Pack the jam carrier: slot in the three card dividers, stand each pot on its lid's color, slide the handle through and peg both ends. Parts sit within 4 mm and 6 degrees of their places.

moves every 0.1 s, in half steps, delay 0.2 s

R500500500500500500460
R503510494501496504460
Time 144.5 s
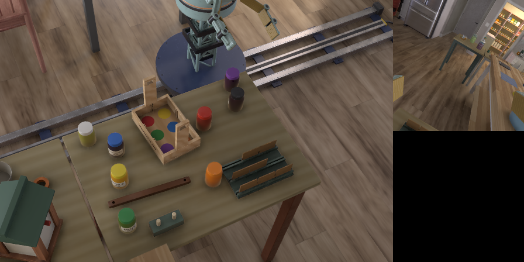C557 R554776506547533418425466443176e524652643

R507526484504492510460
R511546475510486516460
R517560469513480521460
R517566466514478525460
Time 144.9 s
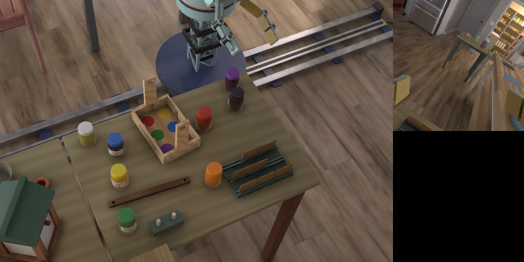C557 R556781503549539422431463438146e524654639

R517572463514478528460
R518570465514480528460
R517568463516480527460
R518568465516478527460
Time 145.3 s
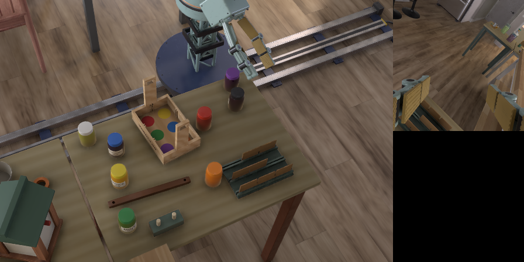C557 R560795495552555435450458424088e524660628

R517570463514478528460
R517570463513480527460
R520568463513480527473
R518568465513480527500
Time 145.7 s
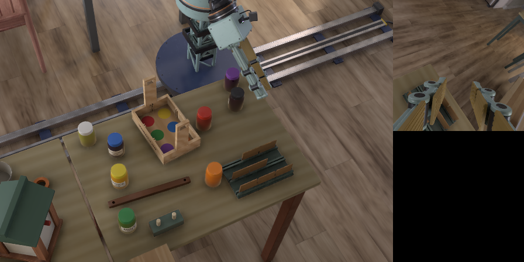C557 R564810488550571451472460413031e527668615

R518570465513478527500
R518570465511478528500
R518570462511478528500
R520568463511480528500
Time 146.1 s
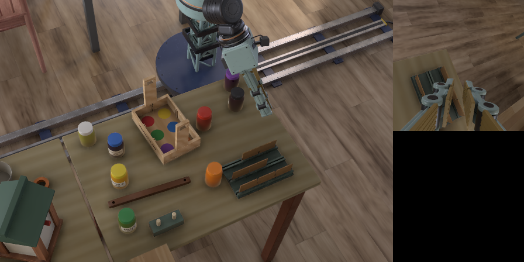C557 R567824480542584466494466406018e533680601

R517570463513480527500
R518570465513478527500
R517570463511478528500
R518570462511478528500
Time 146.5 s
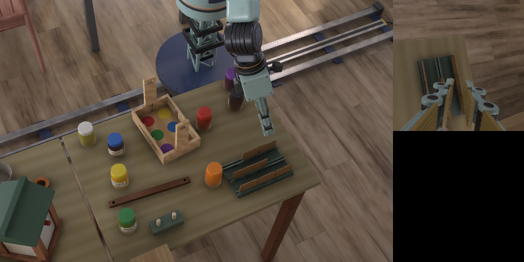C557 R571839472529594482515476404018e541695586

R518570465511480528500
R518570465510480527500
R518566467508480525500
R514554472507482521500
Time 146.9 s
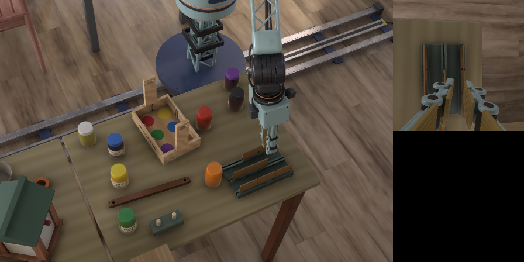C557 R575853464512599494534491406018e551715573

R511540480506488517500
R506522489501494510500
hold
hold
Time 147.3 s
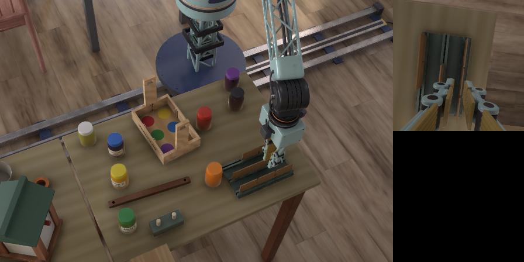C557 R577862460500600501543501410018e558730566

R501500501
hold
hold
R499522496500498500500
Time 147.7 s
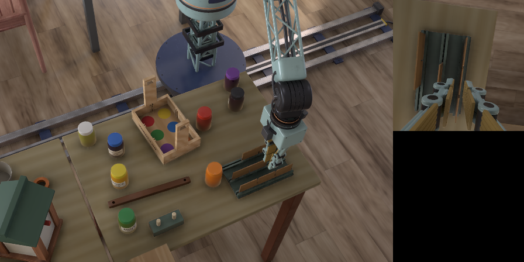C557 R577862460500600500543500410018e559729566

R499546493
R497568489
R499566490
R497556494
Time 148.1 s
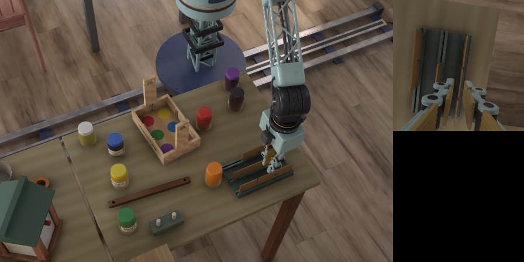C557 R577870458500600500544500410018e559735563

R500548497
R500536500499498499500
R500532500
R499518501
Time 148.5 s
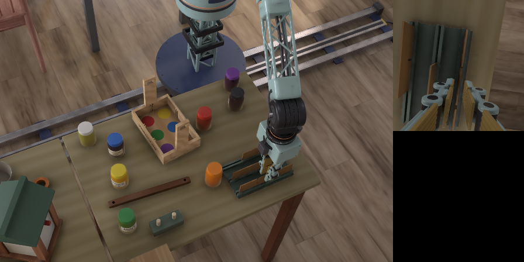C557 R577881457500600500545500411018e559742561

R500506500
hold
R500500500500500500482
hold
hold
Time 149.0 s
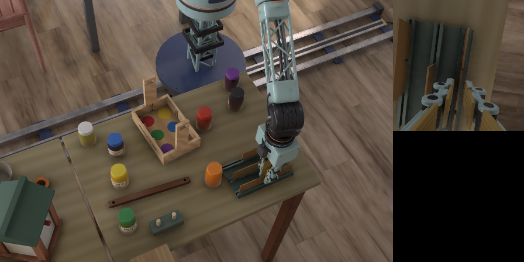C557 R576883458500600500545500411018e559743560

hold
hold
hold
hold
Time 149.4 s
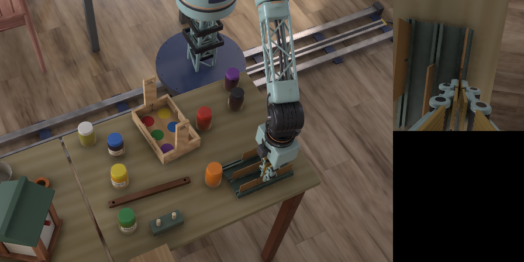C557 R576883458500600500545500411001e559743560

hold
R500478500
R496456501
R480440508500494500500
R462442516500486500500
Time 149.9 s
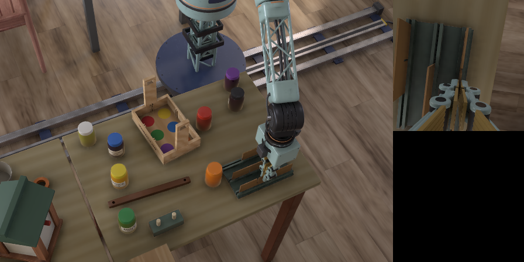C557 R576881458500600500545500411001e559740561

R441442525503478500500
R425436533503474500500
R418434537503472500500
R418434537503470500500
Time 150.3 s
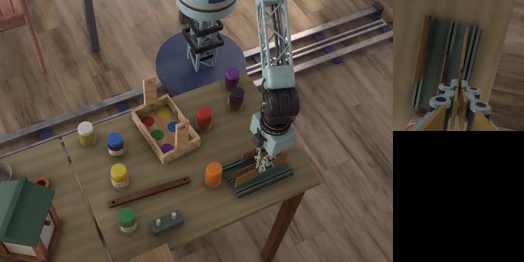C557 R567868461500600499555499417001e552726567

R418434537503470503500
R417436535503470503500
R414438535503472503500
R412442534504472501500
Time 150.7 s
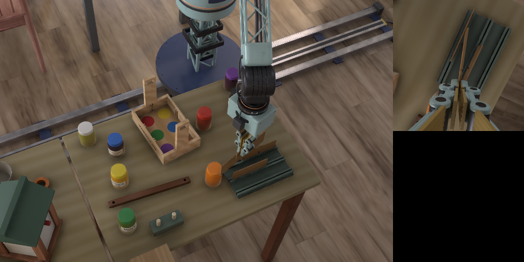C557 R550855469501600498572498430001e541711574

R411446535504470501500
R410448537504470501500
R408450535503472503500
R407450534503472503500
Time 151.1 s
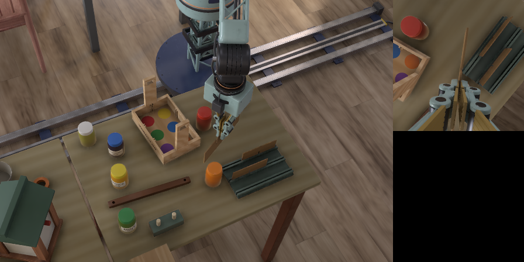C557 R532843476501600499585499447001e531700582

R405454535503470503500
R405460538501468501500
R408476541501466501500
R412494545501466501500
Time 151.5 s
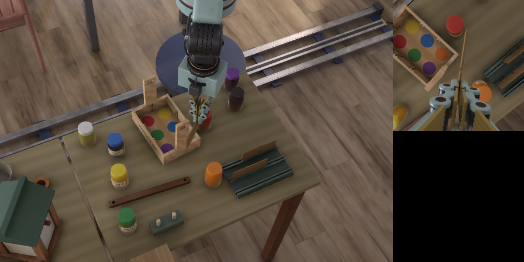C557 R512832484500600499594499467001e520692590

R426526551503464503500
R442552552503462503500
R462576550503464503500
R476592547501468501500
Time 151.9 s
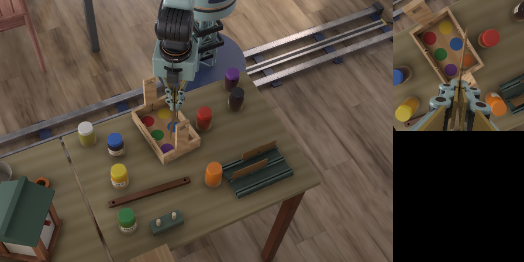C557 R495834494501600499600499493001e512688594

R487596544500472503500
R492596542500472503500
R494584534500476503500
R494570525500484500500
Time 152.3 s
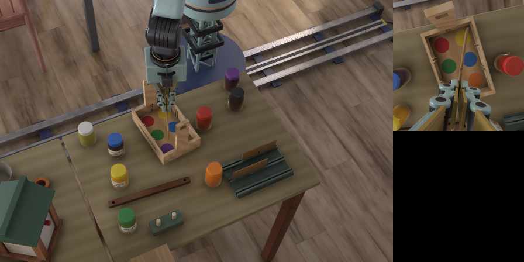C557 R490853503500600500599500516001e508692591

R497552514500492500500
R497542506
R500524500
hold
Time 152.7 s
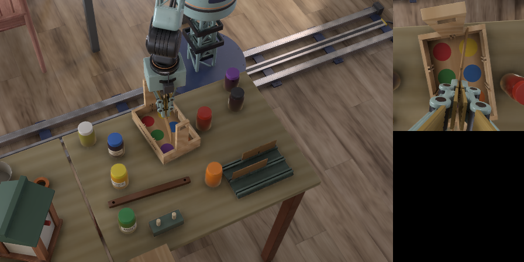C557 R489867508500600500596500526001e507697587

R501498501500500500500
hold
R500500500500498500500
R501502499500488500500
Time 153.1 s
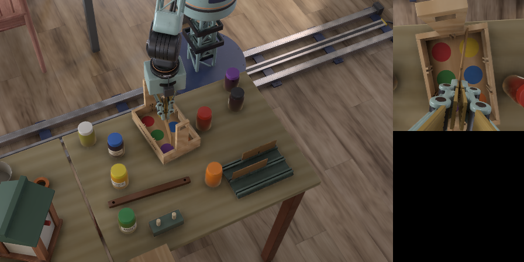C557 R489869508500600500596500526001e507698587

R504504499500476500500
R503506500500468500500
R501504501500468500500
R500506500500474500500
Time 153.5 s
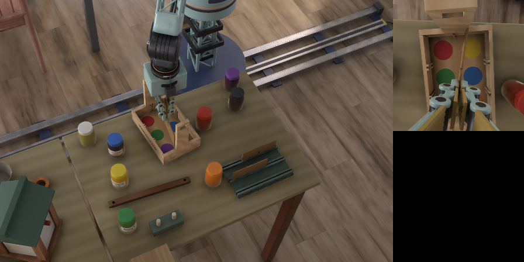C557 R490870508500600500591500540001e507698586

R500506500500482500500
R500508500500490500500
R500510500
R500512500
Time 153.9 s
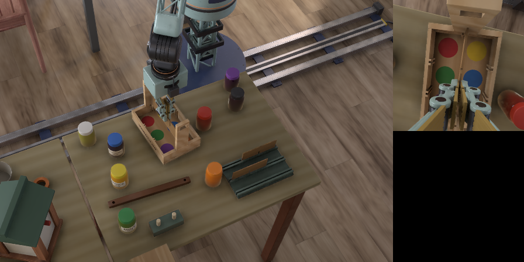C557 R490871508500600500585500553001e507699586

R500516500
R500524500
R500536500
R500540500
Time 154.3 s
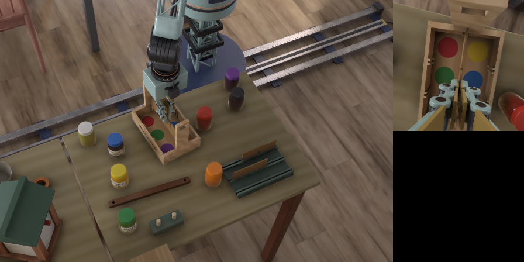C557 R490874508500600500585500553001e506701584

R500536500
R500528500
R500516500
R500506500
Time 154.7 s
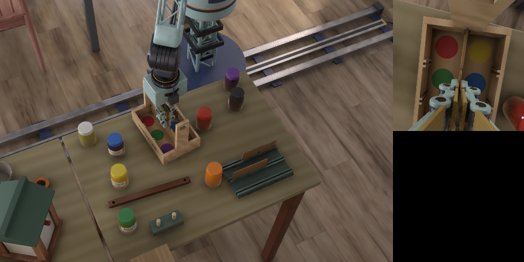C557 R490882508500600500585500553001e506706581

hold
hold
R500502500500500500510
R500502500500500500507
hold
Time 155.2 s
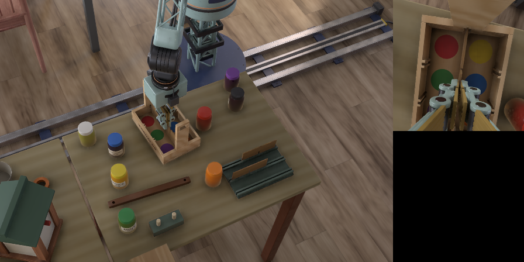C557 R490883508500600500585500553001e506706580

hold
R500496500
R500476500
R503456500500498500505
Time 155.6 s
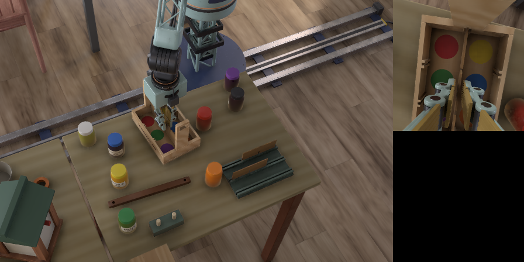C557 R490883508500600500585500553013e506706580

R513448499501494504500
R525454494503488508500
R544462490506478514500
R557462489507472518500
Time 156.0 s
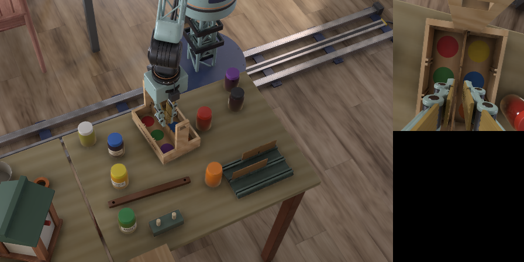C557 R491875508498600500583502556018e509700584

R568472486507468521500
R572480484507468521500
R574490483506468523500
R576496483506468523500
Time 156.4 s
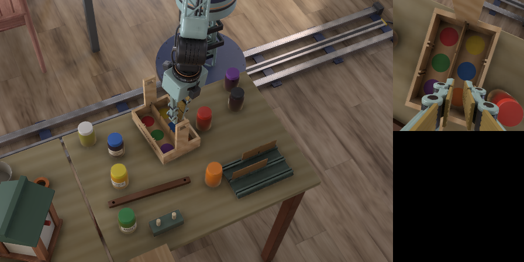C557 R503868505485599502569509572018e525698584

R578500484507468521500
R578500484507468521500
R576500483504468521500
R578500484504468521500
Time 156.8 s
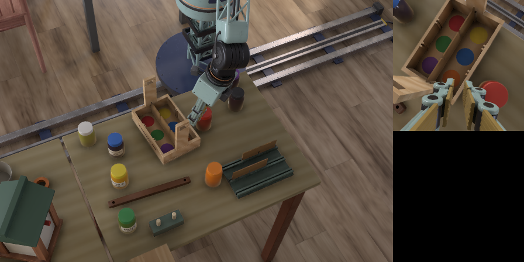C557 R519866502470595501549514586018e543701582

R575500484506468520500
R576500483506468520500
R576500483504468521500
R578500484504468521500
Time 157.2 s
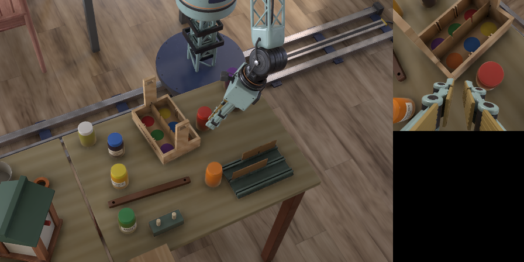C557 R535866499457590497525516596018e559705581

R576500486504468521500
R575500484504468521500
R576500483504468521500
R576502483506468520500
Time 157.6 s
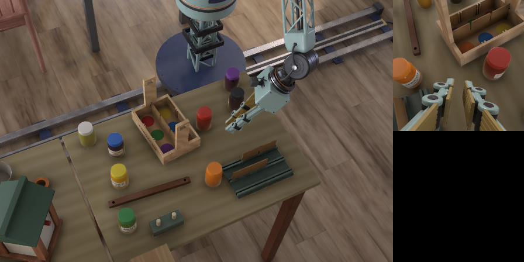C557 R551866496445583488500514599018e576710582

R575508484506468520500
R575512484504468521500
R572516484504470521500
R564520487504472518500
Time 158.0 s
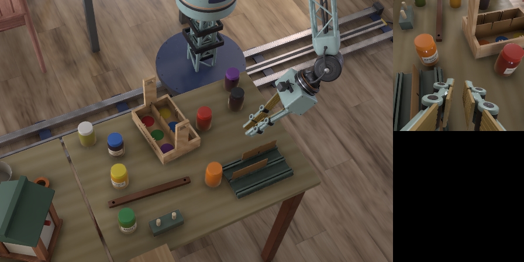C557 R567867492437575478476508597018e591717583

R548518489503478514500
R533512493500484508500
R516506496499490504500
hold
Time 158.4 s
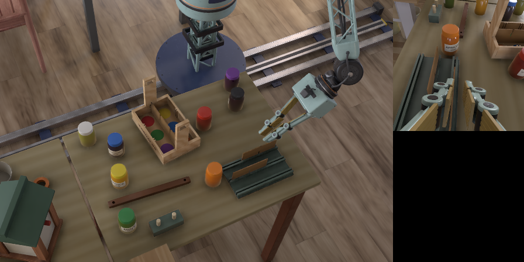C557 R580871490433568469459500591018e601724583

R500502500
hold
R500502500
R500514500
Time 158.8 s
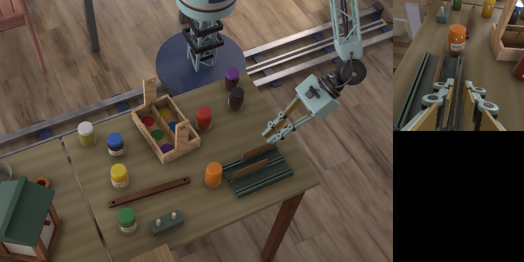C557 R581871489433567467456500590018e602724584

R500530500
R499538499
R500536500
R500532500
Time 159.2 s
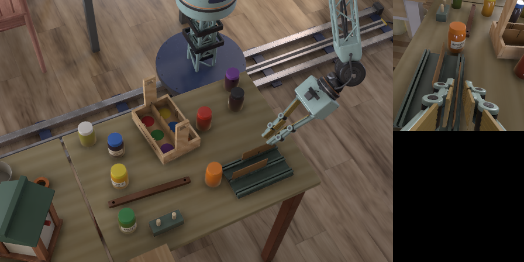C557 R581875489433567467456500590018e602727582

R501528501
R499518501
hold
hold
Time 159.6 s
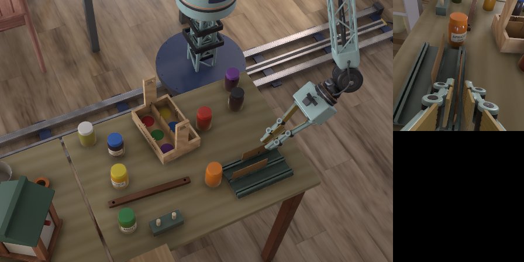C557 R581882489433567467456500590018e603732580

R501500499501500499482
hold
hold
hold
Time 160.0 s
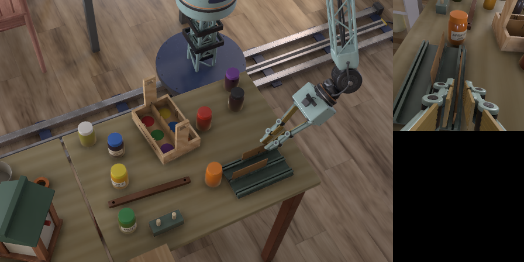C557 R581882489434567467456500590017e603731580

hold
hold
hold
hold
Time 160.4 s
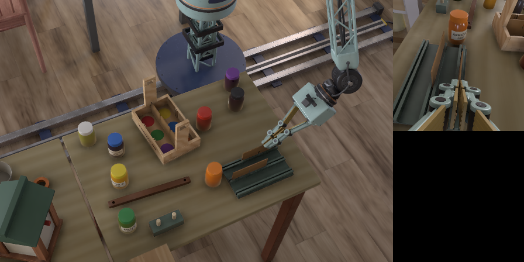C557 R581882489434567467456500590001e603731580

R499476501
R496454501
R479442507
R458446514
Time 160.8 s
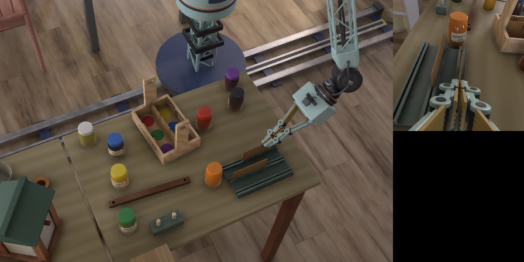C557 R580877490434567467455500589001e602728582

R434444524501498499500
R419438530
R408444533501498499500
R405452533503500500500
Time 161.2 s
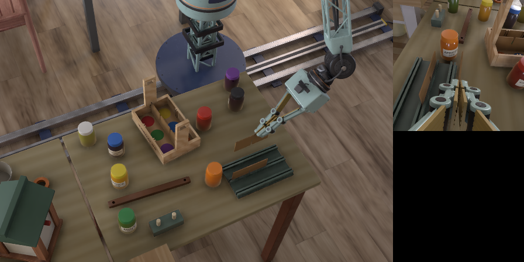C557 R568865494435568465453501588001e593713586

R400460535503500500500
R397468535503500500500
R395480537503498500500
R395490537
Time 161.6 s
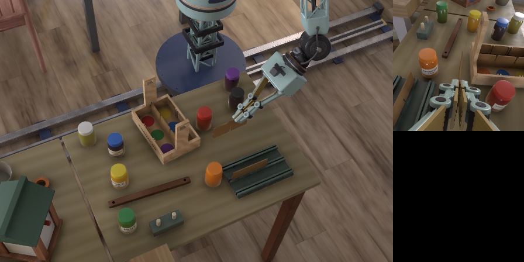C557 R548857501437569464451501587001e578699591

R394498535503500500500
R394504535503498500500
R394508538
R397510538500498500500
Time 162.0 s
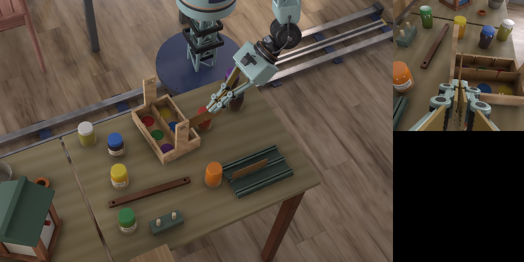C557 R525856508438570464449500586001e564692592

R395512537501498499500
R397516535503498500500
R408518533503498500500
R425524527
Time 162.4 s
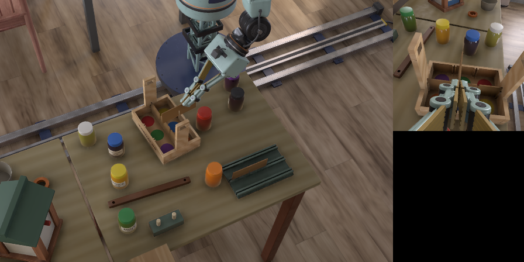C557 R503858516440571462447501585001e548689592

R453530518
R479532507
R494522503
hold
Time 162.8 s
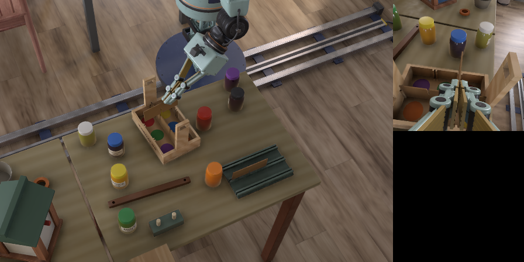C557 R492864520441571462447500585001e540692589

hold
hold
R500510500
R501520501
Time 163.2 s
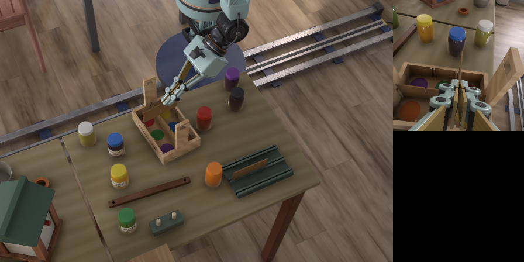C557 R492865520440571463447500585001e541693588

R501524499
R501522499
R500518500
R497516500
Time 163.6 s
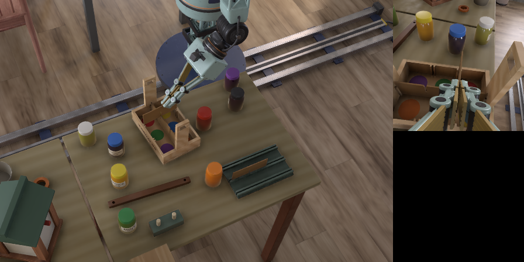C557 R492869520440571463447500585001e541696585

R497518500
R499522499500498500500
R500518500
hold
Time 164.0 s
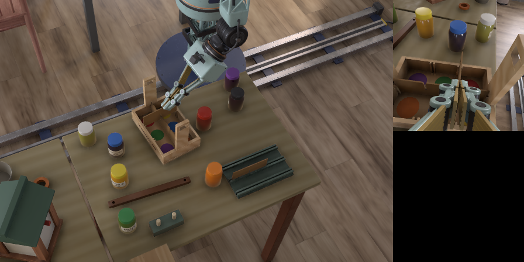C557 R492873520440570462447500585001e541699583

hold
hold
R501512501497500503500
R503524503496500507500
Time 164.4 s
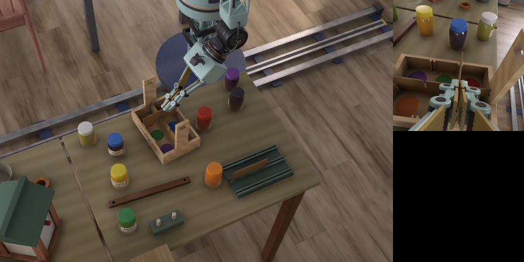C557 R492874520440570462446500584001e541700582

R503534503
R501536501
R500532500500500500500
R501526499
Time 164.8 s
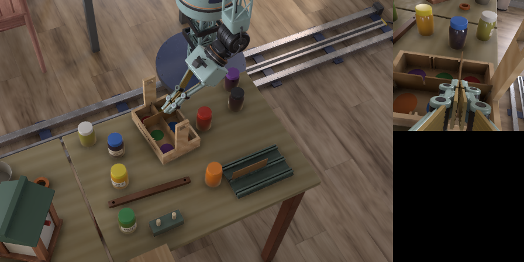C557 R492879520437567460446500584001e544707577

hold
R501508501
hold
hold
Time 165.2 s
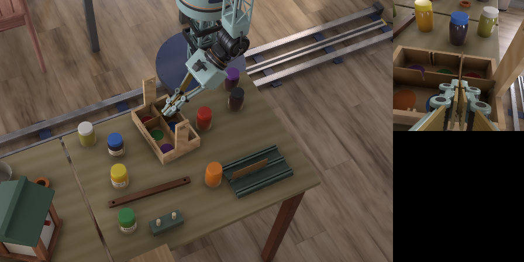C557 R492882520437567460446500584001e544709576

R500504500
R499500499501500499510
R499500499501500499507
hold
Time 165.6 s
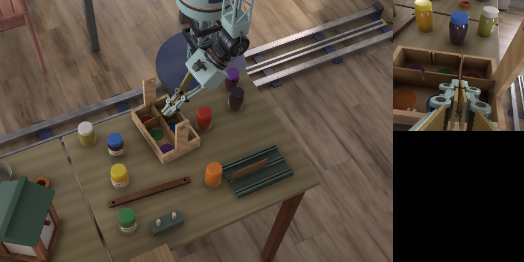C557 R492881520437567460446500584001e544709576

hold
R500496500
R500476500
R504456499500500500505
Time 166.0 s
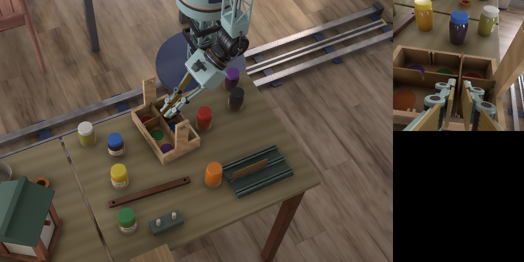C557 R492881520437567460446500584013e544709576

R520448489
R541458473500502500500
R566476456500504500500
R585490443
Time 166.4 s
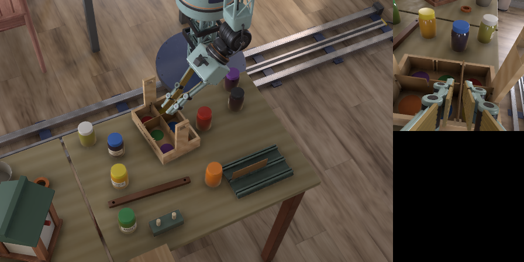C557 R496872518438567460447500585018e546701582

R596500438500504500500
R596502438499504501500
R596500438499502501500
R596500438499502501500
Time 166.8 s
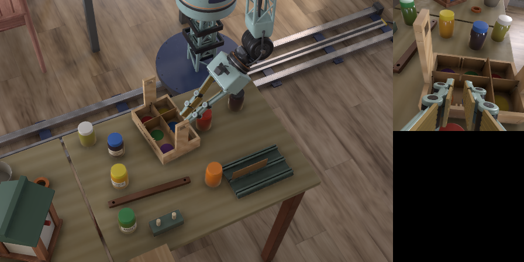C557 R515871506436567463450500587018e560705581

R595498439499502499500
R596502438
R595500436497500500500
R595500436497502500500
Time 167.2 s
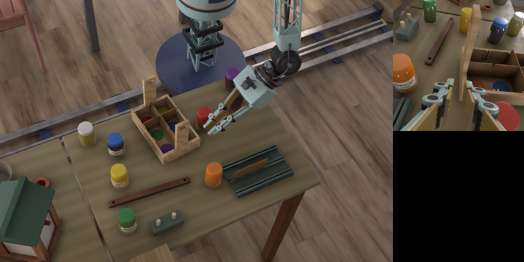C557 R536871493435567465452499588018e573712579

R595500436
R593500438497500500500
R592500439497500500500
R585500443497500500500
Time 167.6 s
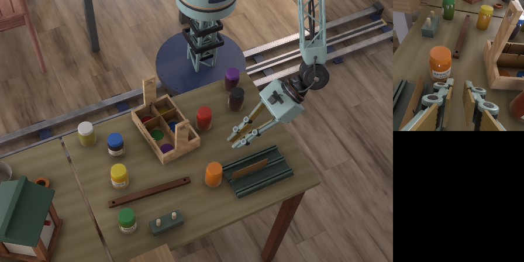C557 R556871480434567467455499589018e585722577

R566500456496500499500
R547500467
R520500483
R506498492
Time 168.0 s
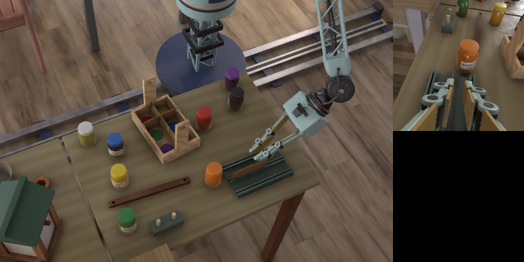C557 R571871471433567469457499590018e593732575

hold
hold
R497516500
R497532500
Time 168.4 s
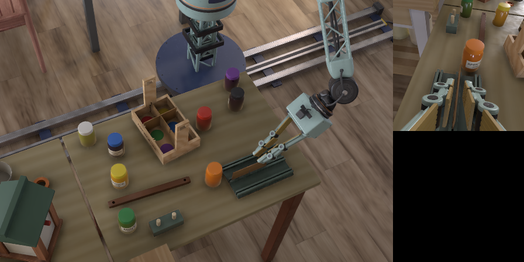C557 R572871470434567467456500590018e594732575

R497540500
R499536501
R500530500
R501528499
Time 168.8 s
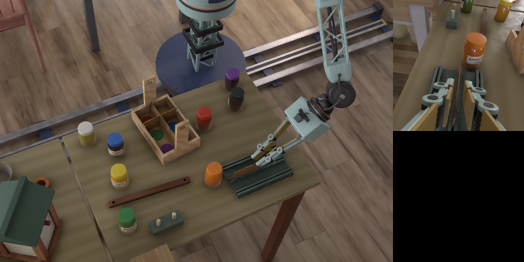C557 R571878470434567467456500590018e594737573

R500516500
hold
hold
R500500500500500500482
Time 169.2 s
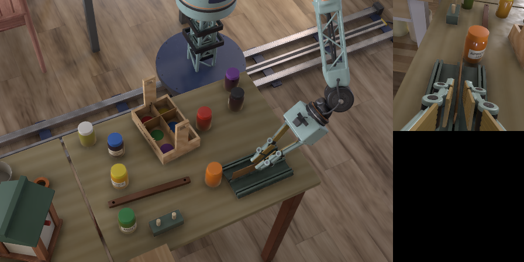C557 R571882470433567467455500590018e595739572

hold
hold
hold
hold
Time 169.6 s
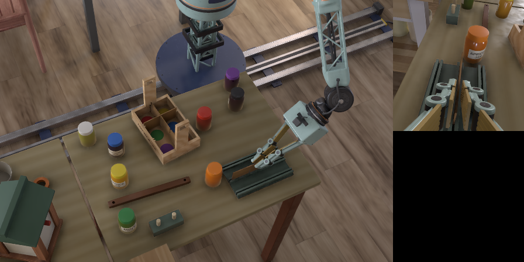C557 R571882470433567467456500590002e595740572

hold
hold
hold
R500478500
R499456504
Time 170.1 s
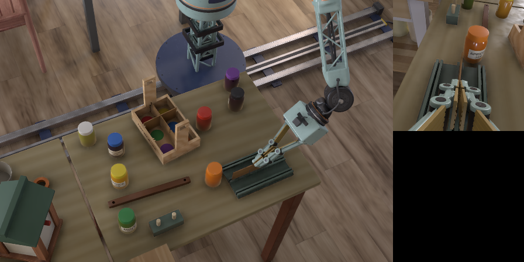C557 R571882470433567467455500590001e595739572

R490444518501500499500
R477446537
R463444557501498499500
R455440571
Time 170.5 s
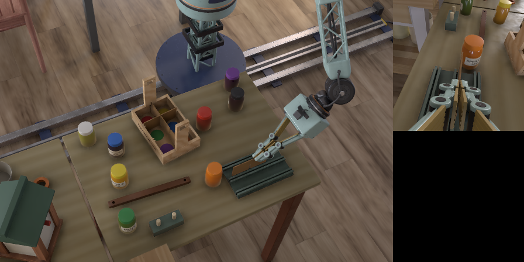C557 R569872474434567466455501589001e592729576

R443444576504500499500
R436452575506502500500
R425460572506502500500
R421468568506500500500
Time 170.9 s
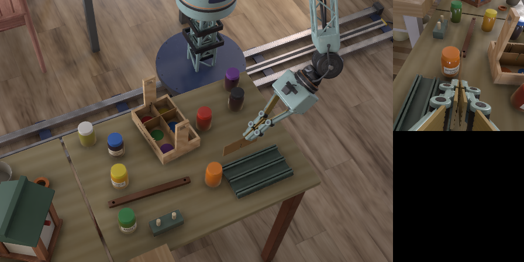C557 R558861489436568463452502587001e585709585

R412478562
R407486557503500500500
R401494554503500500500
R401498551503500500500
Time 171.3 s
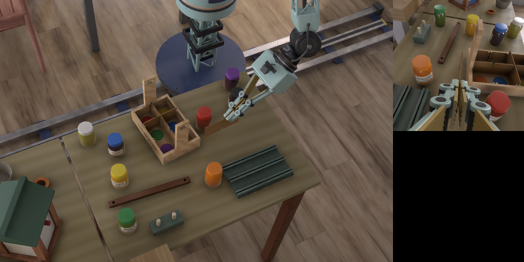C557 R541856502438569463450501586001e574696591

R401502548504500499500
R401502542503500500500
R398510520503498500500
R402518493503498500500
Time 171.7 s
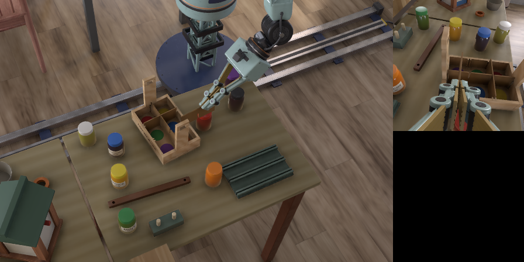C557 R520855512439570463448501586001e560690593

R421528469503498500500
R445530459500498500500
R472534466
R487534482
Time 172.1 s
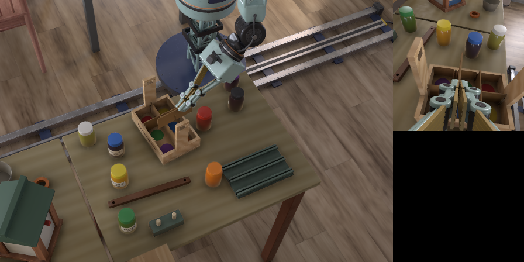C557 R503861507440571463447499585001e548693588

R500522494
R501508499
hold
hold
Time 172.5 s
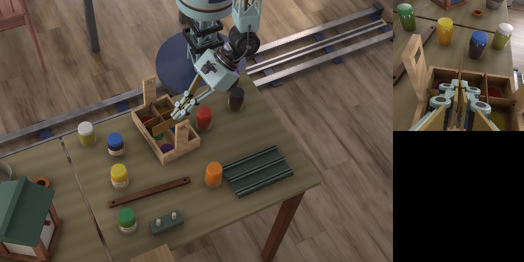C557 R501865505440570462447500585001e547698584

R503512500
R503520500
R501524499
R500520500
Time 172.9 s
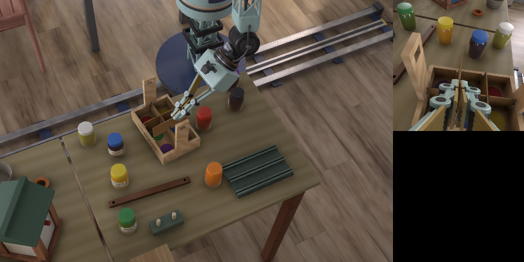C557 R501867505440571462447500585001e547699583

R500516500
R499516499
R499518499
R500522500500500500500
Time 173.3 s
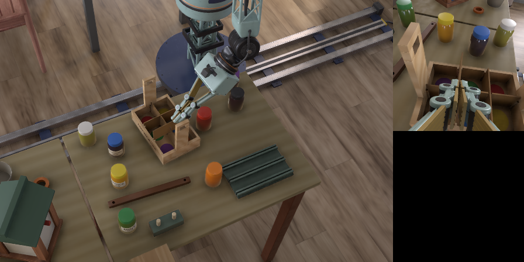C557 R501871505440570462447500585001e547702581

R500516500
hold
hold
hold
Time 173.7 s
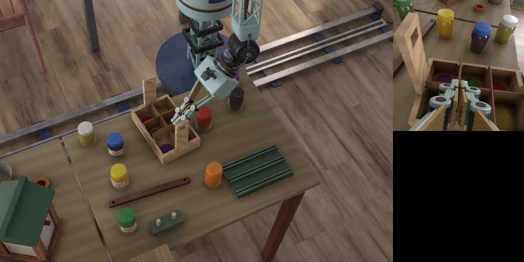C557 R501874505439570462447500585001e548704579

R501510501496500504500
R506522503494500508500
R506532503
R503536503
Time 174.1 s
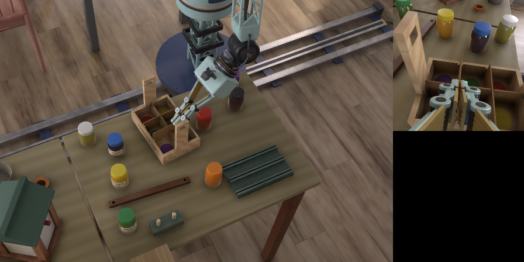C557 R501876505438568460446500584001e549707578

R500532500
R500524500
R500514500
hold
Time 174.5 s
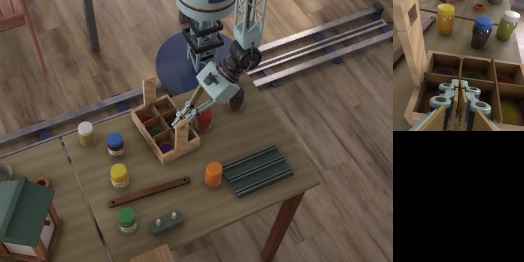C557 R502881505437567460447500585001e551713574

hold
R500504500
R500502500500500500510
R499500499500500500507
hold
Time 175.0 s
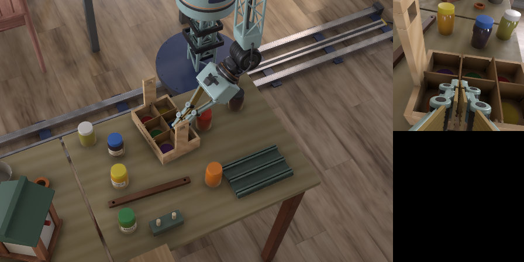C557 R502881505437567460447500585001e551713574

hold
R500496500
R501478501
R503458503500498500540
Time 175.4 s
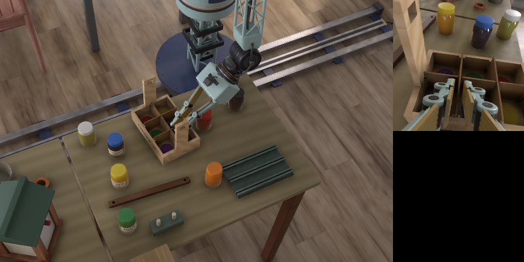C557 R502881505437567460447500585016e551712574

R517446508500494500540
R538448513500490500540
R568452508500482500540
R586458493499474501540
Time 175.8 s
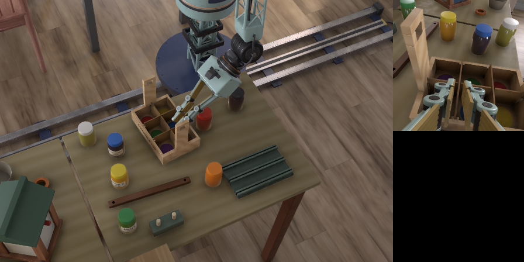C557 R506872507439567457443500582027e552704581

R588472463499472501500
R581486434499472501500
R568496412500472500500
R558498402500472500500
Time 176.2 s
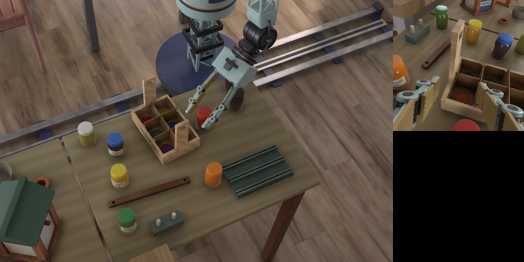C557 R523865500447566446429500570067e560699586

R542500395497472500500
R530502391496470499500
R513500391496470499500
R501498397497472497500
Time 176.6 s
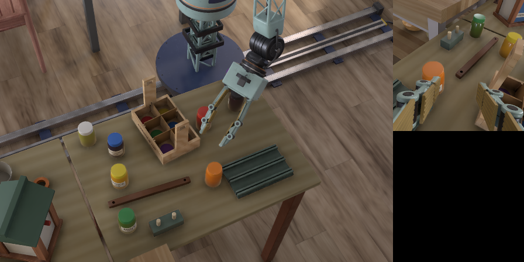C557 R533865480457565437417499556067e559703582

R494500418497478497500
R491498443496484499500
R493498470
hold
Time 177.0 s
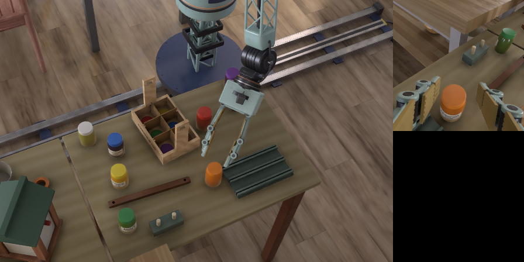C557 R533865463466565432410499543067e553707578

R499500499
hold
hold
hold
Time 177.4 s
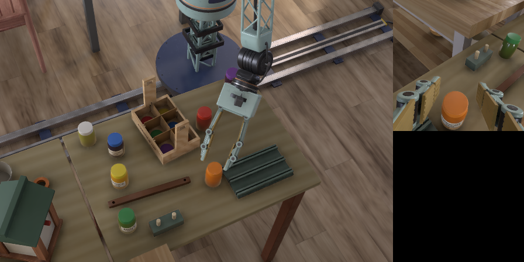C557 R533865461468564431409500542067e552708578

R500514500
R499530499
R500538497
R500534497
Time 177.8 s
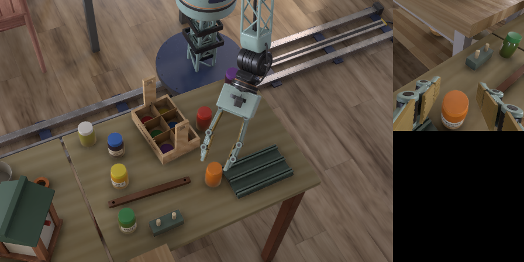C557 R533868461468565431409500542067e552710576

R501528501
R500526500
R500514500
hold
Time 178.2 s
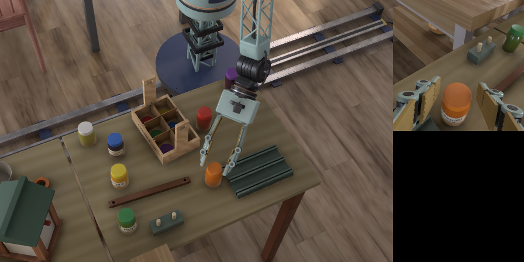C557 R533874461468564430409500542067e553715573

hold
R500500500500500500467
hold
hold
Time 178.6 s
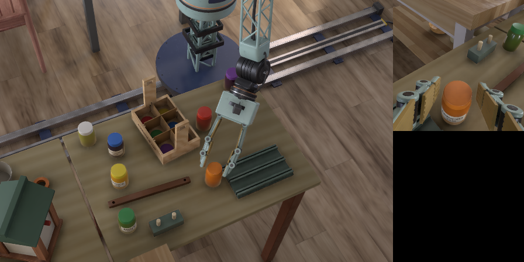C557 R533875461468564430409500542065e553715573

hold
hold
hold
hold
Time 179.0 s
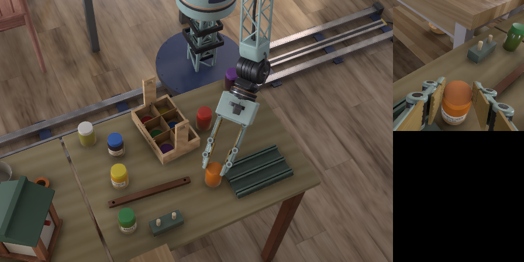C557 R533875461468564430409500542049e553715573

hold
R499478501
R497456506
R489436523
R483430542501498499500
R480436565
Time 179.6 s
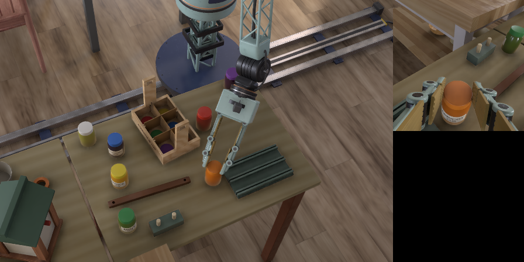C557 R532869462468564430409500542048e552709577

R480444582
R483454591
R483460596
R484462598
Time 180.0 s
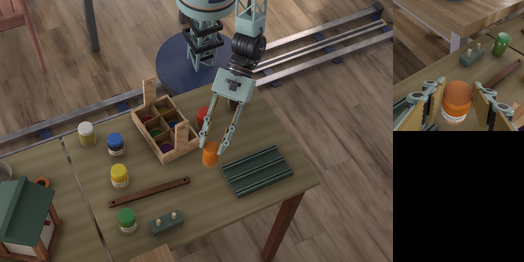C557 R528857476470564430408501540048e548694587

R479464595501502501500
R459466581
R435472559
R419486527503500500500
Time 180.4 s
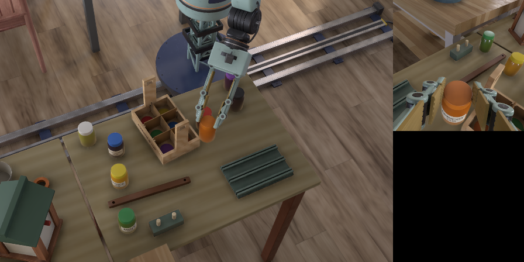C557 R525849496470564429408501540048e545683598

R421500500
R443520489
R469532492
R490536499
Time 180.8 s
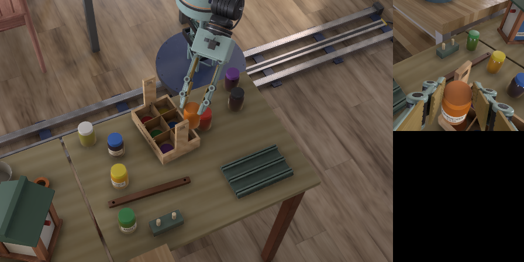C557 R509847500470565430408501540048e533682599

R497536500
R501522501
hold
R500500503
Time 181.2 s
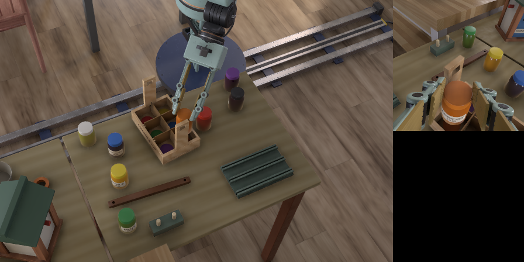C557 R507854499469564430408500540048e533687593

hold
R500500500
hold
R500508500
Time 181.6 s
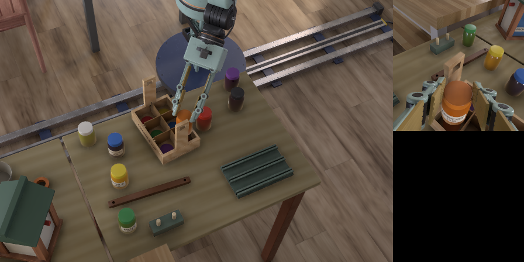C557 R507855499469564430408500540048e533687593

R500530500
R501550499
R501564499
R500562500
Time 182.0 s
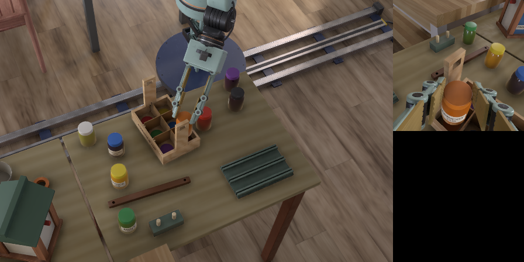C557 R507860499470564430408500540048e533692589

R499554501
R500536503
R500518503
R500506500503500500510
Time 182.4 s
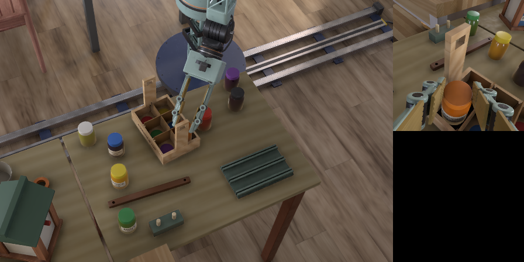C557 R507872499469564429408500540048e533702581

R500500500503500500507
hold
R500500500
hold
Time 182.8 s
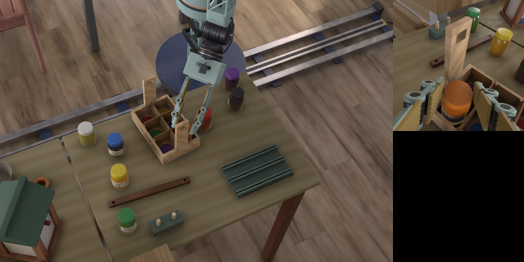C557 R507873499469565430408500540057e533702580

hold
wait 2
R500476500
R500452497500500500511
R501432490500502500500
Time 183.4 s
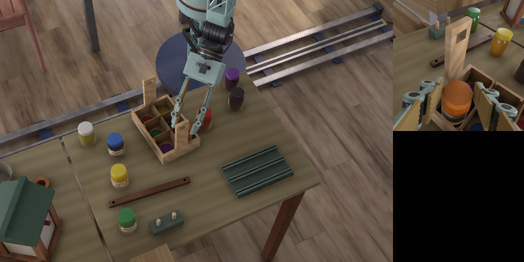C557 R507873499469565430408500540056e533701581

R500428477500504500500
R497418458500506500500
R491412441497508500500
R480428421499508501500
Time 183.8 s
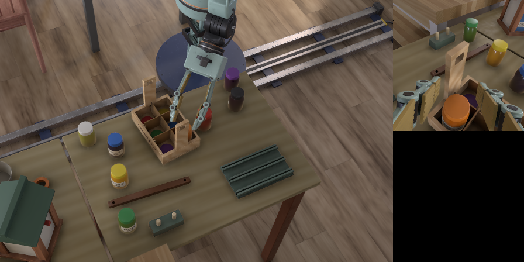C557 R507858496468564430409500542067e534690591

R467448408499508501500
R455474401497508500500
R450494400496508501500
R445512400494508503500
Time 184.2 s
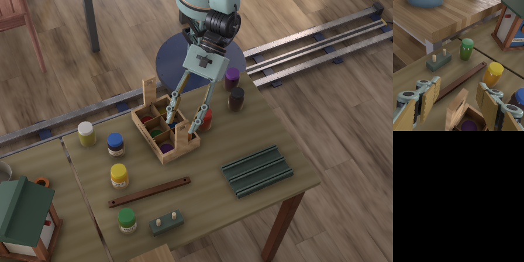C557 R502845479464564432412500547067e532688592

R445520400494508503500
R442522402494506503500
R442526402496506501500
R442528405496506501500
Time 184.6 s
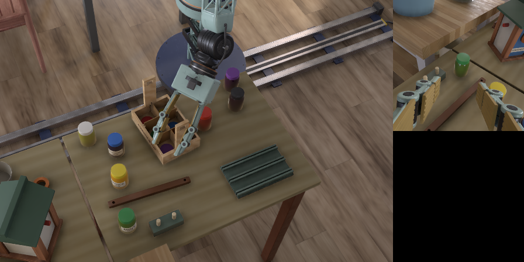C557 R491847458459563434415500553067e528700582

R441534407494506503500
R438538410494506503500
R435544412494506503500
R438548418494506503500
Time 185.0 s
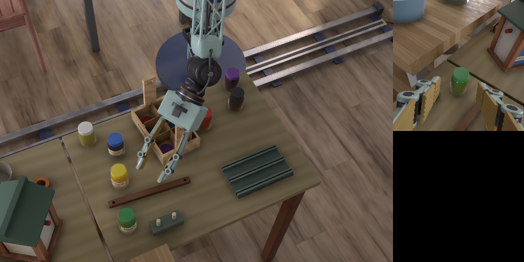C557 R479853438456563436418500557067e522716571

R441550426494506503500
R452542443
R465532462496502504500
R482516482
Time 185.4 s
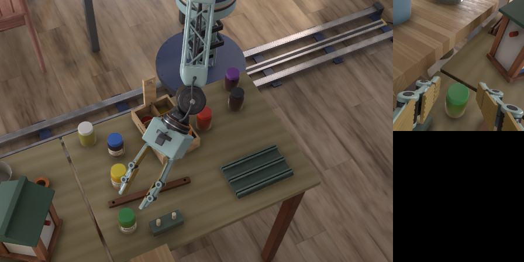C557 R467862421452562438421500561067e517734562

R493508493
hold
hold
hold
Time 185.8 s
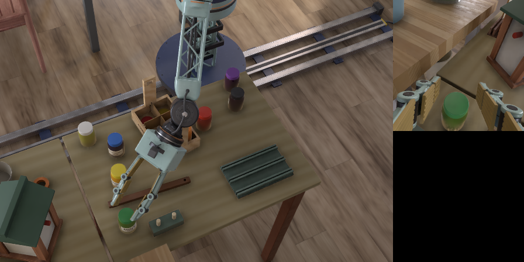C557 R464865418451561437421500561067e516738561

hold
R500516500
R500530500
R499538499
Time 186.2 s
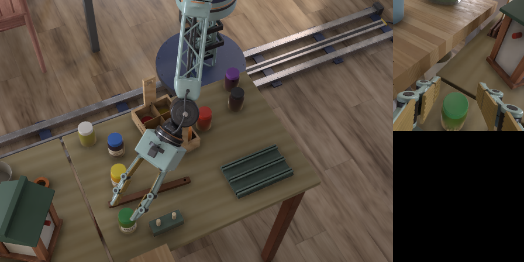C557 R464865418451560437421500561067e516739561

R500534500
R500528500
R500526500
R500516500
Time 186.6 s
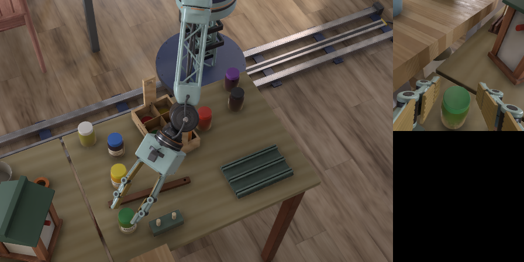C557 R464872418451561437421500561067e515744559

hold
hold
R500498500499500499467
hold
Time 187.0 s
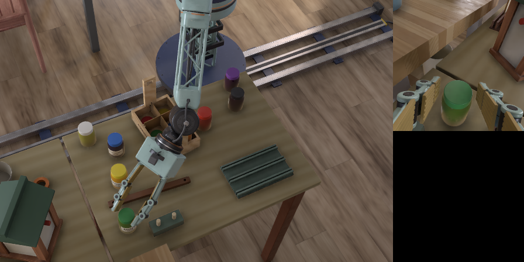C557 R464875418451560437421500561067e515745558

R500500500500500500500
R500500500
hold
hold
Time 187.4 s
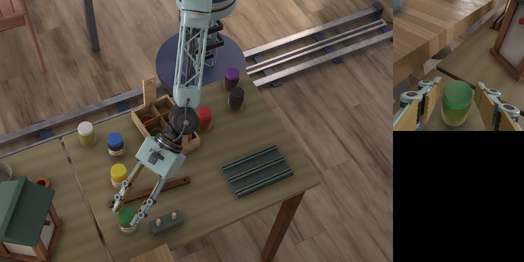C557 R464875418451560437421500561049e515745558

hold
hold
R500480506
R504460516
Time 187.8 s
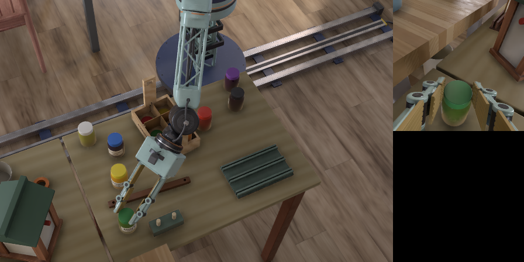C557 R464875418451560437421500561048e515745558

R511450545
R517458576
R521464595
R524466603
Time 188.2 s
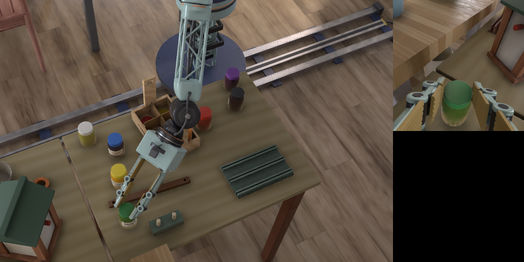C557 R465868424452560436421501561048e516733563

R524468606
R523468607
R523470607
R523472607
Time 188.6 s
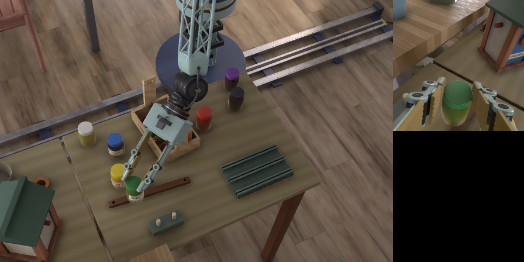C557 R470861445452559435420501560048e519715572

R521472606
R521472606
R521472606
R523474607
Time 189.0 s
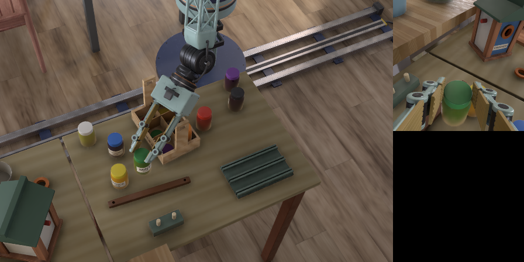C557 R475854467452559435420501560048e522701582

R523474607
R523474605503504500500
R521478598
R518486586
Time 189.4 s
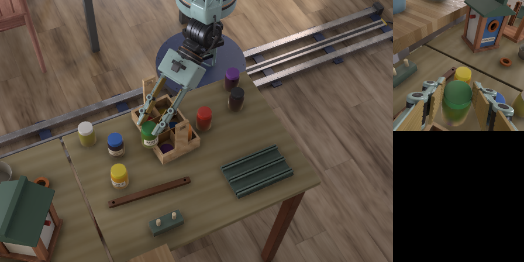C557 R480848489452559435420501560048e525689592

R513510558
R506532528
R501546507
R500540503
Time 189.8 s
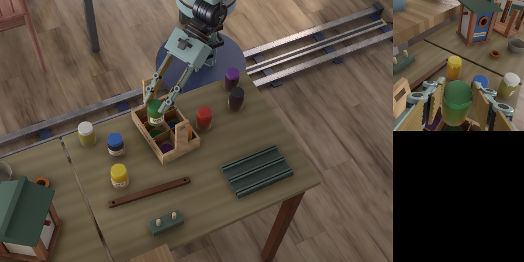C557 R483848505452560436421501561048e527686595

R500524503
hold
hold
R500498500
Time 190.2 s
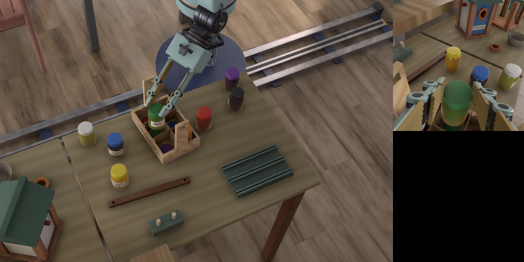C557 R483855505451560437421500562048e527690590

R500504500
R500520500
R500542497500500500500
R500560497
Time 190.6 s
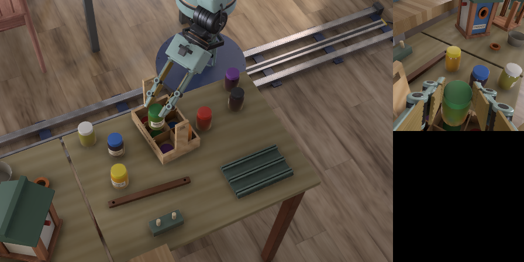C557 R483855505451560437421500562048e527691589

R500566500
R501558501
R500548500
R500526500
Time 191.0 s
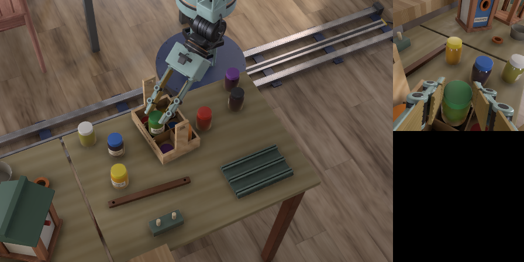C557 R483868505451560437421500562048e526702580

R500512500501500499510
R500502503501500499507
hold
hold
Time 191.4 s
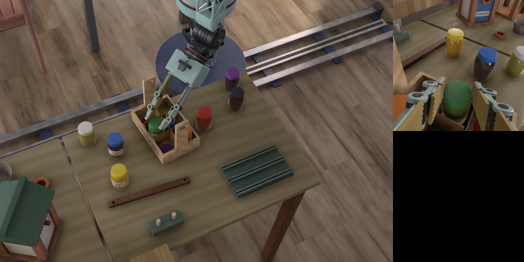C557 R483873505451560437421501562051e526706578

hold
hold
R500480500
R497460497500500500511
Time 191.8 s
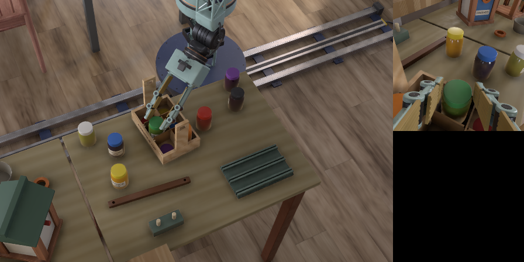C557 R483873505451561437421500562056e526705578

R484450493500504500500
R466456483500508500500
R441464469500514500500
R422472462500518500500
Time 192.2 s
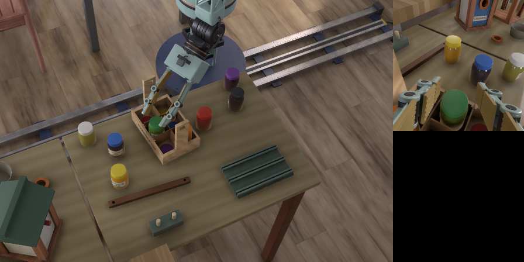C557 R480864503449561438423500564067e525699583

R412486455500520500500
R411498456499518501500
R417512459499518501500
R424522463500518503500
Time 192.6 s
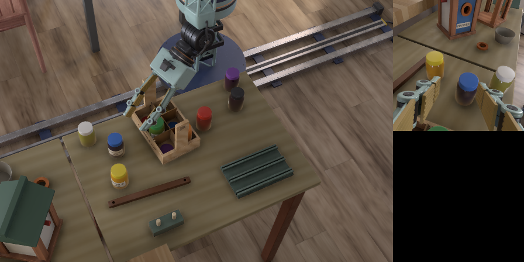C557 R463861494442561446432501573067e517699583

R443522472500514503500
R462518482499508501500
R480508492
hold
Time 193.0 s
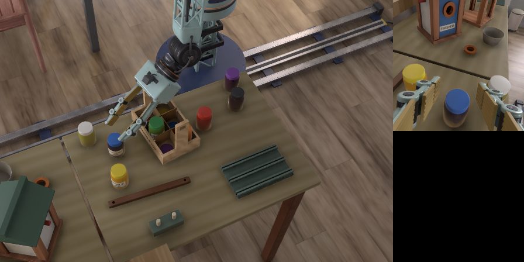C557 R450865488437561452440500580067e512707579

R500502500499500501500
hold
R500504500
R500514500
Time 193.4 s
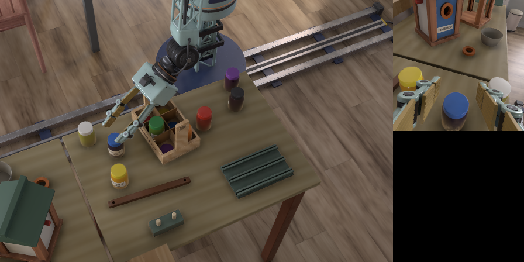C557 R449865487436560452440500580067e511708578

R500530500
R499538499
R500534500
R501528501
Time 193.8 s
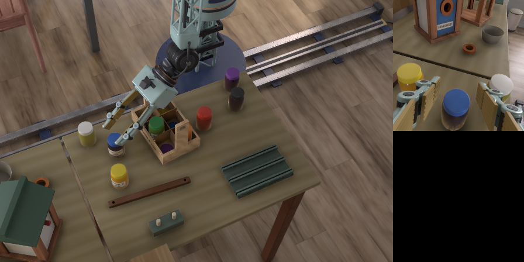C557 R449870487436560452440500580067e511711576

R500524500
R500514500
hold
hold
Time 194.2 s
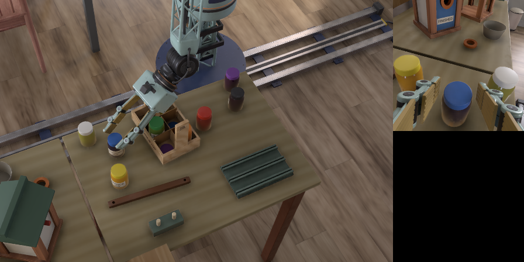C557 R449875487436560452440500580067e511715573

R500500500500500500467
hold
hold
hold
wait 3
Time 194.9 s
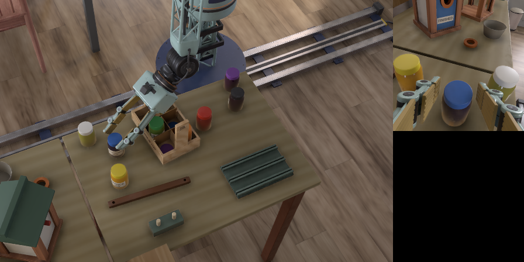C557 R449875487436560452440500580065e511716573

hold
hold
hold
hold
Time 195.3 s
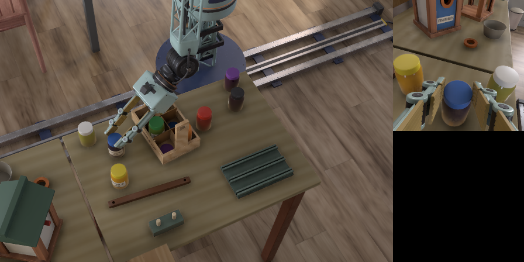C557 R449875487436560452440500580049e511716573

hold
R501478501
R506456503500498500500
R521434513500492500500
R537422520500486500500
R548414525500482500500
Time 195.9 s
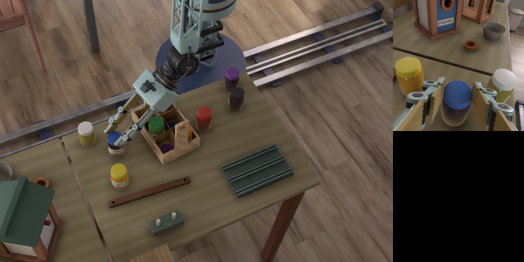C557 R450870488437560451439500579049e512709577

R554414528500480500500
R562424534500480500500
R574438540500478500500
R585460545501478501500
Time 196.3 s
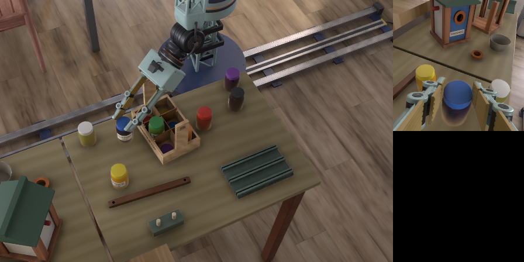C557 R460853493444560443429501570049e515692590

R592482549501478501500
R596496551500478500500
R593500551501480499500
R588504548501480499500
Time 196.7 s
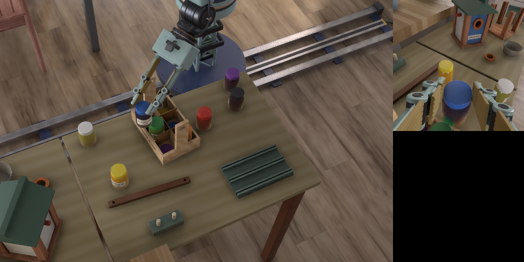C557 R478846503453559435419500558049e522683598

R578508541501482499500
R554520528501488499500
R531534514501492499500
R514542506
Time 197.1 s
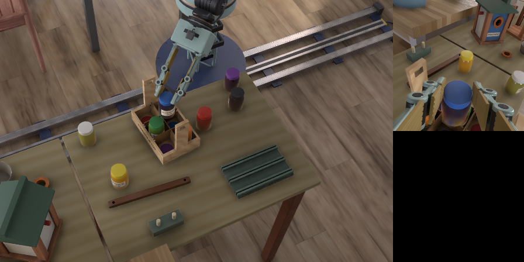C557 R495847513462559429412500547049e529682599

R504536501
R501522501
hold
hold
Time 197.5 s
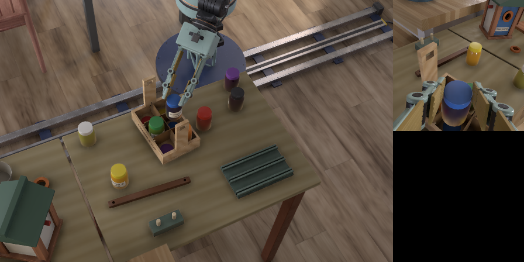C557 R498854514464560428411501545049e529687593

hold
R499520499
R499544499
R499562499500500500500
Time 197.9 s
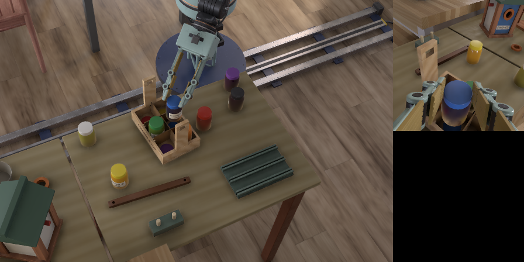C557 R498855514464560429411501545049e528688592

R501566501
R501556501
R500548500
R500528503
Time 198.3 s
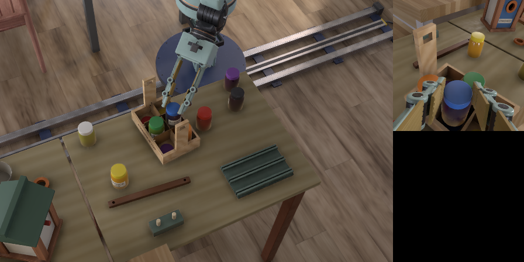C557 R498868514465560429411501545049e528700582

R501512501500500500510
R501502501501500499507
hold
R499500501
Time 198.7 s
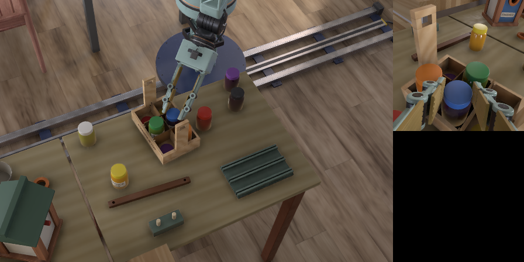C557 R498873514464560428411500545050e528704579

hold
hold
R500476500
R497454494500500500511
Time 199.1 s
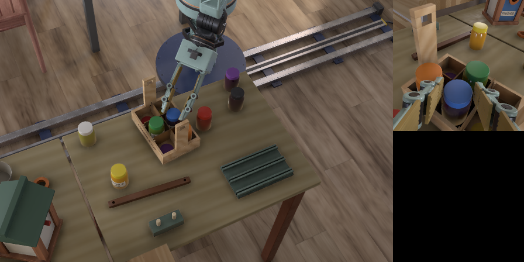C557 R498873514465561429411501545056e528704579

R482450476501504501500
R463462452503508500500
R445472428504510499500
R435472418504510496500
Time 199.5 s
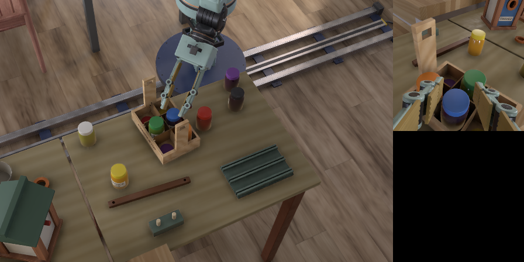C557 R495865511463561430411500546062e526696585

R431482411504512496500
R431488408503512497500
R431492408503512497500
R428498408503512497500
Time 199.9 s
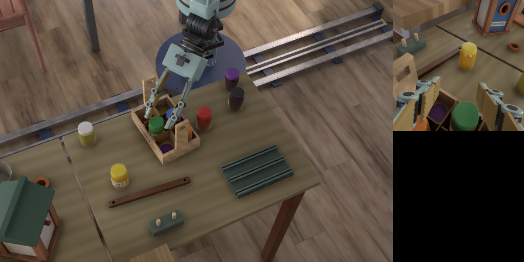C557 R482861493459564435416501554067e520695587

R429506410501512499500
R429510410501512499500
R432518412501510499500
R435518418500510500500
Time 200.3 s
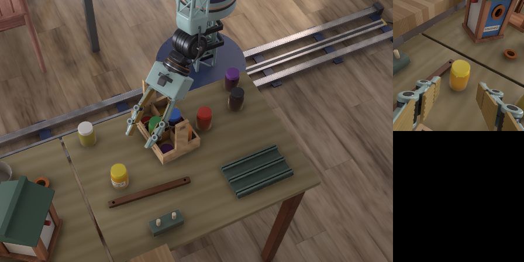C557 R467861474455567441421500561067e513703581

R449518435500508500500
R466514455
R483506477499502501500
hold
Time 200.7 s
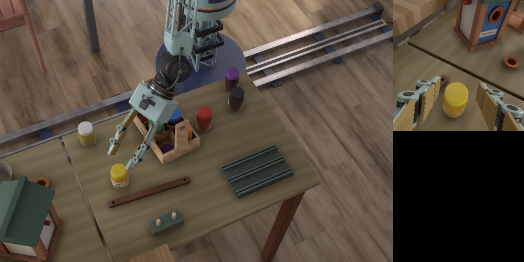C557 R456864459452569446425500566067e509713575

hold
hold
R499516499
R497530500
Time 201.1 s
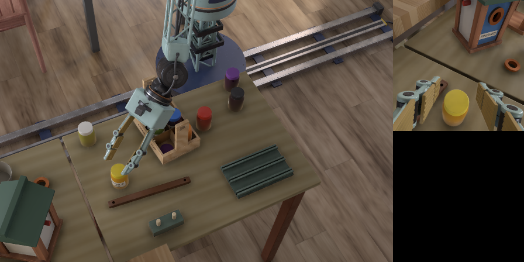C557 R454865457451569446426500567067e509714574

R497536500
R500534500
R500528500
R500526500
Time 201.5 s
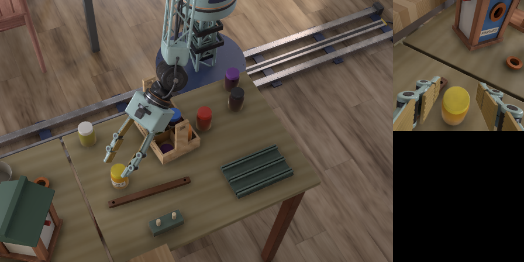C557 R454871457451569446426500567067e508719572

R500514500
R500506500
hold
R500500500500500500467
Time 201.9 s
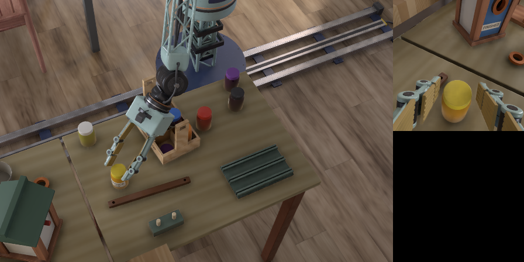C557 R454875457451568446425500567067e508721570

R500500500
hold
hold
hold
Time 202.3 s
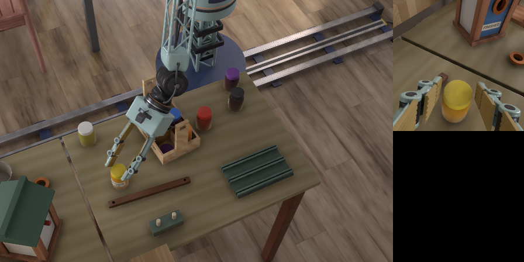C557 R454875457451568446425500567049e508721570

hold
hold
hold
R500480503
R503458508499504499500
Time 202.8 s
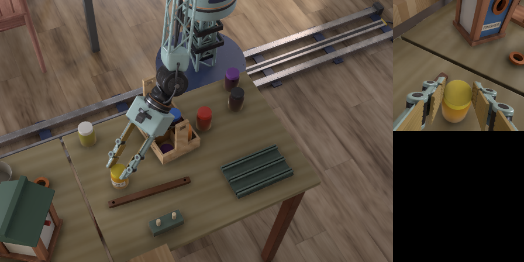C557 R454875457451568446425500567048e508721570

R513436527500514500500
R524430544500526500500
R533426558501534501500
R535424566501538501500
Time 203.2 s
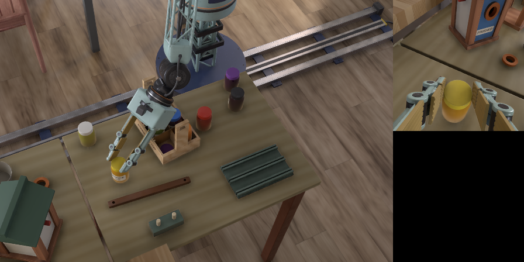C557 R456864462447568449431501573048e512712575

R538432572503540500500
R540442576501540501500
R542454579501540501500
R544468583501540501500
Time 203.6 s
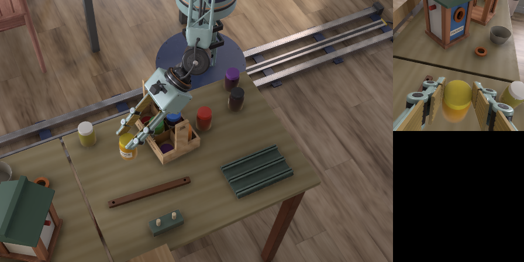C557 R464850476436569465453501588048e523701581

R545482590503540500500
R548492593504540501500
R550496598503540503500
R552498598503540500500
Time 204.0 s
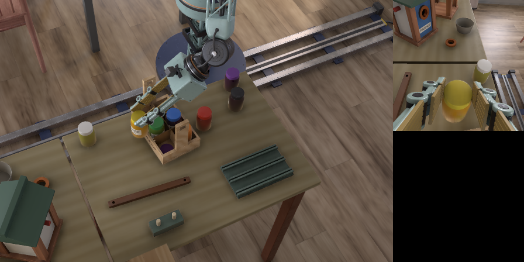C557 R473845495429569483478501598048e533697585

R551500599503540500500
R551500596503540500500
R545504588503538500500
R540508576503534500500
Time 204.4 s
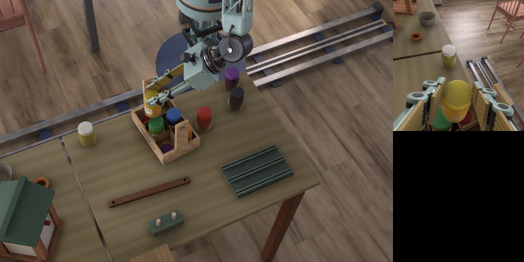C557 R483845515427568502504502600048e541695586

R527522552504524499500
R516534530503512500500
R506540511
R503536503500502500500
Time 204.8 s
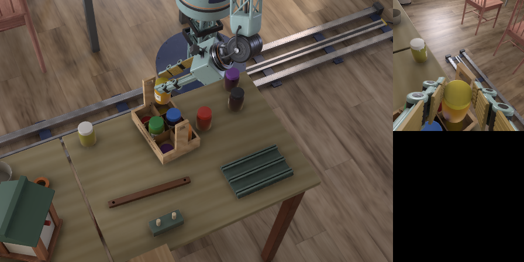C557 R489849526428568515521500598048e544697585

R501522499
R500508500
hold
hold
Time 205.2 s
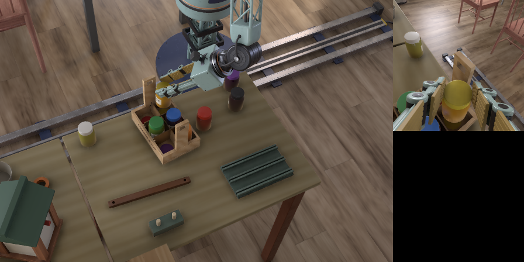C557 R489855527428568516522500598048e544701582

R500518500
R500542500501500499500
R500562500
R500566500
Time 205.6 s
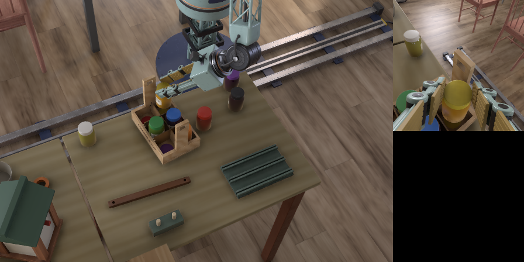C557 R489859527429569516522500598048e544703580

R500558500
R501546501
R501526501
R500512500499500499510
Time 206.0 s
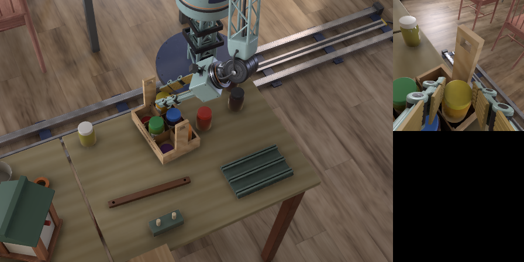C557 R489871527429568516522500598048e544712574

R500502500499500499508
hold
hold
hold
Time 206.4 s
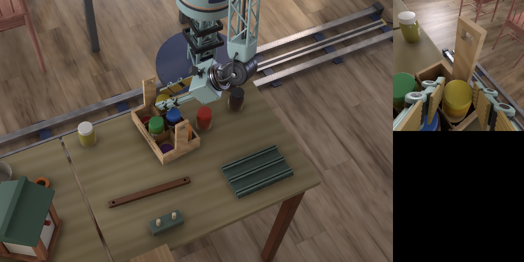C557 R489873527429569516522500598057e544713573

hold
R500478500
R503456500500500500510
R511452497497506494500
R520466494493512487500
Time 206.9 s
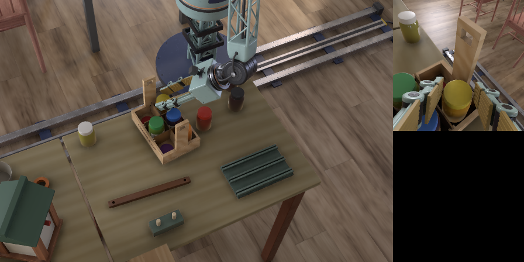C557 R489870527429569515521500598057e544709576

R528478492490518482500
R537480492486522477500
R542484486483524475500
R542488486484526473500
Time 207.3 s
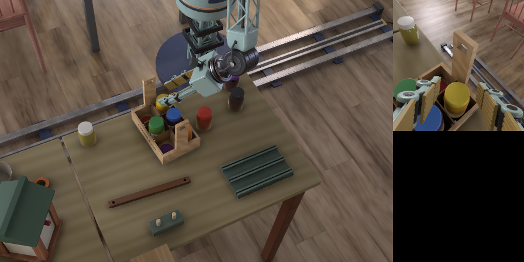C557 R494863526437576517530504595067e542702581

R544492487484526473500
R545498486483524472500
R545498486483524472500
R545500486483524472500
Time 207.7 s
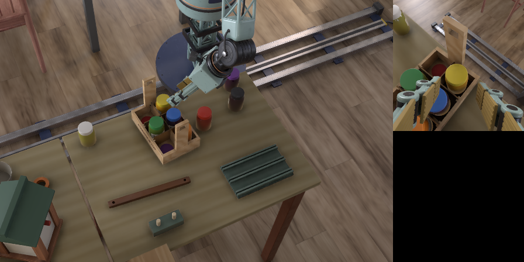C557 R503861523454587517548508588067e538696585

R545506486483524472500
R544508487483524472500
R542512486483524472500
R541518487483524472500
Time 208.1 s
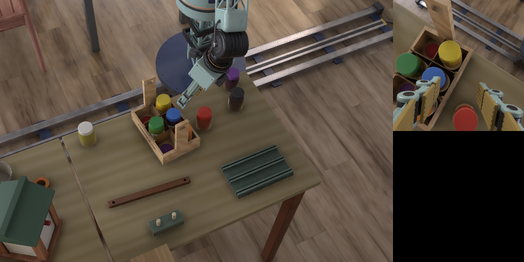C557 R513861520473596512563508577067e534692589

R538518487484522473500
R534518489486520475500
R527514493489516480500
R516510496492510486500
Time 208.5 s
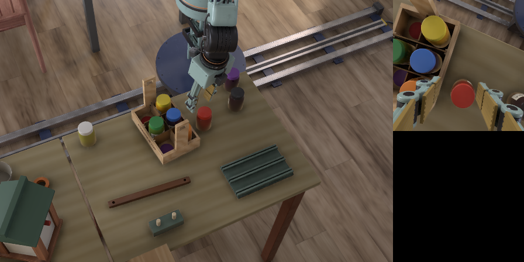C557 R521864517491600504576504565067e530690590

R507504499494506492500
hold
R500500500500500497500
hold
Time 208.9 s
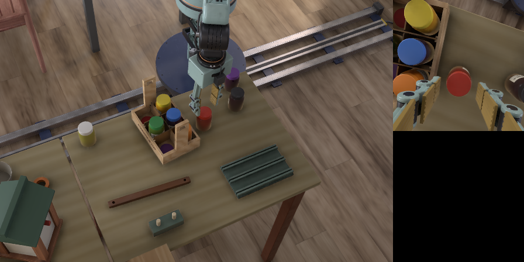C557 R524866517499600500580501560067e528689591

hold
R501514501
R500530500
R500538500
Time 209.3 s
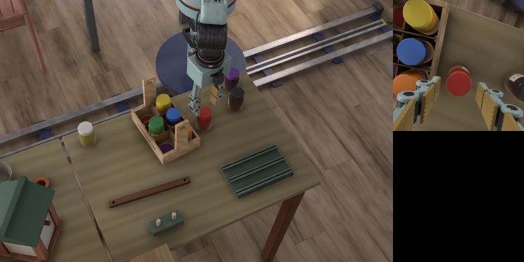C557 R524866517500600500580500560067e528690591

R500534500
R500528500
R500526500
hold
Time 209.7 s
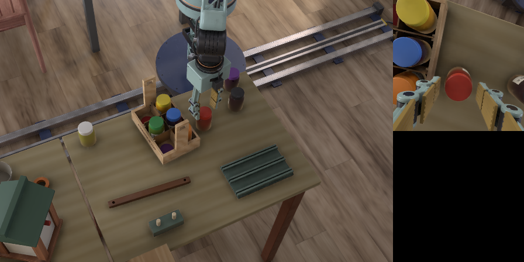C557 R524873517500600500580500560067e527694587

hold
R500500500
R500500500500500500467
hold
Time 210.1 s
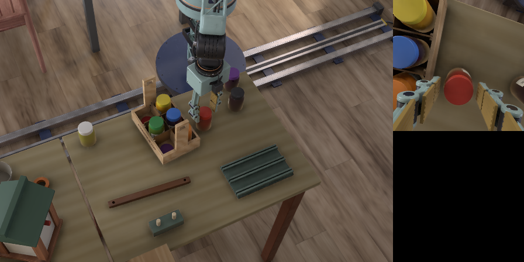C557 R524876517500600500580500560067e527695586

hold
hold
hold
hold
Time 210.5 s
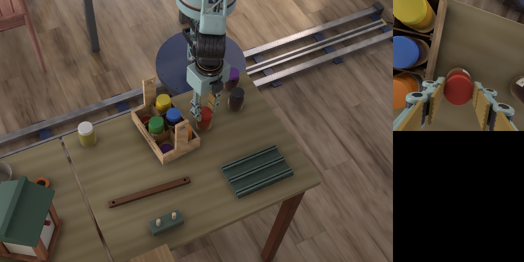C557 R524876517500600500580500560049e527695586

hold
hold
R497478500500502500500
R494454500500504500500
R479428501500514500500
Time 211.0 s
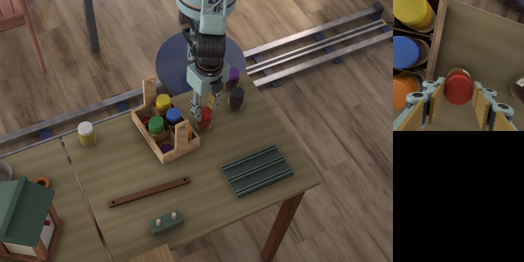C557 R524875517500600500580500560048e527695587

R463416500500524500500
R453408501500532500500
R448402501500534500500
R441410503501536501500
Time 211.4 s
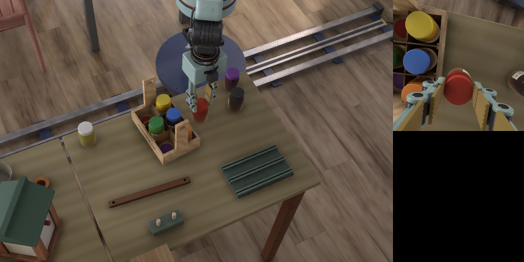C557 R517858517500600499589500546048e524685595

R429422503501536501500
R415450500501536501500
R400474501501536501500
R391498501500536500500
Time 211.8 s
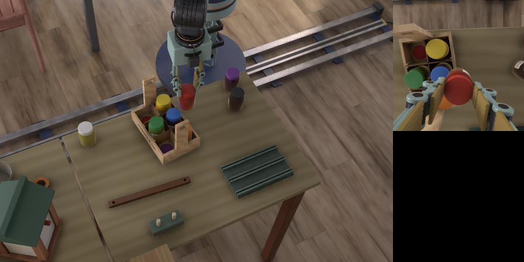C557 R503842517500600500598500522048e517678604

R393510506500536500500
R401522503499534501500
R415530503499530504500
R442538501500520506500
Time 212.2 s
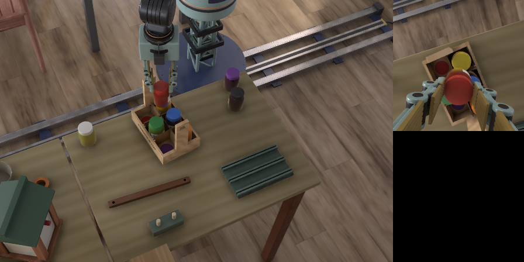C557 R481843518502600500600498496048e503681603

R470540501
R492542500500502503500
R500538500
R503522500
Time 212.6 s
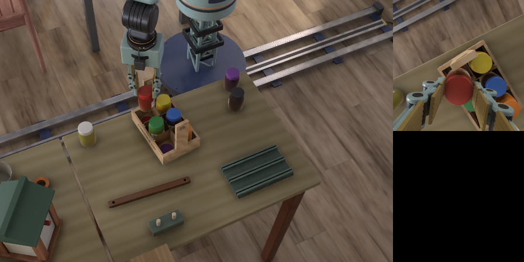C557 R472852518500600500599500486048e498686600

hold
R500498500
hold
R500502500
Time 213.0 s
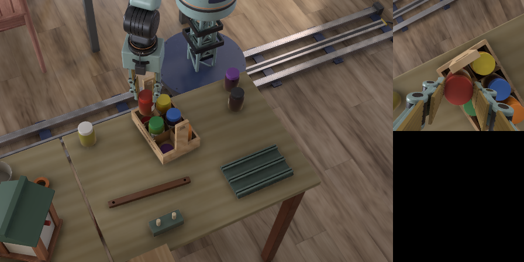C557 R473855518500600500599500486048e498688598

R500520500
R500542500
R500560500
R500562500
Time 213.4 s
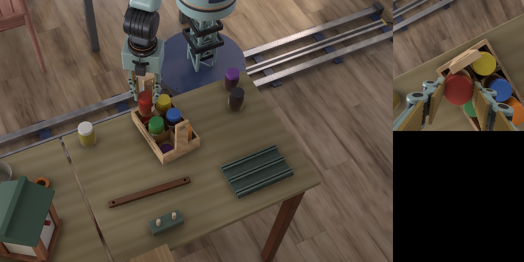C557 R473860518500600500599500486048e497690596

R500558500
R500546500
R500526500
R500510500499500501510
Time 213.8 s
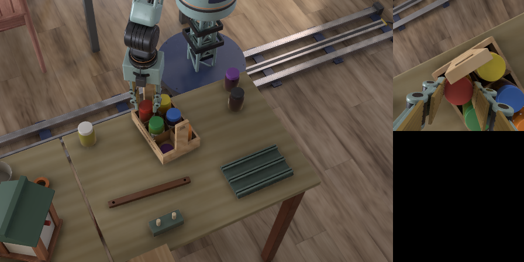C557 R473872518500600500599500486048e495697590

R500500500500500500507
hold
hold
hold
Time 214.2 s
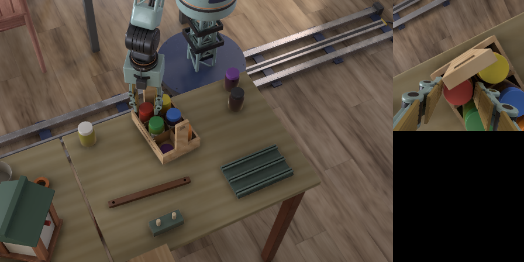C557 R472873518500600500599500486057e495698590

hold
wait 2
R500478500
R504456499500502500511
R514450489501508496500
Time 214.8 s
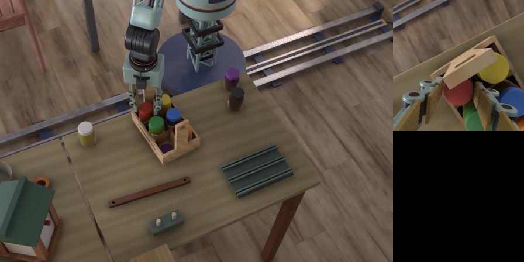C557 R472872518500600500599500486056e495697590

R528464477504518490500
R541478470508526486500
R549480473510532482500
R555486482510534482500
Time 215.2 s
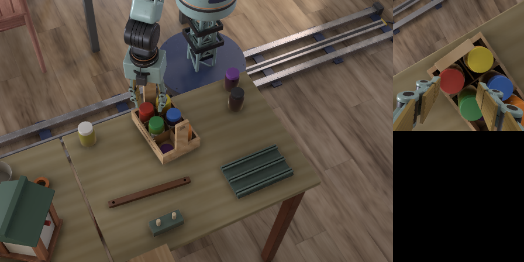C557 R478863514506600502597495475067e497695592

R557492491508536480500
R558492504508536480500
R558494516507534479500
R561496527507534479500
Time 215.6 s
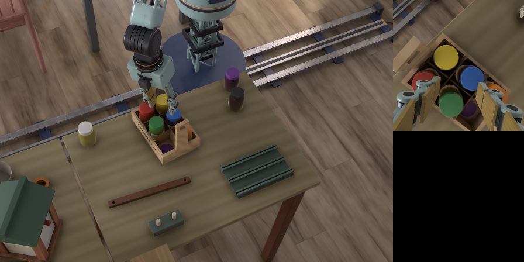C557 R490861512519598506586487450067e498697589

R562498534507536479500
R561500535510536479500
R561500538510534479500
R561500538510534479500
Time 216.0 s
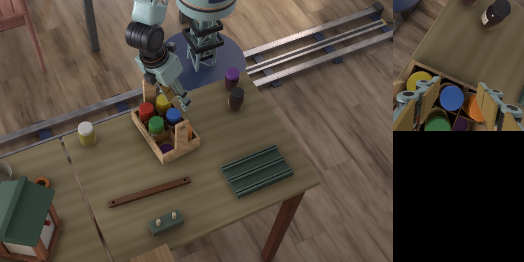C557 R503860518532594505568480429067e498694592

R562500540510534479500
R559500540510534479500
R561502541510536479500
R558502544510536479500
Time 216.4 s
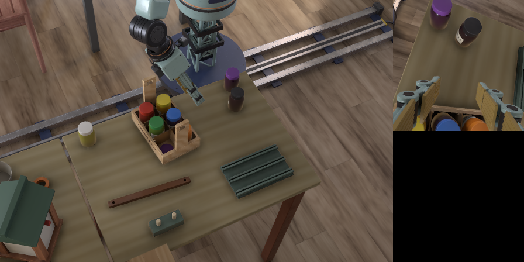C557 R516860526545589501546478414067e498691594

R558504544510534479500
R554502545508534480500
R551504548508534480500
R548504551510534479500
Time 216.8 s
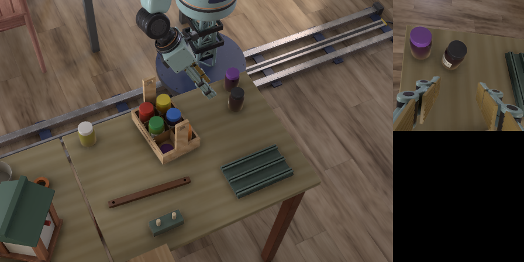C557 R528861535556583493519479404067e498689597

R547508552510534479500
R545508554510534479500
R542508557510534482500
R541510558511534480500
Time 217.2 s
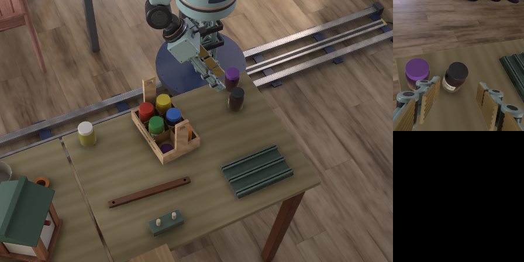C557 R538862545564575482491485402067e497687599

R538510561511532480500
R535512558508532480500
R533510555508528483500
R525508545507522487500
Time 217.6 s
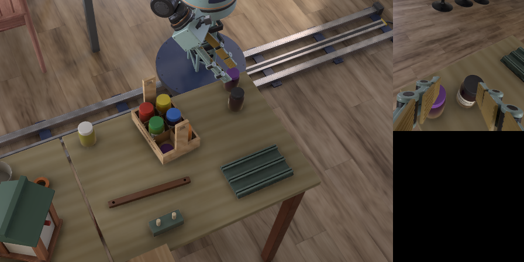C557 R546864557567568470465494407067e494689598

R516506530507514490500
R507504516504506493500
R504502504
hold
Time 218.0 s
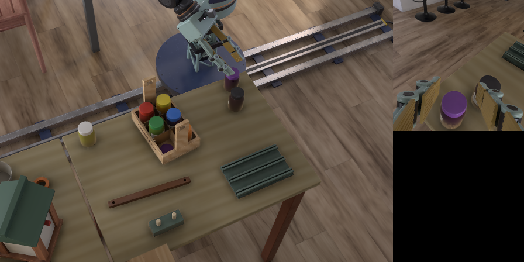C557 R549865564567565464453500412067e493692596

R500500500
R499502499
R497514500
R500530500
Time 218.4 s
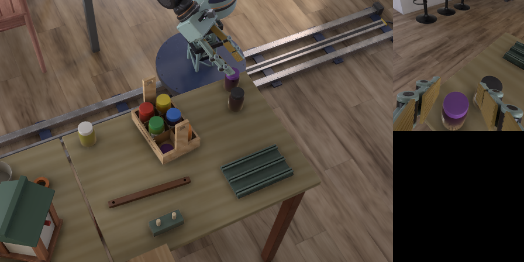C557 R549865564568564465454500411067e493693595

R500536500
R500534500
R497528500
R500526500
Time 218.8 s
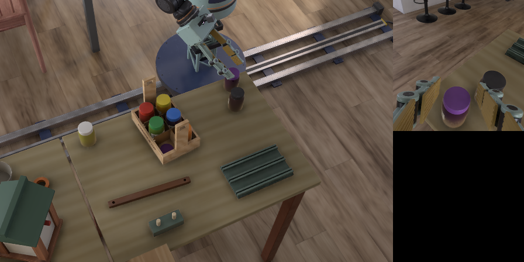C557 R549871564568564465454501411067e490699590

R500516500
hold
hold
R500500500500500500467
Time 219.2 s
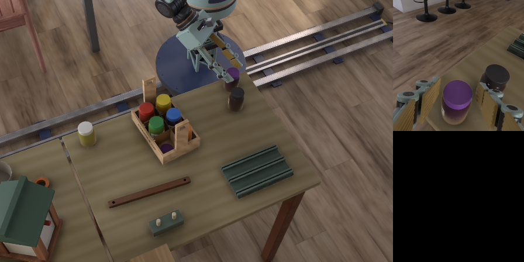C557 R549875564568564465454500411067e489703587

hold
R500500500
hold
hold
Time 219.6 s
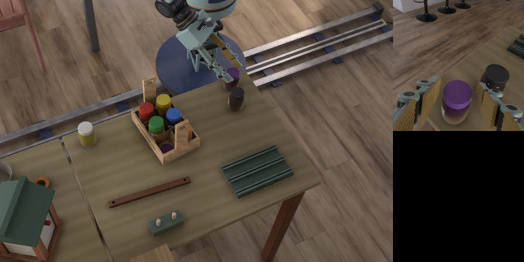C557 R549875564568564465454500411054e489703587

hold
hold
hold
R496478499
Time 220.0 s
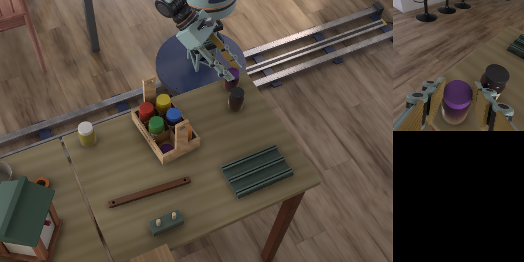C557 R549875564568564465454500411048e489703587

R489454494
R463438486
R439436473499498501500
R422434467500496500500
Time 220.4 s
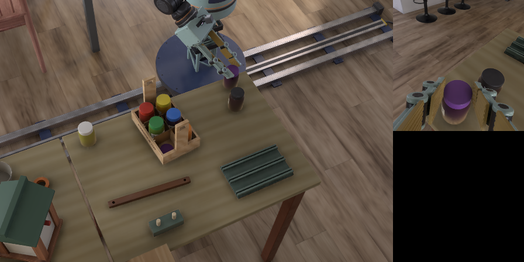C557 R546867563568565465454500411048e489695594

R418432463499496499500
R417438456497498500500
R417444451497498500500
R417452439
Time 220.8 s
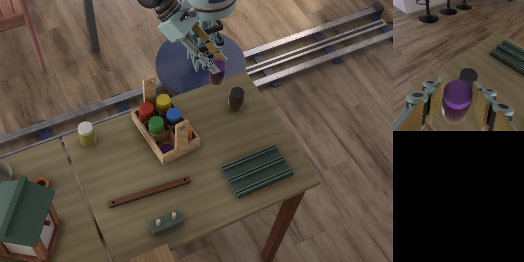C557 R529854555569565468457501410048e483685607

R417464431497498500500
R421476424497498500500
R425488417
R432496410497500500500
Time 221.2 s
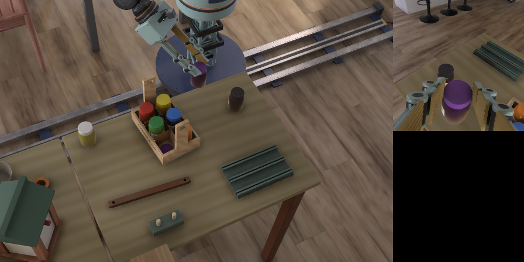C557 R512846541570565471460502408048e478684610

R438498404
R445500400494500500500
R453500397494500500500
R462500391
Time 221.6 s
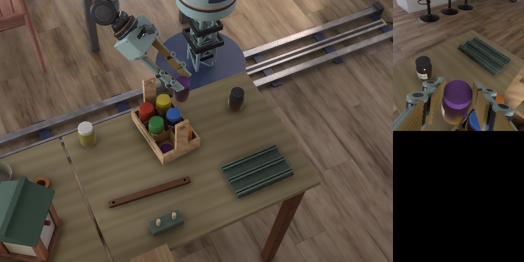C557 R498845522571565473463502407048e472694604

R469500390494502500500
R476502394494502500500
R482506402494502500500
R490518428
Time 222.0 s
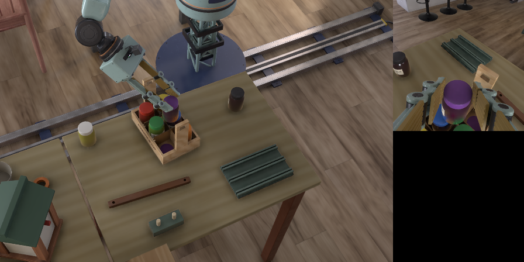C557 R491845500571565475465502406048e470706594

R496532456
R500540480
R501540493
R503526500
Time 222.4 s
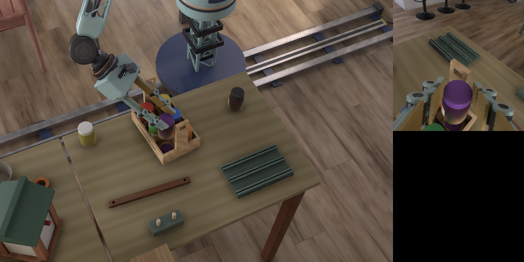C557 R489851489571565473464500407048e469715588

R504510501500500500500
R501498501
hold
R500502500
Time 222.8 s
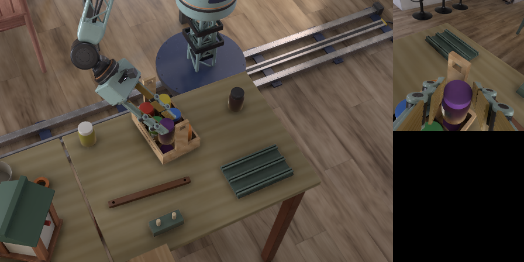C557 R489855489571564473464500407048e468717587

R501520499
R501542499
R501560499
R500564500
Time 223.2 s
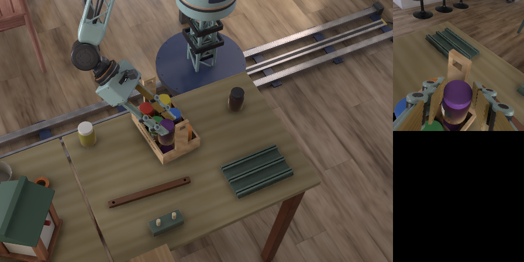C557 R489859489571565473464500407048e468720585

R499558501
R499546501
R500526500
R500512500501500501510
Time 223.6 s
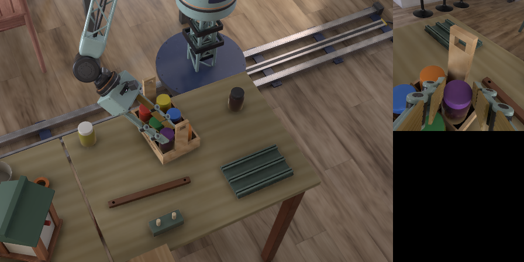C557 R489871489572564473464500407048e465728581

R501502501501500501508
R500500500
hold
hold
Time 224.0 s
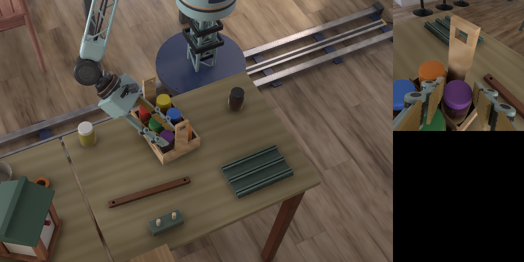C557 R490872489572564473464501407057e465729581

hold
hold
R500480500
R499460499
R493452484500494506500
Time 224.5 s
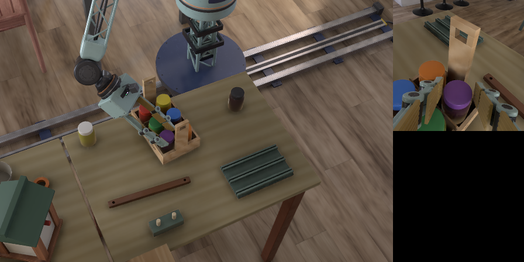C557 R489871489572564473464501407057e466728581

R487462465501488510481
R482474442500478514500
R476480428499474518500
R484484419499472521500
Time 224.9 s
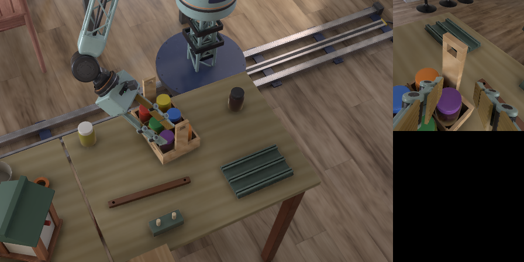C557 R487863483569569479472499404048e468727580

R504488419499472521500
R525500424499472521500
R542512432497474523500
R552530450497474523500
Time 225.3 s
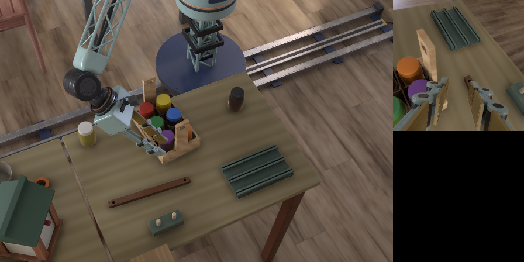C557 R487860467561579494494497400038e476742570

R555546467496472521500
R555562482496472521500
R558568490497474523500
R555568496499474521500
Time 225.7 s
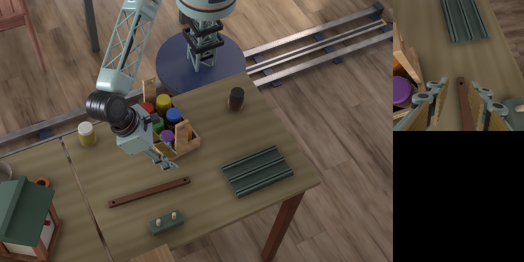C557 R497869459548587505516497401038e489754561

R551564497500476520500
R538550499499482516500
R528532497497486511500
R513514499
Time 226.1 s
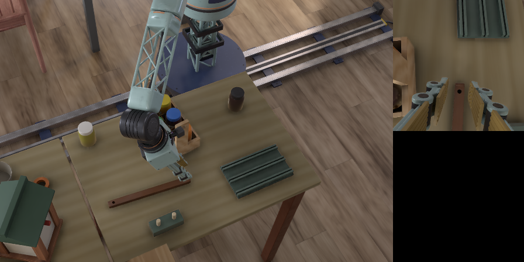C557 R508882458535593512532500405038e501760556

R504504499500498503500
hold
hold
R500520500
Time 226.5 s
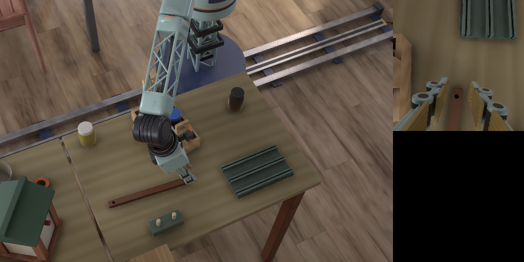C557 R509883458532594512536500407038e504761555

R499538501
R499548499
R500538500
R500520500
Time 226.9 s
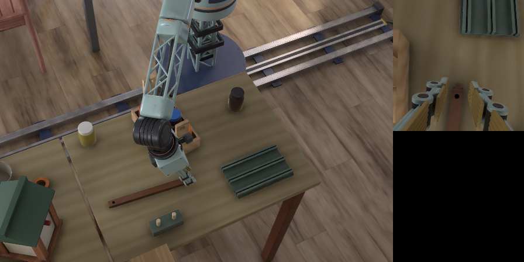C557 R509890458532594513536501407038e503765554

hold
hold
R500500500499500501470
hold
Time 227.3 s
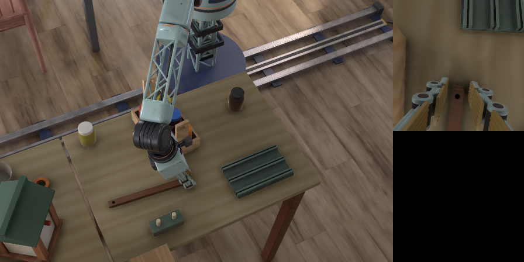C557 R509892458532594512536500407038e503766554

R500500500500500500500
R499500499
hold
R500500500
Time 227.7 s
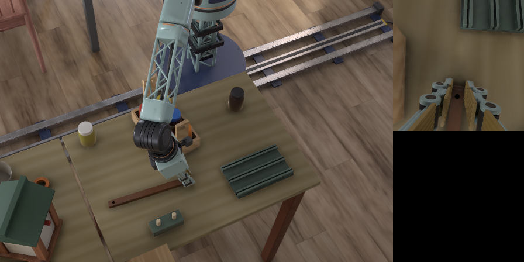C557 R509892458532594512536500407021e503766554

hold
hold
R500478500
R500456494500502500500
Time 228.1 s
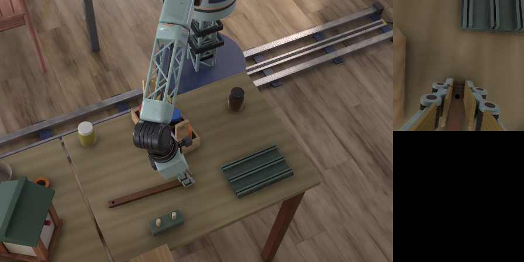C557 R509892458532594512536500407020e503766554

R500446483500512500500
R500452469500522500500
R500454458501530499500
R499448451500536500500
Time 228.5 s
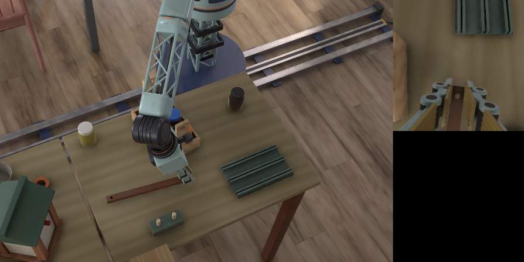C557 R509883455533594510528500404020e503762555

R500450446500538500500
R501450445499538499500
R506450446499538499500
R511450449497538500500
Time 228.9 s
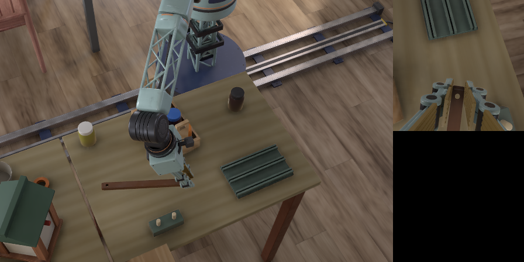C557 R509872444534594502501502400020e503764555

R517450449497538500500
R523452449499538501500
R530456450499536501500
R538458453497536500500
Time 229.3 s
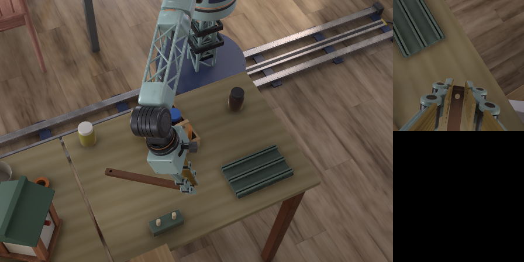C557 R513861434533594493474502404020e505764554

R542460458497538500500
R547462462499538501500
R552470467499538501500
R559476475499538501500
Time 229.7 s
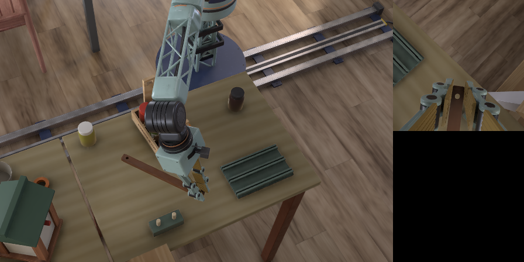C557 R521853425530594484449502414020e512760554

R561484482499538501500
R566490487499536501500
R569494493500536500500
R565496497499534501500
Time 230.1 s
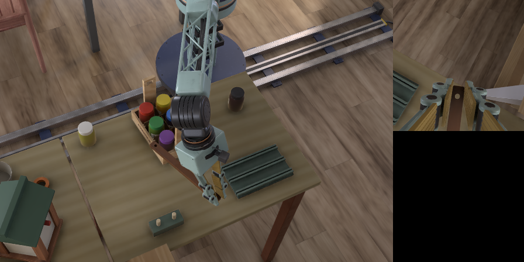C557 R534850420525594477427503431020e522750556

R541498507500524503500
R518498516501514501500
R503498514
R500500506
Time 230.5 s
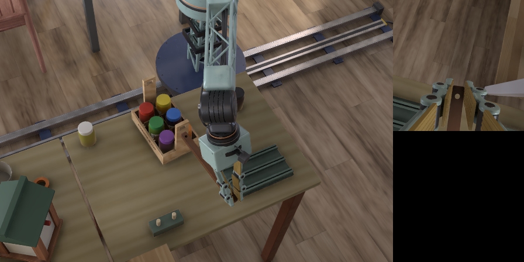C557 R544849422519594472416501446020e530740559

hold
hold
R497498506499500501500
R493498513497500503500
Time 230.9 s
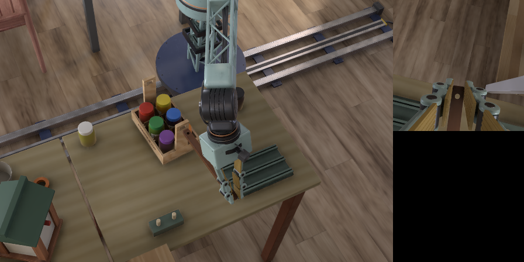C557 R544850422520594473416502447020e530740559

R492498517
R489498517500500503500
R487500518
R486498520
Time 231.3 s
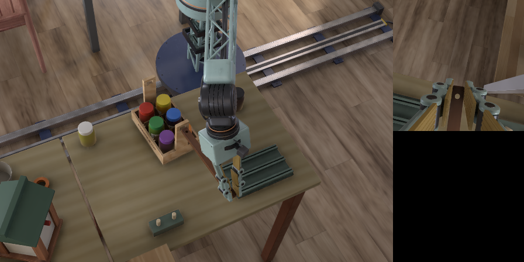C557 R542849425519594471415500447020e529733562

R492500514
hold
hold
hold
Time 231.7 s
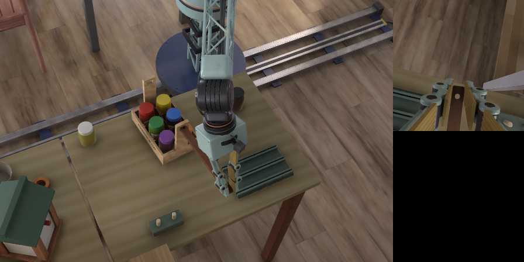C557 R540849428518594471415500447020e528730563

R486498523
R470498547
R456496569
R451498578
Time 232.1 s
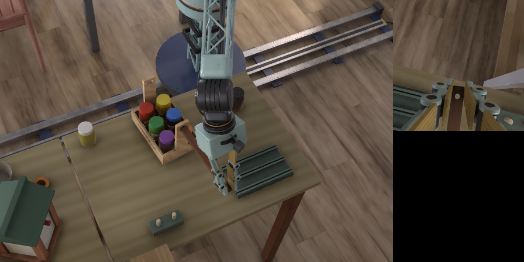C557 R537850432518594471415500447020e527725566

R449500585
R446498585
R448498586
R448500583
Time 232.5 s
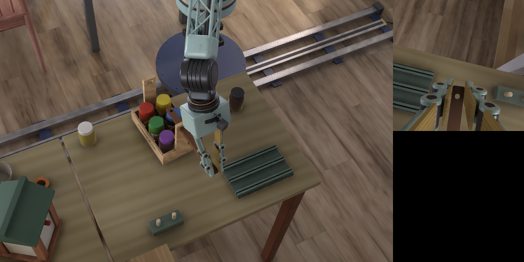C557 R526849449518593469415499447020e521709576

R452500579
R456500572
R466500554
R475500540
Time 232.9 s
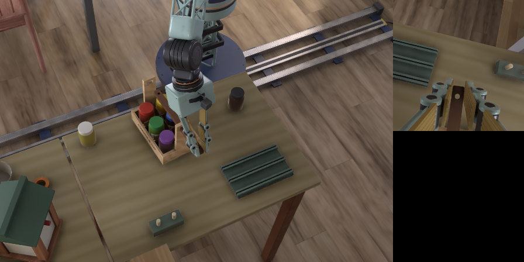C557 R516849466518593469415499447020e515699584

R482500530
R483498528
R480498531
R479500535
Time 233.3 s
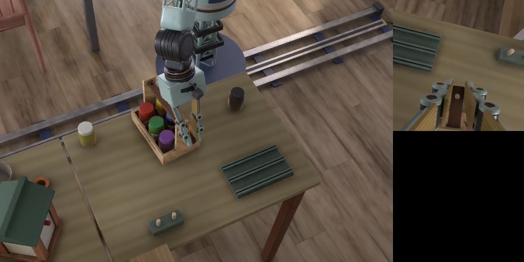C557 R511849473518594471415500447020e512695588

R482500533
R486500523
R492500511
hold
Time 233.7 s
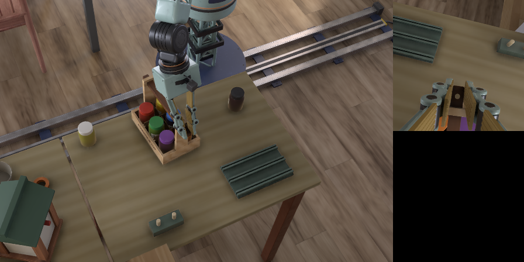C557 R507849479518594471415500447020e509692591

hold
hold
R500500500500500500511
hold
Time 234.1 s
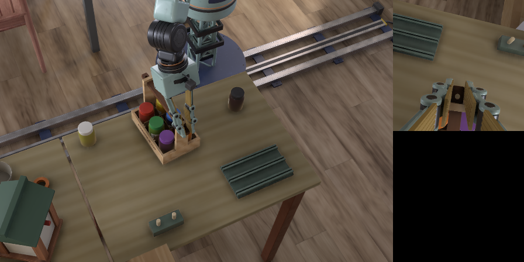C557 R507849480518594472416500447020e509692591

hold
hold
hold
hold
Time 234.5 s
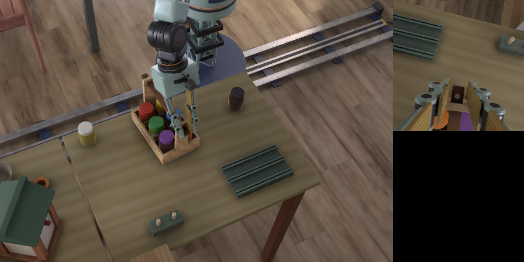C557 R507849480518594471416500447031e509692591

R503488497
R506468492
R500466472496502499500
R487486445490506496500
R473514419483510492497
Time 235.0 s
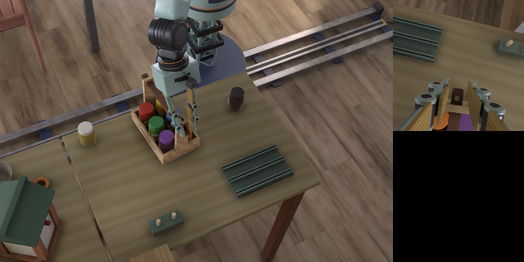C557 R508844478518594470415500447031e510691592

R467530405477512489500
R465536400473514490500
R462540397470514490500
R462542400470514490500
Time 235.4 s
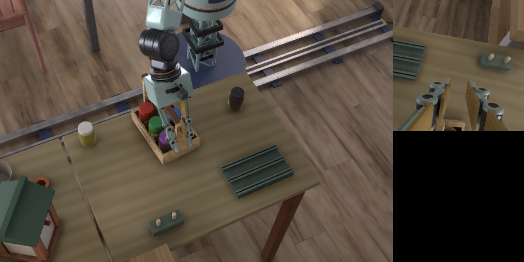C557 R502849459521588458411499454028e505701585

R462542400470516490500
R466546401470516490500
R465548405470514490500
R465550411470514490500
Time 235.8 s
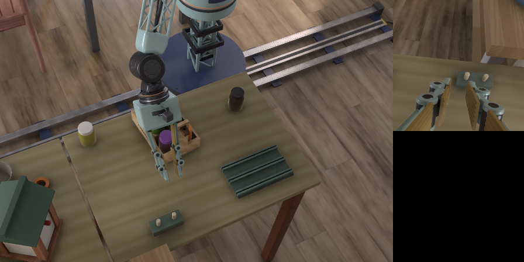C557 R495858439522578442407499463028e499716576

R467552411470514490500
R472550421473514493500
R476540439477512494500
R483526460484508496500
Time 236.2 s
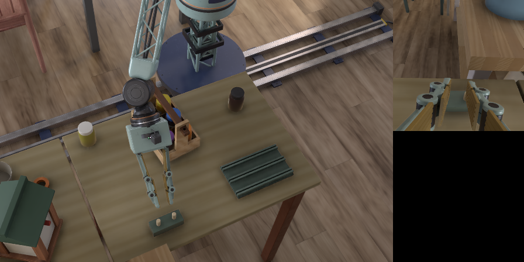C557 R489869422522566428404500471028e494734567

R492510480
R499504493494502500500
hold
hold
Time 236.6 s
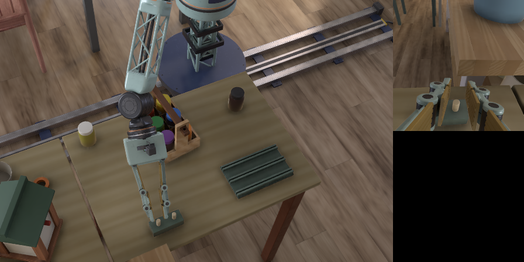C557 R487872416521561424404500474028e493741565

hold
R499520499
R499538499
R499546499
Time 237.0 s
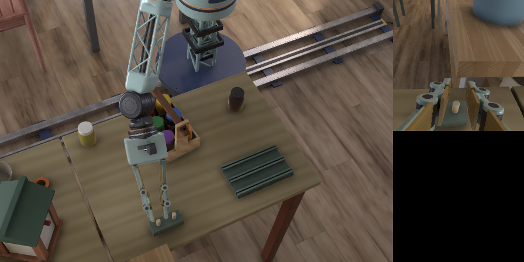C557 R487873416521560423403500474028e493741564

R499536501
R499520501
hold
R500498500
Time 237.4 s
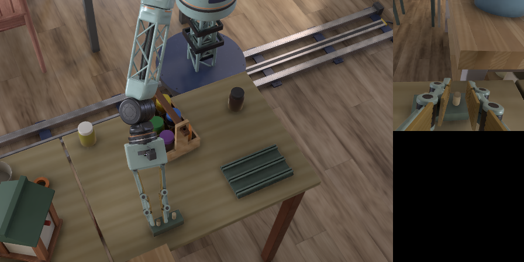C557 R486881416521560423403500474028e492747562

R500500500500500500472
hold
hold
hold
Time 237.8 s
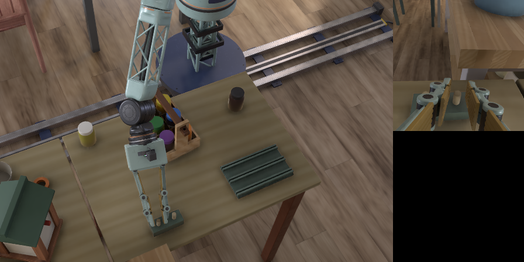C557 R487881416521560423403500474017e492747562

hold
hold
hold
hold
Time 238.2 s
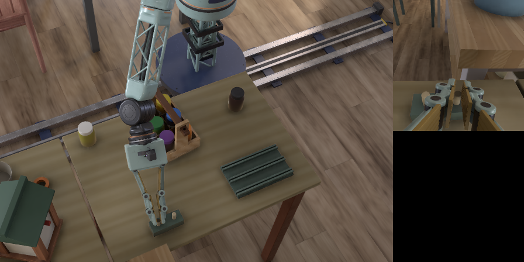C557 R486881416521560423403500474011e492747562

R500480500
R500458500
R500442506
R504444513
R513448535501502499500
R518448558
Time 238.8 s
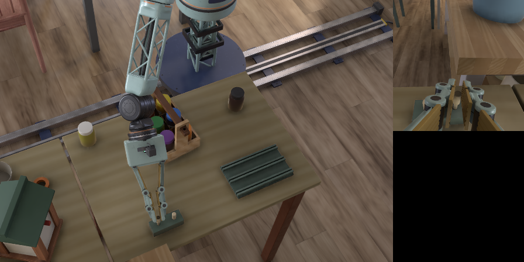C557 R486872417520560423403500474011e493739565

R523446579501504501500
R527448586503502500500
R531448591503502500500
R528448591504502499500
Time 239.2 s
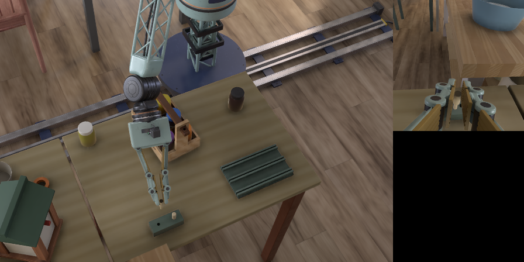C557 R490861430518559421403499477011e496721573

R530448589
R528446591504500499500
R528446591504502499500
R528448591
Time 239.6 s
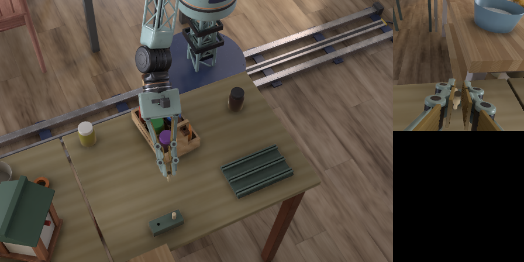C557 R495850449516559421402499480011e501702585

R527448589503502500500
R528448588503502500500
R527448586503502497500
R525456579503502497500
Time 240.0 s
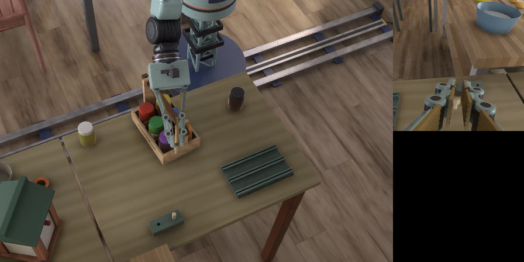C557 R501838467513559421401499483011e506686597

R518478558
R513500535503500500500
R506510514
hold
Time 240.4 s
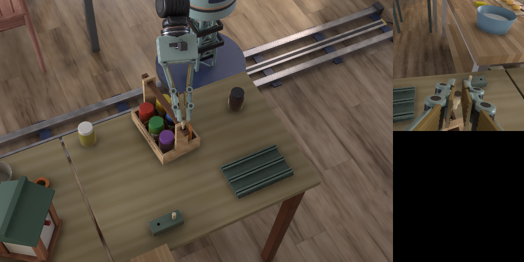C557 R505831482512560421401500485011e509678606

hold
hold
R500508500
R501518499
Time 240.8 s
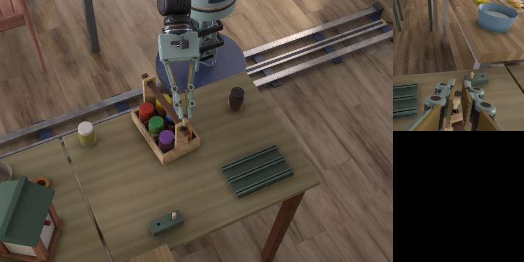C557 R506832483512560421401500485011e509678606

R501522499
R500516500
R499514501
R500518500
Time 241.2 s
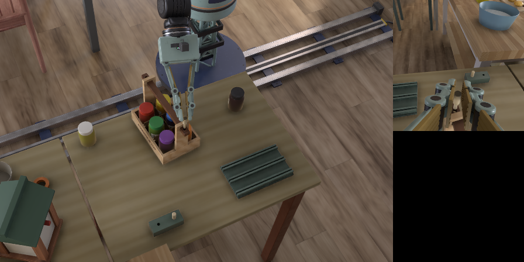C557 R506835483512560421401500485011e508680603

R501528499
R501536499
R501546499
R501548499
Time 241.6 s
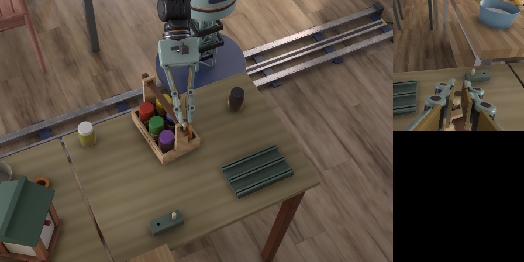C557 R506839483512560421401500485011e507683600

R500534500
hold
hold
hold
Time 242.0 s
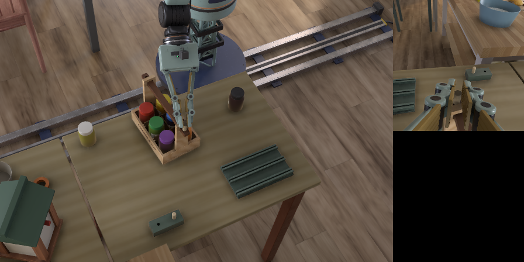C557 R506844483512559420401500485012e506686597

R500510500
R500502500504500501512
hold
hold
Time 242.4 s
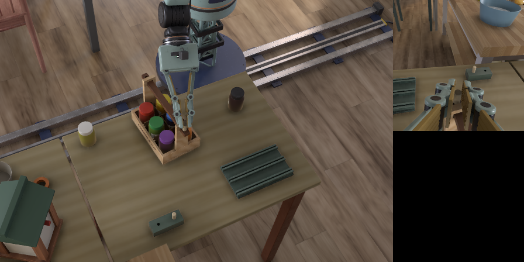C557 R506844483512559420401500485011e507686598

R500498500
R500494500
R500476500
R499462493500500500506
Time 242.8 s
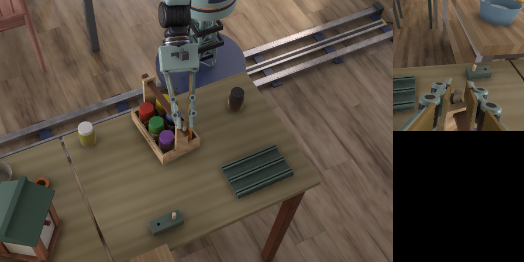C557 R506844483512560421401500485024e507686598

R496474467501498499500
R493504434503496500500
R489528407503494500500
R489534401500494500500
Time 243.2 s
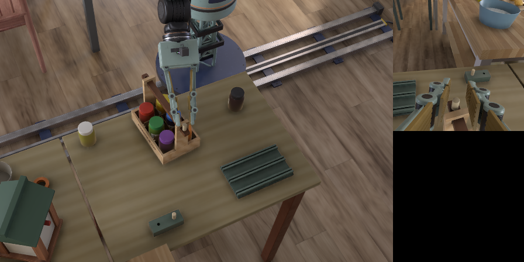C557 R505839478513561422401500484030e507685598

R486538398500494500500
R487544397500494500500
R487546400499494501500
R489552401499494501500
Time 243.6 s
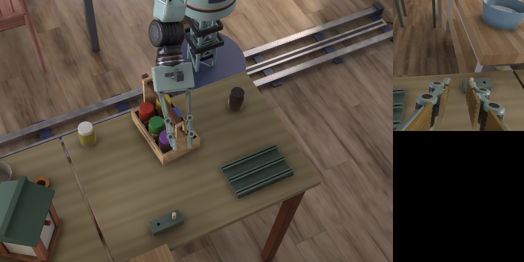C557 R503846458517563424402501479030e504699586

R490560405499494501500
R490564411499496501500
R491568418499496501500
R493568425497496500500
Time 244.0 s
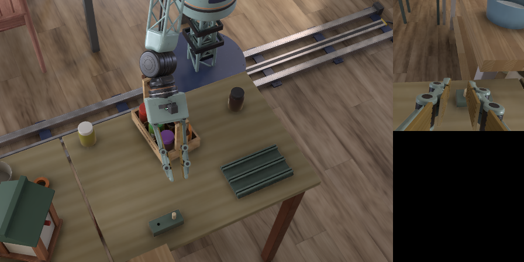C557 R501858438520565426404500474030e501717574

R493554442497498500500
R496540462497498500500
R499518482
hold
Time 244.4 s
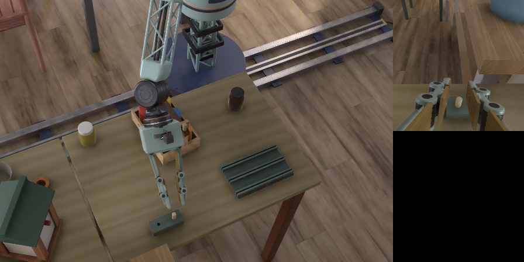C557 R499871424523565428404501471030e499733566

R501500499
hold
R500504500
R499520499
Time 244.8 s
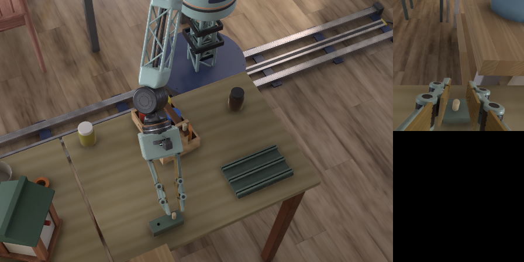C557 R499872422523565427404500470030e499734566

R499536499
R500544497
R499534499
R500520500
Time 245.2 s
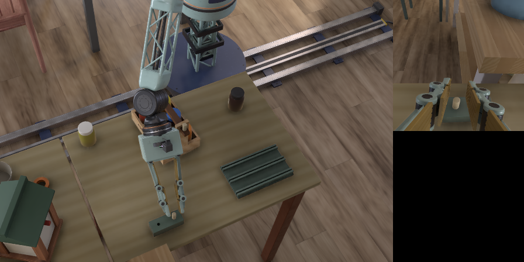C557 R499877422523565427404500470030e499739564

hold
R500498500
R500500500500500500470
hold
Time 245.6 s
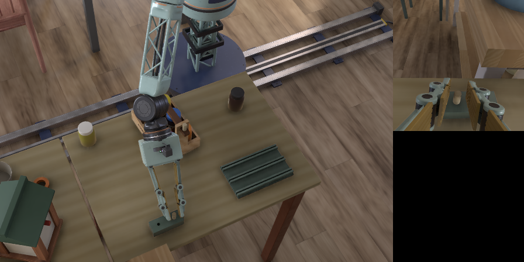C557 R499881422523564427404500471030e499741563

hold
hold
hold
hold
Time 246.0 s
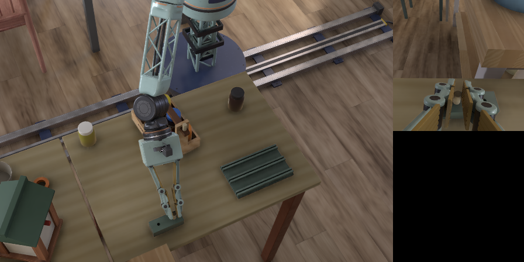C557 R499881422523564427404500471012e498741563

hold
hold
R500476500
R499454501
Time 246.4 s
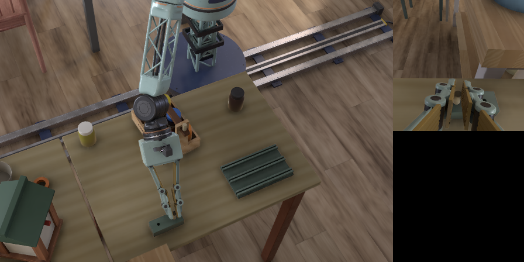C557 R499881422523564427404500471011e498741563

R496440507
R492444514
R477444531500502500500
R462440552500504500500
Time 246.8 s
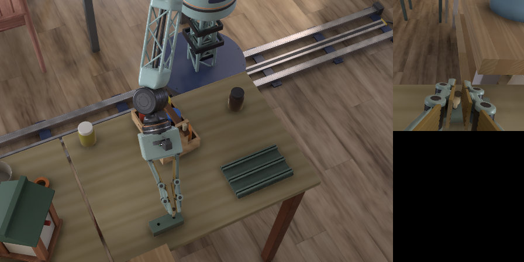C557 R498870423522564427404500471011e499733566

R452440568501504499500
R446440574503504500500
R446440579503504500500
R449442582503504500500
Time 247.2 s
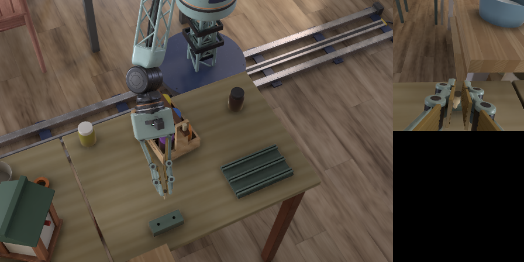C557 R488858436519563425403499475011e495717576

R452446585504504499500
R456450589504504499500
R460454593503504500500
R466456596503504500500
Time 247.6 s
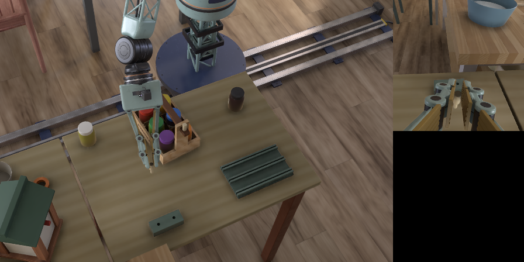C557 R478846453516564425402500479011e490701589

R470460600503504500500
R473464603504504499500
R477468605
R482472606503502497500
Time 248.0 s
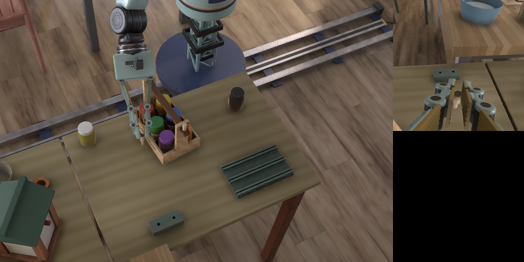C557 R471837474513563424401499483011e488687602

R486474607501504499500
R492478607503504500500
R499484612504504499500
R504490612504504499500
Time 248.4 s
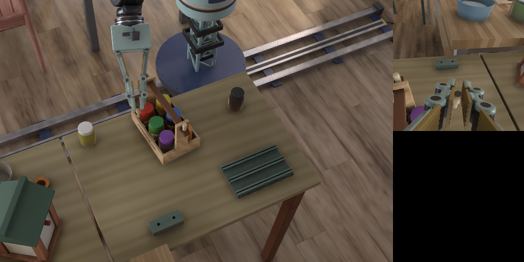C557 R468831496510563423401499486011e486676616

R510494612503504500500
R516498609503504500500
R518500606503504497500
R518504598503502497500
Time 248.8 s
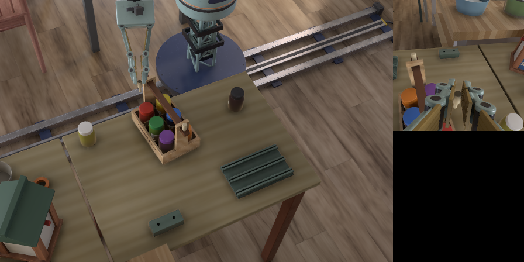C557 R469829520507563423400499490011e487668628

R514514571
R510524541504500499500
R504522516
hold
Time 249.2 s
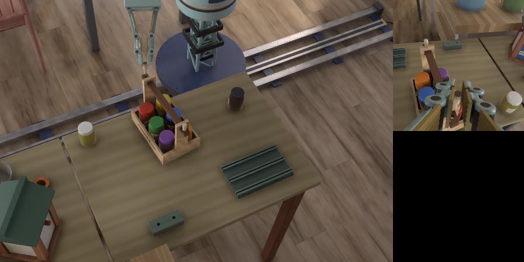C557 R472831535506564423400500492011e487665633

hold
hold
R500510497
R499518499
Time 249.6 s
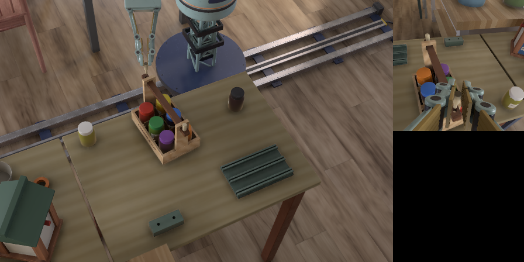C557 R472832536506565424400500492011e486665632

R499522499
R500518500
R501516501
R500518500
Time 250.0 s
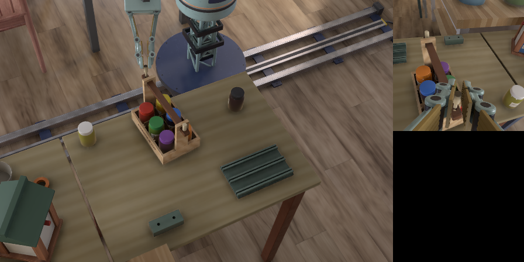C557 R472836536506565424400500492011e484668629

R500524500
R500536500
R501546499
R500546500
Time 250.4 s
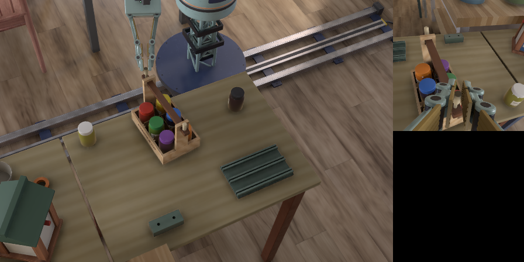C557 R472840536506564424400500492011e482671625

R500532500
hold
hold
hold
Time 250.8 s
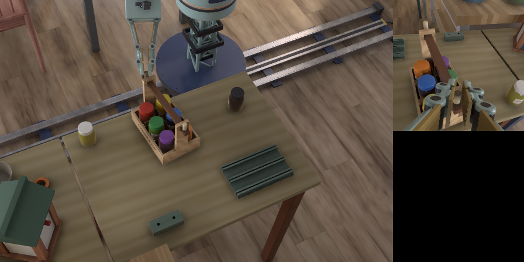C557 R472844536506563423400500492011e479675622

R500510500
R500502500503500500512
hold
hold
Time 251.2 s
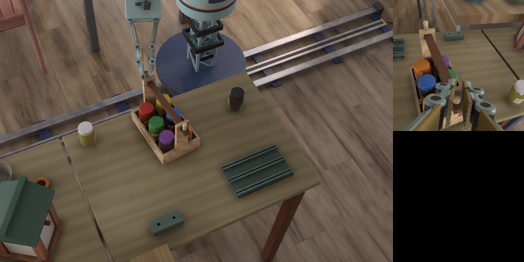C557 R472844536506564423400500492011e480674622

R500500497501500501500
R501496499
R501480499
R499462501500500500536
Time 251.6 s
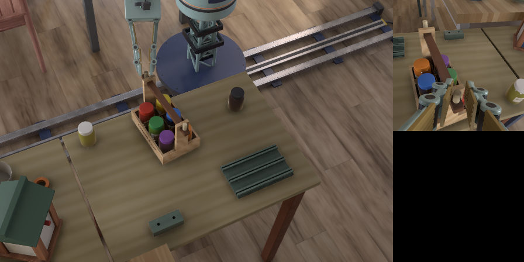C557 R472844536506564424400500492023e480674622

R499448513
R499440524
R499432538
R497424545
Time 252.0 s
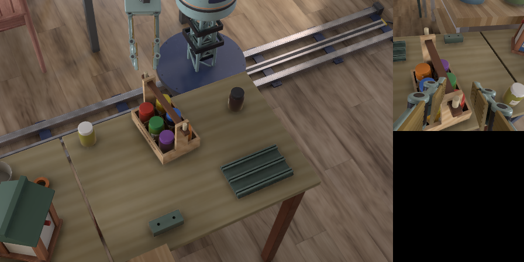C557 R472834538506564424400500492060e485666632

R496424549
R496432544
R496448533
R497464523
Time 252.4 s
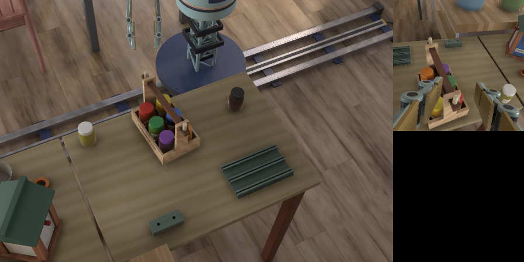C557 R471818548506564424400500492059e492655650

R500482511
hold
hold
hold
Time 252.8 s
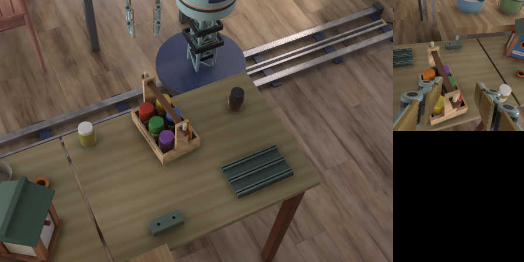C557 R471813551506564424400500492059e495652656

hold
hold
hold
hold
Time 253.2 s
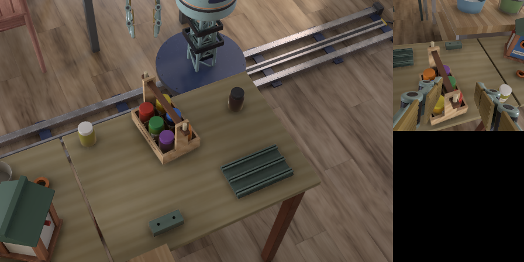C557 R471814551506564424400500492059e495652656

hold
hold
hold
hold
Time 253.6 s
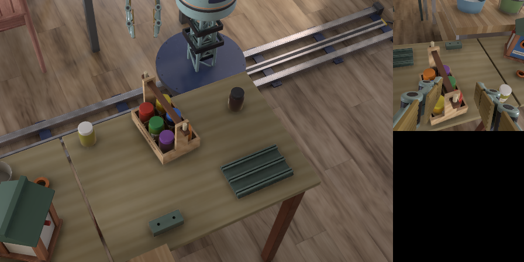C557 R471814551506564424400500492059e494652656

done
